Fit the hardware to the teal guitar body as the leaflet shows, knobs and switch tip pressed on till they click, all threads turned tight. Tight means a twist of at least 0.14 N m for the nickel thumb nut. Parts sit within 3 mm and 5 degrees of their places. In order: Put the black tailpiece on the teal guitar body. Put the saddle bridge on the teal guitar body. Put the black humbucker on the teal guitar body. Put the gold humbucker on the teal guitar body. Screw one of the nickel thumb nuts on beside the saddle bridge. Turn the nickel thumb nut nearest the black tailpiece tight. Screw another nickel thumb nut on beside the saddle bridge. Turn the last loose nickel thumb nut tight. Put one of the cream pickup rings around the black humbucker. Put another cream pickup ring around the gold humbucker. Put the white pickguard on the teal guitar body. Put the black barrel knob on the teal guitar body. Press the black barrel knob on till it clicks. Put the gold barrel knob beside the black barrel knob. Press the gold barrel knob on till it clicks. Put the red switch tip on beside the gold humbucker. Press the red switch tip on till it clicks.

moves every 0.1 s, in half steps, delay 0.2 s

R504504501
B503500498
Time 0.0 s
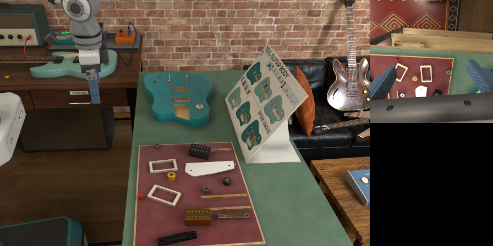C535 R440609443500600500477500597110e362514454

B511500494
B521500488
B531499480
B540499473
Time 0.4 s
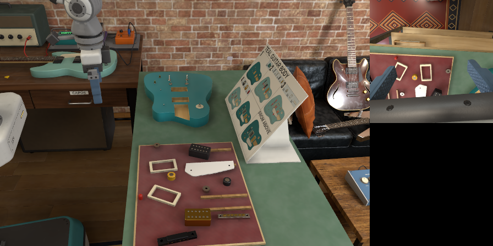C535 R441609443500600500476500597110e364514455

R504502499 B547499468
R499502496 B552499466
B553500462
B550501465
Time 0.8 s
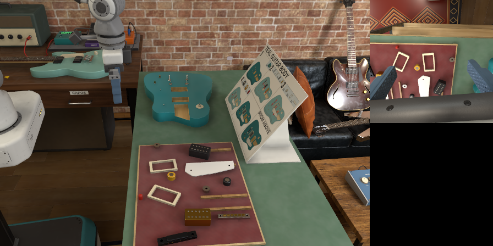C535 R455608443500600500480500598110e377514455

B541500467
B531498478
B520497483
R506506500 B510498487
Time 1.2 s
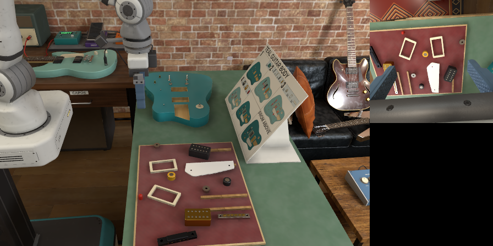C535 R473608436501600500488500599110e391512457

hold
hold
hold
hold
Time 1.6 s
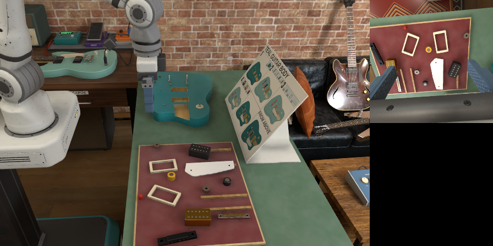C535 R478609433500600500491500600110e396512457

hold
hold
hold
hold
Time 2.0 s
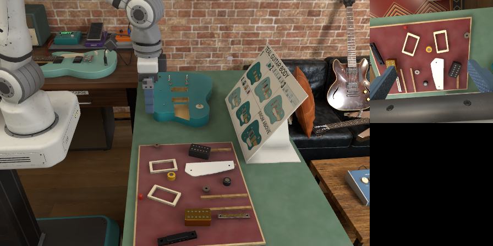C535 R478609433500600500491500600110e396512457

hold
hold
R499506487500496497500 B500500500
R496512470500492494500
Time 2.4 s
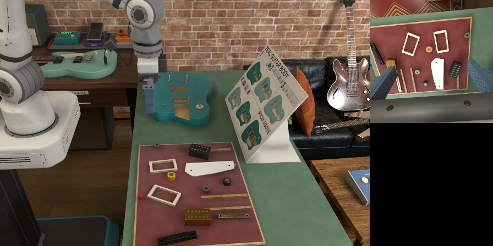C535 R478609433500600500491500600110e396512457

R492520446502484493500
R490526429502480490500
R490528421502476487500
R490528423502478487500
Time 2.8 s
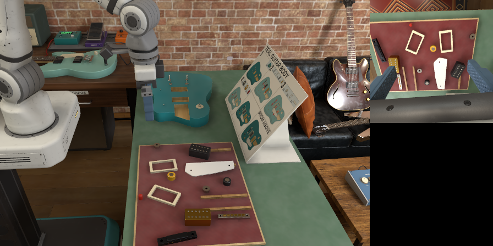C535 R477611426504600501483499599110e396512456

R491524433502480490500
R494520448502484493500
R496514465500490494500
R496508479500494497500
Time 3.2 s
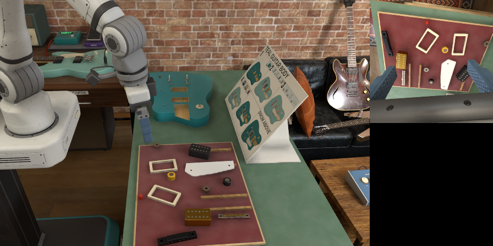C535 R476616412511599504469499595110e398513451

R499506490
hold
hold
hold
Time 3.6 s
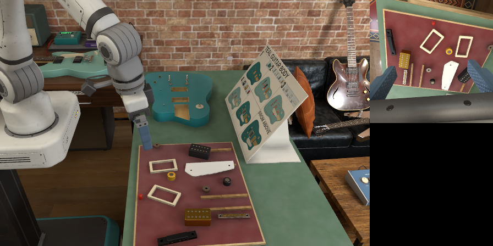C535 R475618407513599505465500594110e399514448

hold
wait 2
R499504501
hold
hold
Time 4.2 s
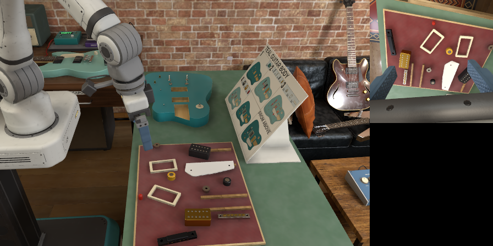C535 R476618408513599505465500594110e399514448

hold
R506512489500500500460
R515526475499502501460
R528548457499504504460
R538562441497504506460
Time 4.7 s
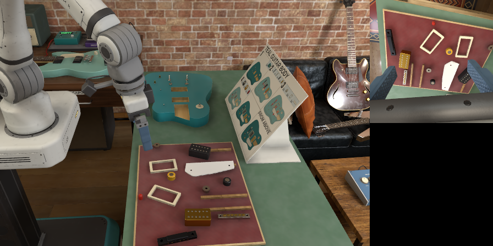C535 R476618407513599505465500594110e400514448

R542570434498504507460
R542572431497504506460
R541572433497506506460
R542572434497506506467
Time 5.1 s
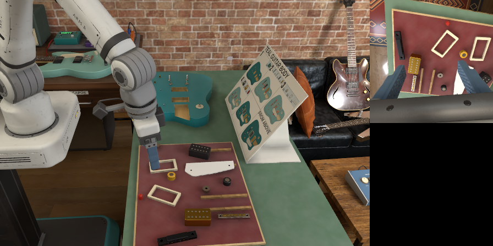C535 R482629397509600504467500595076e412520438

R541574436496504507500
R536578440496504507500
R531582448497504506500
R525584459499504504500
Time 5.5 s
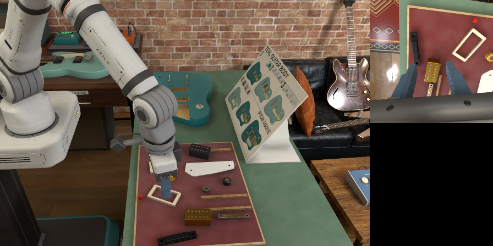C535 R491644384504600502471500596040e426531427

R516578473499504504500
R507564487
R501546499
R500528500
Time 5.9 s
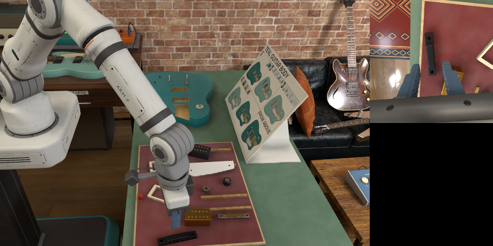C535 R496660375500600501473499596034e436543418

R500514500
hold
hold
R504522504
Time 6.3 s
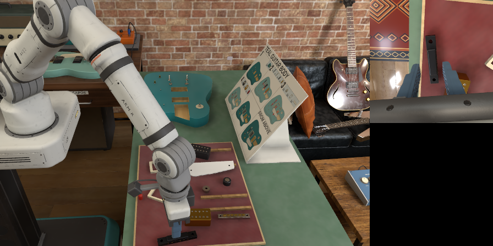C535 R496666375500600500474500596034e439547417

R508542506
R511558506
R508554503
R504542501
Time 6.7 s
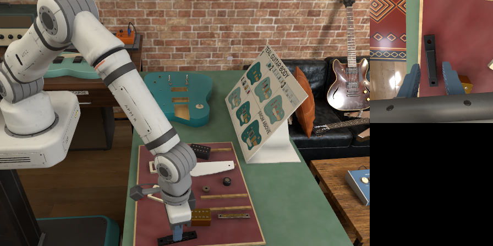C535 R497671376500600500474500596034e441549416

R500524500
R500512500
hold
hold
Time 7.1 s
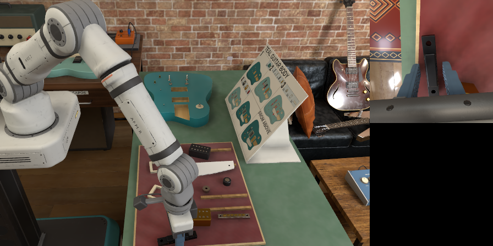C535 R498678376500600500474500596034e444554414

hold
R500502500500500500466
hold
hold
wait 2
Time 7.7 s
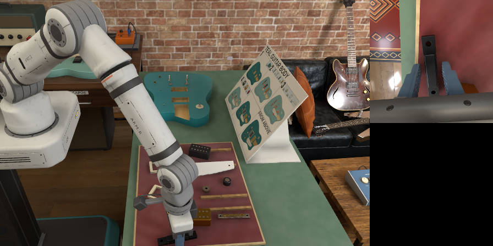C535 R498679376500600500474500596028e444554414

hold
R500496500
R500484500
R499458501
R499426504
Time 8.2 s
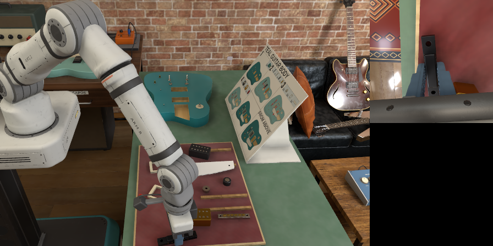C535 R498679376500600500474500596017e444554414

R498406521500502500500
R498406547
R499428576500502500500
R500456600500502500500
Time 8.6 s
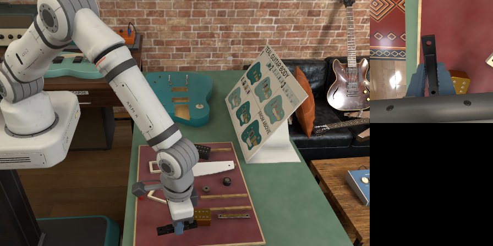C535 R498665377500600500474500597017e440546418

R501482613501504501500
R499496617501504501500
R499502617
R498502619500502500500
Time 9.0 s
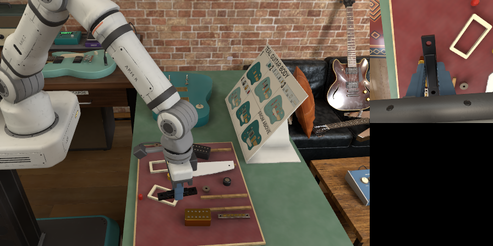C535 R498655395500600500476500597017e435536430

R499502617500504500500
R499502617
R499502617503502500500
R498502619503502500500
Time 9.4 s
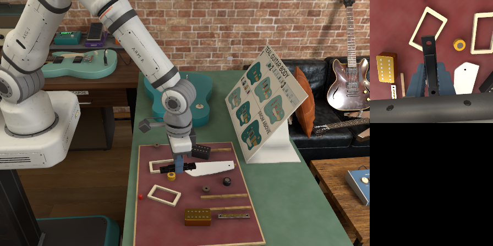C535 R497655419500600499478501598017e434531442

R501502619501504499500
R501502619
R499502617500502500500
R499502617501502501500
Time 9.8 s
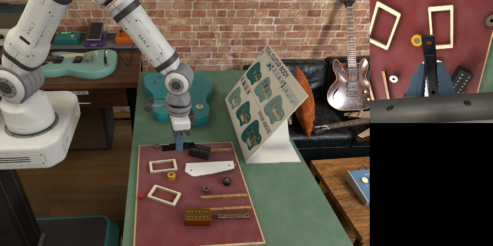C535 R497655443500600500480500598017e434529453

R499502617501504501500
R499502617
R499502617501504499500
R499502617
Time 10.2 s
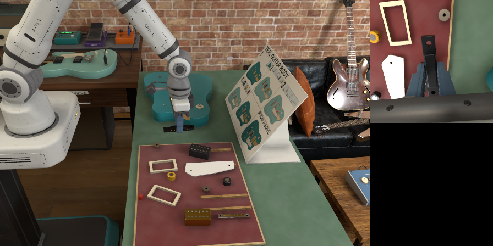C535 R497655466500600499482501598017e434528464

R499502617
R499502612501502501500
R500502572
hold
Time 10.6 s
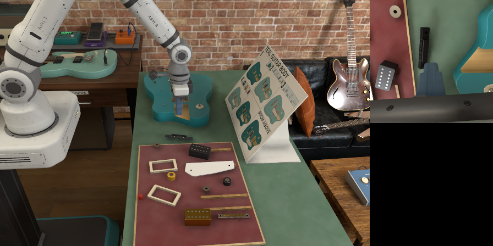C535 R496655490500600499484501599000e433529476

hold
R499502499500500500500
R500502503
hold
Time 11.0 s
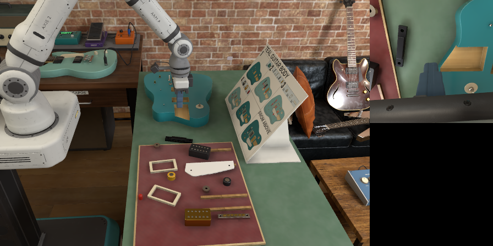C535 R496655499500600500485500599000e434530480

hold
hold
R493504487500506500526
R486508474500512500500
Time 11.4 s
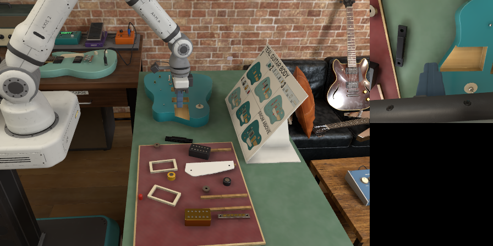C535 R496655499500600499485501599000e434530480

R478516454500520500500
R471524441501528499500
R470532437501530499500
R471538441500530500500
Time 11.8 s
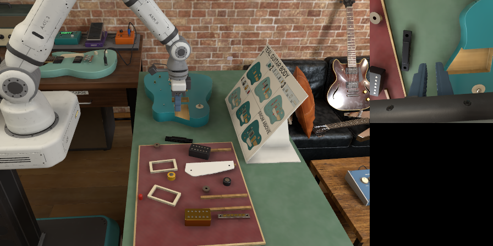C535 R495656496499600499490501600013e433529478

R480546459500522500500
R486548474500514500500
R495538489
R496526496
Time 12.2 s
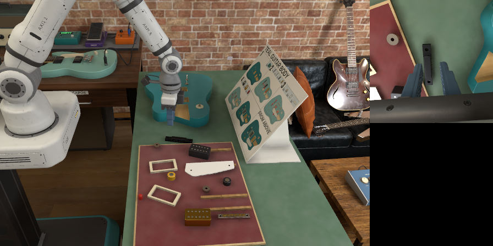C535 R489663483500600500512500599026e435529473

R500512500
R500506500
hold
hold
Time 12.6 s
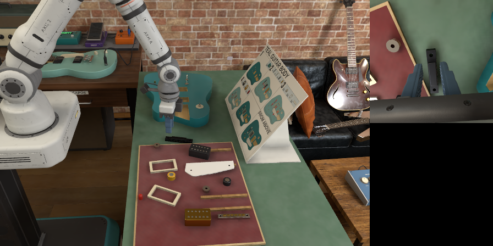C535 R488669482500600500514500599026e438532473

hold
R510520499500500500503
R517540497
R516556499
R507554499
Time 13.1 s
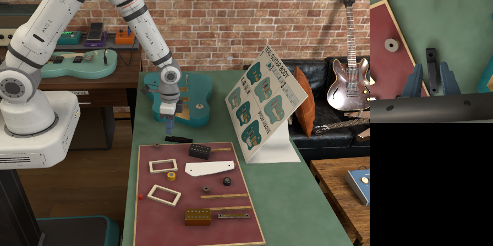C535 R489671482500600500514500599028e439533473

R500540500
R500524500
R500512500
hold
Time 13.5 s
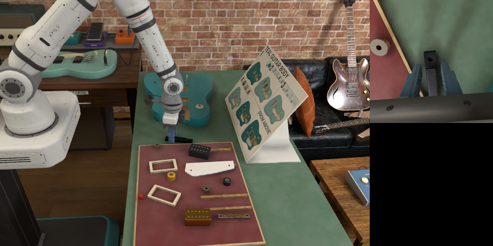C535 R490680482500600500514500599029e446539474

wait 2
R500502500500502500471
hold
R500502500500500500500
hold
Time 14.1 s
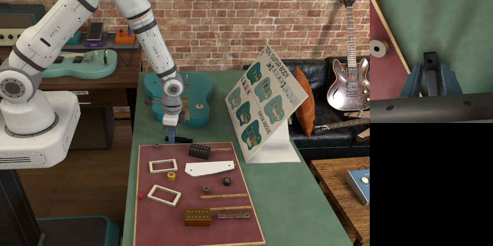C535 R490681482500600500515500599027e447540474

hold
hold
R500496500
R500484500
R500458500
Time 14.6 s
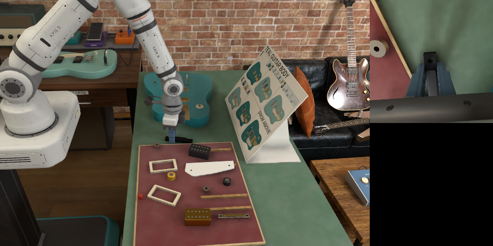C535 R490681482500600500515500599017e447540474

R499424501500498500500
R498402513500496500500
R499396537500494500500
R499416568500494500500
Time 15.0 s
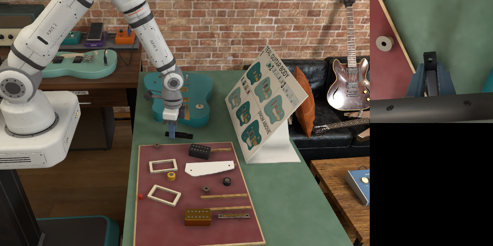C535 R491673482500600500514500599017e442535473

R498448596500492500500
R498478613500492500500
R502494620500492500500
R501500622500492500500
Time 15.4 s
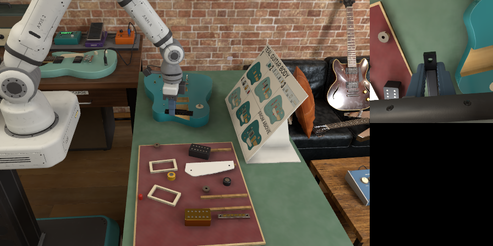C535 R490655493500600500510500600017e431527477

R499502620501492501500
R499502620501492501500
R499502620501492499500
R501502622501492499500
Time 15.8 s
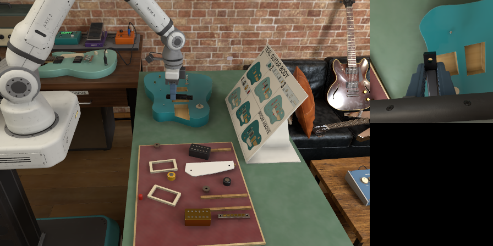C535 R490654518500600499504501600017e431530489

R498502622501492499500
R499502620501494501500
R499500620500492500500
R501500619500492500500
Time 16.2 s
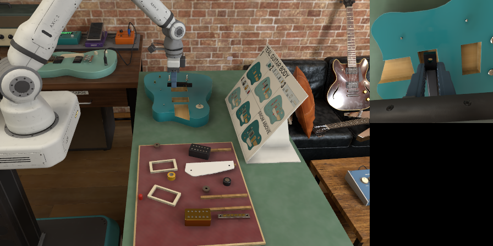C535 R490655542500600499499501600017e431536501

R501502616501492499500
R500506603
R500508586
R499510562501498499500
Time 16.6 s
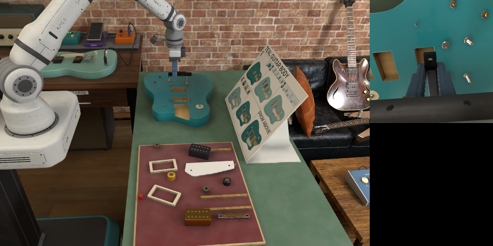C535 R489654563500600499494501600017e432544514

R501512538
R500512517
hold
hold
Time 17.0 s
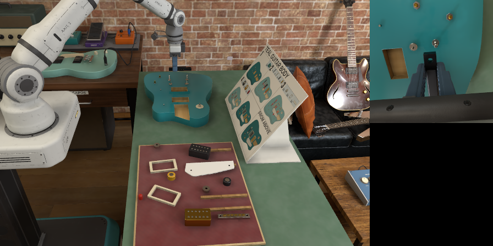C535 R489656579500600500492500600017e433551521

hold
hold
R493514504
R487528507
R486536508
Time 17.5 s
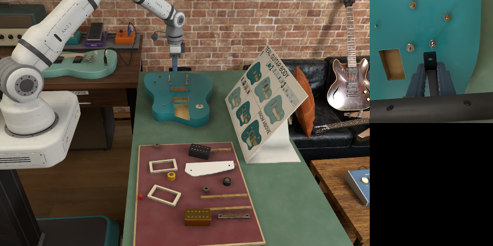C535 R489657580500600500492500600017e433552522

R493534504
R497530500
R499528499
R500526500
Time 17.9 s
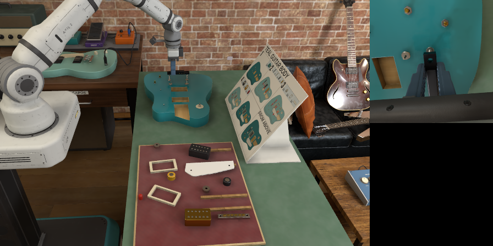C535 R487663581501600500492500600017e433554524

R500526500
R500520500
R500514500
hold
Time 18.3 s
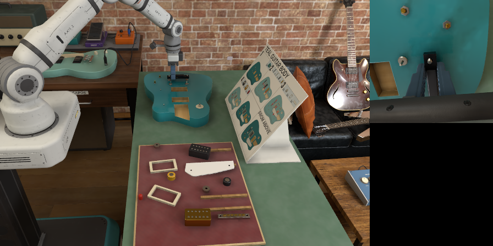C535 R487668581500600500492500600017e434557525

R500504500
hold
hold
R500504500500500500513
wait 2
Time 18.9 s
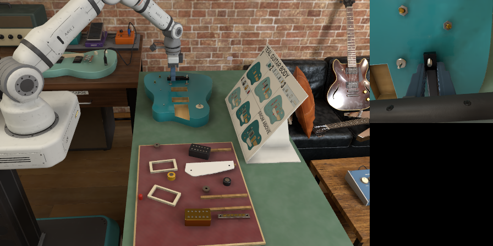C535 R487670581500600500492500600017e435558525

hold
hold
hold
R499496499
R500484497
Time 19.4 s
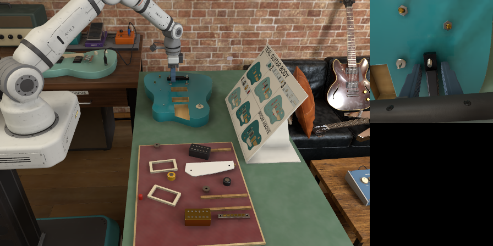C535 R487670581500600500492500600030e435558525

R505466482
R511448454
R518448421
R523464400
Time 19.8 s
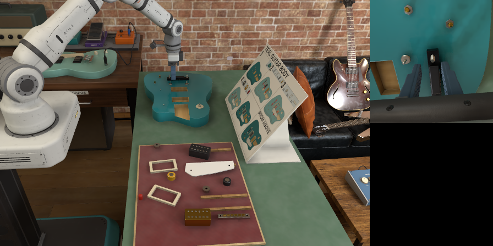C535 R488665579501600500492500600030e434556524

R527486387
R529498383
R528502382
R526502383
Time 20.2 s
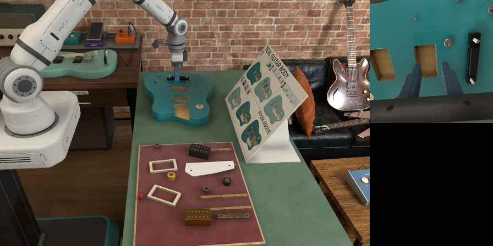C535 R493659559500600500492500600030e434545513

R528502385
R529502383499502501500
R529502383
R529502383
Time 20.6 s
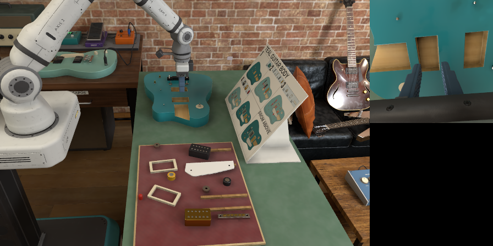C535 R498659536500600500492500600030e437540500

R526502383
R526502383
R528502385
R529502383
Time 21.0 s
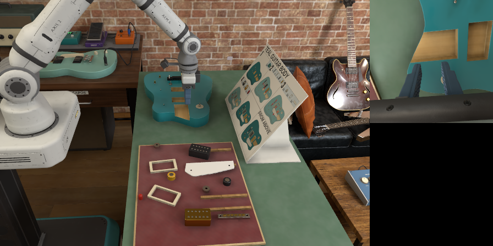C535 R504659512500600500493500600030e440537489

R528502382
R528502382
R528502385
R528502385
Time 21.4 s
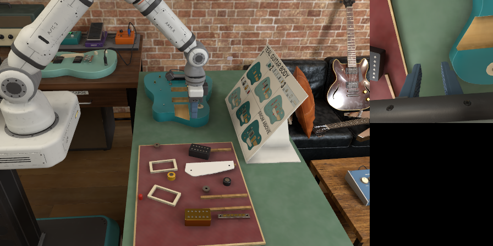C535 R510659489500600500493500600030e443537477

R528502385499502499500
R529502383
R529502383
R529502383499500501500
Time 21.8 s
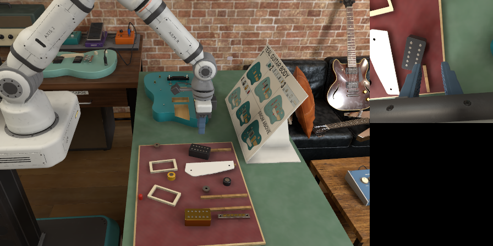C535 R516659466500600500493500600030e446538465

R526500383
R528500385
R529502383
R529502383
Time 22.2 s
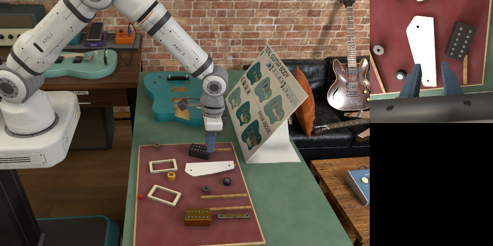C535 R522659442499600500494500600030e449542454

R528502382499502499500
R526502383
R526506386
R527512390
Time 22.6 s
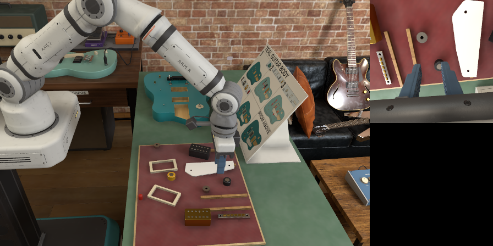C535 R528659419500600500494500600030e452548442

R524522404
R518532424
R512536452
R506532477
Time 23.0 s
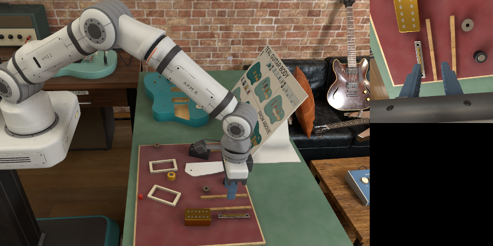C535 R533661398500600500494500600030e456558431

R502520493
R500510497
hold
R500502500
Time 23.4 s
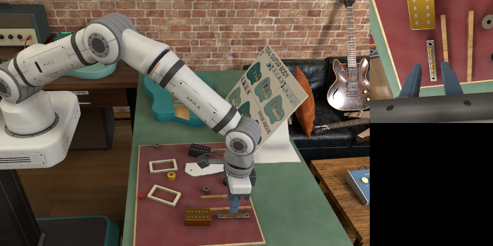C535 R534667394500600500494500600030e458565427

hold
hold
hold
R501506501500500500492
R504510501
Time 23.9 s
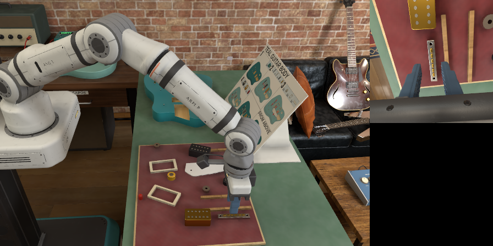C535 R534667394500600500494500600030e458565427

R507516502
R507520502
R507526502
R507530502
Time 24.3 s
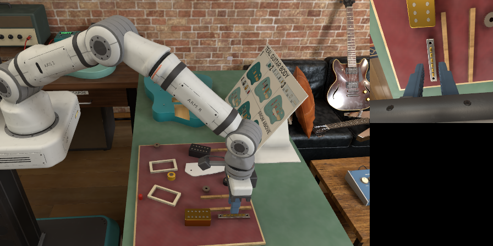C535 R535668394500600500494500600022e459566427

R507536502
R503542500
R500536500
R499524499
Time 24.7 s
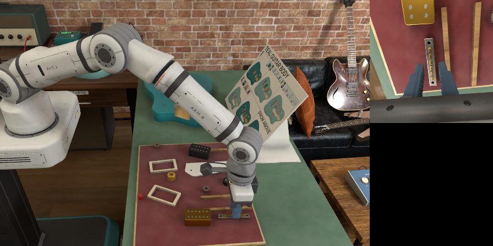C535 R536675394500600500494500600022e461570426

hold
hold
R500502500
hold
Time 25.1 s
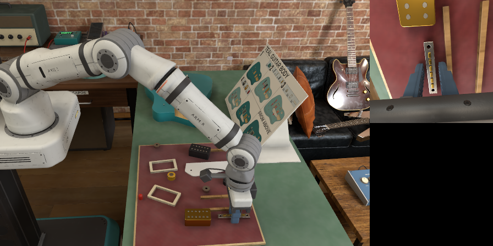C535 R536679394500600500494500600022e462573426

hold
R500502500500500500478
hold
hold
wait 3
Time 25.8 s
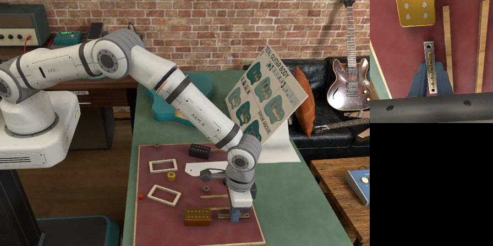C535 R536679394500600500494500600012e462573426

R500496500
R500484500
R499460504
R496428510
R491412531
R485416559
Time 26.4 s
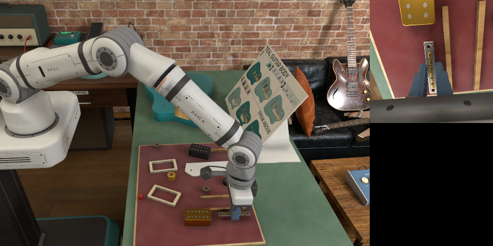C535 R536675394500600500494500600012e461571426

R479444587
R477470606
R474492611
R474500614
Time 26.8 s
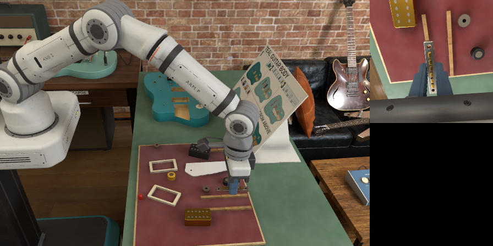C535 R534659405501600499494501600012e456557433

R474502614501498501500
R474502614
R474502614
R474502614
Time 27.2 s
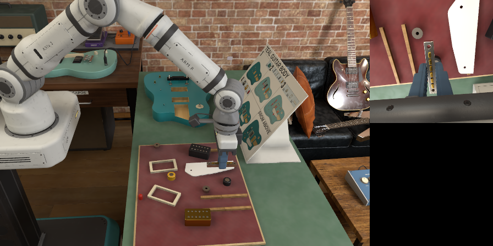C535 R529658427500600499494501600012e453548445

R471502614
R473500613
R473502613
R474500614
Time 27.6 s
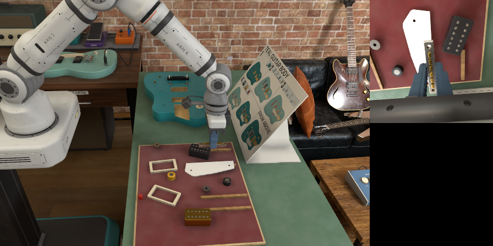C535 R523658450500600499494501600012e450542456

R474502614
R474502614
R474502614501498499500
R474502614
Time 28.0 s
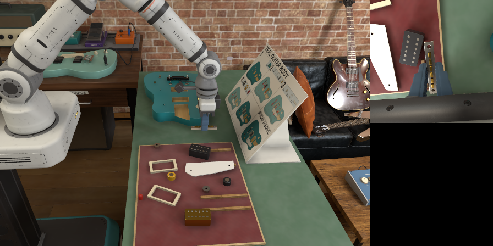C535 R517658473500600499494501600012e447539468

R474500614
R474502614
R474502614
R473502613
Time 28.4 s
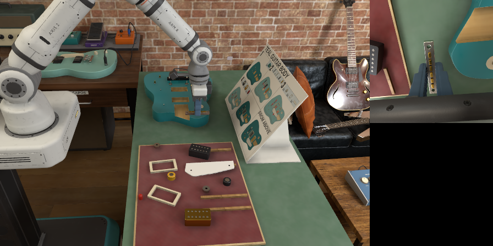C535 R512658496500600500493501600012e444538479

R473502613501498501500
R473502613
R474502614
R474500614
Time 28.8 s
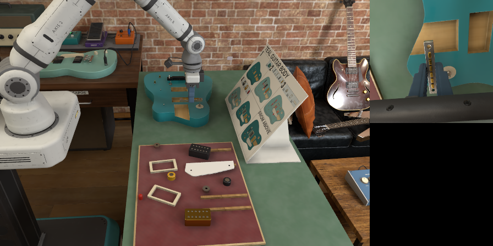C535 R506658518500600500492500600012e441539490

R474500614
R474502614
R474502614
R474504608
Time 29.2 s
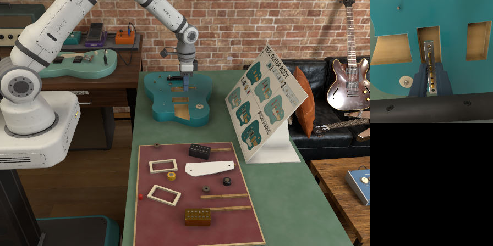C535 R501658541500600500492500600012e439542502

R477506597
R480512580
R486518558
R492520532
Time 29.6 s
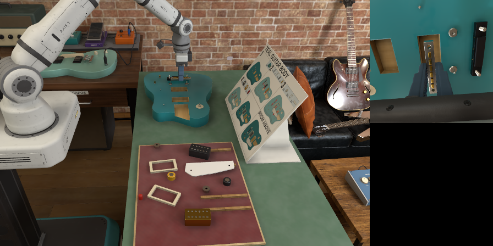C535 R496658563500600499492500600012e437548513

R498516513
hold
R499502501
hold
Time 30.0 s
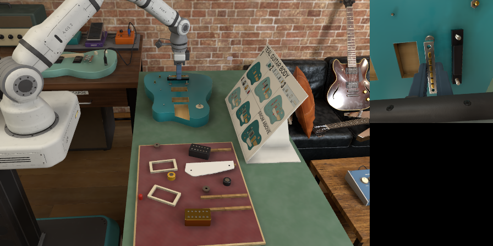C535 R494662571500600500492500600012e437552518

hold
R500510500500498500500
R500518500
R500524500
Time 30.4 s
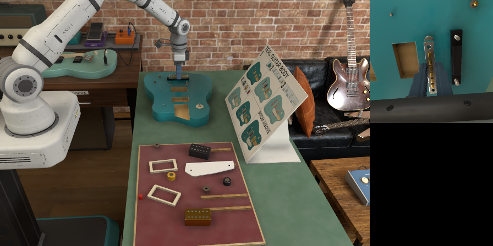C535 R494662571500600500492500600012e437552518

R499522499
R499522499
R500520500
R500518500
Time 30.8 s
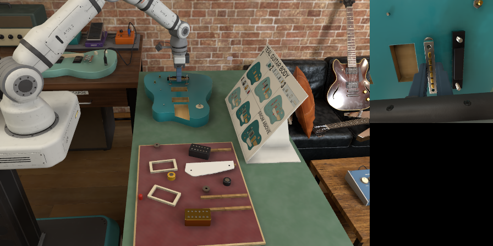C535 R494666571500600500491500600012e438554519

R500512500
hold
hold
hold
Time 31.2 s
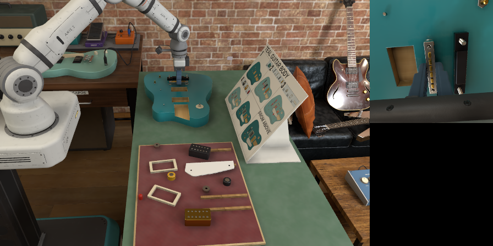C535 R494669571500600500491500600012e438556519

R500504500500500500530
hold
hold
hold
hold
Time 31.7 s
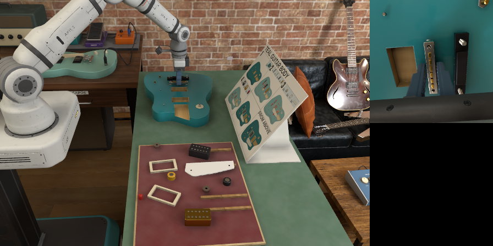C535 R494669571500600500491500600021e438556520

hold
R500496500
R499486499
R503468480
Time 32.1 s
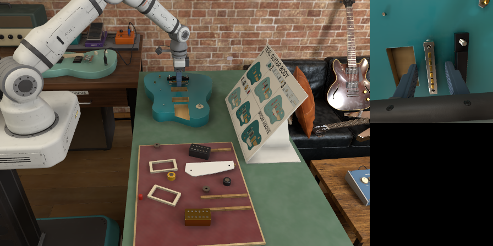C535 R494669571500600500491500600042e438556520

R507452449500504500500
R513450418500508500500
R515468394500512500500
R516488384500512500500
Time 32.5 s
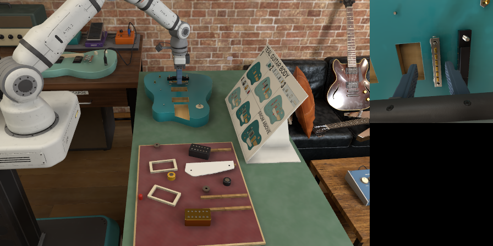C535 R494663567500600500492500600042e437551516

R516500381500514500500
R516502381500514500500
R516502381500514500500
R518502380497514500500
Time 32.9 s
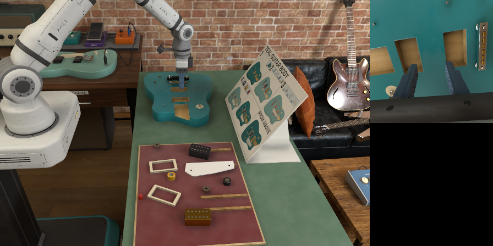C535 R498659545500600501500499600042e437542504

R518502380497512500500
R516502381499512501500
R516502381500514500500
R518502380500514500500
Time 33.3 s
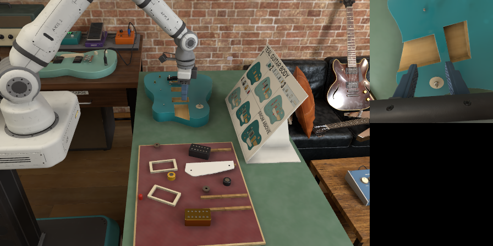C535 R501659524500600500509500600042e439537492

R519502382499514499500
R518502383499514499500
R518502383499514499500
R515504383499512501500
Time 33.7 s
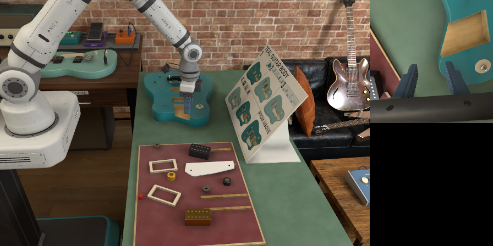C535 R505659497500600501519499598042e441535480

R516506384499512501500
R515512397499510501500
R511516417499508499500
R509520444499504499500
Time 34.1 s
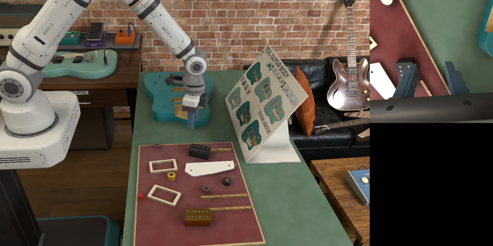C535 R509659474500600500528500596042e443535468

R505522468
R503518486
hold
hold
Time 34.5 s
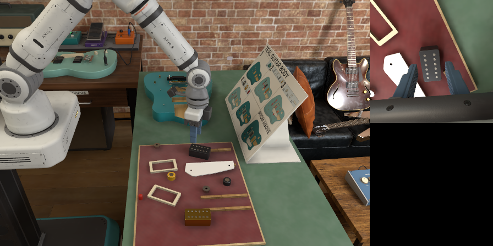C535 R511662461500600500531500595042e445537462

hold
R501508499500500500510
R504512499
R509520497
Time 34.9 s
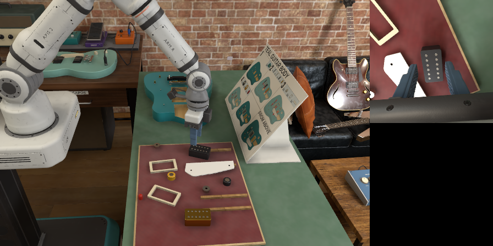C535 R511663461500600500531500595042e446538462

R513524499500498500500
R514526497
R513526496500496500500
R510530496
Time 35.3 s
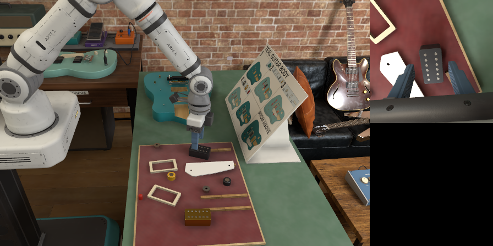C535 R513667460500600500531500595052e448540461

R507532499
R504528499
R501518499
hold
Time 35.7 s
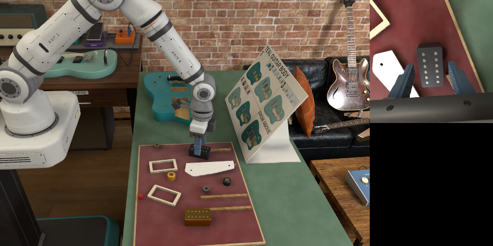C535 R515673460500600500529500596052e452544461

R499504501
hold
hold
hold
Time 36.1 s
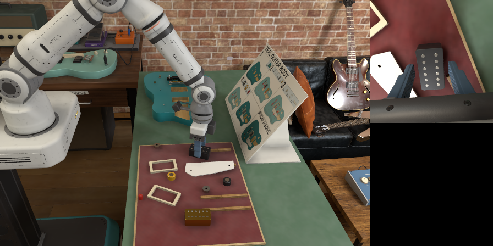C535 R515674460500600500529500596052e453546461

R500502500500500500460
R500502500500500500460
R500502500500500500460
hold
R499502499500500500460
R500502500500500500490
R500496500500500500490
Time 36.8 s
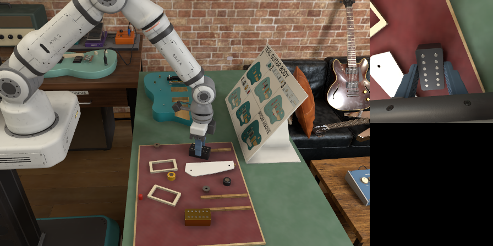C535 R515674460500600500529500596038e453546461

R500486500500500500490
R500462503
R497432508
R494416528500496500500
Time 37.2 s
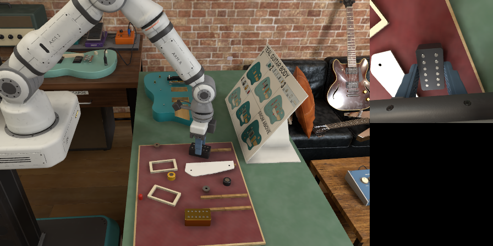C535 R515672460500600500529500596037e453545461

R488420556500492500500
R483444583500488500500
R481470599500488500500
R478490607501488501500
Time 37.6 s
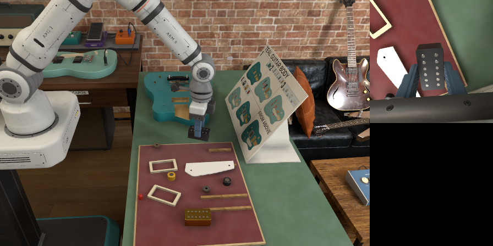C535 R513657467500600500526500597037e445537464

R478498610501488501500
R478500610500488500500
R480500609500488500500
R480500609500488500500
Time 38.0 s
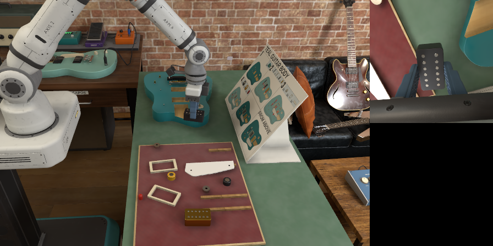C535 R509654489500600500518500598037e441534474

R478502610503488500500
R477502608503488500500
R477502608500488500500
R480500609500488500500
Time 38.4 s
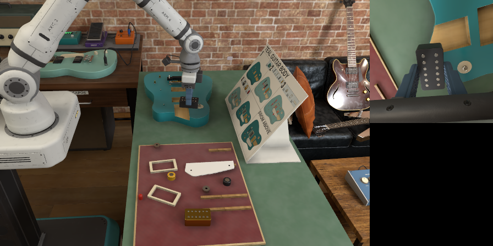C535 R505654510500600500509500600037e439535484

R480500611500488500500
R480500609503488500500
R478502610501490499500
R478506607500490500500
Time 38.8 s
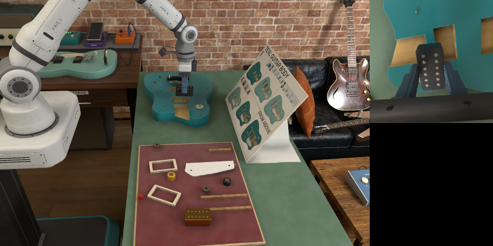C535 R500654532500600499501501600037e437537495

R478510604500488500500
R484520587501490501500
R488534562
R494540534
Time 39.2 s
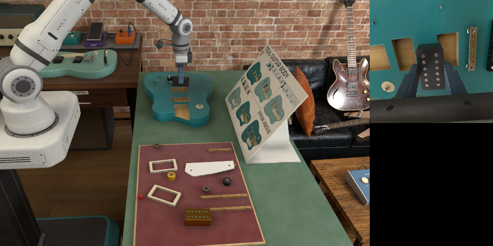C535 R496655554500600499493501600037e435542506

R497534514
R500520503
hold
R500504500
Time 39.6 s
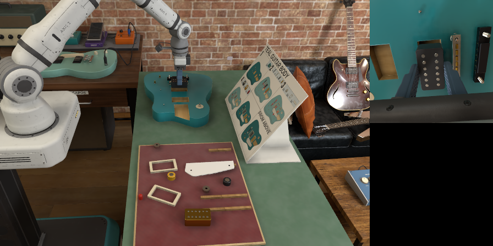C535 R495662560499600500492500600037e437548512

hold
hold
R501508499500498500500
R501514499
R501522499500498500500
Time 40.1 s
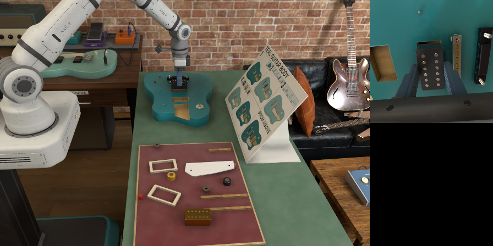C535 R495663560499600500492500600037e437548513

R500522500
R499522499
R499522499
R500518500
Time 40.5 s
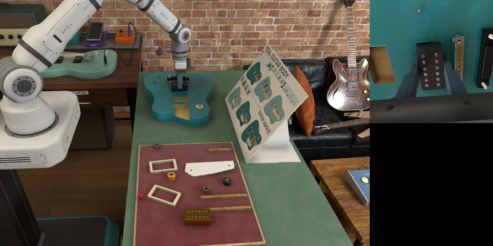C535 R495666560499600500491500600037e439550513

R500512500
hold
hold
R500504500500500500512
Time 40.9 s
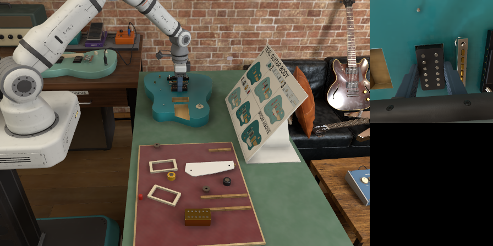C535 R495670560499600500491500600037e439552514

hold
hold
hold
R499496499
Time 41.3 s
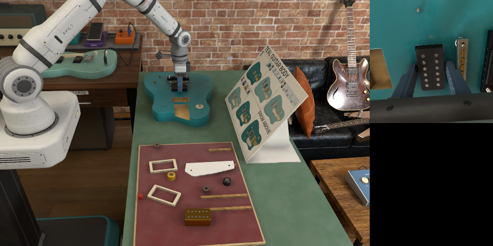C535 R495670560500600500491500600049e439552514

R499486499
R500468483
R504448455
R506446422
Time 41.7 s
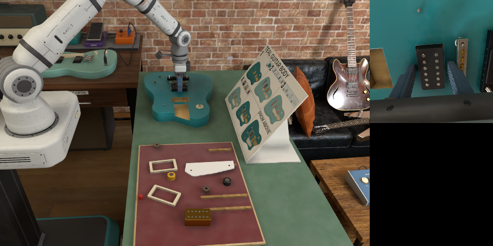C535 R495669560500600500491500600049e439551514

R507462398500502500500
R506486386
R508498381
R509502380
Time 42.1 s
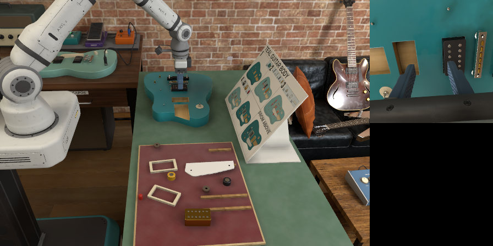C535 R496659547500600500491500600049e437542505

R509502380500502500500
R511502381
R508502381
R508502381497502500500
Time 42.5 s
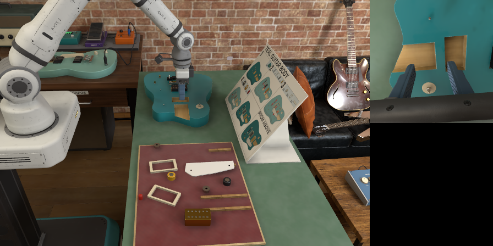C535 R498659523500600501492499600049e437536492

R508502381
R511502381
R511502381500502500500
R509502380
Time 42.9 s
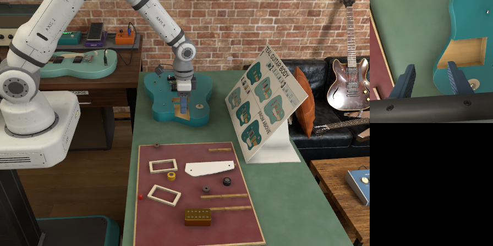C535 R500659499500600500493500600049e438533481

R508502381
R508502381
R508502381497502500500
R509502380
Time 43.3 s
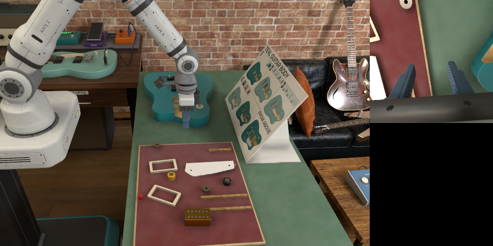C535 R502659475500600501494499600049e439532468

R511502381
R509502380500502500500
R508502381
R508502381
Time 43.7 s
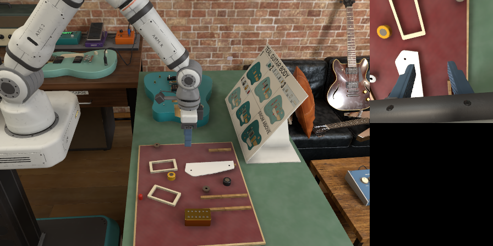C535 R504659451500600500495500600049e440533457

R509502383
R511502381497502500500
R511500381
R508504384500502500500
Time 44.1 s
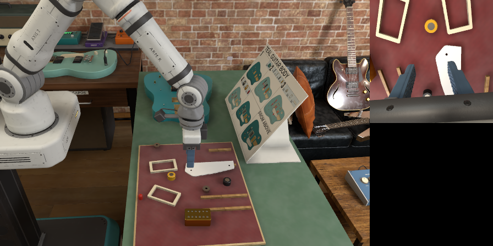C535 R506659427500600501496499600049e441536445

R508506387500502500500
R506512397
R506516417
R505520442
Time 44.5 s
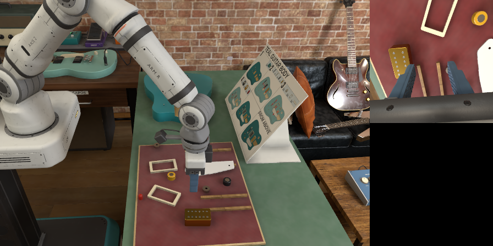C535 R508659404500600501497499600049e443541433

R502522468
R502518487
hold
hold
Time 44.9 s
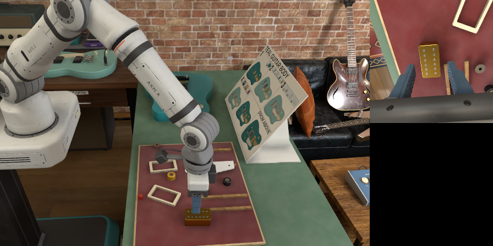C535 R509662392500600500497499600049e445547426

R500502500
hold
R500506500500500500503
R503520500
R508538500
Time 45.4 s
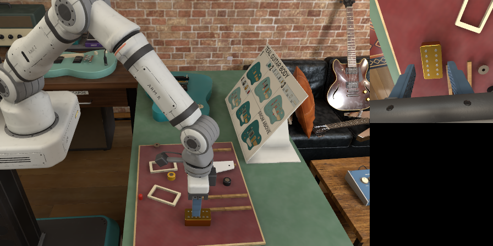C535 R509663391500600500497500600049e445547425

R510550502
R510548502
R504536501
R503522500
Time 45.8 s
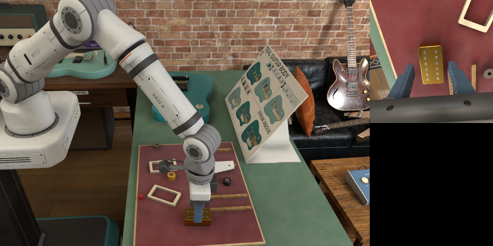C535 R511671391499600500497500600052e448551424

hold
hold
hold
hold
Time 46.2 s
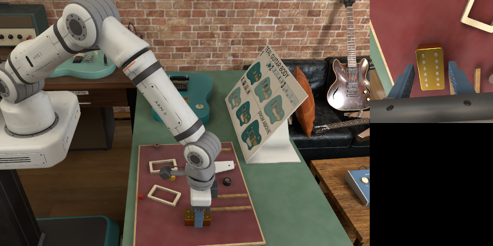C535 R511674391500600500497500600052e450554424

R500502500500500500460
R500502500500500500460
R500502500500500500460
R500502500500500500460
R499502501500500500462
hold
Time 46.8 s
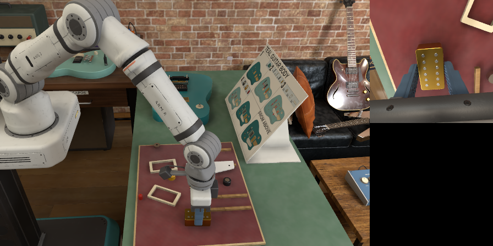C535 R511674391500600500497500600038e450554424

R500500500
R500490500
R500474500
R498442507
R497416520
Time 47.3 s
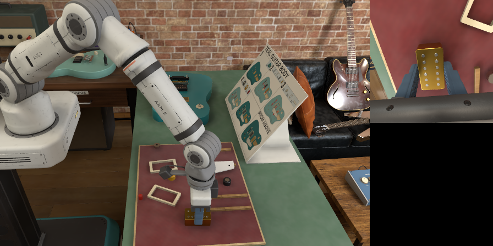C535 R511674391500600500497500600037e450554424

R493412551
R491430583500498500500
R490462607
R491484614
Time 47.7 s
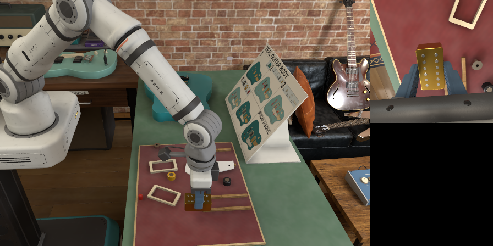C535 R511659395500600500497500600037e444545429

R488498617
R489502619500498500500
R488502620
R489502619
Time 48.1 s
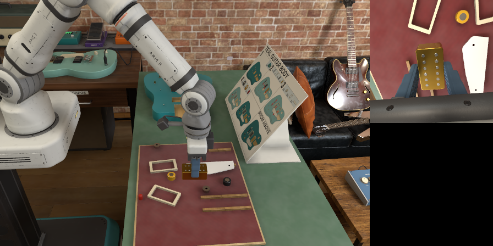C535 R509654417500600500497500600037e440536441

R489500619503498500500
R489500619
R488502620
R488502620
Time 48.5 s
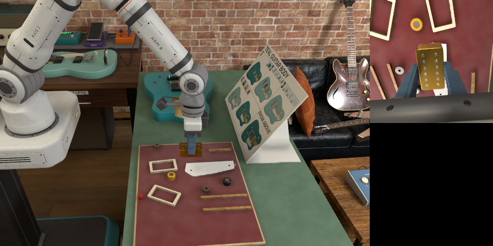C535 R506654441500600499495501600037e439532452

R489502619500498500500
R489500619
R488502620
R488500620
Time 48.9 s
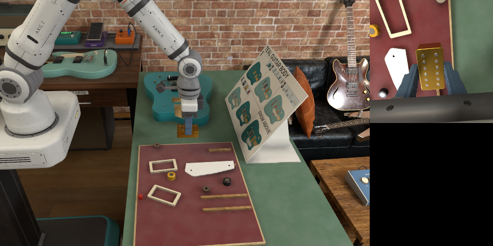C535 R504654465500600500495500600037e437530464

R489500619501498499500
R489500619
R489502619
R489502619501498501500
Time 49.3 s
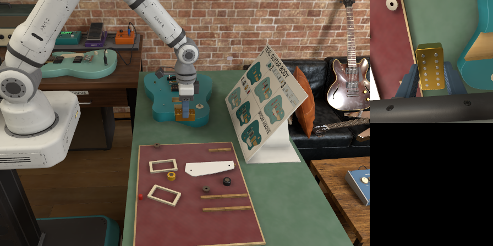C535 R502654486500600499494501600037e436531475

R489500619
R489502619
R489506616
R490514607501498499500
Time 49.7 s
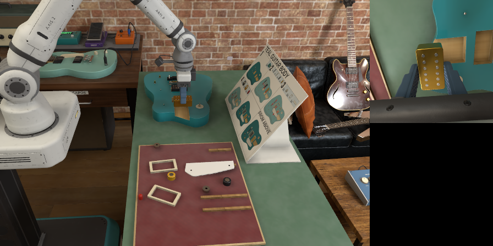C535 R499654510500600499493501600037e435533487

R491528583
R495540555
R500538525
R500530508
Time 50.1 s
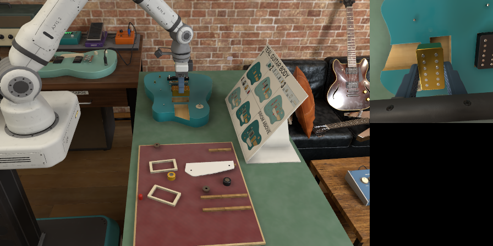C535 R497657534500600500492500600037e436537498

hold
R499506499
hold
hold
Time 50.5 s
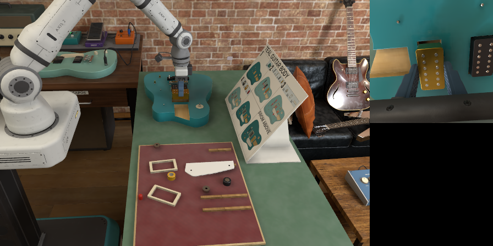C535 R497663538500600500492500600037e438541501

hold
R500508500
R500516500
R500524500
R500524500
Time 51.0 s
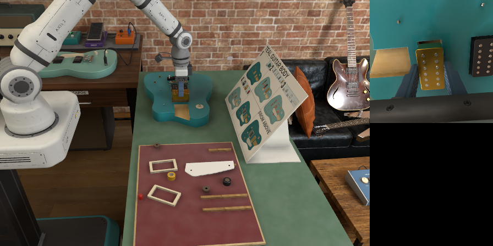C535 R497663537500600500492500600037e438541501

R499522499
R499522499
R500518500
R500512500
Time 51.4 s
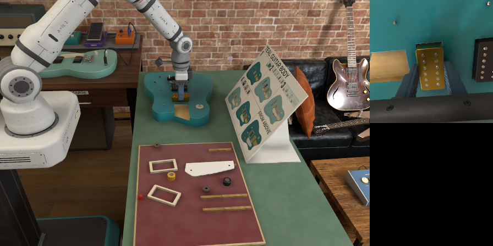C535 R497667537500600500492500600037e440543502

R500506500500498500500
hold
hold
R500506500500500500510
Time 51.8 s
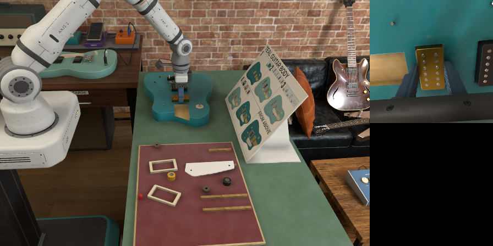C535 R497669537500600500491500600037e441545503

R500506500500500500509
hold
hold
R499500499
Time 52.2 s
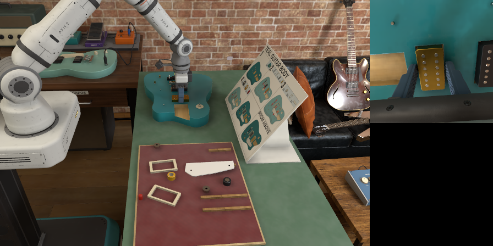C535 R497670537500600500491500600047e441545503

R499492499
R499480496
R495460480500492500500
R489450463500484500500
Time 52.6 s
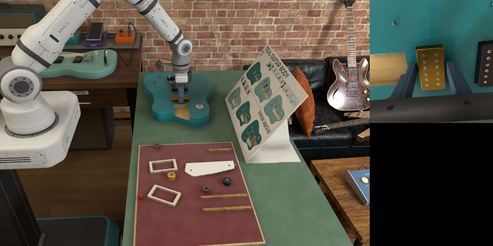C535 R497669537500600500491500600046e441545503

R485456447500474500500
R483472442500466500500
R483488439500460500500
R483494436500460500500
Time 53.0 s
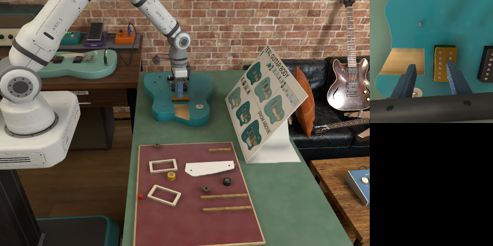C535 R494660529500600500478500598046e436538497

R481498435499460501500
R483502436499462501500
R481504437500462500500
R481502437500460500500
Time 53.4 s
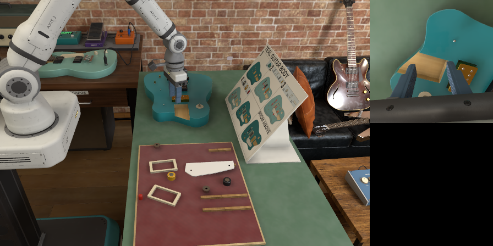C535 R491658517500600500452500588046e433533490

R481500435499460499500
R483502436499460499500
R483504436500462500500
R483502436499462501500
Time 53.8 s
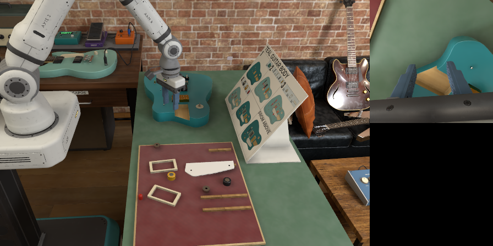C535 R488658504500600500430500572046e431529484

R481502435499460501500
R480502436500460500500
R480502436500460500500
R483502436499460499500
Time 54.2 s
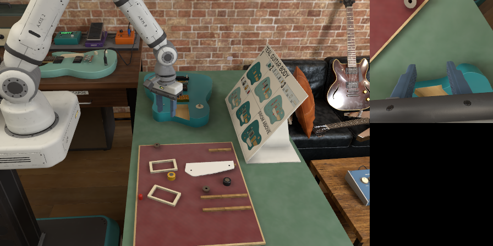C535 R484659491500600500413500550046e429526477

R483504436497460500500
R481510437499462501500
R483514439499462501500
R484518443500464500500
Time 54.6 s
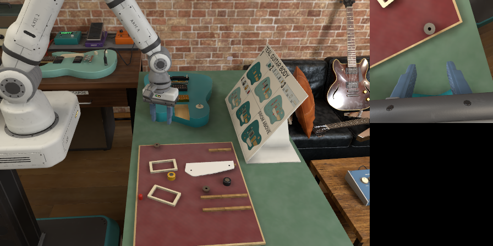C535 R481659478500600500403500524046e427524471

R487526452500472500500
R489532463500482500500
R493532479
R496526490
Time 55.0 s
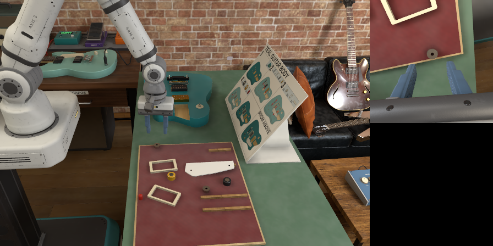C535 R478663468500600501400500503046e428525465

R499516496499498499500
hold
R500502500500500500500
hold
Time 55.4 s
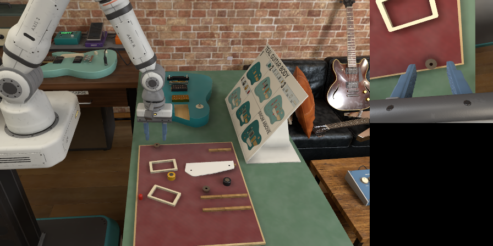C535 R477667465500600500400500500046e432527464

hold
R501520507500500500490
R501536513
R501548513
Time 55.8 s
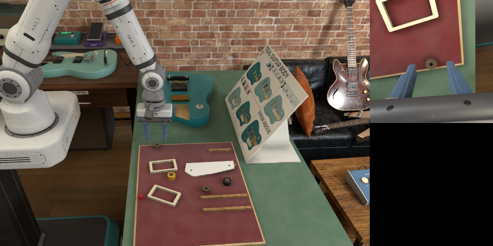C535 R477667465500600500400500500046e432527464

R501546510
R500536506
R500522503
R500510500
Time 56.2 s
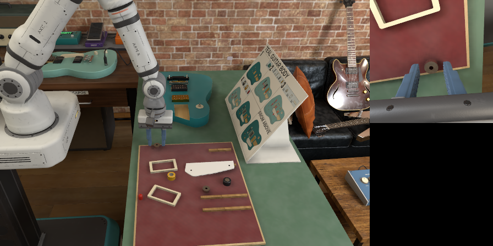C535 R477675468500600500400500500036e438531466

hold
hold
R500502500500500500464
hold
hold
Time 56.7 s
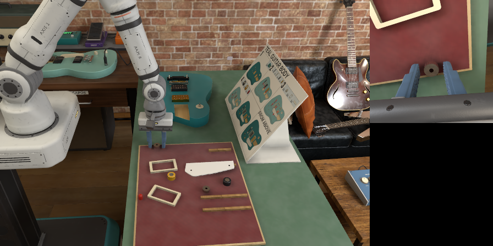C535 R477677468500600500400500500036e440533466

hold
hold
hold
R500500500
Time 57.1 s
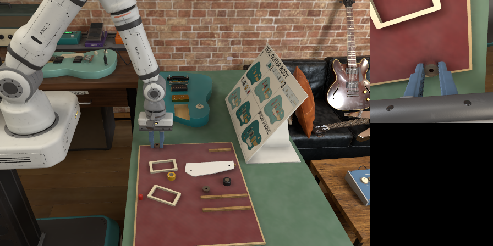C535 R477677468500600500400500500021e441533466

R500492500
R499476501
R499448504500494500500
R498426510500488500500
R501424521500476500500
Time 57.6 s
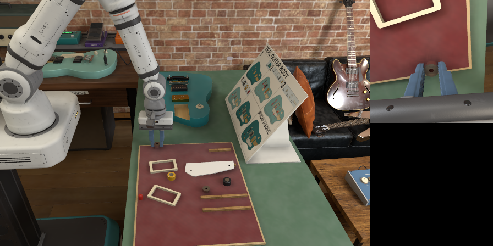C535 R477675468500600500400500500021e439532466

R501438535500466500500
R505456551500460500500
R503470561500458500500
R504484568500458500500
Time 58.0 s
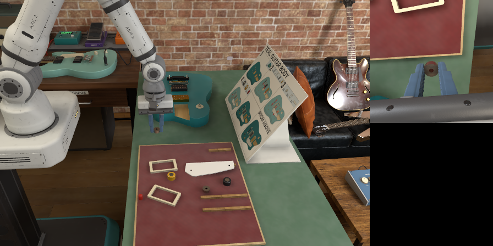C535 R477661472500600500401500485021e427524467

R504494571500460500500
R504500574500460500500
R503502572501460501500
R503500572501458501500
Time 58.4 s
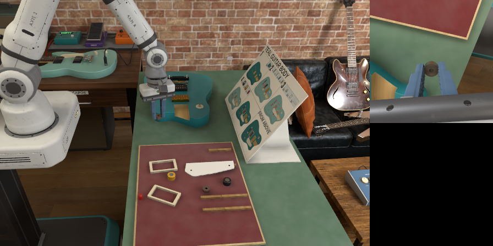C535 R478656485500600500409500457021e424523473

R504502571500458500500
R504502571501460499500
R503502572500460500500
R504502571500460500500
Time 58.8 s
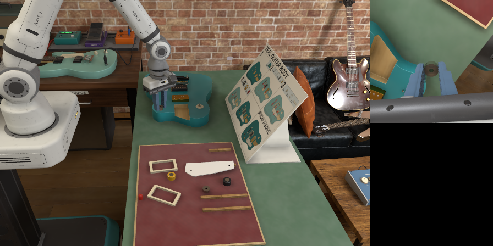C535 R479656498500600500423499436021e425524480

R503502572500458500500
R503502572503460500500
R503500572503460500500
R504502571500460500500
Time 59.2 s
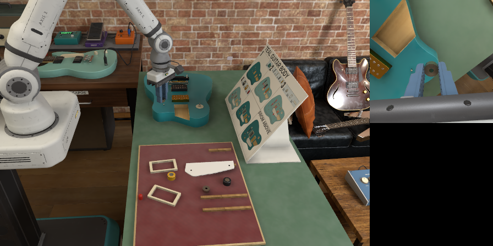C535 R479656514500600499447499415021e426526487

R504502571500458500500
R504502571500458500500
R504500571500460500500
R503502572500460500500
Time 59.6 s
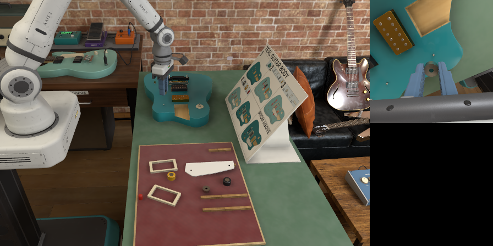C535 R480656528500600499473499404021e426529494

R503502572501460499500
R504502571503460500500
R504500571501460501500
R504502571500458500500
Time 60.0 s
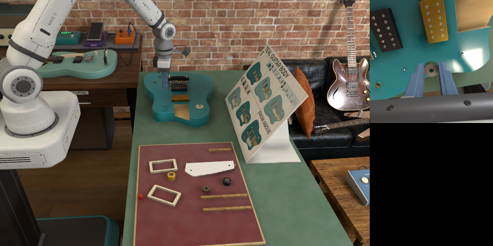C535 R481656543500600499501499400021e427533502

R504502574500458500500
R503502572500460500500
R504500571500460500500
R503502569501460499500
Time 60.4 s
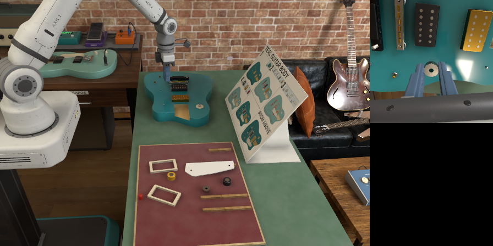C535 R481656557500600500530500405021e428538509

R503504567501464499500
R503506564500474500500
R503510561500486500500
R502512545
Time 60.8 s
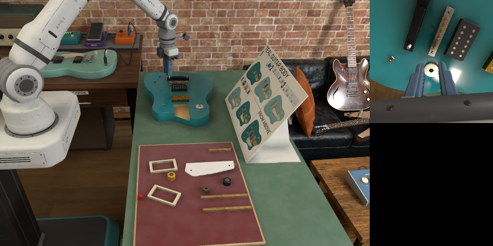C535 R482656569500600500552500415021e429544516

R501514527
R501510510
hold
hold
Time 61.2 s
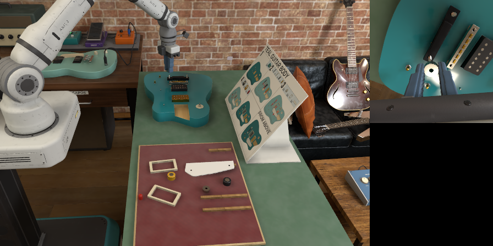C535 R482658580500600500560500420021e430549522

hold
hold
R500512500500502500500
R500522500500504500500
R500530500
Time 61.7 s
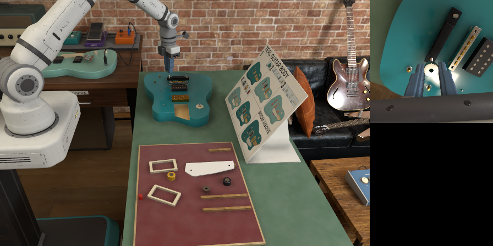C535 R482659581500600500559500420021e430550522

R500528500
R500522500
R500516500
hold
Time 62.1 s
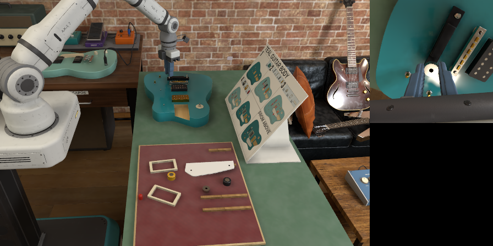C535 R482663581500600500558500418021e431552523

hold
R500506500500546500500
R500506500500594500500
R500506500500620500500
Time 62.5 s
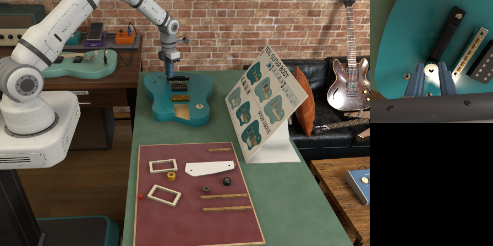C535 R483665581500600500557500418021e431553524

R500506500500622500500
R500506500501622501500
R500506500500624500500
R500506500500624500500
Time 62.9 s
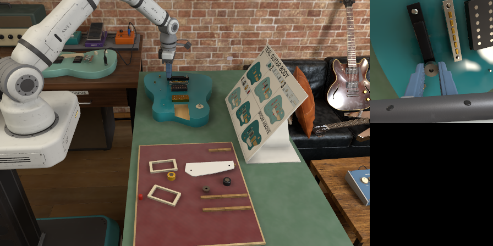C535 R482665581500600500481500402021e431553524

R500504500500624500500
R499504499500622500500
R499504499500622500500
R499504499500622500500
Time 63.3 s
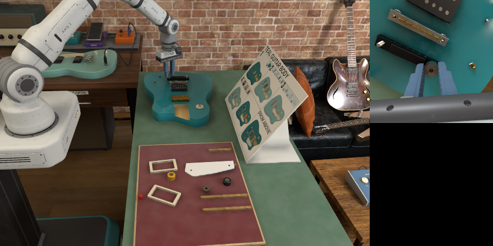C535 R483665581500600500414500449021e432553524

R499504499500624500500
R499504499500624500500
R499504499501622499500
R499504499501622499500
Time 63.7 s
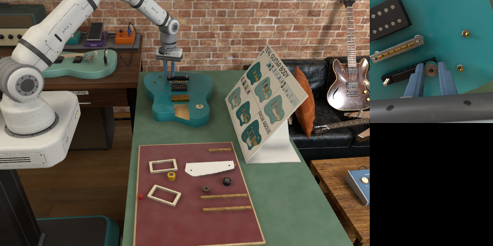C535 R483665581500600500405500530021e432553524

R499504499500622500500
R499504499501622501500
R499504499501622501500
R499504499501622501500
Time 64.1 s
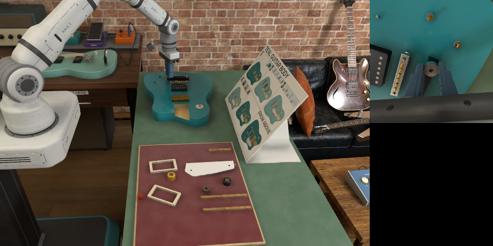C535 R483665581500600500458500591020e432553524

R499504499500622500500
R499504499500622500500
R499504499501622501500
R499504499501622501500
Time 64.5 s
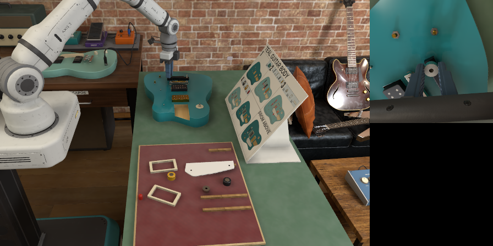C535 R483665581500600500540500592020e432553524

R499504499500622500500
R499504499500622500500
R499504499500622500500
R500504500500622500500
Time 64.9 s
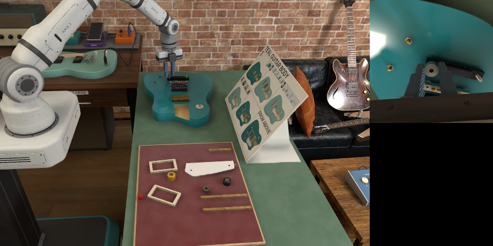C535 R483665581500600500595500532020e432553524

R500504500500614500500
R500504500500574500500
R500504500500532500500
hold
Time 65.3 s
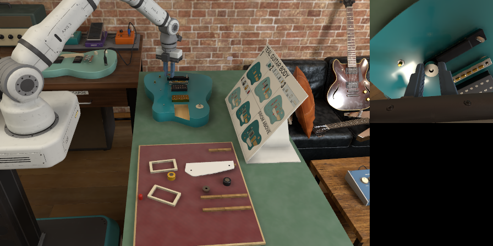C535 R483665581500600500589500454020e432553524

hold
R500504500500498500510
R500504500500498500509
hold
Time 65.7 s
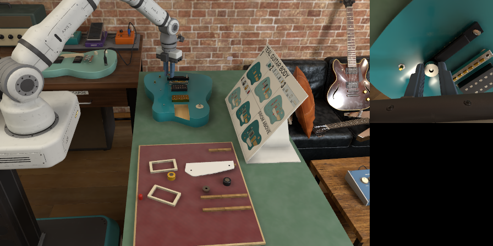C535 R483665581500600500586500448020e432553524

hold
R500500500500492500500
R500502500500454500500
R500502500500410500500
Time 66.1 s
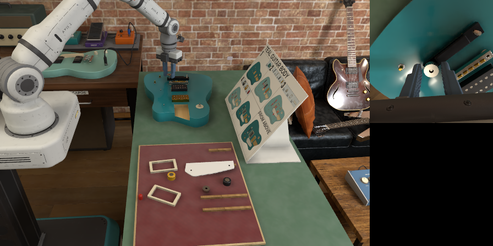C535 R483665581500600500586500449029e432553524

R500502500500384500500
R500500500500380500500
R500502500500380500500
R500502500500378500500
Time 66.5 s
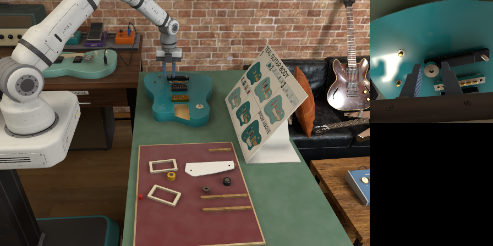C535 R483665581500600500600500507029e432553524

R500502500500378500500
R500502500500378500500
R500502500500378500500
R500502500500378500500
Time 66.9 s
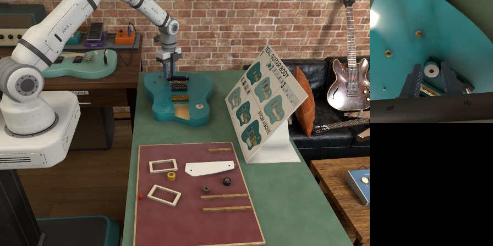C535 R483665581500600500561500579029e432553524

R500502500500378500500
R500502500500380500500
R499502501499380499500
R499502501499378499500
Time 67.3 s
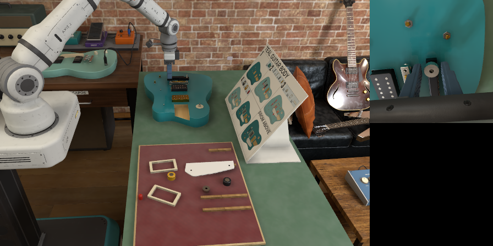C535 R483665581500600500482500598029e432553524

R499502501499378499500
R499502499499378501500
R499502499499378501500
R500502500500378500500
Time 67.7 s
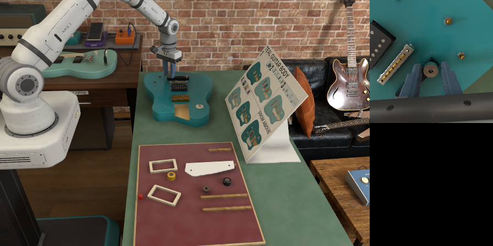C535 R483665581500600500415500553029e432553524

R500500500500380500500
R500500500500380500500
R500502500500378500500
R500504500500378500500
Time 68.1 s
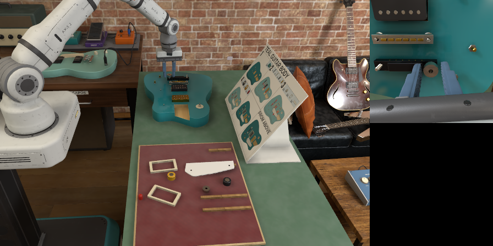C535 R482665581500600500404500472029e432553524

R499502499500378500500
R499502499500378500500
R500500500500378500500
R500502500500386500500
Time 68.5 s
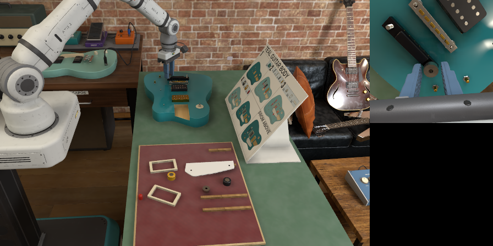C535 R482665581499600500457500410029e432553524

R500502500501426499500
R500502500501468499500
hold
hold
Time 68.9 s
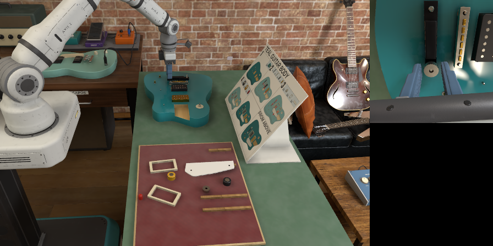C535 R482665581500600500519500402029e432553524

hold
R499502499500502500483
hold
hold
hold
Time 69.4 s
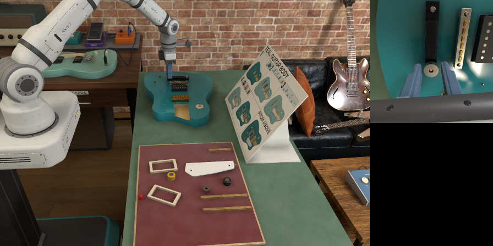C535 R482665581500600500519500402029e432553524

hold
hold
R500502500500524500500
R500502500500568500490
R500502500500604500500
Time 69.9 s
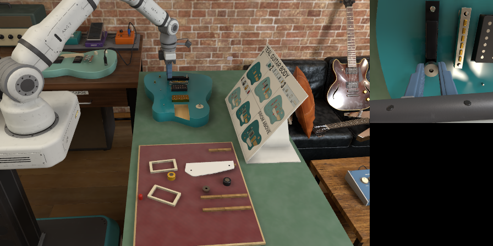C535 R482665581500600500519500402020e432553524

R500502500500620500500
R500502500500622500500
R500502500500622500500
R500502500501622501500
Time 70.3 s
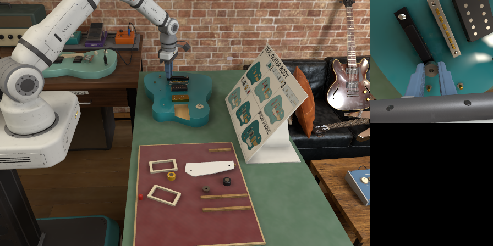C535 R482665581500600500460500408019e431553524

R500502500501622501500
R499502499500622500500
R499502499500622500500
R499502499500622500500
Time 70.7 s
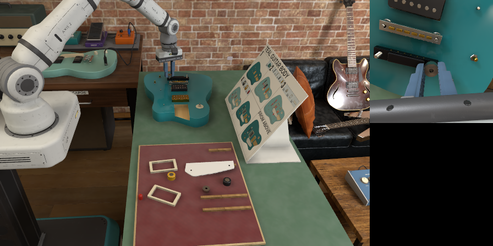C535 R483665581500600500405500468019e432553524

R499502499500620500500
R499502499500620500500
R499502499500622500500
R499502499500622500500
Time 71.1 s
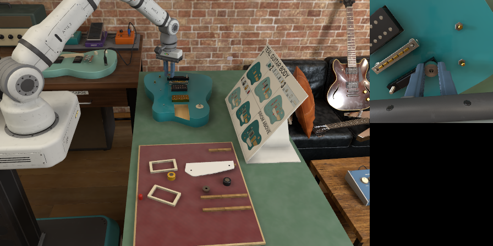C535 R483665581500600500413500549019e432553524

R499502499500622500500
R499502499500622500500
R499502499501622499500
R499502499501622499500
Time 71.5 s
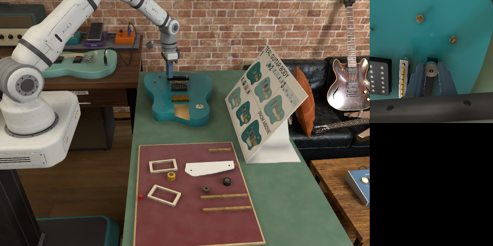C535 R483665581500600500478500598019e432554524

R497502500500622500500
R497502500501622501500
R497502500500620500500
R497502500500620500500
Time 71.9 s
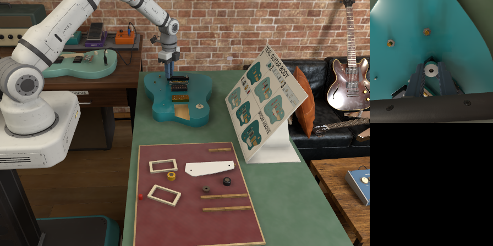C535 R483665581500600500558500581019e432553524

R497500500501622499500
R499500501501622499500
R499500501501622499500
R499500501501596499500
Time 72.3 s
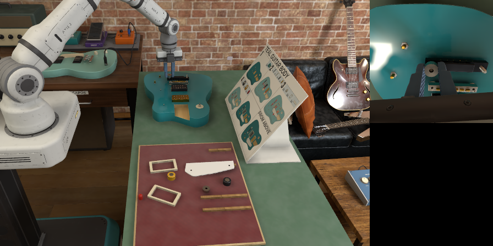C535 R483665581500600500599500511019e432553524

R500500500500552500500
R500500500500516500500
hold
hold
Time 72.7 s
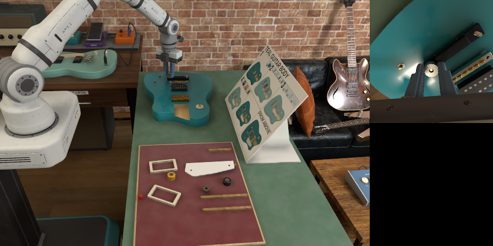C535 R483665581500600500587500450019e432553524

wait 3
R500498500
hold
hold
R500498500501500499510
hold
hold
R499502499
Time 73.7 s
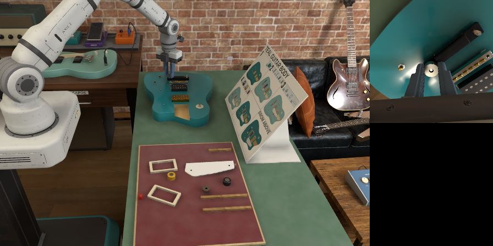C535 R483665581500600500586500449021e432553524

R499504499499476501500
R499504499499430501500
R500502500500394500500
R500502500500380500500
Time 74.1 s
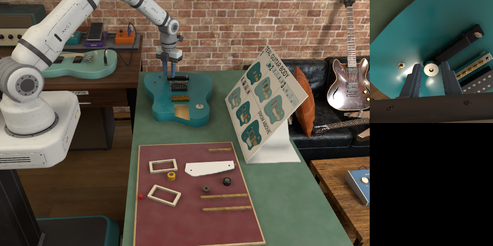C535 R483665581500600500591500458029e431553524

R500502500500380500500
R500502500500378500500
R500502500500378500500
R500502500500378500500
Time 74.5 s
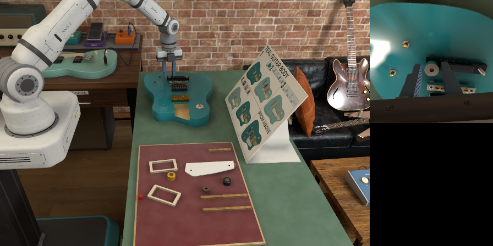C535 R483665581500600500596500528029e432553524

R500502500500380500500
R500502500500378500500
R500502500499378499500
R500502500499378499500
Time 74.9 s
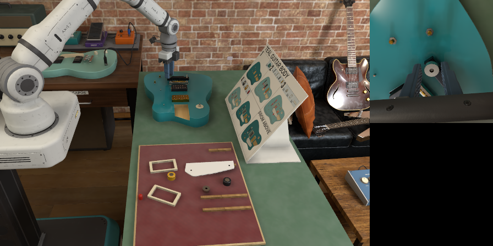C535 R483665581500600500534500594029e432553524

R499502501500380500500
R500502500499378501500
R500502500499378501500
R500502500499378499500
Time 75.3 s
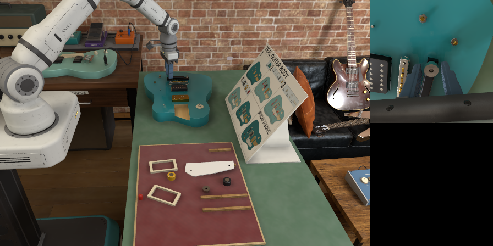C535 R483665581500600500453500588029e432553524

R499500501500380500500
R499500499500378500500
R500502500500378500500
R500502500500378500500
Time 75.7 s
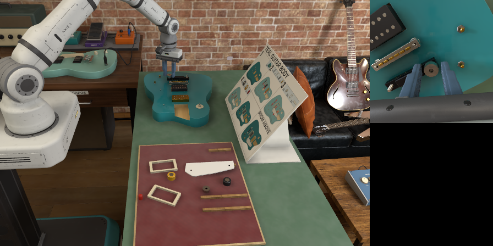C535 R483665581500600500403500524029e432553524

R500502500500380500500
R499502499500380500500
R499502499500378500500
R500502500500378500500
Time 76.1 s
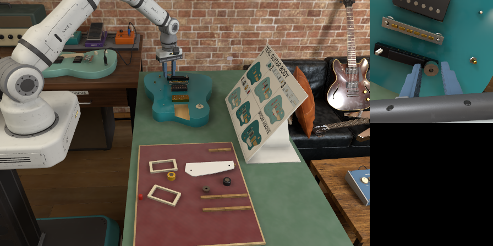C535 R483665581500600500417500444029e432553524

R500502500500378500500
R500502500500378500500
R499502499500404500500
R500502500501448499500
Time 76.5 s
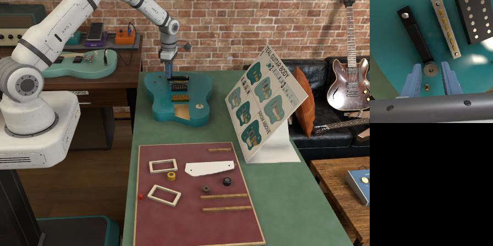C535 R483665581499600500476500403029e432553524

R500502500
hold
hold
hold
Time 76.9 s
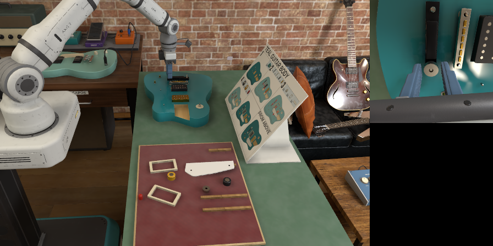C535 R483665581500600500520500402029e432553524

hold
hold
hold
R500504500
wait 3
R497502500500500500483
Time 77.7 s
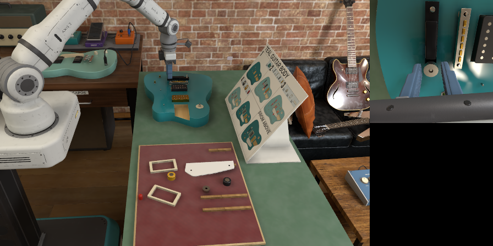C535 R483665581500600500520500402029e432553524

hold
hold
hold
R501500499500508500500
R500500500500546500500
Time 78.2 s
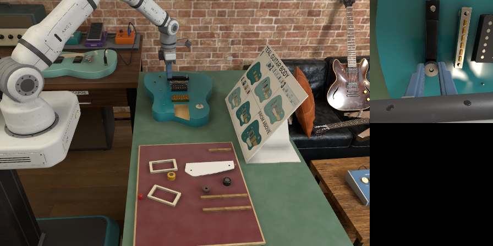C535 R482665581500600500520500402020e432553524

R500500500500590500490
R500500500500616500500
R501500499500620500500
R501500499500620500500
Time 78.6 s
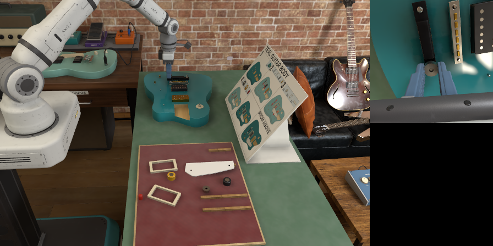C535 R482665581500600500490500401020e431553524

R501500499500622500500
R500500497500622500500
R500500497500622500500
R500500497501622501500
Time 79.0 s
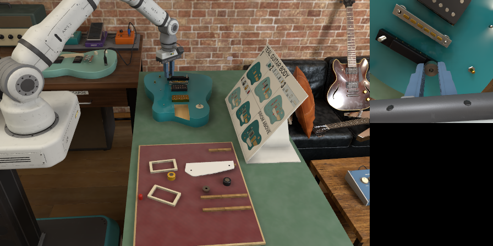C535 R482665581500600500420500440019e432553524

R500500497501622501500
R500500497500622500500
R497500497500622500500
R497500497500622500500
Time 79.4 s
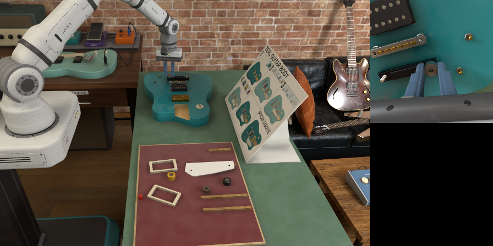C535 R483665581500600500402500520019e432553524

R497500497500620500500
R497500497500620500500
R497500497500622500500
R496500499501622501500
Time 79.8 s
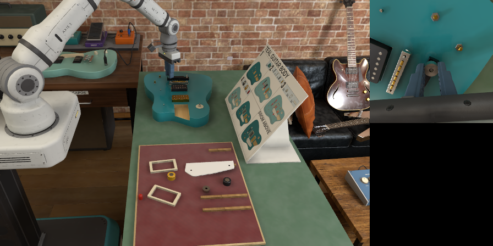C535 R483665581500600500449500586019e432553524

R496500499501622501500
R496500499501622501500
R497500500500622500500
R497500500500622500500
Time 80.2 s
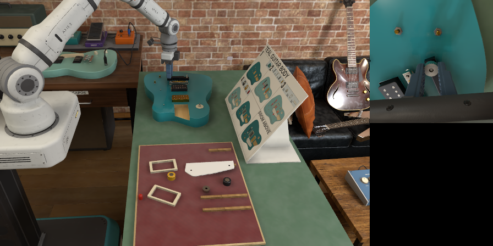C535 R483665581500600500530500595019e432553524

R497500500501622499500
R497500500501622499500
R497500500501620499500
R499500501501620499500
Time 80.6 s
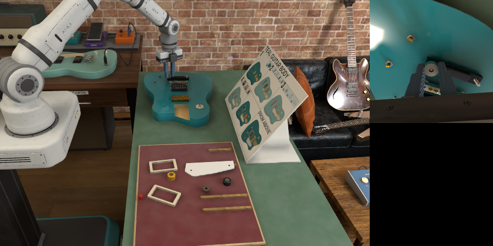C535 R483666581500600500586500551019e432553524

R499500501501614499500
R499500501500576500500
R500500500500532500500
hold
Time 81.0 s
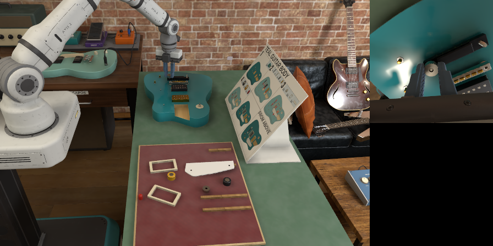C535 R483666581500600500592500462019e432553524

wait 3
R500498500
hold
hold
R500498500501500499510
hold
hold
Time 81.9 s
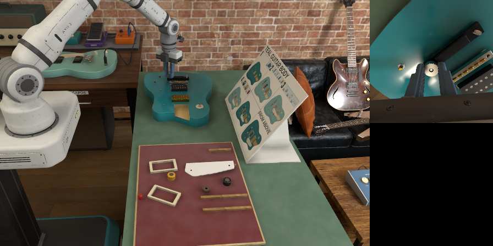C535 R483666581500600499586500449019e432553524

hold
R500498500500500500500
hold
R500504500500476500500
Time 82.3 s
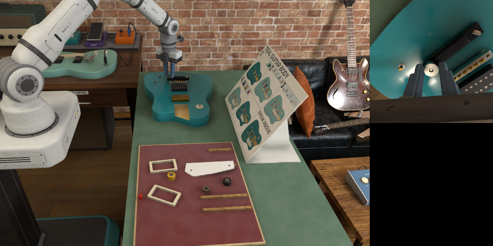C535 R483665581500600500586500449027e431553524

R500502500500430500500
R500502500500394500500
R500502500499380501500
R500502500499380501500
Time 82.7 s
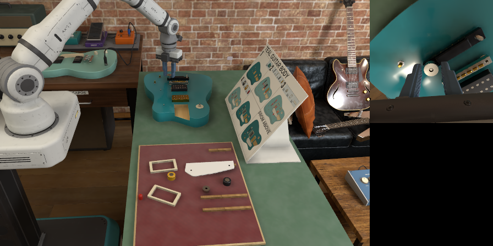C535 R483665581500600500594500467029e432553524

R500502500500380500500
R500502500500378500500
R500502500500378500500
R500502500500378500500
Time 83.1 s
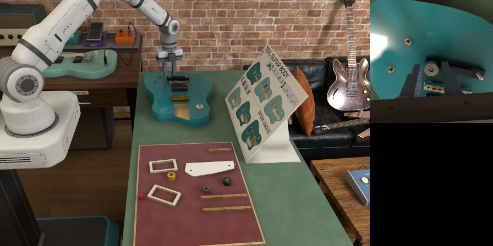C535 R483665581500600500588500547029e432553524

R500502500500378500500
R500500500500378500500
R500502500500378500500
R500502500500380500500
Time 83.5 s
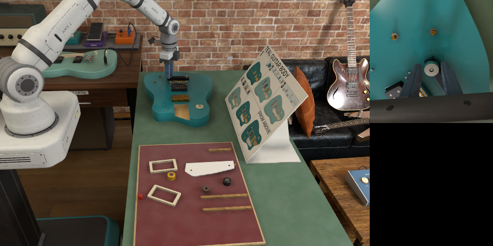C535 R483665581500600500524500597029e432553524

R499502499499380499500
R499502501499378499500
R499502501500378500500
R500502500500378500500
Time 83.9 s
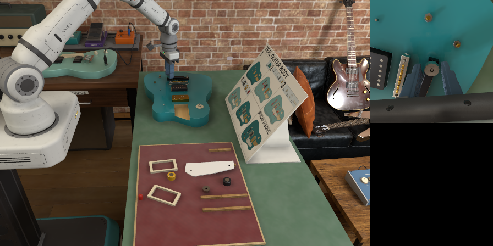C535 R483665581500600500444500583029e432553524

R500502497500378500500
R499500499499378499500
R499502501499380499500
R499502501500380500500
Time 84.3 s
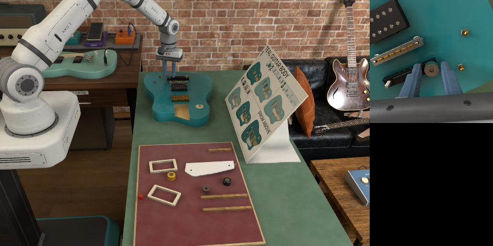C535 R483665581500600500401500513029e432553524

R500502500499378501500
R500502497500378500500
R500502500500378500500
R500502500500378500500
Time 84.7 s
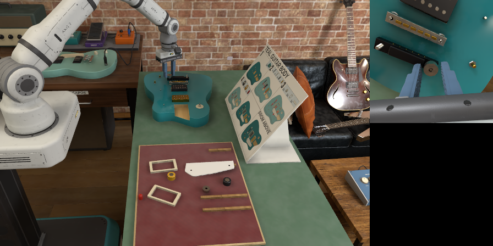C535 R483665581500600500423500436029e432553524

R500502500499378499500
R499502499500404500500
R499500499500448500500
hold
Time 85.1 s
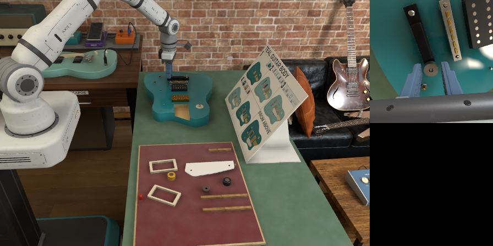C535 R483665581500600500497500400029e432553524

hold
hold
hold
hold
R500504500
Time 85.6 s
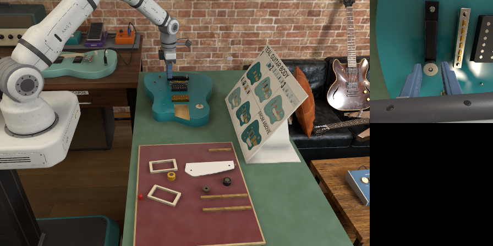C535 R483665581500600500520500402029e432553524

hold
hold
hold
R499502501500500500483
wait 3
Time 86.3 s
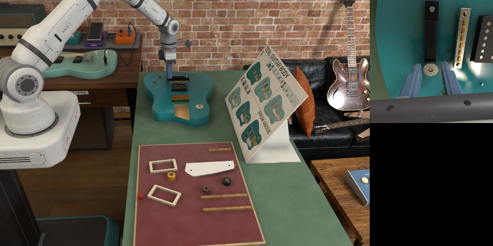C535 R483665581500600500520500402029e432553524

hold
hold
R500502500500508500500
R500502500500546500490
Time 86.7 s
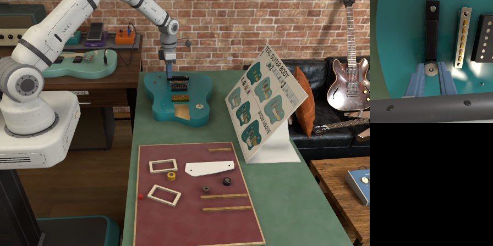C535 R482665581500600500520500402020e432553524

R500502500500590500500
R500502500500616500500
R501502499500620500500
R501502499500620500500
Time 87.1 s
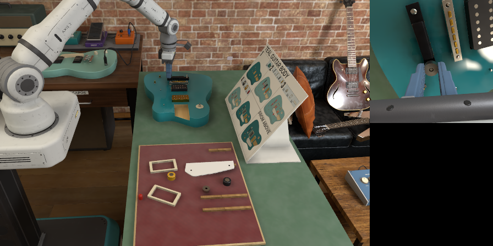C535 R482665581500600500480500402019e432553524

R500502497500622500500
R500502497501622499500
R500502497501622499500
R500502497500622500500
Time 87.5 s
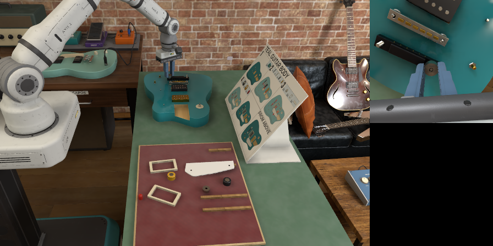C535 R483665581500600500414500449019e432553524

R500502497500622500500
R500500497500622500500
R497500497500622500500
R497500497501622501500
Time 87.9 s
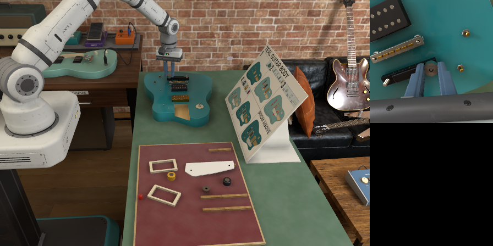C535 R483665581500600500405500530019e432553524

R497500497501622501500
R497500497501622501500
R497500497501620501500
R497500497501620501500
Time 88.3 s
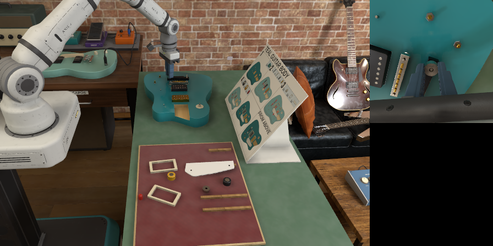C535 R483665581500600500459500591019e432553524

R497500497501622501500
R497500500501622501500
R497500500501622501500
R497500500500622500500
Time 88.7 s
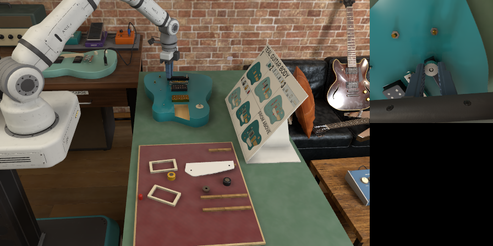C535 R483665581500600500530500595019e432553524

R497500500500622500500
R497500500501622501500
R497500500501622501500
R497500500501622499500
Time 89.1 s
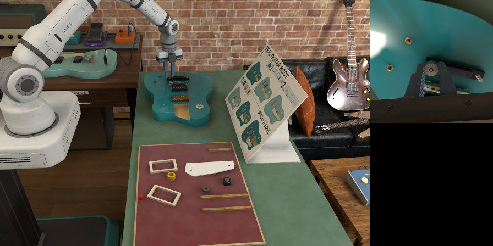C535 R483665581500600500591500541019e432553524

R499500501500614500500
R500500500500574500500
R500500500500532500500
hold
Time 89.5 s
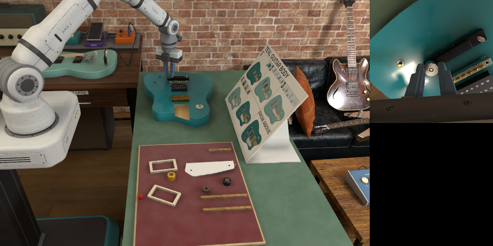C535 R483665581500600500592500461019e432553524

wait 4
R500498500
hold
hold
R500498500500500500510
hold
hold
hold
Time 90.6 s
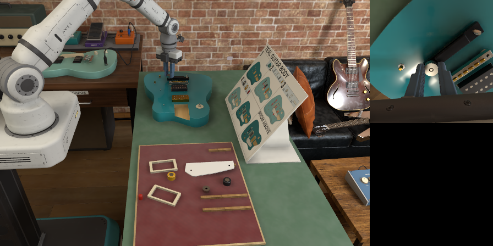C535 R483665581500600500586500449019e432553524

hold
hold
R499504499500474500500
R500502500500430500500
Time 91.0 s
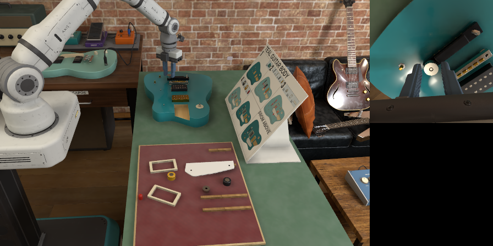C535 R483665581500600500586500449029e432553524

R500502500500394500500
R500502500500380500500
R500502500500378500500
R500502500500378500500
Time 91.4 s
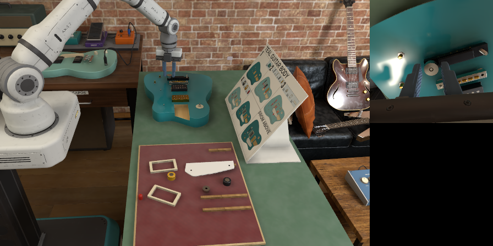C535 R483665581500600500600500497029e432553524

R500502500500380500500
R500502500500380500500
R500500500500378500500
R500502500500378500500
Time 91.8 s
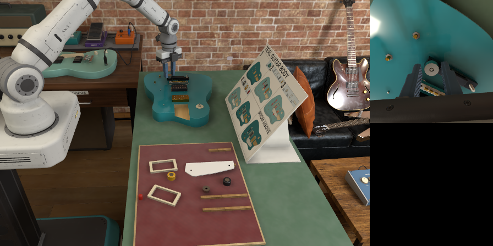C535 R483665581500600500569500572029e432553524

R500502500500378500500
R500502500499378499500
R500502500499378499500
R499502501499378499500
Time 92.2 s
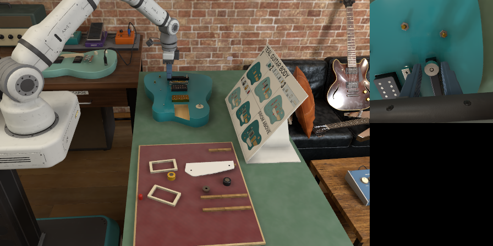C535 R483665581500600501493499600029e432553524

R500502500499380501500
R500502500499380501500
R499502499500378500500
R497502500500378500500
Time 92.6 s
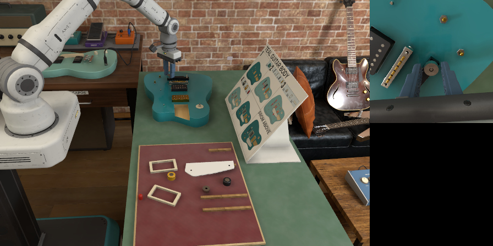C535 R483665581500600500421500562029e432553524

R497500500500378500500
R500502500499378499500
R500502500500378500500
R500502500500380500500
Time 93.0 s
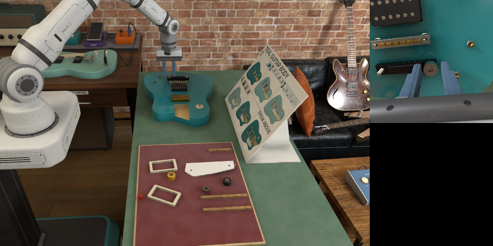C535 R482665581500600500402500482029e432553524

R500502500500380500500
R500502500500378500500
R499502499500378500500
R499502499500378500500
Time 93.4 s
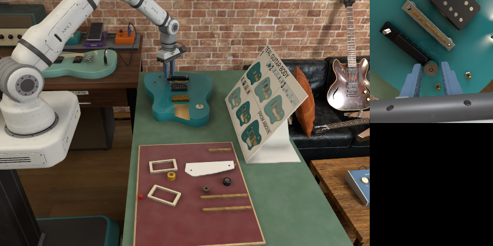C535 R483665581500600500447500415029e432553524

R501502499500404500500
R500500500500448500500
R500502500
hold
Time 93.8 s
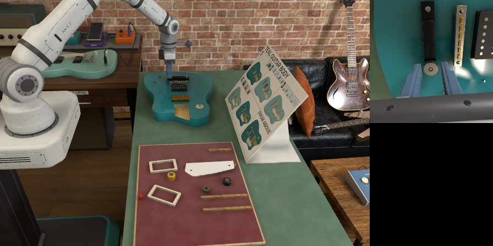C535 R483665581499600500517500402029e432553524

hold
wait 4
R500504500500500500483
hold
hold
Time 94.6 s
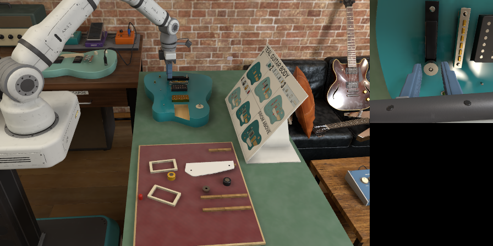C535 R483665581499600500519500402029e432553524

hold
hold
hold
R499500499500524500500
R499500499500570500490
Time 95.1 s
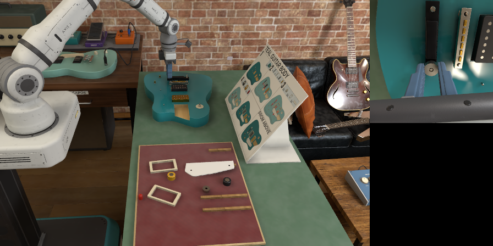C535 R483665581499600500519500402020e432553524

R499500499500606500500
R499500499500620500500
R499500499500622500500
R499500499500622500500
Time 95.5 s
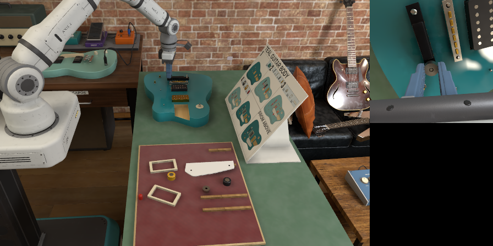C535 R483665581499600500480500402019e432553524

R499500499500622500500
R499500499500622500500
R499500499500622500500
R499500499500622500500
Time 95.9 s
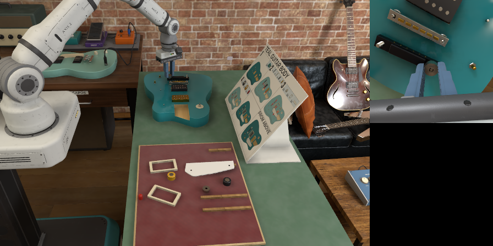C535 R483665581500600500414500449019e432553524

R499500499500622500500
R499500499500622500500
R499500499500622500500
R499500499500624500500
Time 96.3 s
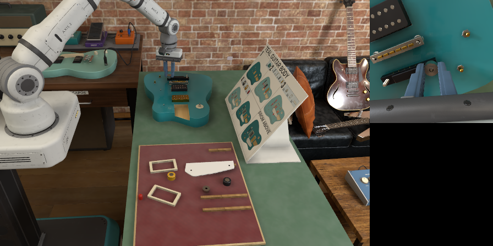C535 R483665581500600500404500529019e432553524

R499500499500598500500
R499500499500554500500
hold
hold
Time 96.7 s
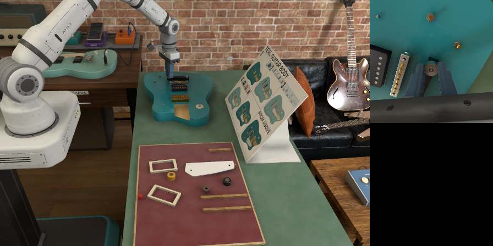C535 R483665581500600500454500589019e432553524

hold
R499500499500546500500
R499500499500584500500
R499500499500574500500
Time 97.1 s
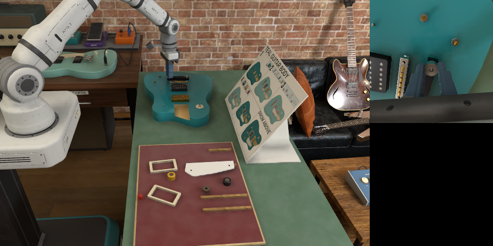C535 R483665581500600500461500592019e432553524

hold
hold
hold
R499500499500502500516
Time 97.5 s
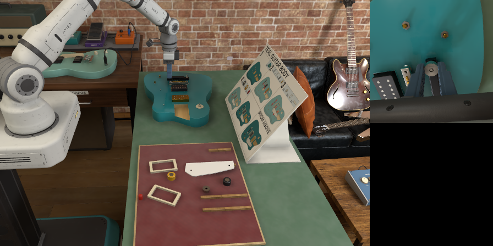C535 R483665581500600500500500600020e432553524

hold
hold
hold
hold
hold
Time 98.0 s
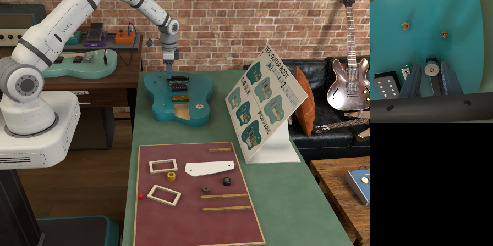C535 R483665581500600500501500600035e432553524

R501496499
R501486496
R505476473500498500500
R510470438500492500500
R519474407500484500500
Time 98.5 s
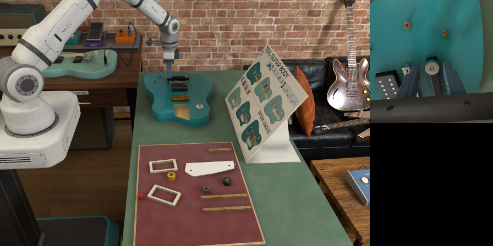C535 R483664581500600500501500600036e431552523

R523484389500476500500
R525496384500470500500
R523502383500468500500
R522502384500468500500
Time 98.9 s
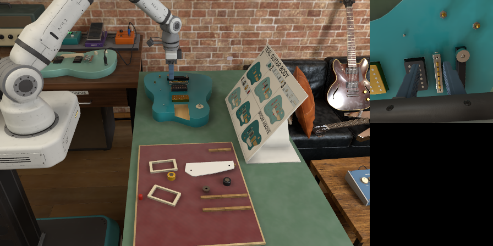C535 R486659565500600500491500600036e432544514

R522502384499470501500
R525502384497470500500
R525502384499470499500
R525502384499470499500
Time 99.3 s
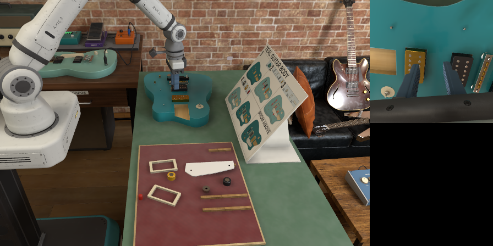C535 R491658542500600501469499595036e434538502

R522502384500470500500
R523502383499468501500
R523502383499468501500
R525502384499468499500
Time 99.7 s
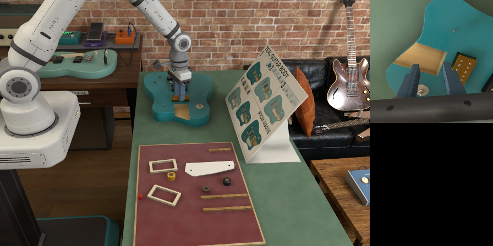C535 R496659518500600500450500587036e436534490

R523502386499470499500
R523502386499470499500
R523502383499470501500
R523502383499468501500
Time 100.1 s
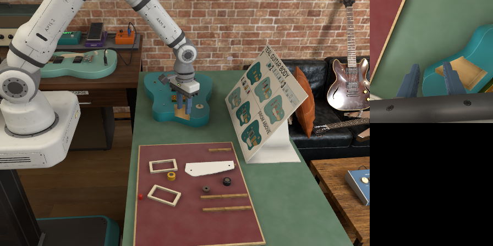C535 R501659495500600501433500574036e438533479

R523502383499468499500
R523502386499470499500
R523502386499470499500
R525502384499470501500
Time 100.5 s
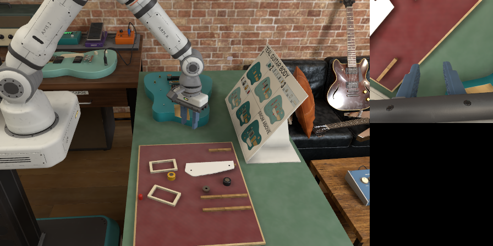C535 R505659475499600500420499560036e441534467

R523502383499468501500
R523502383500468500500
R522502384499470499500
R522506387499470499500
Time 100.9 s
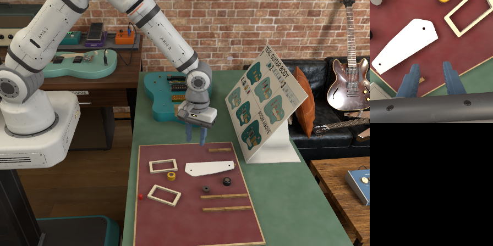C535 R511659449499600500408499539036e444536456

R522512390497470500500
R520524406500474500500
R515534427500482500500
R509536455500490500500
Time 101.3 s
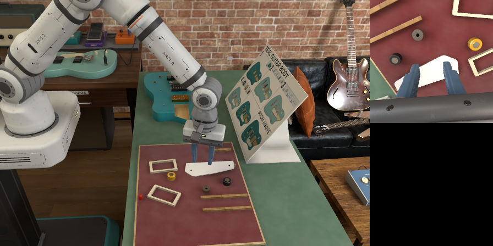C535 R516659426500600500402500519036e447541444

R506532477
R502522493
hold
hold
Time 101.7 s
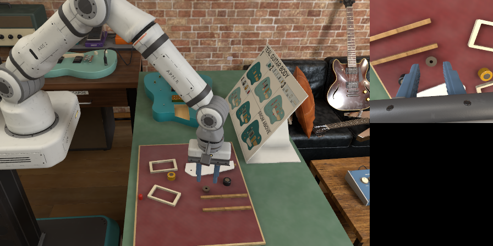C535 R518666415500600501400500510036e450547438

hold
hold
R501518507
R501536516
R501548516
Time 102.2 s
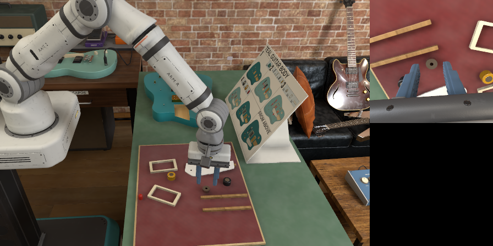C535 R518667415500600500401500510036e451548437

R501546507
R500536500
R500522500
R500510500
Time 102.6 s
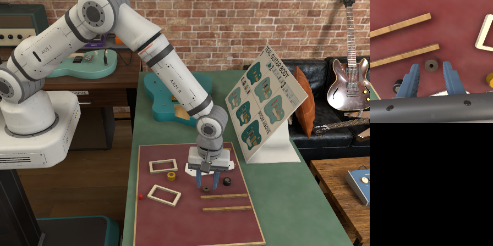C535 R518673417500600500401500510036e454552438

hold
hold
R500502500500500500464
hold
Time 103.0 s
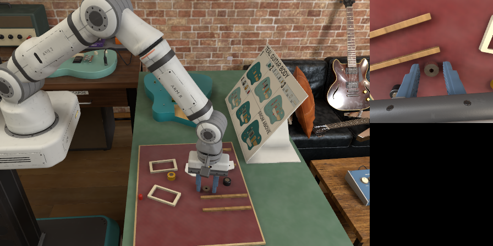C535 R518677417500600500401500510036e455553437

hold
hold
hold
hold
R500500500
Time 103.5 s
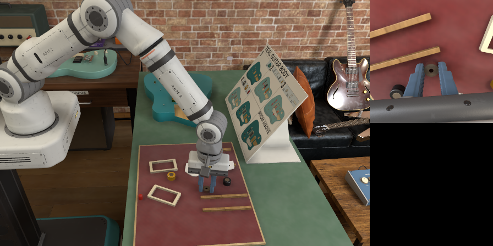C535 R519677417500600500401500510021e455553437

R500490500
R499474501
R497444506500494500500
R495418515500486500500
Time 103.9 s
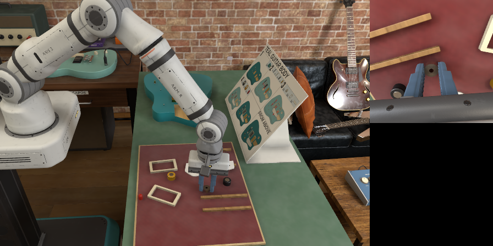C535 R519676417500600500401500510021e455553437

R496412540500474500500
R495428566500466500500
R493458590500460500500
R491480600500458500500
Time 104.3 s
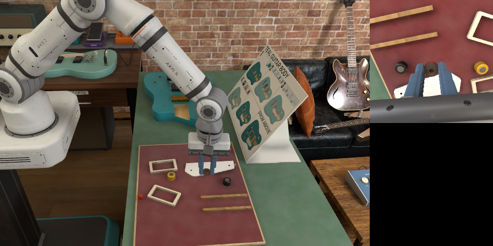C535 R518661423500600500400500498021e449544441

R490496604500458500500
R491500606500460500500
R491502606500460500500
R491502606501460501500
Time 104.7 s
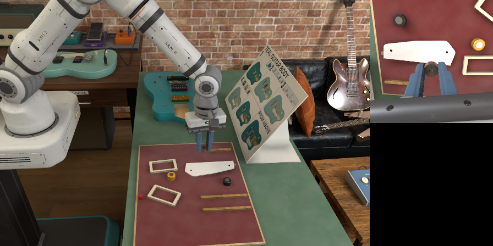C535 R516656442500600500405500470021e445538451

R491502606501458501500
R491502606501458501500
R492502605500458500500
R490502604500460500500
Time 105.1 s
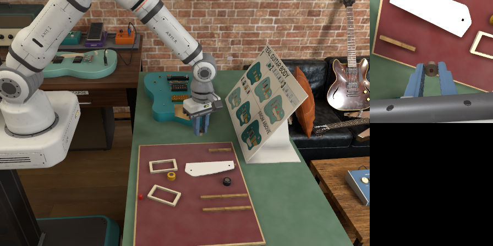C535 R514656461500600500415500447021e444536462

R490502604500460500500
R491502606501460499500
R492502605503458500500
R491502606501458501500
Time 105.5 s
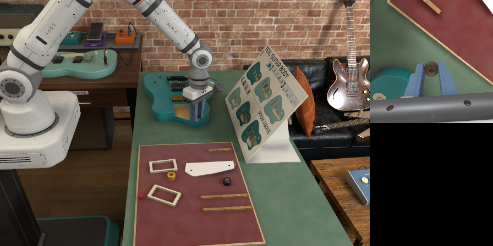C535 R512656485500600499436499423021e443536472

R491502606500458500500
R491502606500460500500
R492500605501460499500
R491502603501460501500
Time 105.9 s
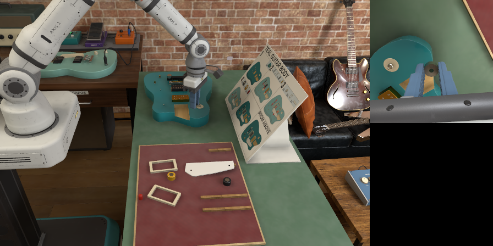C535 R510656506500600499461499408021e442538483

R490502604500458500500
R491502606500458500500
R491500606501460499500
R491500606503460500500
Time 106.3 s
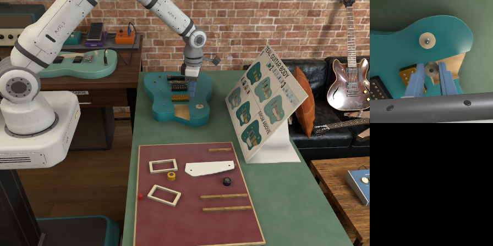C535 R508656527500600499489499401021e442541493

R491502606501460501500
R491502606500458500500
R491502606500458500500
R490500604501460499500
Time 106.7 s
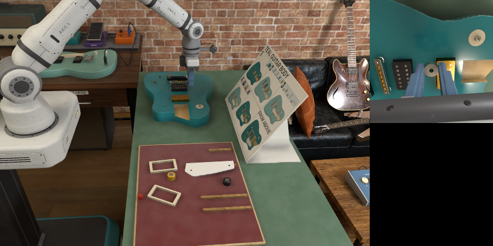C535 R506656548499600500517500401021e441546504

R491502603501460499500
R491504597500462500500
R493508585500474500500
R493510571501486501500
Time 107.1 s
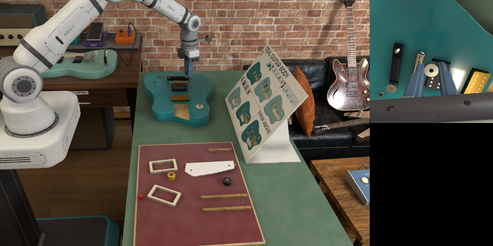C535 R504656569500600500544500410021e441553515

R496512548
R498512530
R500510511
hold
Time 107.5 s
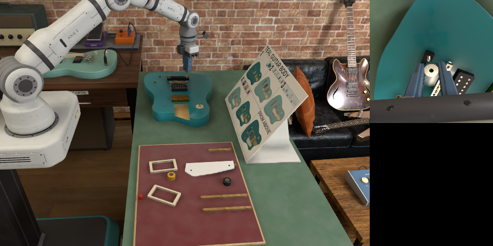C535 R503658582499600500553500415021e441562523

hold
hold
hold
R499512499500504500500
R499522499500506500500
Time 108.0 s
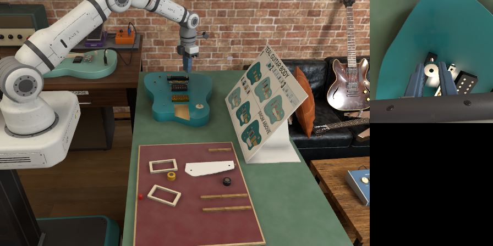C535 R503659583499600500553500415021e441564524

R499530499
R500526500
R500522500
R500516500
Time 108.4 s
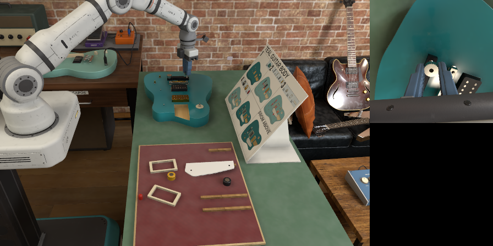C535 R503663582499600500550500414021e442565524

R500510500
hold
hold
R500506500500546500500
R500506500500594500500
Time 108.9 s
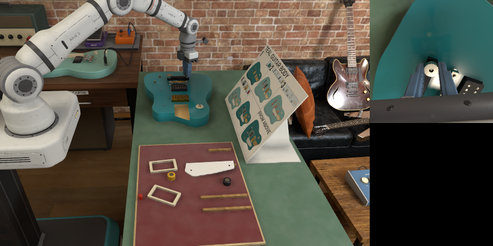C535 R503665583500600500550500414021e442566524

R500506500500620500500
R500506500500622500500
R500506500500622500500
R500506500500624500500
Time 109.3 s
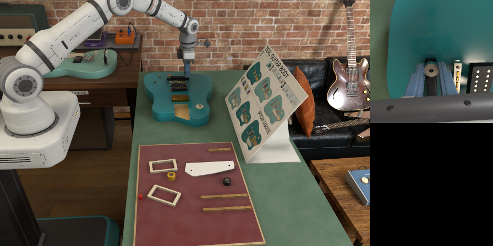C535 R503665583500600500503500400021e442566524

R500506500500624500500
R499506499500622500500
R499506499500622500500
R499506499500622500500
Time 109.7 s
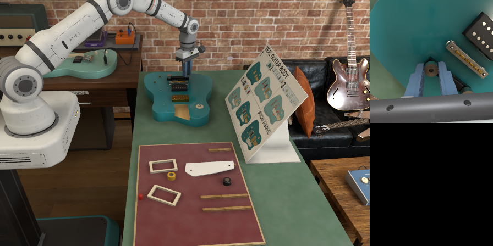C535 R503665583500600500427500431021e442566525

R499506499500624500500
R499506499500624500500
R499506499500624500500
R499506499500622500500
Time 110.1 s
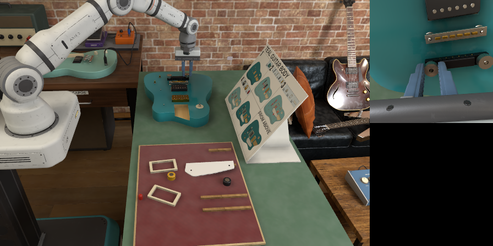C535 R503665583500600500400500507021e442566524

R499506499500622500500
R499506499500622500500
R499506499500624500500
R499506499500624500500
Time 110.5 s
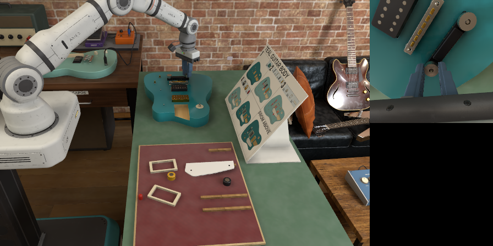C535 R503665583500600500439500579021e442566525

R500506500501622501500
R500506500501622501500
R500506500500624500500
R500506500500624500500
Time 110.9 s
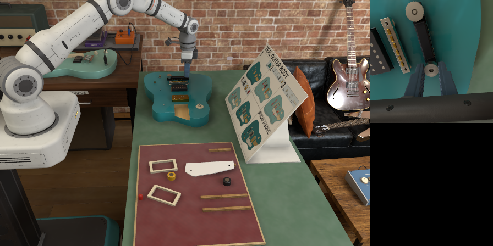C535 R503665583500600500518500598021e442566525

R500506500501622499500
R500506500501622499500
R500506500500622500500
R500504500500624500500
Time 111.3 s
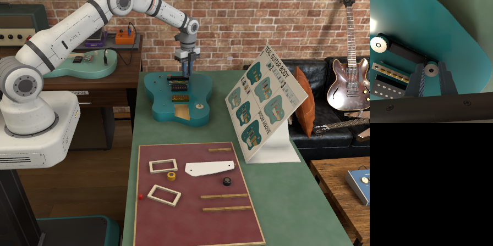C535 R503665582500600500585500553021e442567525

R500504500500624500500
R500504500500616500500
R500504500500576500500
hold
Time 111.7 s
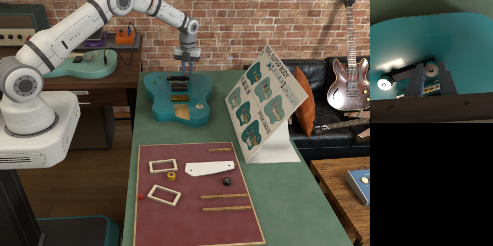C535 R503665582500600500596500471021e442567525

hold
hold
R500504500500500500510
R500504500500500500508
hold
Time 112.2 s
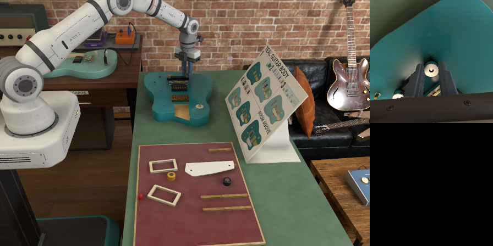C535 R503665582500600500581500441021e442567525

hold
hold
hold
R500502500500474500500
R500502500500430500500
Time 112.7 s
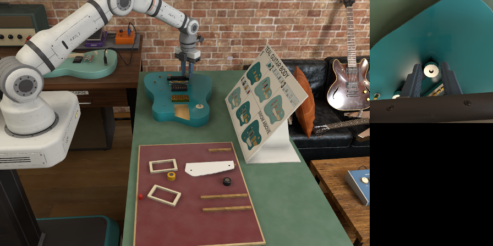C535 R503665582500600500581500441029e442567525

R500502500500394500500
R500502500500382500500
R500502500500380500500
R500502500500378500500
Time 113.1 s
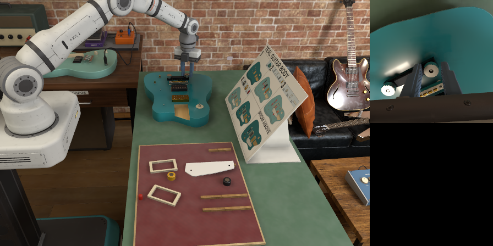C535 R503665583500600500597500478029e442567525

R499502499500378500500
R499502499500378500500
R500502500500378500500
R500502500500378500500
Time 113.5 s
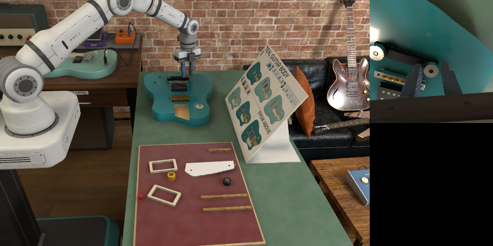C535 R503665583500600500582500557029e442567525

R500502500500378500500
R500502500500380500500
R500502500500380500500
R500502500499378499500
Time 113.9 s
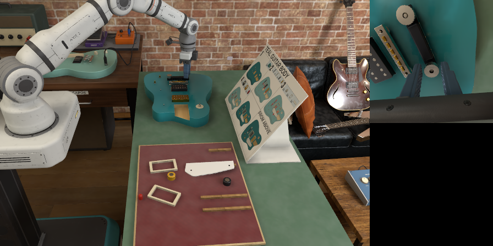C535 R503665582500600500512500599029e442566524

R499502499499378499500
R497500500500378500500
R499502501499378501500
R500502500500378500500
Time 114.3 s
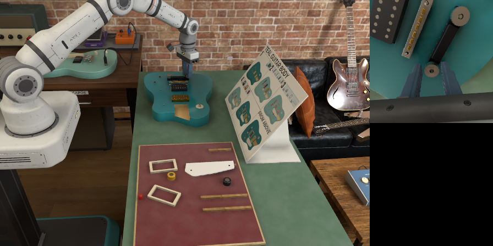C535 R503665582500600500434500575029e442566524

R500502500499378499500
R500500500499380499500
R500502500500380500500
R500504500500378500500
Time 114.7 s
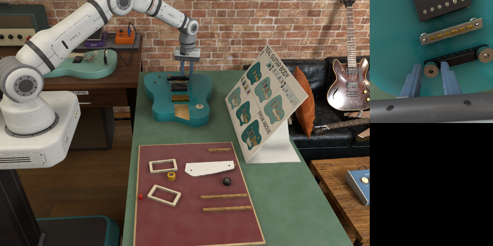C535 R503665583500600500401500512029e442566524

R501502499500378500500
R499500499499378499500
R500502500500378500500
R500502500500378500500
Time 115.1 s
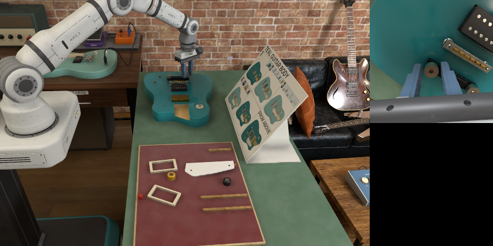C535 R503665582500600500425500434029e442566525

R500502500500404500500
R500502500500448500500
hold
R500502500
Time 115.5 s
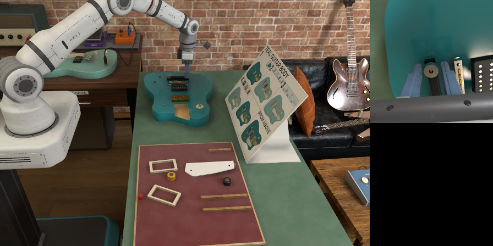C535 R503665582500600500504500400029e442566524

hold
R497500500500502500484
hold
R500502500
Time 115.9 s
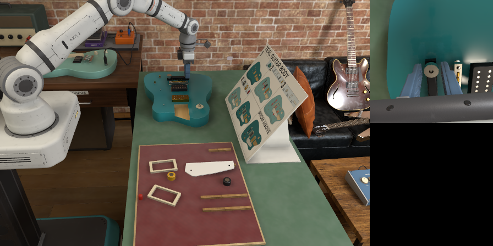C535 R503665583500600500511500401029e442567525

hold
hold
hold
R500502500500506500500
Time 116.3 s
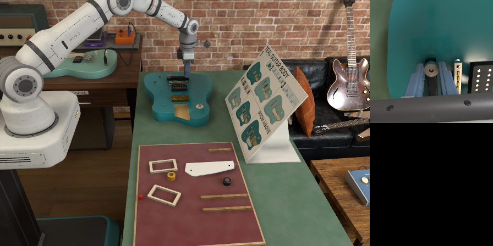C535 R503665583500600500510500401021e442566525

R500502500500546500500
R500502500500590500500
R500502500500616500500
R501502499500620500500
R501502499500620500500
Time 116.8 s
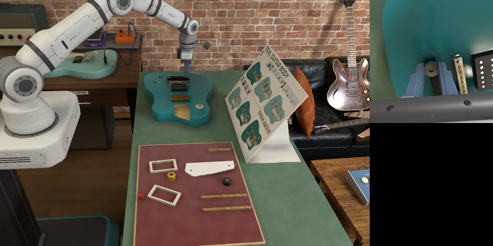C535 R503665583500600500481500402021e442566525

R501502499500622500500
R500502497500622500500
R500502497500622500500
R500502497500622500500
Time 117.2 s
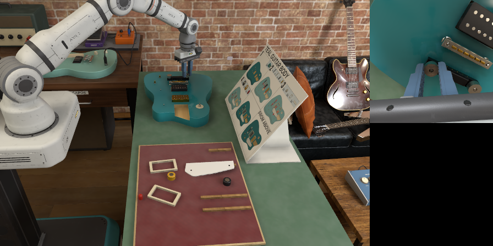C535 R503665583500600500415500448021e442566525

R499502499500622500500
R499502499500622500500
R499502499500622500500
R499502499500622500500
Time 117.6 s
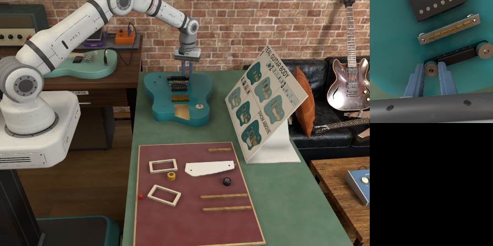C535 R503665583500600500402500519021e442566525

R499502499500622500500
R499502499500620500500
R499502499500620500500
R497502500500622500500
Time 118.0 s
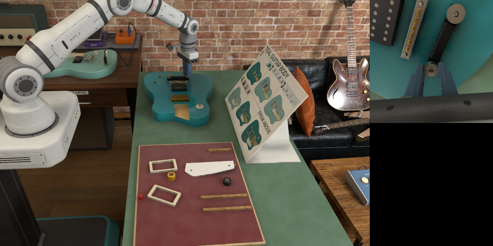C535 R503665583500600500458500591021e442567525

R497502500500622500500
R497502500501622499500
R497502500501622499500
R499502501500622500500
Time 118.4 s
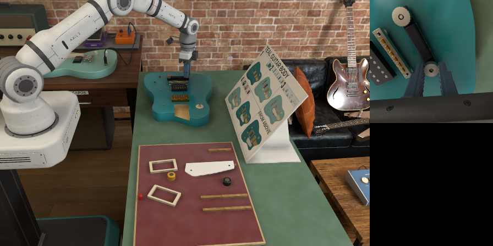C535 R503665582500600500539500592021e442567525

R499502501501622501500
R499502501503622500500
R499502501501620499500
R499502501500620500500
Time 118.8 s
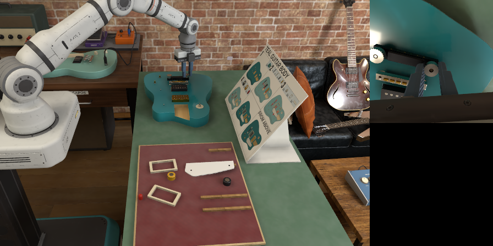C535 R503665582500600500594500533021e442567525

R500502500500614500500
R500502500500576500500
R500502500500532500500
hold
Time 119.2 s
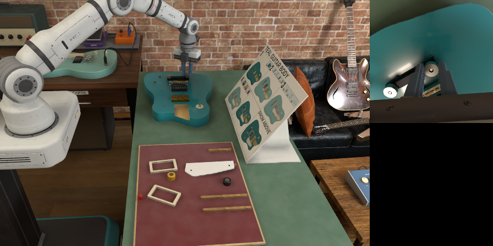C535 R503665582500600500589500453021e442567525

hold
R500500500500500500510
R500500500500500500508
hold
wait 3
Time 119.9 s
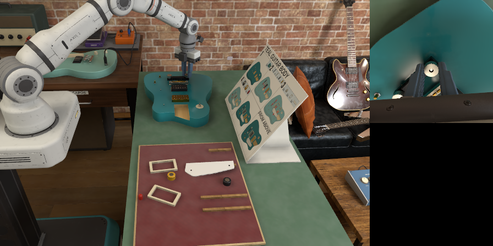C535 R503665582500600500581500441021e442567525

R500502500500492500500
R500504500500454500500
R500504500500410500500
R500502500500384500500
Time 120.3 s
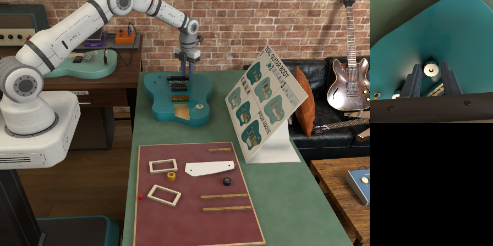C535 R503665582500600500582500443029e442566525

R500502500500380500500
R500502500500380500500
R500502500500378500500
R500502500500378500500
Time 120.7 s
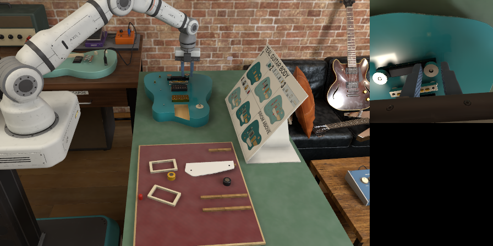C535 R503665583500600500600500509029e442567525

R499500499500378500500
R499502499500378500500
R500502500500378500500
R500502500500380500500
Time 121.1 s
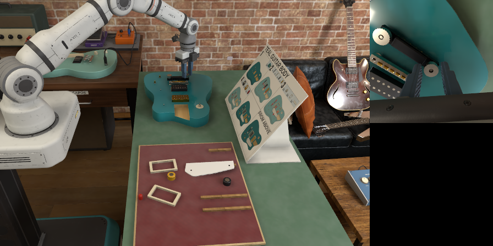C535 R503665582500600500560500580029e442566525

R499502501499380499500
R499502501499378499500
R499502501500378500500
R501502499499378501500
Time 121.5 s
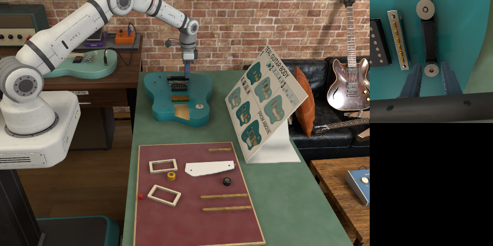C535 R503665582500600500481500598029e442566524

R500502497499378501500
R499502499499378499500
R499502501500378500500
R500500500500378500500
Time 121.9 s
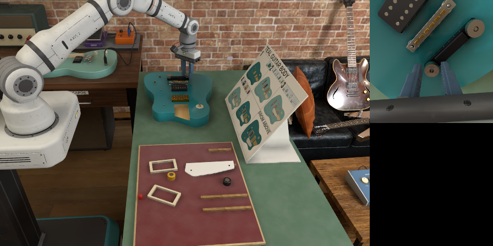C535 R503665582500600500414500551029e442567525

R500502500500380500500
R500502500500380500500
R500502500500378500500
R500502500500378500500
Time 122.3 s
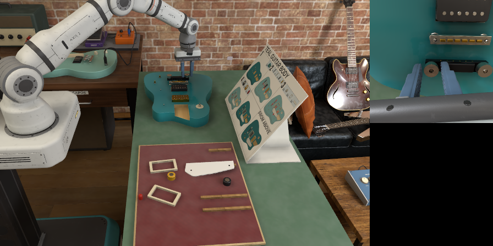C535 R503665583500600500402500481029e442566525

R500502500500378500500
R499500499499378499500
R500500500499386499500
R500502500500426500500
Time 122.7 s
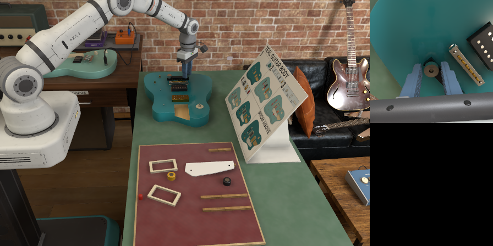C535 R503665583499600500448500414029e442567525

R500502500500468500500
hold
hold
hold
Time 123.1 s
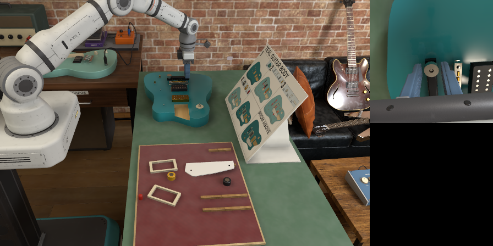C535 R503665582500600500511500401029e442567525

R500502500500502500484
hold
hold
hold
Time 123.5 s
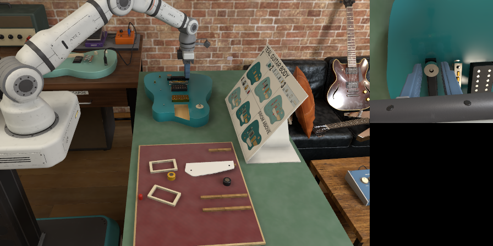C535 R503665583500600500511500401029e442566525

hold
hold
hold
hold
R500502500500524500500
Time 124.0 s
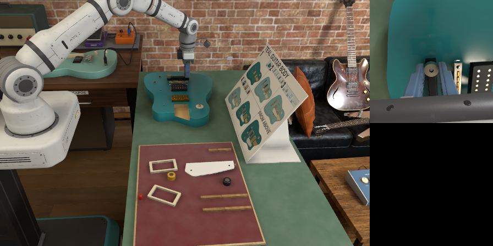C535 R503665583500600500510500401021e442566525

R500502500500568500500
R500502500501606501500
R500502500501620499500
R500502500501622499500
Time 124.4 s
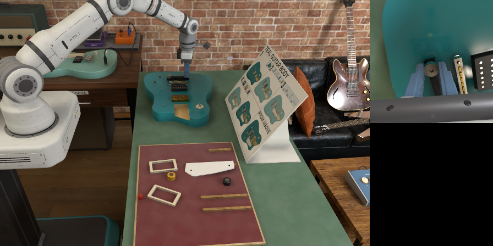C535 R503665583500600500481500402021e442567525

R500502500500622500500
R500502500501622501500
R499502499500620500500
R499502499500620500500
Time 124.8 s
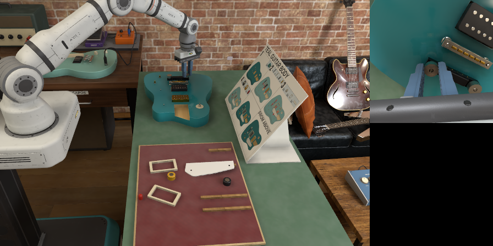C535 R503665583500600500414500448021e442567525

R499502499500622500500
R499502499501622499500
R499502499501622499500
R499502499500622500500
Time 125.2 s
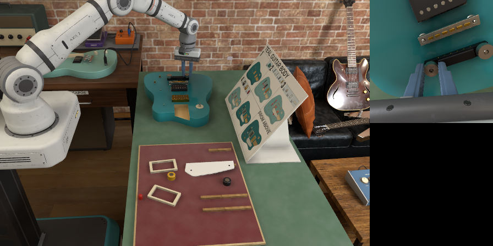C535 R503665583500600500404500529021e442567525

R499502499500622500500
R499502499500622500500
R500502500501622501500
R500502500501622501500
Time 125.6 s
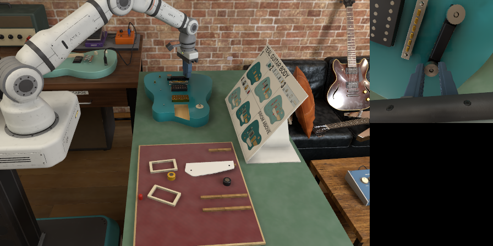C535 R503665583500600500448500585021e442566525

R500502500501622501500
R500502500500620500500
R500502500501620499500
R500502500501622499500
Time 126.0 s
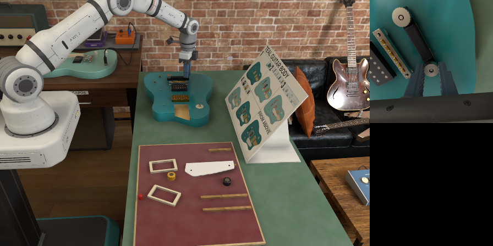C535 R503665583500600500539500592021e442567525

R500502500500622500500
R500502500500622500500
R500500500501622499500
R500500500501622499500
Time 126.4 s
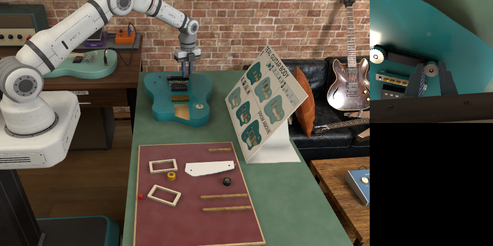C535 R503665583500600500594500533021e442567525

R500500500500622500500
R500500500500596500500
R500500500500552500500
hold
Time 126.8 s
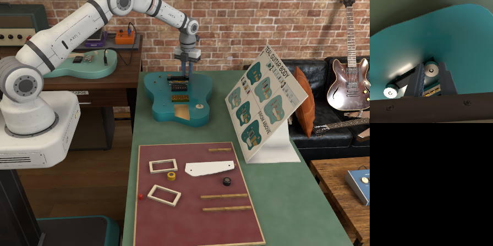C535 R503665583500600500588500452021e442567525

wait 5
R500498500
hold
hold
R500498500500500500510
R500498500500500500508
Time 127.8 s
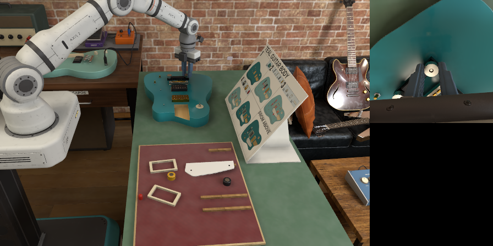C535 R503665583500600500581500441021e442567525

hold
hold
R499504499500476500500
R499504499500430500500
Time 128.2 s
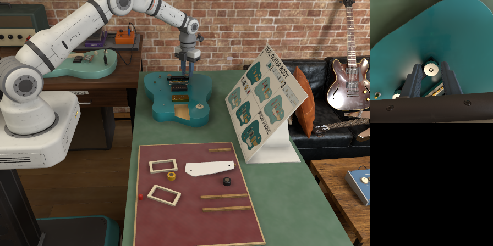C535 R503665583500600500581500441029e442566525

R500502500500394500500
R500502500500380500500
R500502500500380500500
R499502499500378500500
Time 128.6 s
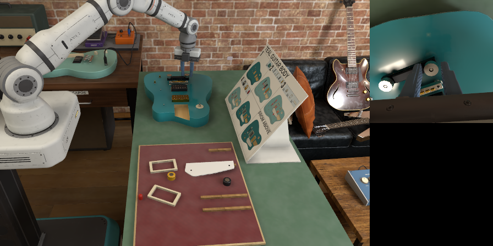C535 R503665582500600500597500478029e442566525

R500502500500378500500
R500502500500378500500
R500502500500380500500
R500502500500378500500
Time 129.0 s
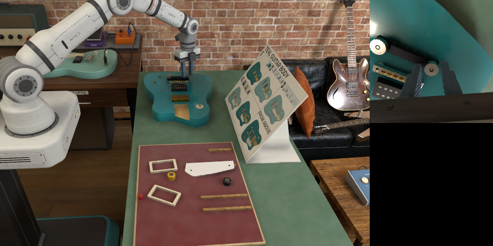C535 R503665583500600500575500566029e442566524

R500502500500378500500
R500502500499378499500
R499502499499380499500
R497500500500378500500
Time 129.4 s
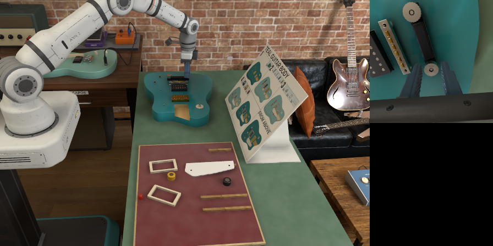C535 R503665583500600500502500600029e442566524

R500502500499378501500
R500502500500378500500
R500502500499380499500
R500500500500380500500
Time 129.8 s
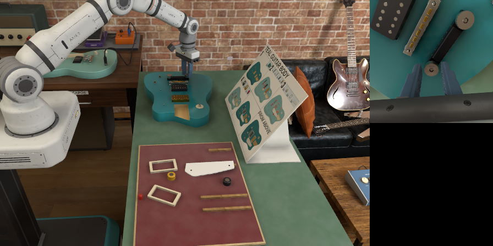C535 R503665582500600500427500568029e442566524

R500502500500378500500
R500504500500378500500
R499502499499378499500
R499500499499378499500
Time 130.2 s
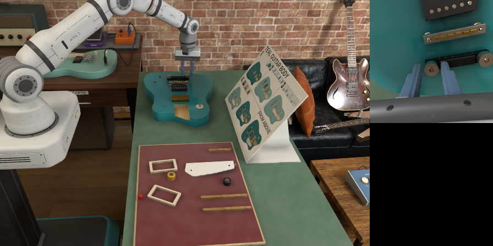C535 R503665583500600500400500491029e442566524

R500502500500378500500
R500502500500378500500
R500502500500380500500
R500500500499380499500
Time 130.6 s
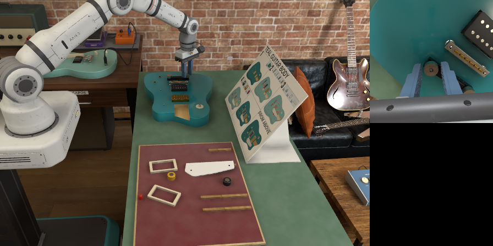C535 R503665582500600500440500420029e442566524

R500502500500404500500
R500502500500448500500
R500502500500484500500
hold
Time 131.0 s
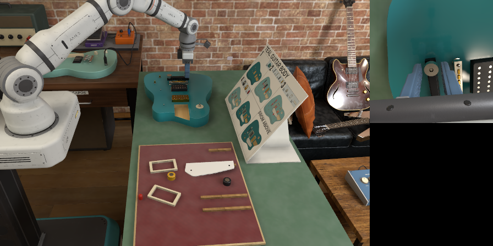C535 R503665582500600500508500400029e442566524

hold
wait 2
R499504499
hold
hold
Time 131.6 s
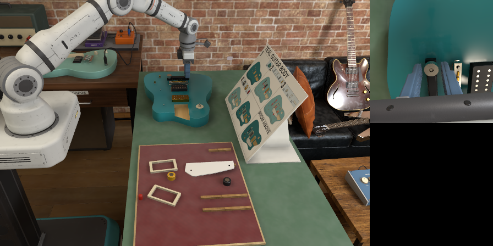C535 R503665583500600500511500401029e442566524

hold
R500502500500500500484
hold
hold
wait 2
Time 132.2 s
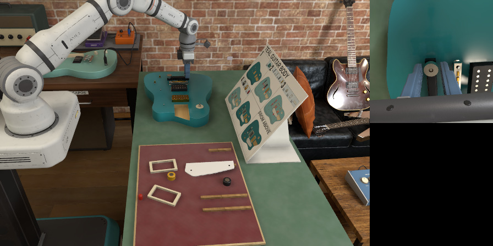C535 R503665582500600500511500401023e442566524

hold
R500502500500524500500
R500502500500570500500
R500502500500606500500
R500502500500620500500
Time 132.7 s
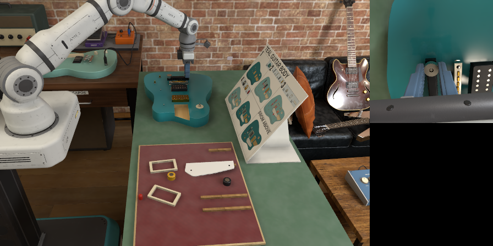C535 R503665583500600500506500400021e442566525

R500502500500620500500
R500502500500620500500
R500502500500622500500
R500502500501622499500
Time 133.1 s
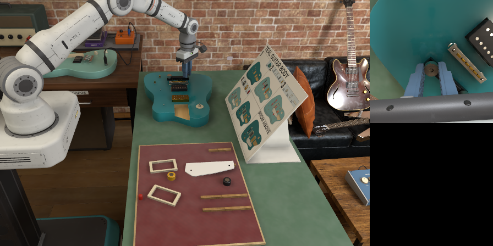C535 R503665583500600500435500424021e442567525

R500502500501622499500
R499502499501622499500
R499500499500622500500
R499500499500622500500
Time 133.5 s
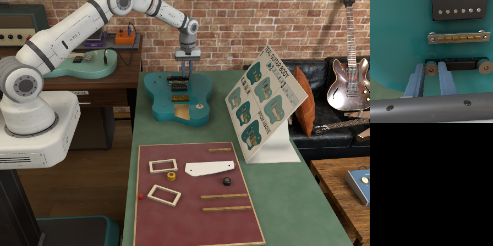C535 R503665583500600500400500498021e442566525

R499500499500622500500
R500500500500622500500
R500500500500620500500
R500500500501620499500
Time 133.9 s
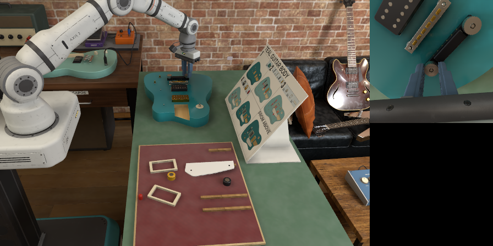C535 R503665583500600500432500573021e442566525

R500500500501622499500
R500500500501622499500
R500500500503622500500
R500500500503622500500
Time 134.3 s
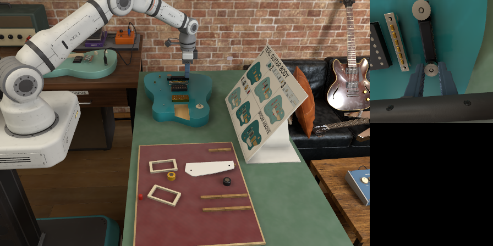C535 R503665583500600499508501600021e442567525

R500500500501622499500
R500500500500622500500
R500500500500622500500
R500500500501622499500
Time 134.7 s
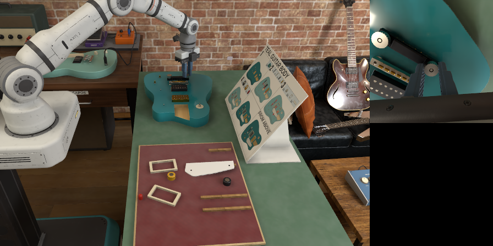C535 R503665583500600500580500561021e442567525

R500500500501622499500
R500500500501622499500
R500500500500596500500
R500500500500552500500
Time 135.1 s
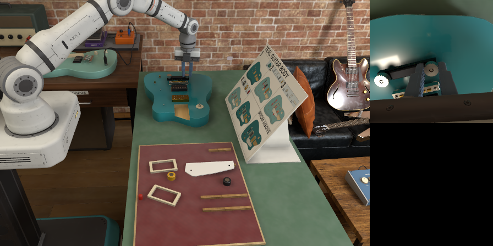C535 R503665582500600500598500481021e442567525

hold
hold
hold
R500500500500500500510
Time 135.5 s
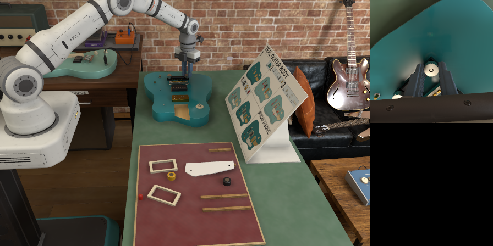C535 R503665583500600500581500441021e442567525

R500500500500500500508
hold
hold
R499502499500474500500
R499502499500430500500
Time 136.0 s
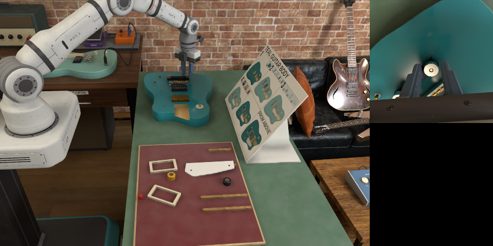C535 R503665583500600500581500441029e442567525

R500502500500394500500
R500502500500380500500
R500504500500378500500
R500502500500378500500
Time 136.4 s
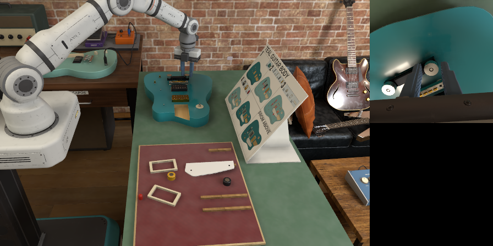C535 R503665582500600500595500468029e442566525

R500502500500380500500
R500502500500380500500
R499502499500378500500
R499500499500378500500
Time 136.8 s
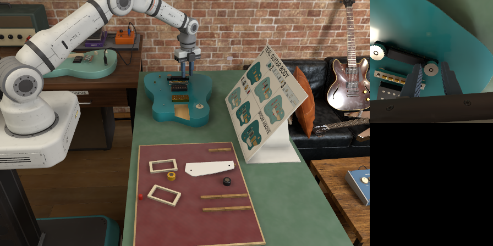C535 R503665583500600500582500557029e442566525

R500502500500378500500
R500502500499378499500
R500502500499378499500
R499500501500378500500
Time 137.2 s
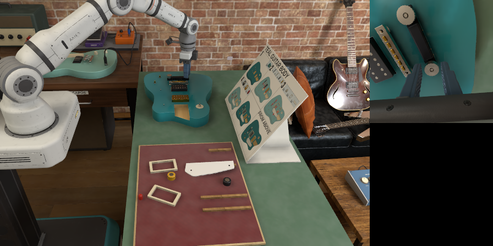C535 R503665582500600500512500599029e442566524

R500502500499380501500
R500504500499380501500
R500502500499378499500
R499500499500378500500
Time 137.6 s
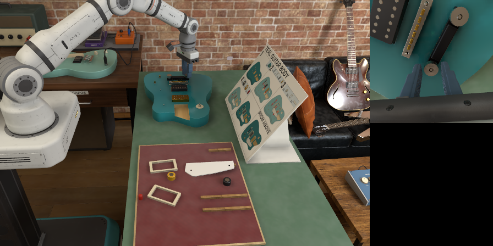C535 R503665583500600500434500575029e442566524

R499500499500378500500
R500502500500378500500
R500504500500378500500
R500502500500380500500
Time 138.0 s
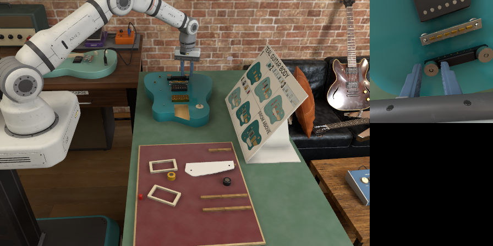C535 R503665582500600500400500502029e442566524

R500502500500380500500
R500502500499378499500
R499502499499378499500
R500500500500378500500
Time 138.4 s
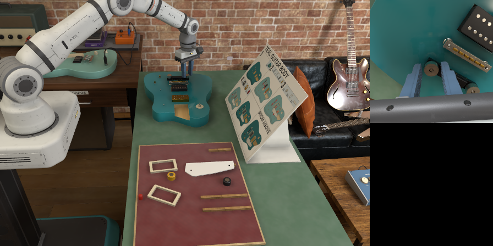C535 R503665582499600500432500427029e442567524

R500500500500404500500
R500502500500448500500
hold
hold
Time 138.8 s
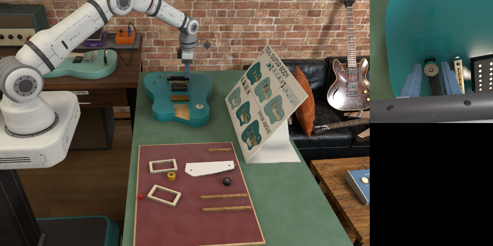C535 R503665582500600500504500400029e442566525

hold
R500502500500500500484
hold
hold
hold
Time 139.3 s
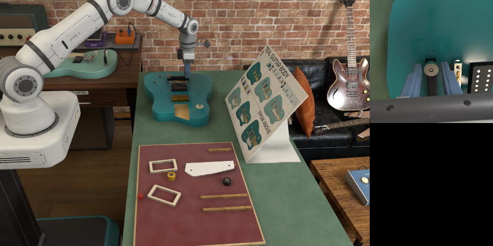C535 R503665582500600500511500401029e442566525

hold
hold
R500502500500526500490
R500502500500570500500
R500502500500606500500
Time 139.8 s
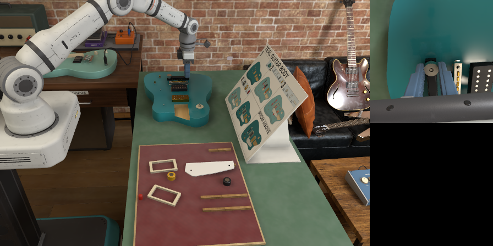C535 R503665583500600500511500401021e442566525

R500502500500620500500
R500502500501622499500
R500502500501620499500
R500502500501620499500
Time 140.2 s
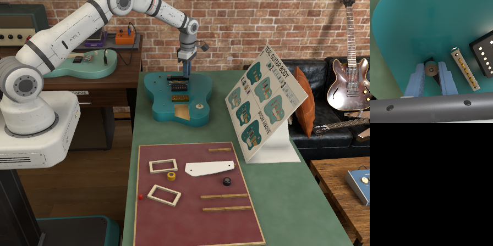C535 R503665583500600500452500412021e442567525

R500502500501622501500
R500502500500622500500
R500502500500622500500
R500502500500622500500
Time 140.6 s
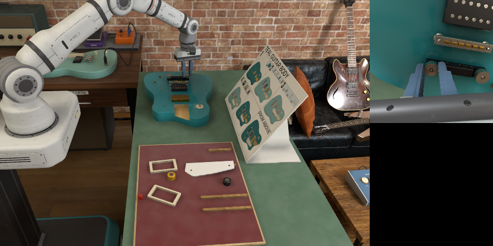C535 R503665583500600500403500477021e442567525

R500502500501622499500
R500502500501622499500
R500502500501622499500
R500502500500596500500
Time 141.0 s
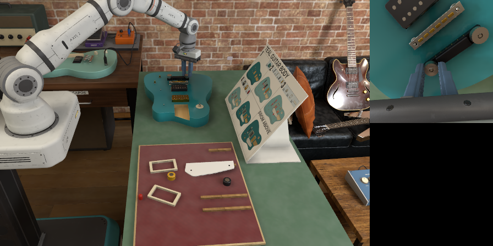C535 R503665583500600500412500548021e442567525

R500500500500552500500
hold
hold
hold
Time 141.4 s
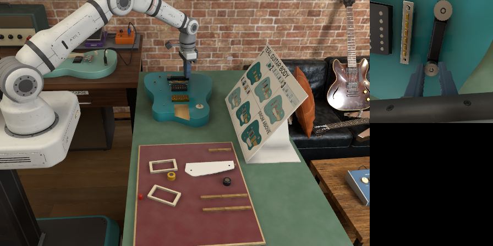C535 R503665583500600500468500595021e442567525

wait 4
R499498499500546500500
R499498499500586500500
R500500500500574500500
R500500500
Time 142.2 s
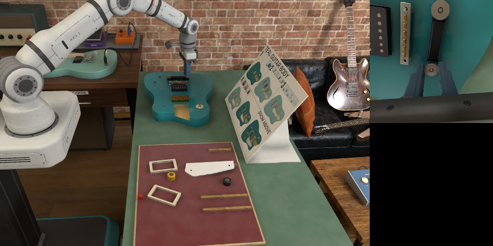C535 R503665583500600500478500597021e442566525

hold
hold
R500500500501548499500
R500500500501588499500
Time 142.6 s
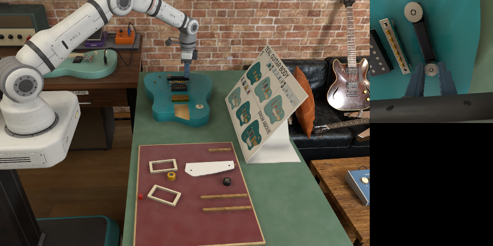C535 R503665583500600500509500600020e442567525

R500500500500574500500
R500500500500534500500
hold
hold
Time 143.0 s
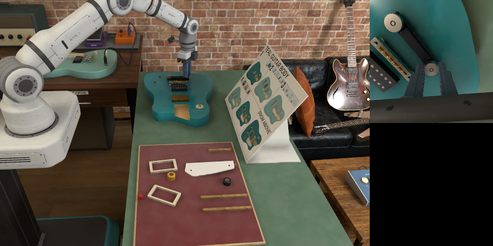C535 R503665583500600500547500589020e442566525

R500500500500502500526
hold
hold
hold
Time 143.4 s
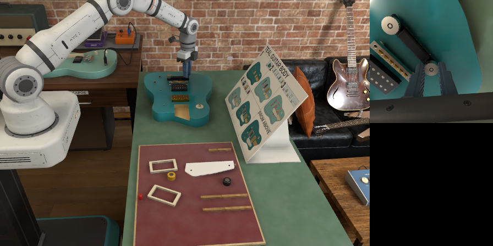C535 R503665583500600500550500587024e442566525

hold
hold
R499500499
R499492496
R496482487
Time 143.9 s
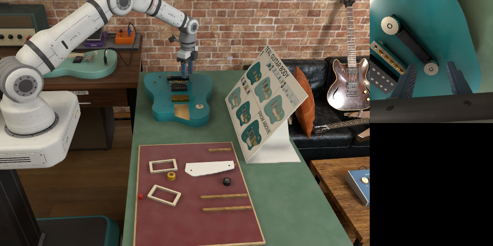C535 R503665583500600500550500587046e442566525

R492472455500504500500
R487470418500510500500
R484478391500516500500
R481490382500520500500
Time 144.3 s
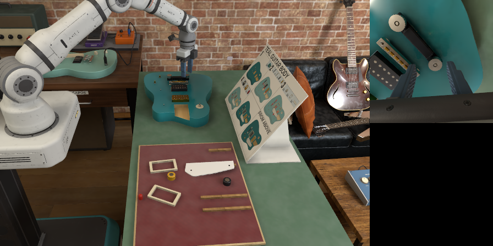C535 R503662579500600500551500586046e441562522

R480500381500522500500
R481502379500522500500
R481502379500522500500
R481502379499522501500
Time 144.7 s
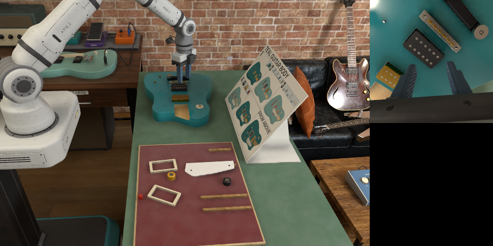C535 R499658557500600500561500579046e438547510

R481502379499524501500
R482502378499524501500
R481502379500522500500
R481502379500522500500
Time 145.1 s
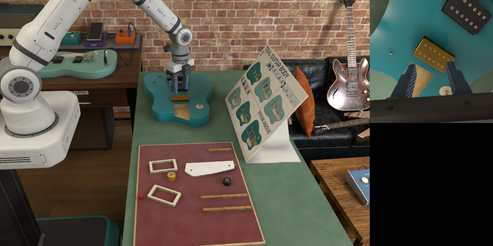C535 R496658532500600500573500568046e436537497

R481502379499522501500
R481502379499522501500
R481502379497522500500
R481502379499524499500
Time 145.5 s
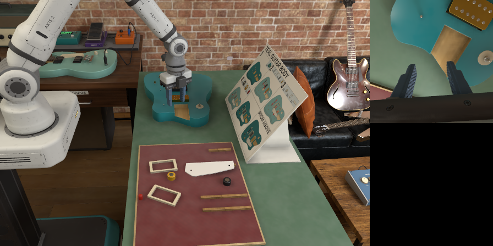C535 R492658508500600501583500556046e434531485

R482502381500524500500
R482502381500522500500
R481502379499522501500
R481504379497522500500
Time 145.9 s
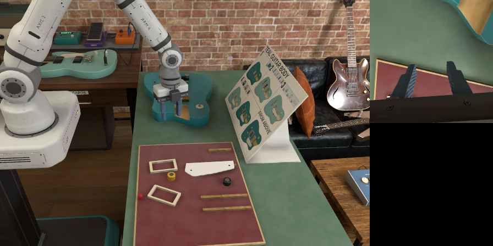C535 R489658484500600501591500542046e431527473

R482510384497522500500
R486516391500520500500
R487530412500516500500
R490538435499512501500
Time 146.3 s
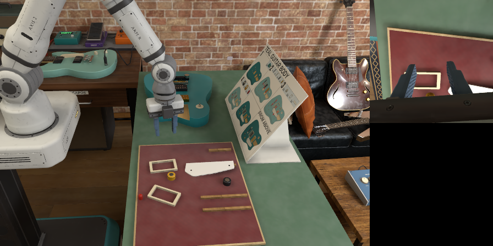C535 R485659460500600500596500528046e430525461

R494538465
R497528486
R500516497
hold
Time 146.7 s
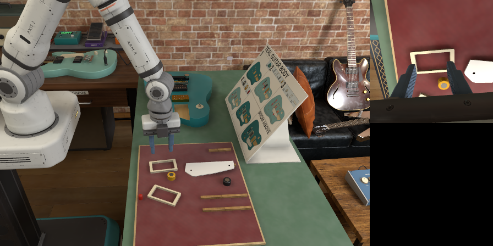C535 R483665446499600500598501519046e433528454

hold
hold
R500504500500500500540
R501506499500500500540
R501506496500500500540
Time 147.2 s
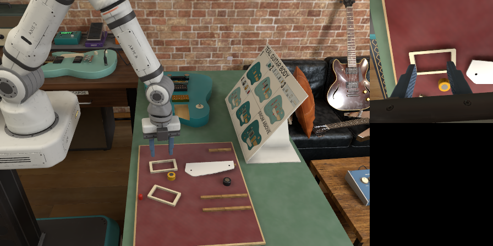C535 R483667446499600500598501519046e435529453

R501508496500500500540
R501508496500500500540
R501510496500500500539
R501510496
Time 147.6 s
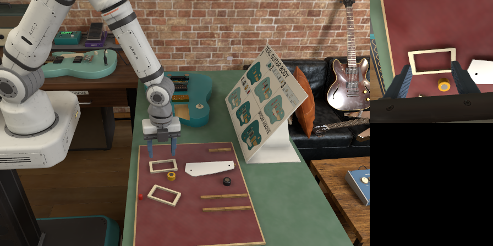C535 R484668445499600500598501519065e435530453

R500510497
R501508499
R503508497
R503514494
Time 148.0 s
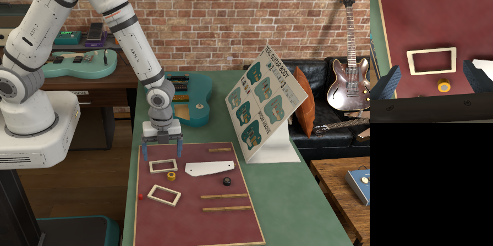C535 R484669444499600500598501519101e437531452

R503520494
R500532497
R500540500
R500536500
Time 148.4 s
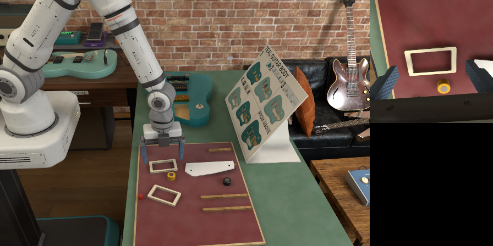C535 R484671444499600500598501519104e439532452

R500524500
R500512500500500497500
hold
hold
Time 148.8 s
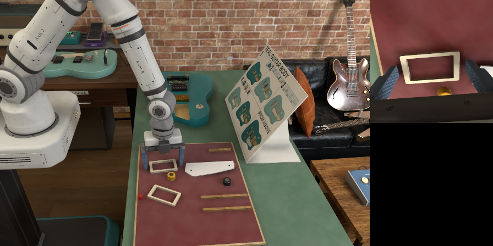C535 R485678443499600500598501519104e443536451

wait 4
R500504500
hold
hold
hold
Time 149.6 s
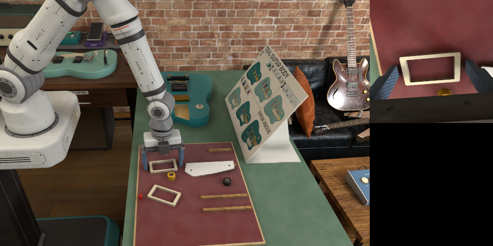C535 R484678444500600500598500519104e443536451

R500502500500500500478
hold
hold
hold
hold
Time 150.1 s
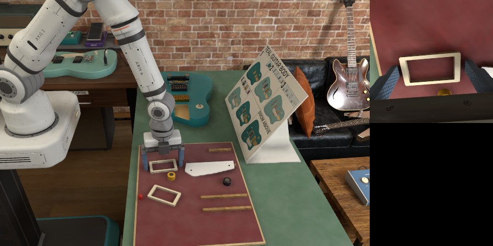C535 R484678444500600500598500519098e443537451

hold
R500500500
R500490500500500500493
R500474500500500500504
R500442508
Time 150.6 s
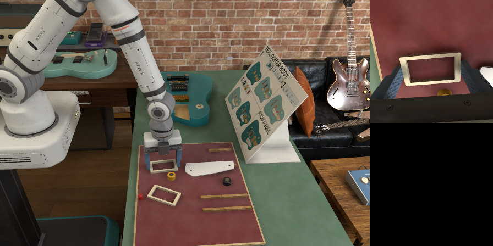C535 R484678444500600500598500519087e443537451

R500416523
R503414555500502500500
R507434585
R512464608501504501500
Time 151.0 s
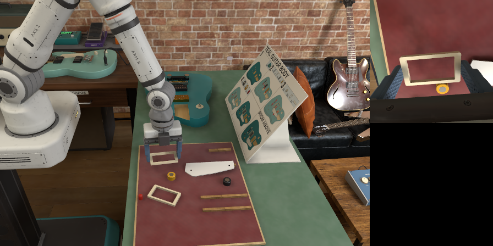C535 R485668445501600500598499519087e436530453

R513488618501504501500
R512500622
R512502622500502500500
R512502622501504499500
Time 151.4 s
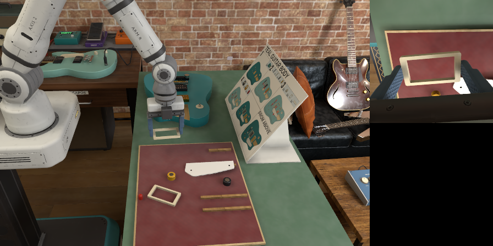C535 R486658465500600500599500517087e430526464

R512502622
R512502622503504500500
R512502622
R512502622500504500500
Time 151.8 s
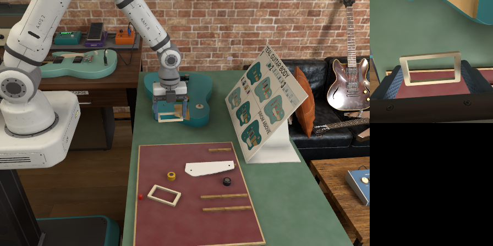C535 R489658489500600500599500515087e431527476

R512502622
R512502622500502500500
R512502622503502500500
R512502622503504500500
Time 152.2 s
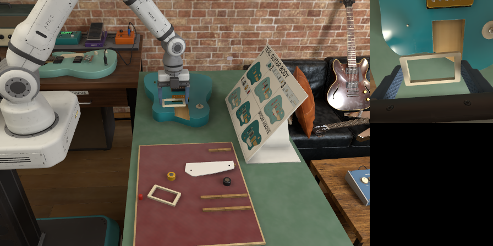C535 R491658514500600499599500512087e433531488

R512502622
R512504619500504500500
R512508611
R510516594
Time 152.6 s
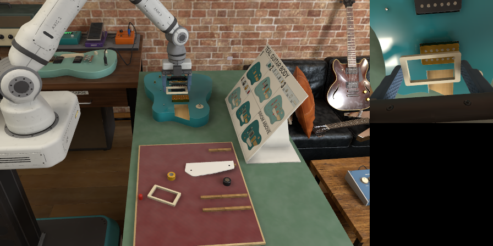C535 R493658538500600500599500510087e435538500

R507522571
R504526541
R502524520
R500516506
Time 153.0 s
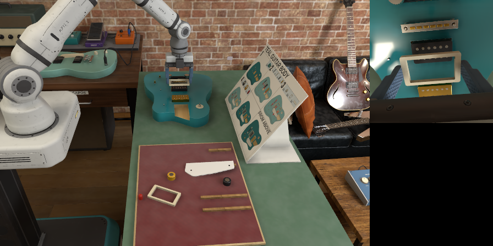C535 R495661557500600499600500509087e437546511

R500506500501500499500
hold
hold
hold
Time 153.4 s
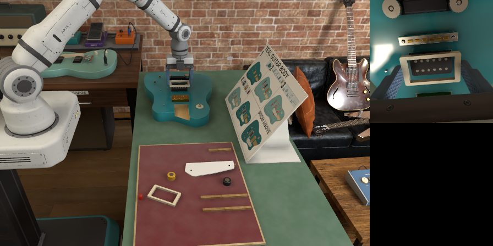C535 R495664560500600500600500509087e438549513

R499512501
R497522500
R497528500
R500528500
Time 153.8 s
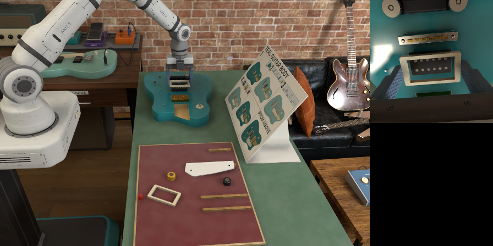C535 R495664560500600500600500509087e438549513

R500524500
R500518500
hold
hold
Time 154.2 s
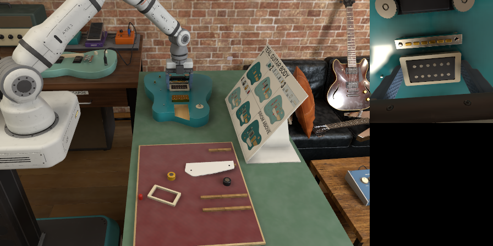C535 R495669560500600500600500509087e439551514

R500504500500500500517
hold
hold
hold
hold
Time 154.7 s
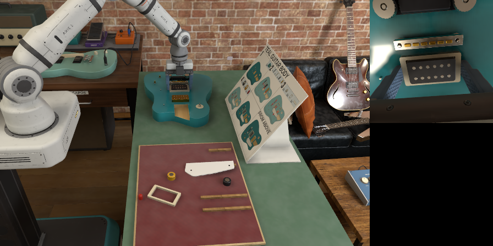C535 R495670560500600500600500509089e439552514

hold
R497502500
R499492499
R499478493500502500500
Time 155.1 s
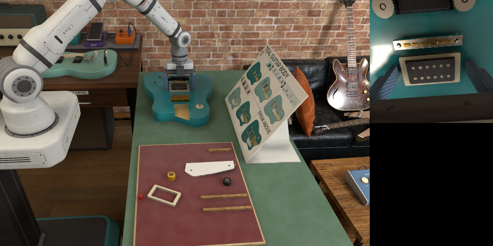C535 R495670560500600500600500509104e439552514

R499454470
R497440439500506500500
R496450409500508500500
R493474390500510500500
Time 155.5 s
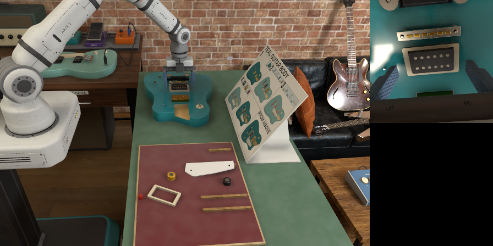C535 R495664556500600500600500508104e438549512

R494494381500510500500
R494500378500512500500
R494502378500512500500
R494502378499512501500
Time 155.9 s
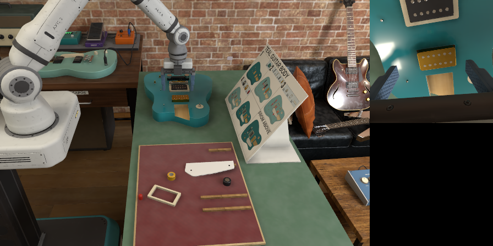C535 R494658535500600501600500501104e435538500

R494502381497510500500
R492502380497510500500
R492502380500512500500
R494502378500512500500
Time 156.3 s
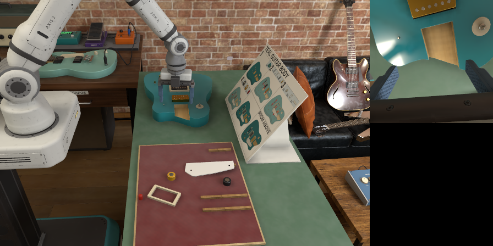C535 R493658510500600500600500493104e434532487

R494502378500512500500
R495502380497510500500
R494502378499512501500
R494504378499512501500
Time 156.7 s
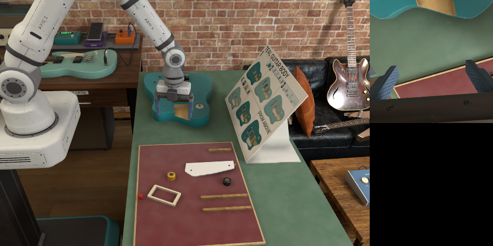C535 R492658489500600501599500486104e433529475

R494502378500512500500
R494502381499510499500
R494502381497510500500
R492502380497510500500
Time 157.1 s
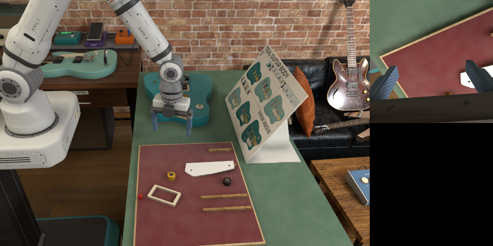C535 R491658462500600501597500477104e433527463

R494502378499512501500
R494504378500512500500
R495510383500512500500
R495518391497510500500
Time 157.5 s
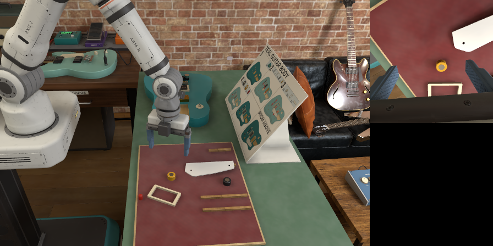C535 R489658438500600501595500470104e432527452

R496530412497508500500
R498538438
R499536467500502500500
R500528486
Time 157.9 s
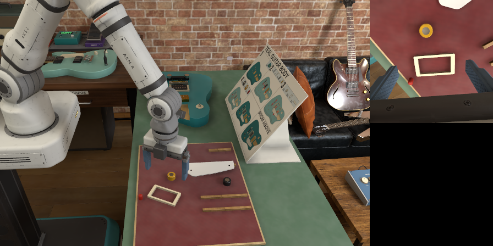C535 R488663417500600500593500464104e433531440

R499516496
hold
hold
hold
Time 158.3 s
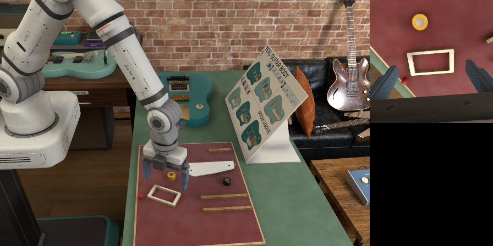C535 R488667414500600500593500463104e437534436

R499520496
R496540490
R495554489
R494550491
R496538496
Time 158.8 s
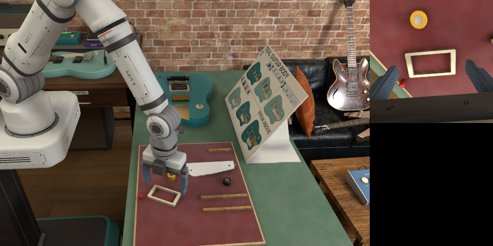C535 R488672413500600500593500463104e438536435

R499524499
hold
R500504500
hold
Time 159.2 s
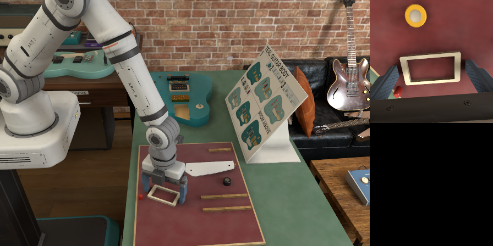C535 R487678412500600500593500463104e442541433

hold
R500502500500500500478
hold
hold
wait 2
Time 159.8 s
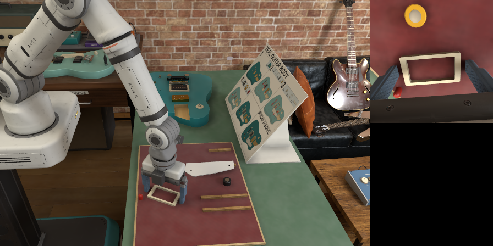C535 R487678412500600500593500463104e442541433

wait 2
R500502500500500500493
R500496500500500500504
R500486500
R500460503
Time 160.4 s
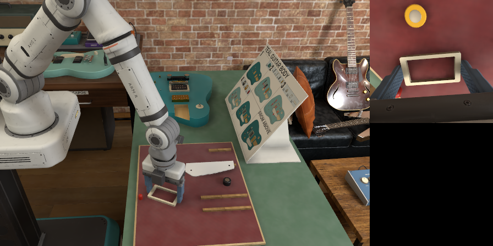C535 R487678412500600500593500463087e442541433

R500428511500498500500
R502412534500494500500
R503420567500490500500
R505448595500488500500
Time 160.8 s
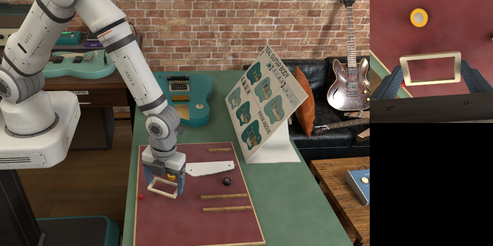C535 R488668414500600500593500464087e438536435

R509474610500488500500
R509494616501488501500
R511500620501486501500
R511502620500486500500
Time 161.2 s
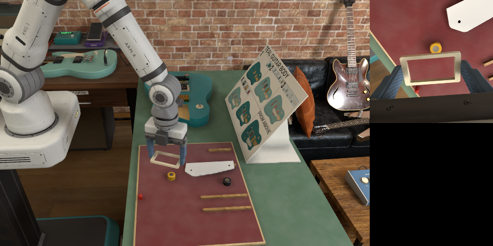C535 R489658432500600499596500472087e431528446

R511502620501488499500
R509502619501488499500
R509502619503488500500
R509502619501486501500
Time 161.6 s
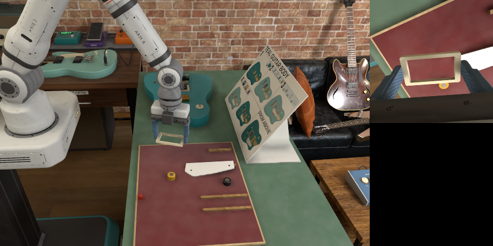C535 R491658457500600500598500480087e432527458

R509502619501488501500
R511502618501488499500
R509502619501488499500
R509502619501486499500
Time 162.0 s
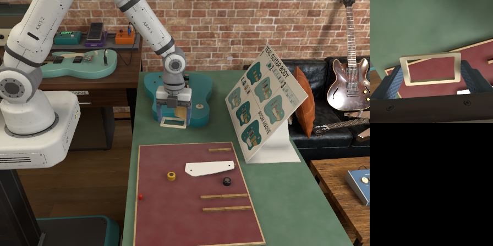C535 R492658477500600500599500488087e433528470

R511502620500486500500
R511502618501488501500
R509502619501488501500
R509502616501488499500
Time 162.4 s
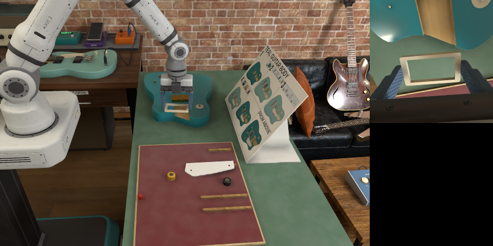C535 R494658501500600499600500497087e434531482

R509506613501488499500
R508512601500490500500
R507520582501494501500
R505526557
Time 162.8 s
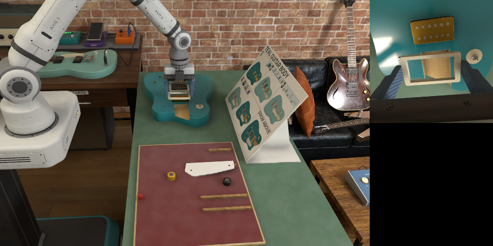C535 R496659527500600500600500506087e436535494

R502526528
R501520510501500499500
hold
hold
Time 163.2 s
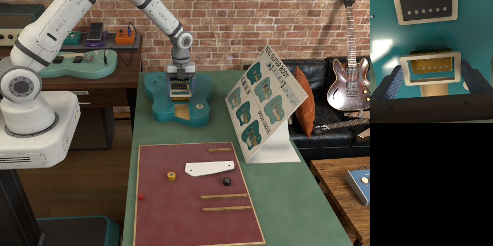C535 R496663537499600500600501508087e438541501

hold
R500510500
R500520500500498500500
R500528500
R500528500
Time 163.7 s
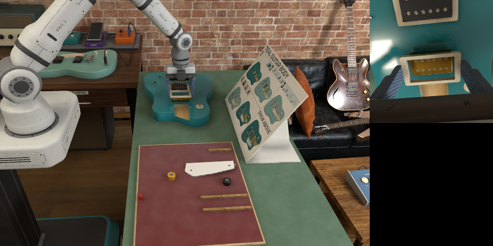C535 R496664537500600500600500508087e439542501

R500524500
R500516500
R500508500
R500504500
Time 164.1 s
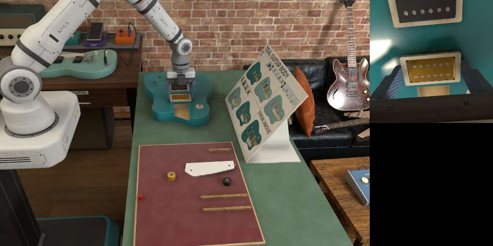C535 R496669538500600500600500509087e441544503

hold
R500504500
hold
R500504500500500500511
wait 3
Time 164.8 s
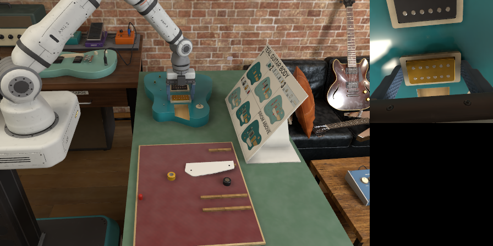C535 R497670538500600500600500509087e441545503

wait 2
R499496499
R499486499
R503468486499496499500
R505450465499488499500
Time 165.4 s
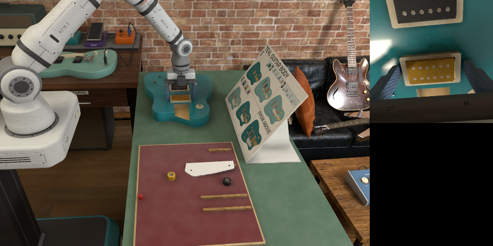C535 R496670538500600500600500509098e441545503

R510446441499478499500
R513460424499468499500
R514482417499462499500
R516496413499460499500
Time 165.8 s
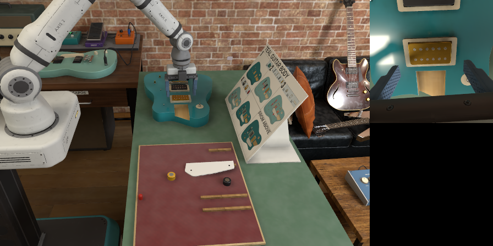C535 R498661531501600500599499517098e438539498

R514500411500460497500
R514502411499460496500
R514502411499460496500
R514502411499458499500
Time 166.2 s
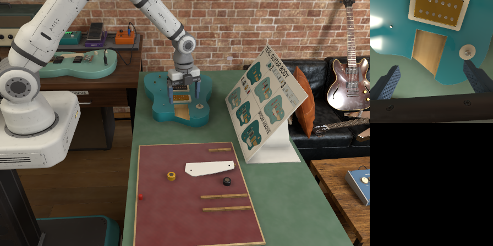C535 R501658514502600500590498543098e438535488

R514502411499460499500
R514502411499460499500
R516502413499460496500
R516502413500460497500
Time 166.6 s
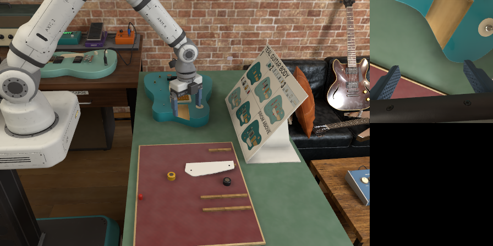C535 R504658497504600501575497566098e438533479

R514502411500460497500
R514502411500458497500
R513502413500458497500
R514502414500460497500
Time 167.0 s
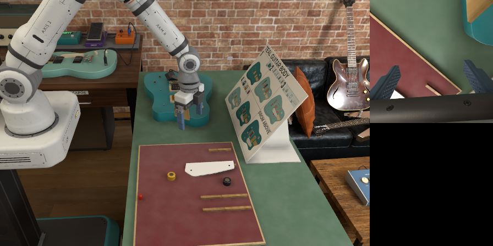C535 R507658479506600502554495584098e440533470

R514502414500460497500
R516502413500460497500
R514506414501460499500
R513512415501462499500
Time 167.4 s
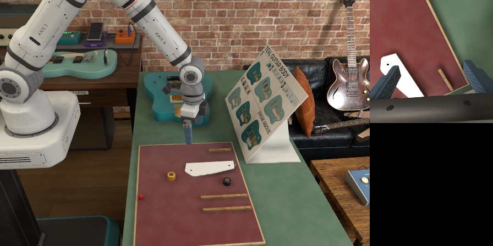C535 R510658462507600505528493596098e441533461

R511522425501466499500
R510530441499476499500
R506532461499486499500
R503528480
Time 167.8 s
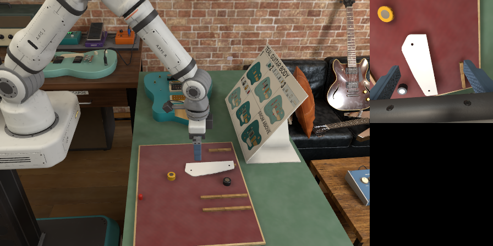C535 R513660447506599508505492600098e444537451

R502520493500498500500
hold
R500504500
hold
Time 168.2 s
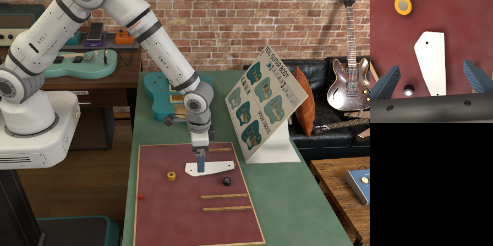C535 R514666439506599508496492600098e447540448

hold
R504522501503500500474
R511542503506500500500
R514554503508500500500
R514550503508500500500
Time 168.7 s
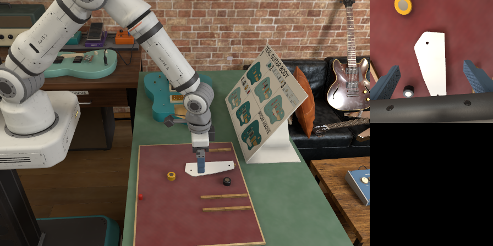C535 R514667440506599509496491600095e448541448

R508538503
R504524501
hold
R501504501
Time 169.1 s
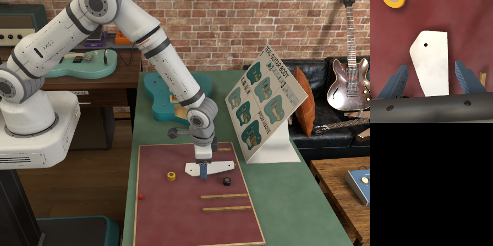C535 R516676440505599514496487599072e453548445

hold
hold
hold
R500504500500500500477
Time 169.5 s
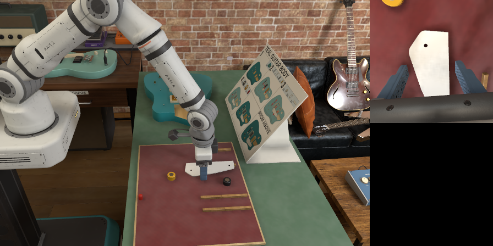C535 R517677440506599513496487599072e454549445

hold
hold
hold
R500502503
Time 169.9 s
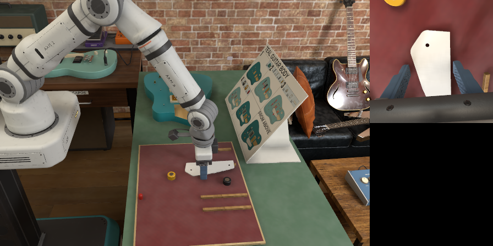C535 R517677440506599513496487599061e454549446

hold
R500496500
R500486500501500499493
R499462504500502500504
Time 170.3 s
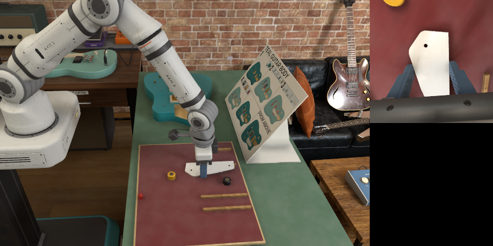C535 R517677440505599513496487599054e454549446

R496432510500506500500
R490418527499516501500
R481426549499526501500
R473450570497534503500
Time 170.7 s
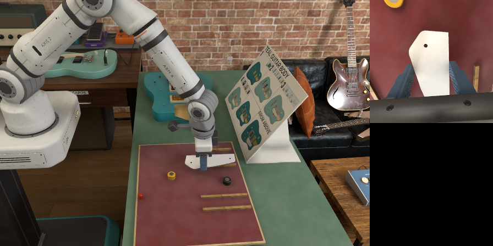C535 R516668442506599513499487599054e450544447

R470474584497538503500
R467490590497540503500
R464498593499540501500
R464502593499538501500
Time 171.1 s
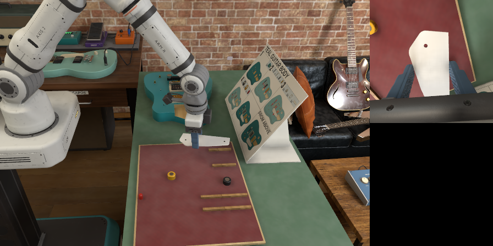C535 R512659454507599510519489598054e442535455

R466502594497538503500
R466502594499538504500
R466502594500540503500
R464502593500540503500
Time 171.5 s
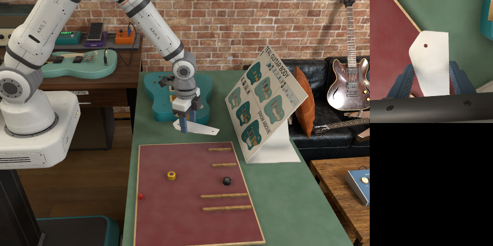C535 R504658475508600505547492588054e438531466

R466502591500538503500
R464502593499538504500
R464502593501540504500
R466500594501540504500
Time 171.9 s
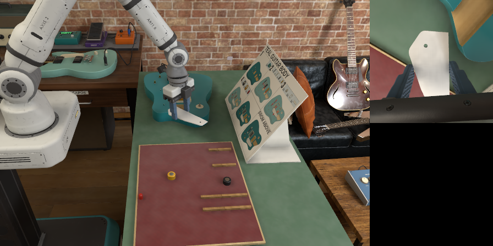C535 R498658491507600502567494574054e434529476

R466502594501538504500
R466502594500538503500
R464502593500540503500
R464502593501540504500
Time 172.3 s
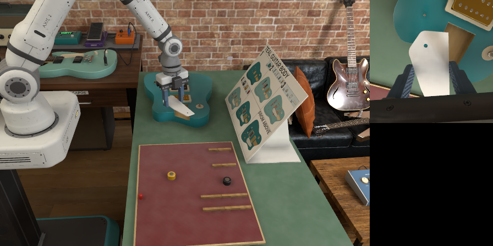C535 R490658512504600500586496551054e431529485

R464502593501538504500
R466504594501538504500
R466508591503538503500
R470516579503530503500
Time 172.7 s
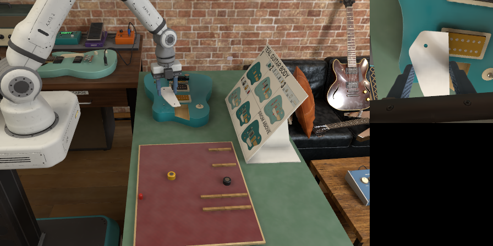C535 R482658530502600499596498526054e429531495

R476528562501518501500
R485532542
R493532521
R498520507
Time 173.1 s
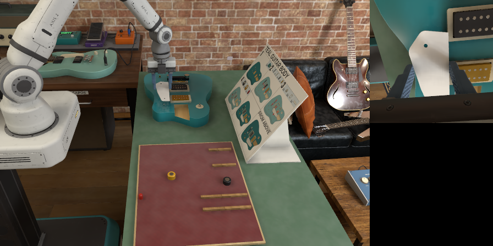C535 R477662545500600499600500508054e427534504

hold
R500504500
hold
hold
R500508497
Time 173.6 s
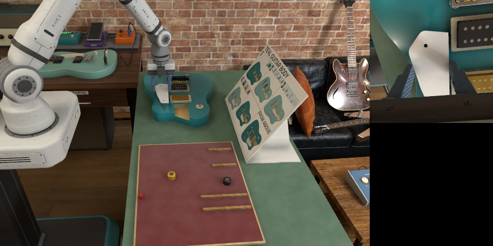C535 R476665547500600500600500509054e429537507

R499516499
R499522499
R500522500
R500520500
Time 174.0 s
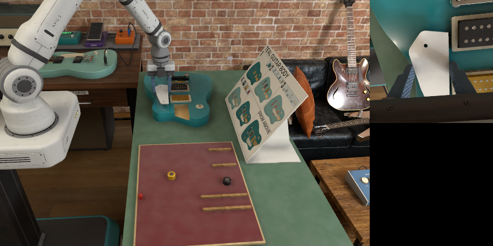C535 R476666547500600500600500509054e429538507

R500514500
hold
hold
R500504500501500501510
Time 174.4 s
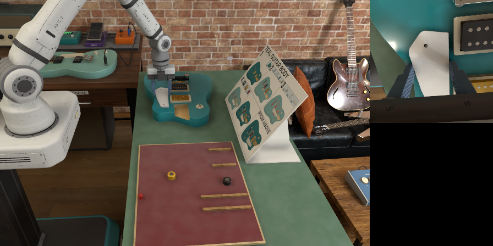C535 R476670547500600500600500509054e431539508

hold
hold
hold
R499498499
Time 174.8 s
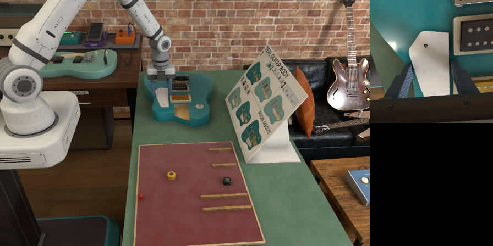C535 R476670547500600500600500509063e431540508

R499488499
R507468485
R518446461
R532444433
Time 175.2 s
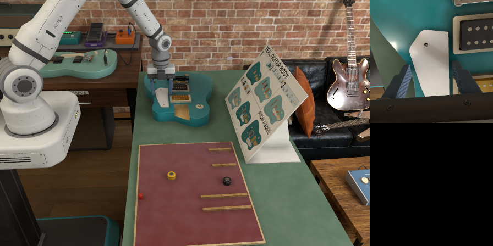C535 R476669547500600500600500509064e430539508

R544460410
R550484399
R553498393
R551502392
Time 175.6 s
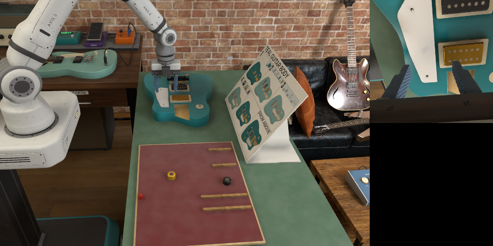C535 R483659532500600501600500509064e429533498

R551502392
R551502392
R553502393
R553502393
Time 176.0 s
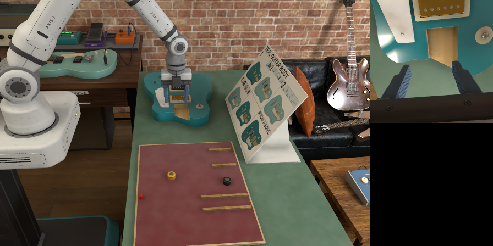C535 R493658514500600501600500509064e434532488

R551502392
R551502392
R551502392
R553502393497500500500
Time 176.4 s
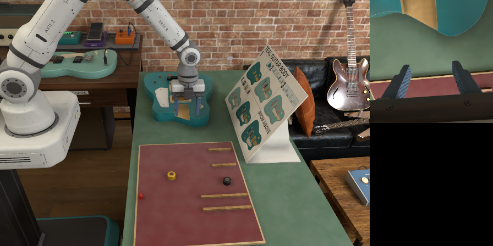C535 R505658490500600501600500509064e439534477

R553502393
R550502393
R551502392
R551502392
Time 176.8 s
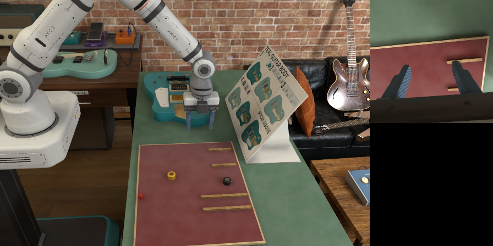C535 R515659468500600500600500509064e445537467

R553502393
R551506395
R550510399
R543520412
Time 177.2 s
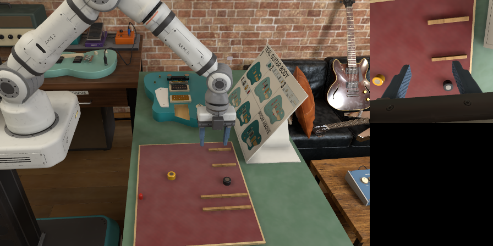C535 R526659447500600500600500509064e451543456

R534532431
R522536457
R510532479
R504520493
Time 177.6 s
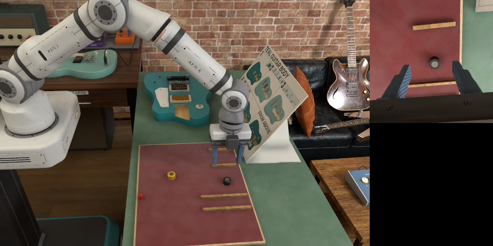C535 R533662432500600500600500509064e457553447

hold
R500504500
hold
hold
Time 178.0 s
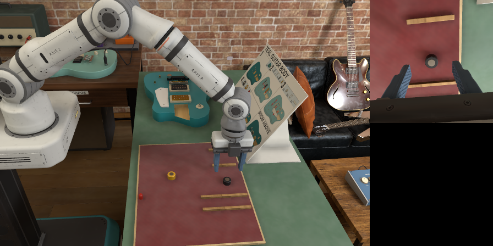C535 R535666429500600500600500509064e459556445

R500520494500502500476
R500542492
R500556489500500500500
R502554493
R501540496
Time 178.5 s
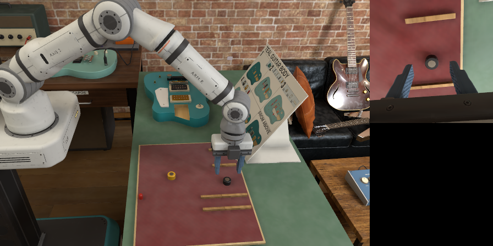C535 R535669428500600500600500508056e460558444

R500526500
R500510500
hold
hold
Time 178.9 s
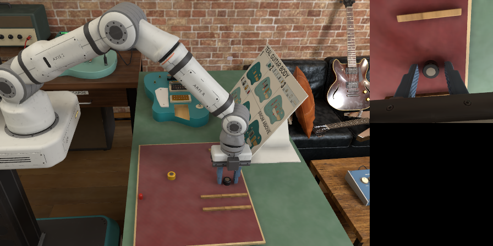C535 R535678427500600500600500508040e463563443

hold
R500502500500500500460
hold
hold
hold
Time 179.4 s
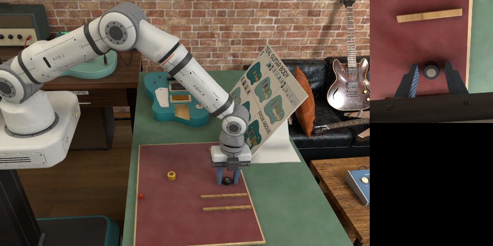C535 R535678427500600500600500508037e463563443

hold
hold
R500496500
R500486500
R497460503
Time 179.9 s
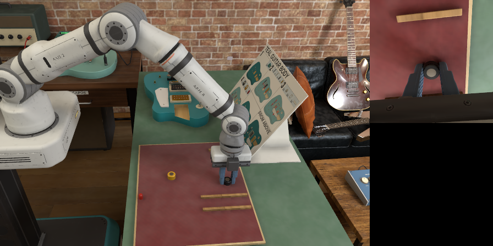C535 R535678427500600500600500508023e463563443

R496426510500498500500
R488410531500496500500
R475420560500492500500
R464446587500490500500
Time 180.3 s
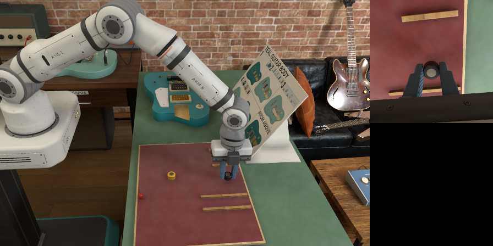C535 R535671428500600500600500509023e460558444

R459472604501490501500
R456492610501490501500
R457502611501490501500
R457502611500490500500
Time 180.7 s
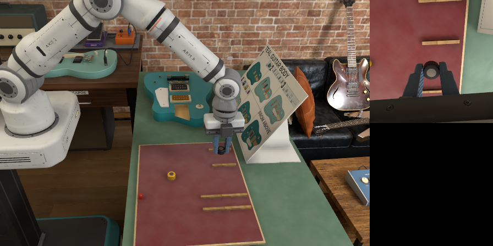C535 R529658443500600500599500515023e453546453

R457502611500490500500
R457502611500490500500
R457502611501490501500
R457502611501490501500
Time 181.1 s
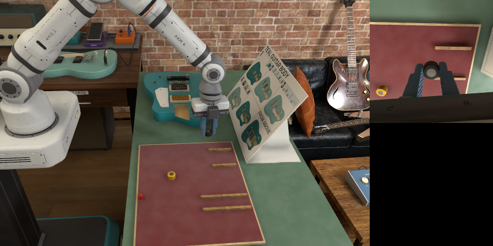C535 R521658462500600500598500521023e448540464

R456502610501488501500
R456502610500488500500
R457502611501490499500
R457502611501490499500
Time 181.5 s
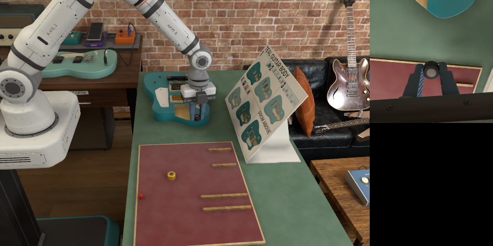C535 R512658484500600500596500527023e443537475

R457502611501490501500
R457502611501490501500
R457502611501490501500
R457502611500490500500
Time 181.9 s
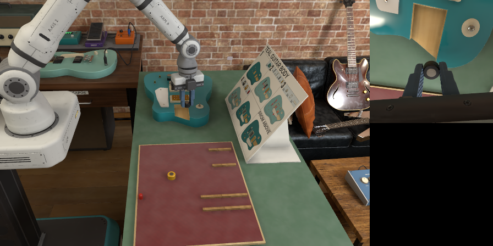C535 R502658509500600500594500535023e439535486

R457500611500490500500
R456502610500490500500
R456502610503490500500
R456502610503490500500
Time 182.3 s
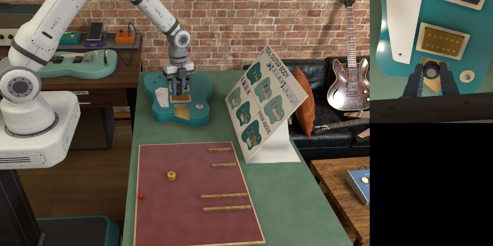C535 R493658532500600499591500542023e434536497

R458500612501490501500
R457502611500490500500
R457504611500490500500
R457502608501488499500
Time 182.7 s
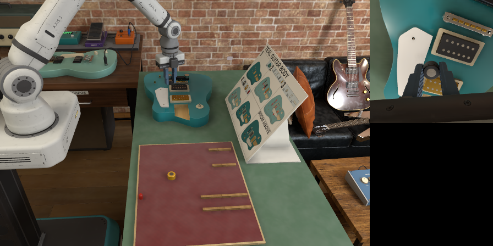C535 R484658554500600500588500548023e430539508

R460504605501490501500
R464512593501492501500
R470522576
R479526551
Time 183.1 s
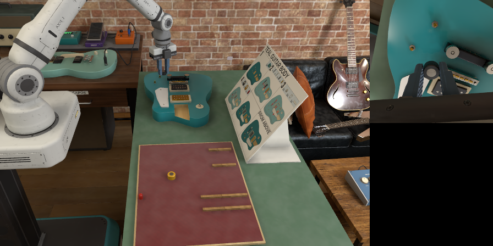C535 R476658575500600500584500554023e426544519

R488524528
R497520511
hold
hold
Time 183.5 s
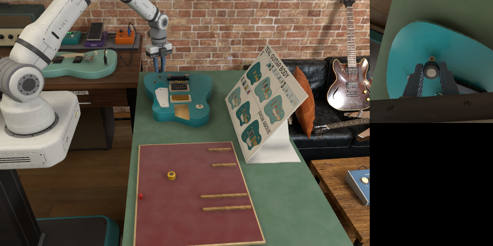C535 R471662586500600500583501556023e425550526

hold
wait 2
R500510500
R500518500
R500526500
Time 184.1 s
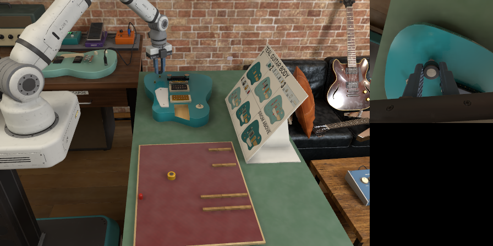C535 R471664587500600500583500556023e425551527

R500524500
R499520499
R500518500
hold
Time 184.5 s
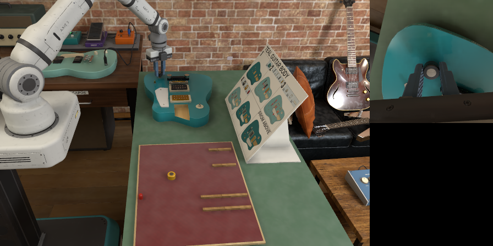C535 R471667587500600500583500556023e426552528

hold
hold
R500504500500498500510
R500504500500498500508
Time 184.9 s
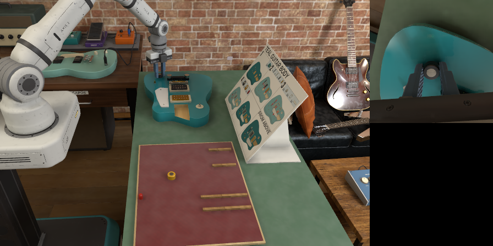C535 R471669587500600500583500556023e427553528

hold
hold
R500494500
R500484500
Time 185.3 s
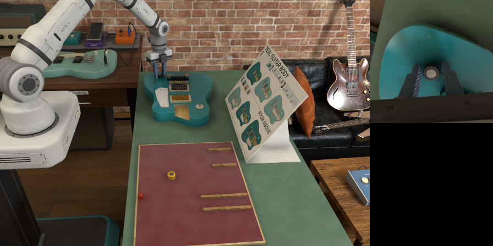C535 R471669587500600500582500557031e427554528

R497476497
R492472494
R485478490
R478492485
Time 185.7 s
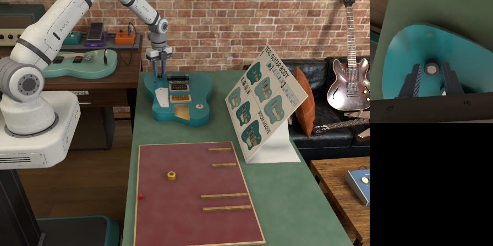C535 R471666587500600500582500557031e426552527

R476512484
R486524491
R496528499
R500528500
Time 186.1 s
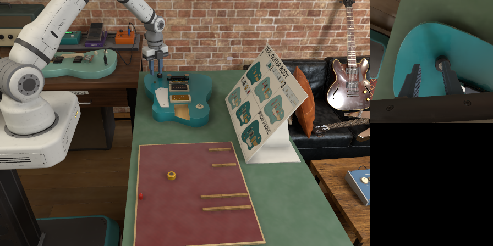C535 R467665584500600500582500557031e424548525

R500530500
R500534500
R500536500
hold
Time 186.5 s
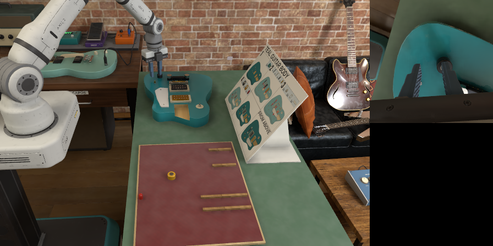C535 R467666584501600501582498557031e424549526

hold
R500526500
R500512494
R503486472
R509460444
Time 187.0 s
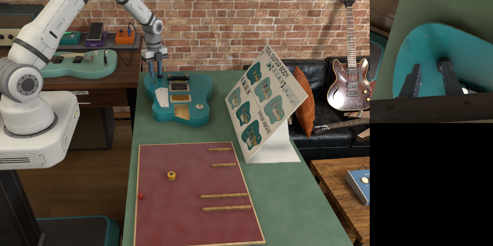C535 R467666584502600502582498557031e424548526

R513452413
R513468396
R516492387
R519500384
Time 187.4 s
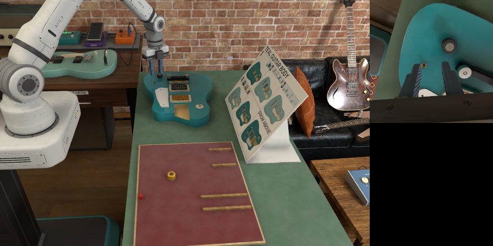C535 R468660575500600501582500557031e423542519

R518502383
R515502383
R516502384
R516502384
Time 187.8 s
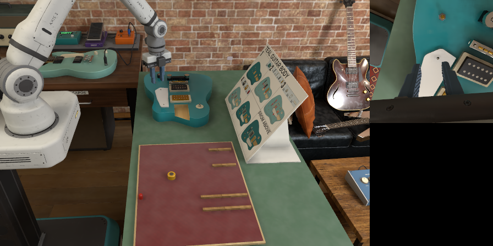C535 R472658552500600501582500557031e424534507

R518502386
R516504384
R518502383
R516502384
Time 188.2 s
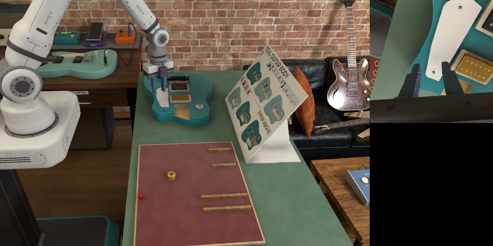C535 R475658529500600501582500557031e425529495

R518502386
R516504384
R518504383
R518502383
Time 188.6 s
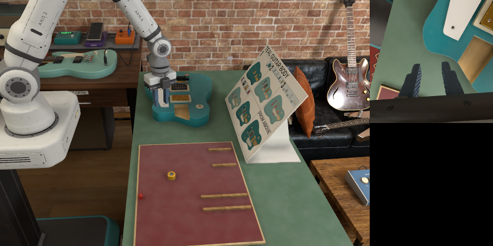C535 R479658506500600501582500557031e427526483

R516502384
R516502384
R518502386
R518502386
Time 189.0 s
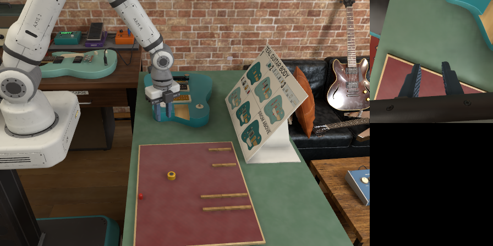C535 R483658482500600501582500557031e428525472

R516502384
R516504384
R519508387
R516516396
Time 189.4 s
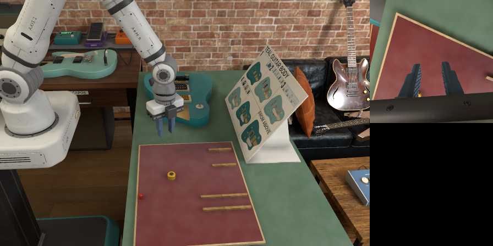C535 R486658459500600501582500557031e430526461

R513528415497500500500
R510536438
R506534466
R503528486
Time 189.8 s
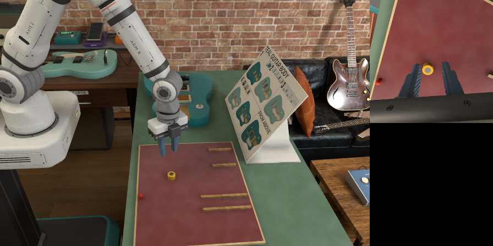C535 R489661438500600501582500557031e434529450

hold
hold
R500502500
hold
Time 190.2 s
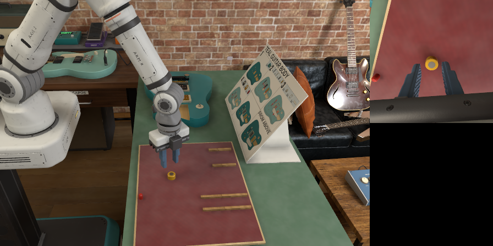C535 R490666434500600500582500557031e437532447

hold
R501508499500500500509
R503514497
R504520493
R506524492
R506528492
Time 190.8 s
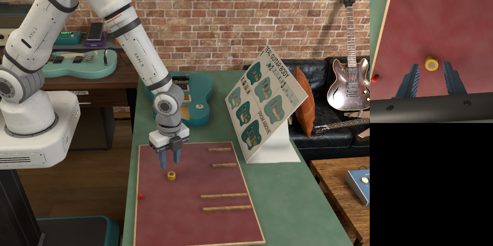C535 R490667434500600500582500557037e438533447

R504530493
R503534494
R500536497
R501530499
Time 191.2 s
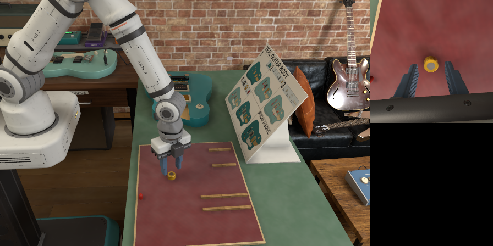C535 R492672432500600500582500557040e442536445

R500520500
hold
hold
hold
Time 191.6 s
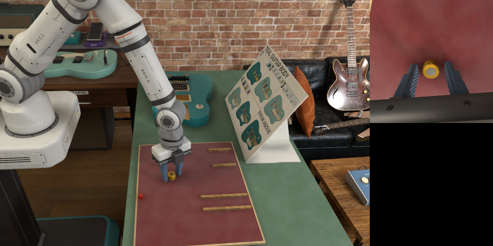C535 R492678432500600500582500557040e445540444

R500502500500500500460
hold
hold
hold
hold
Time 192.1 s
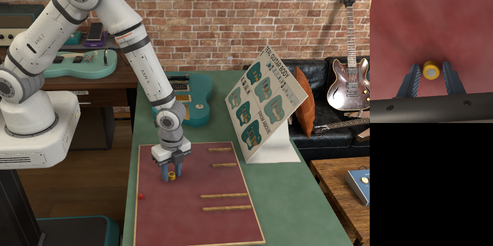C535 R492678432500600500582500557035e445540444

hold
R500496500
R500486500
R499462504
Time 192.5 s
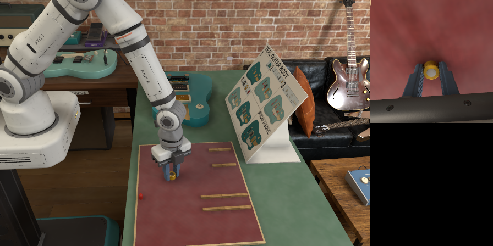C535 R492678432500600500582500557024e445540444

R498430510
R494416531
R488422559
R484446587
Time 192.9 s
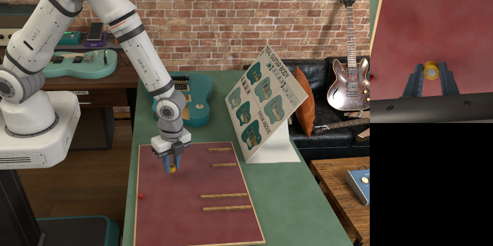C535 R492668433500600500583500557024e441535446

R484472604
R480492611
R480500614
R480502614
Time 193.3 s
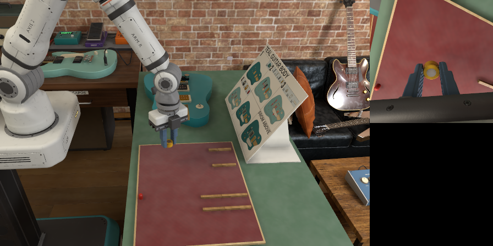C535 R489658450500600499582500557024e432527455

R481502613
R481502613
R481502613
R481504616
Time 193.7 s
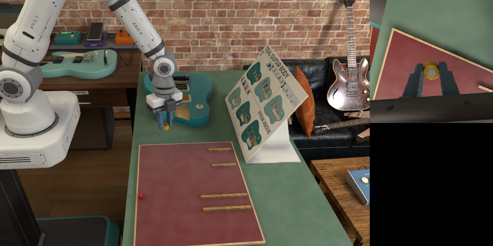C535 R484658473500600499582501557024e429525466

R482502614
R481502613
R481502613
R480502614
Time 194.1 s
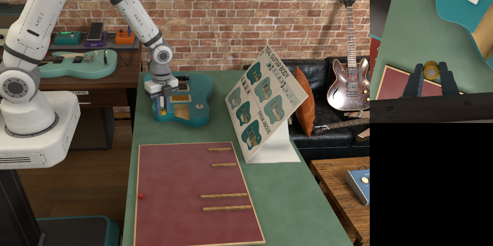C535 R480658496500600499582501557024e427525478

R481502616
R481502613
R481502613
R482502614
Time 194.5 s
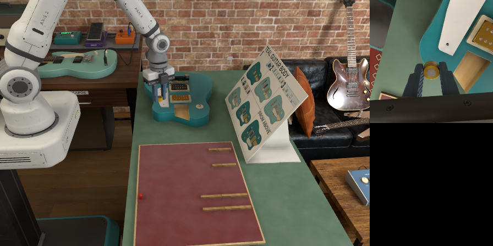C535 R476658519500600499582501557024e425527489

R482502614
R481502613
R481502613
R480502611
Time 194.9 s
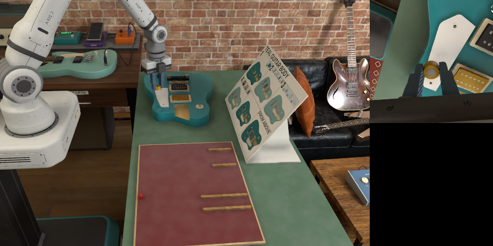C535 R472658541500600499582501557024e424530500

R481506610
R484512596
R487520576503500500500
R492526552
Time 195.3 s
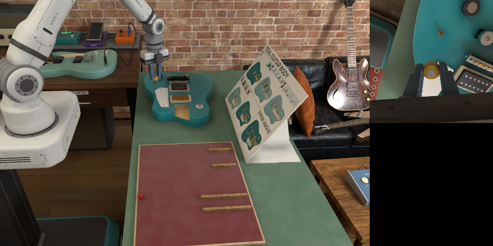C535 R469658561500600499582501557024e422536512

R495526527
R497520511
hold
hold
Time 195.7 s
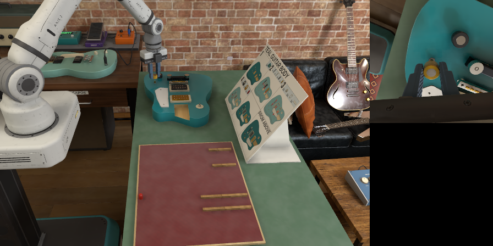C535 R466663573500600500582500557024e423542519

hold
R501510499
R501518499
R501526499
R501526499
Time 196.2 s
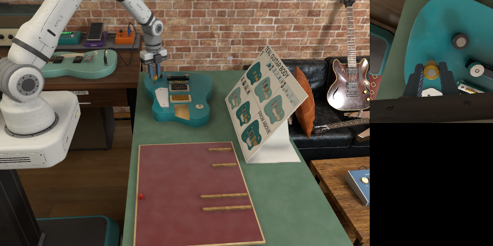C535 R466664573500600500582500557024e423542520

R500522500
R500514500
hold
hold
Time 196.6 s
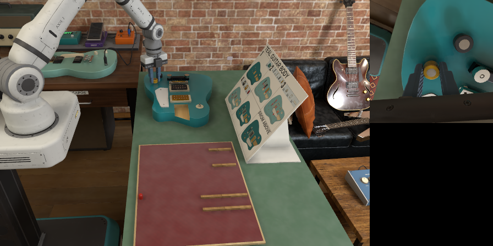C535 R467669573500600500582500557024e425545521

R500506500500500500510
R500506500500500500507
hold
hold
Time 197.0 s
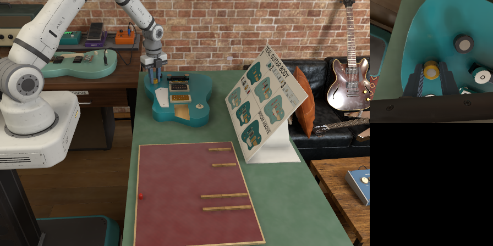C535 R467669573500600500582500557027e425545521

R499496499
R499484499
R497474497
R493470496
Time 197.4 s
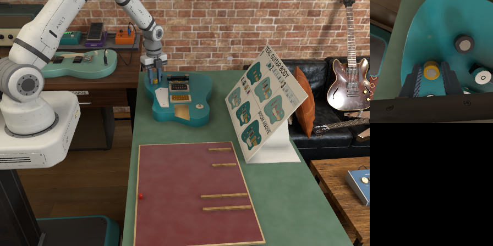C535 R467669573500600500582500557031e425545521

R486478491
R476494487
R478510485
R486524491
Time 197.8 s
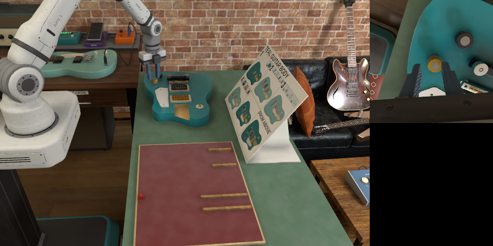C535 R465663572500600500582500557031e422541519

R494528497
R499530499
R500532500
R500536500
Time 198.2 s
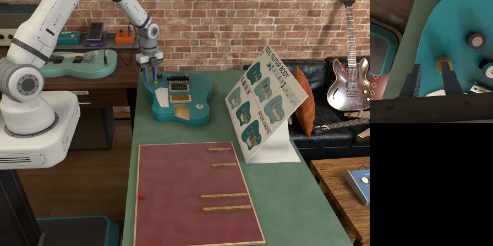C535 R462666570500600501583499556030e422541519

hold
hold
R499526499496500504500
R499512493
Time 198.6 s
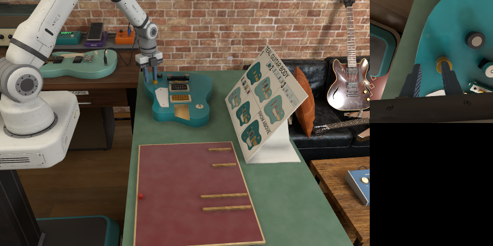C535 R462666570502600502583497556030e422541519

R499484470
R501460438
R503452405
R503470388
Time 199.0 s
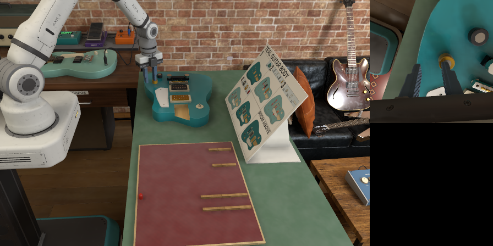C535 R462664567501600500582499557031e421539518

R504492383
R505502378
R504502377
R502502378
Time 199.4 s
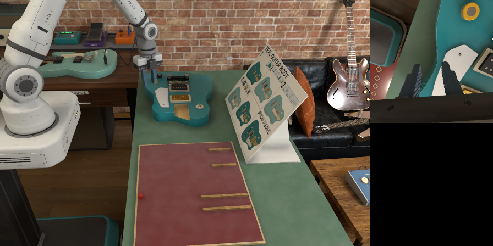C535 R463658545500600500583500556031e419530504

R504502380
R504504380
R505504378
R505502378
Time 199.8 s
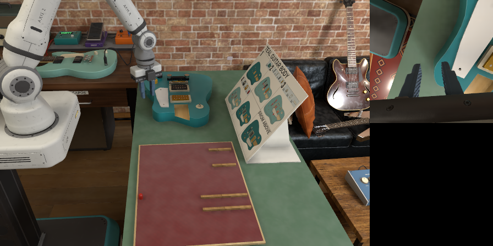C535 R464658520500600501583500556031e419524492

R504502377
R502502378
R505504378
R506502380
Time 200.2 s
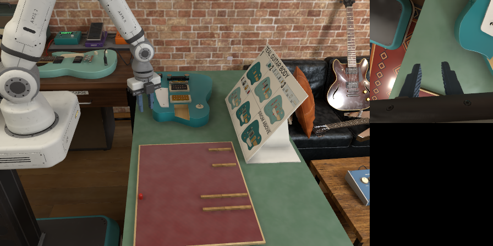C535 R465658496500600501583500556031e419521480

R505502378
R505502378
R504502377
R506502377
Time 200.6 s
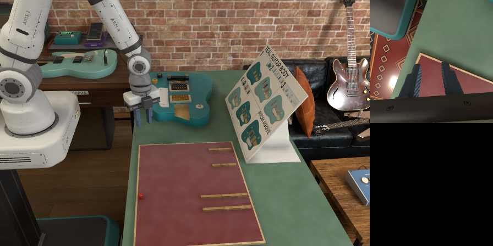C535 R466658472500600501583499556031e419520468

R506502377
R506502377
R505504378
R505504378
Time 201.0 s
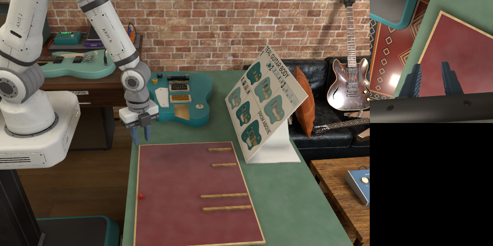C535 R467658448500600501583499556031e420520457

R506508380
R506512386
R504524407
R505532431
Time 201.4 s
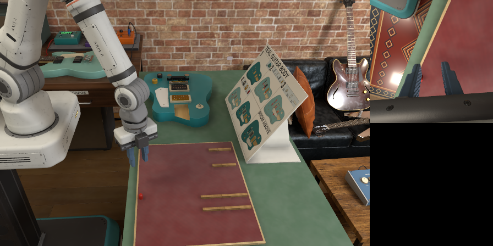C535 R468659424500600501583499556031e421522445

R504534460
R502528482
R501516496
hold
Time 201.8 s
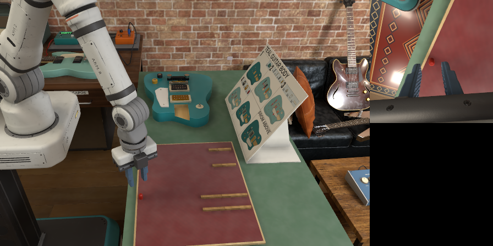C535 R469665412500600501583499556031e425527436

hold
R500502500
hold
R503514497500500500497
R506532492
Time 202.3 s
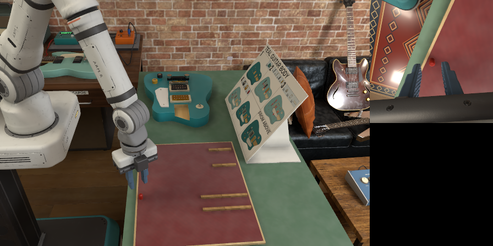C535 R469666412500600500583500556031e426528435

R509550489
R507558490
R504550496
R501534499
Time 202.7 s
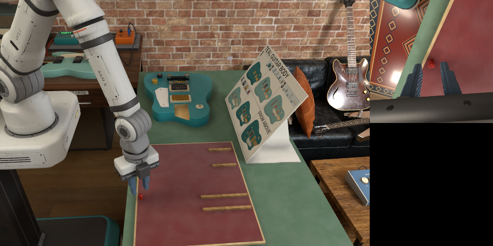C535 R470672410500600501583500556028e430531432

R501518499
hold
hold
hold
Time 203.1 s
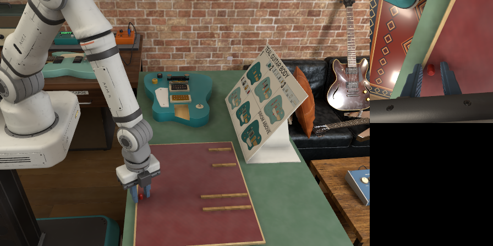C535 R470678410500600500583500556028e435536429

R499502501500500500472
hold
hold
hold
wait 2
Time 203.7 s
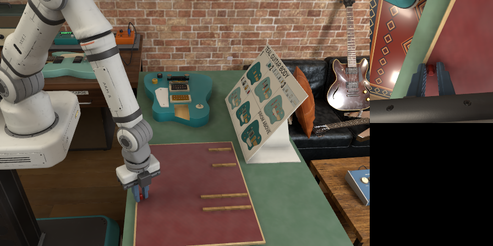C535 R470678410500600500583500556012e435536429

R500496500
R500486500
R500462503
R503430509
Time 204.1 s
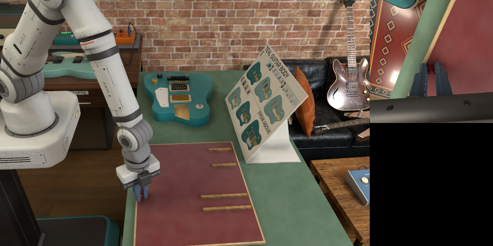C535 R470678410500600500583500556011e435536429

R512414530
R523420558
R534446584
R541472600
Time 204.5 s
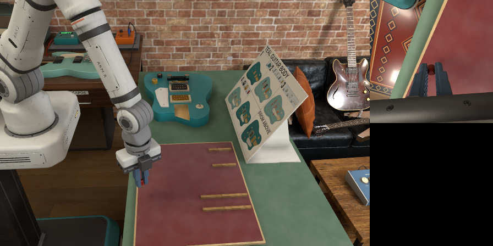C535 R472664413501600500583499556011e428529435

R545492607
R546500608
R546502608
R545502610
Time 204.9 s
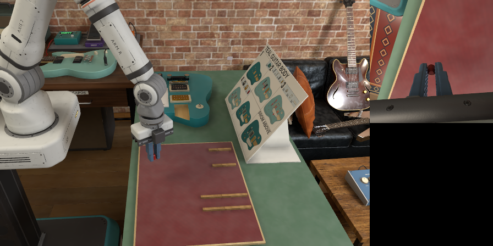C535 R480658433500600500583500556011e426525447

R543504608
R546504608
R546502608
R545502610
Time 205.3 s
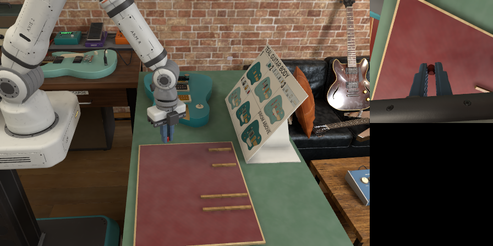C535 R489658455500600500583500556011e431526458

R543502608
R545502607
R546500608
R546502608
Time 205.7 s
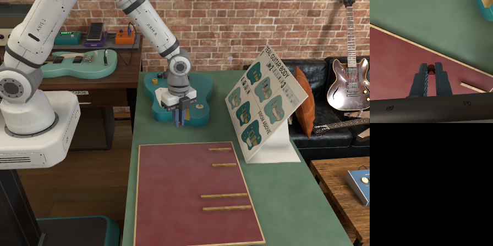C535 R497658477500600500583500557011e435529468

R543502608
R545502607
R543502605
R542504604
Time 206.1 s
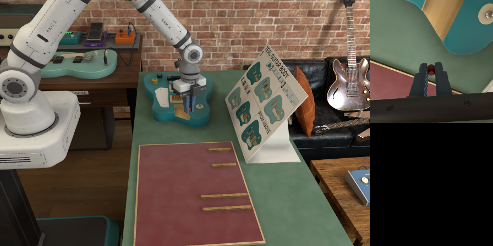C535 R506658499500600500582500557011e440535479

R538508594
R533514577
R523518553
R512520530
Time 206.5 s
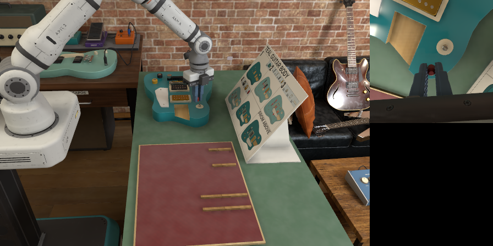C535 R514659519500600500582500557011e445542490

R504516513
hold
hold
hold
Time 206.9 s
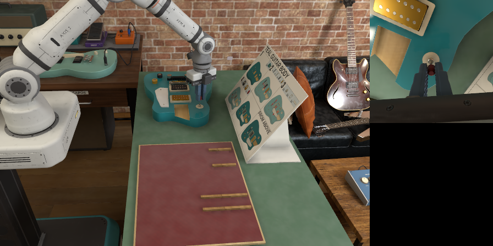C535 R517662524500600500582500557011e448548494

hold
R500512497
R500522497
R499530499
R500528500
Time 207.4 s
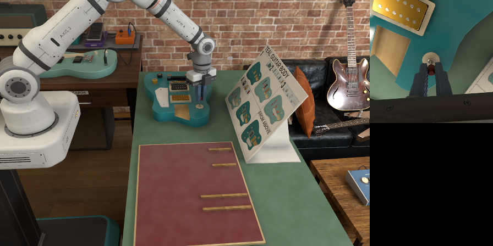C535 R517662524500600500582500557011e448548494

R500522500
R500516500
R500510500
hold
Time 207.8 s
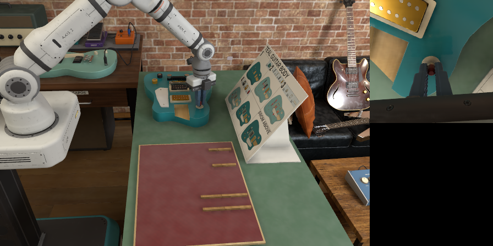C535 R517668524500600500582500557011e450550495

hold
R500508500500500500510
R500508500500500500508
hold
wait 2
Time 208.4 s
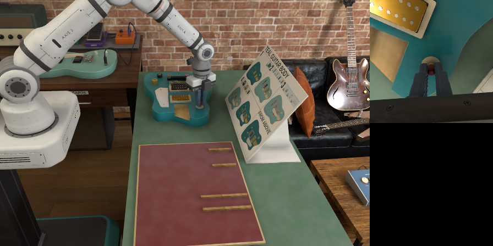C535 R517668524500600500582500557012e450551495

hold
R500494500
R500482500
R494470497
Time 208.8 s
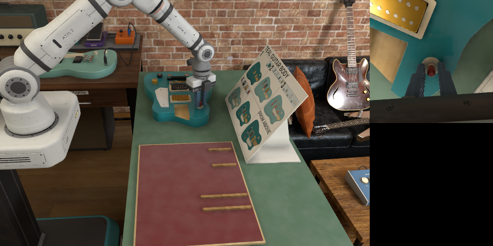C535 R517669524500600500582500557019e450551495

R487466493
R485480490
R485506490
R489528494
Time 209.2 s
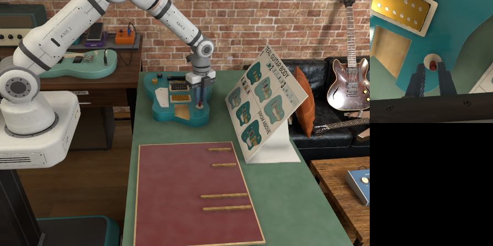C535 R516664524500600500582500557019e448547494

R494532497
R496534499
R497538500
R497540500
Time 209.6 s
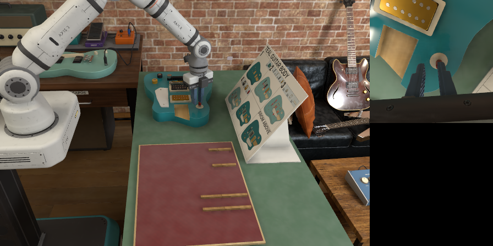C535 R514664522501600501582499557019e447546493

hold
hold
R496512499
R496484499
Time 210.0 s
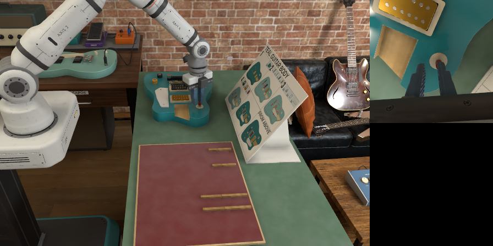C535 R514664522503600502582497557019e447546493

R497462500
R497448500
R499466499
R500490500
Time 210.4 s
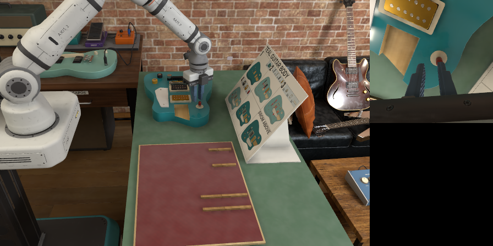C535 R513659522500600501582499557019e446545493

hold
hold
R490492510500498500540
R480482525500494500540
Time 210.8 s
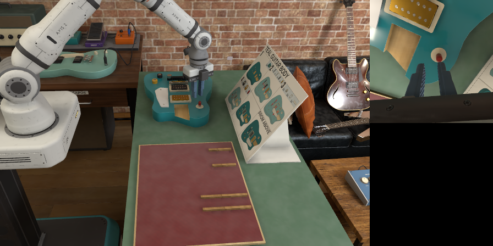C535 R513656522500600500582500557019e444543492

R462464545500488500540
R448452558500482500540
R441446568500480500540
R439446570500480500540
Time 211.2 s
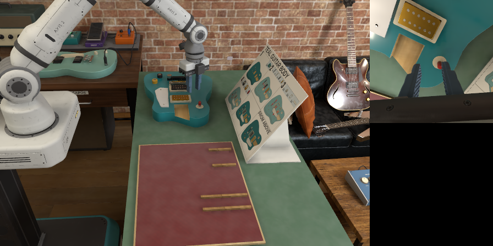C535 R508651528500600500579500561036e441540493

R439446570500480500540
R441444568500480500540
R441444568500480500540
R441446568500482500534
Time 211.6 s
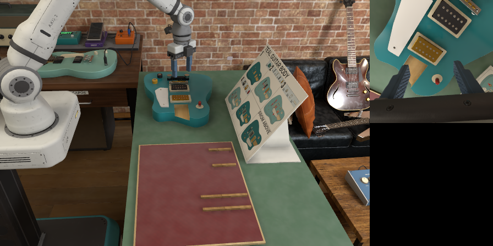C535 R498641540501600500571500570067e431533497

R442448567500482503500
R445450564500482503500
R454456556500484500500
R461466543500486500500
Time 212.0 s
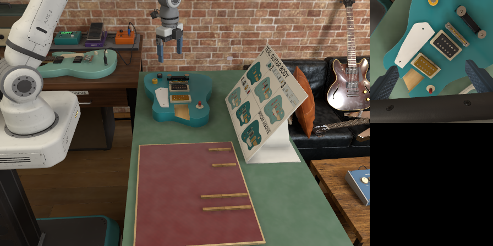C535 R484629555500600500560500580108e422529500

R473478529
R484488518501496501500
R493496510
R499498504500498500500
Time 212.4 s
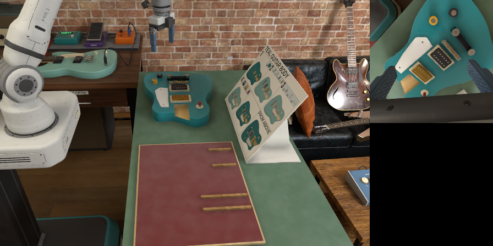C535 R477622563500600500553500585110e416527502

hold
R501502499
hold
hold
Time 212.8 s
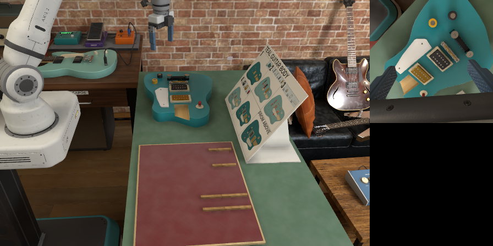C535 R477621564500600500552500585110e416527503

hold
hold
hold
hold
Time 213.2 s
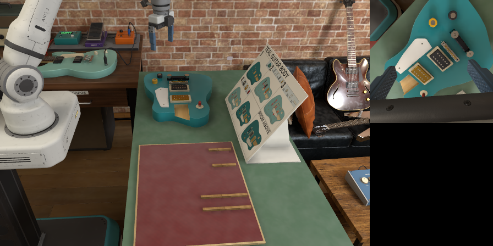C535 R477621564500600500552500585110e416527503

hold
hold
hold
hold
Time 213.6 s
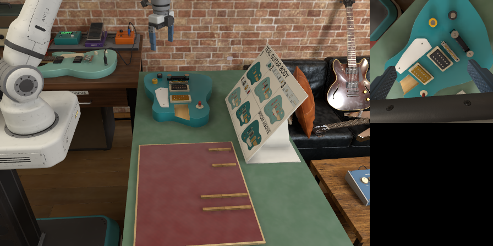C535 R477621564500600500552500585110e416527503

done
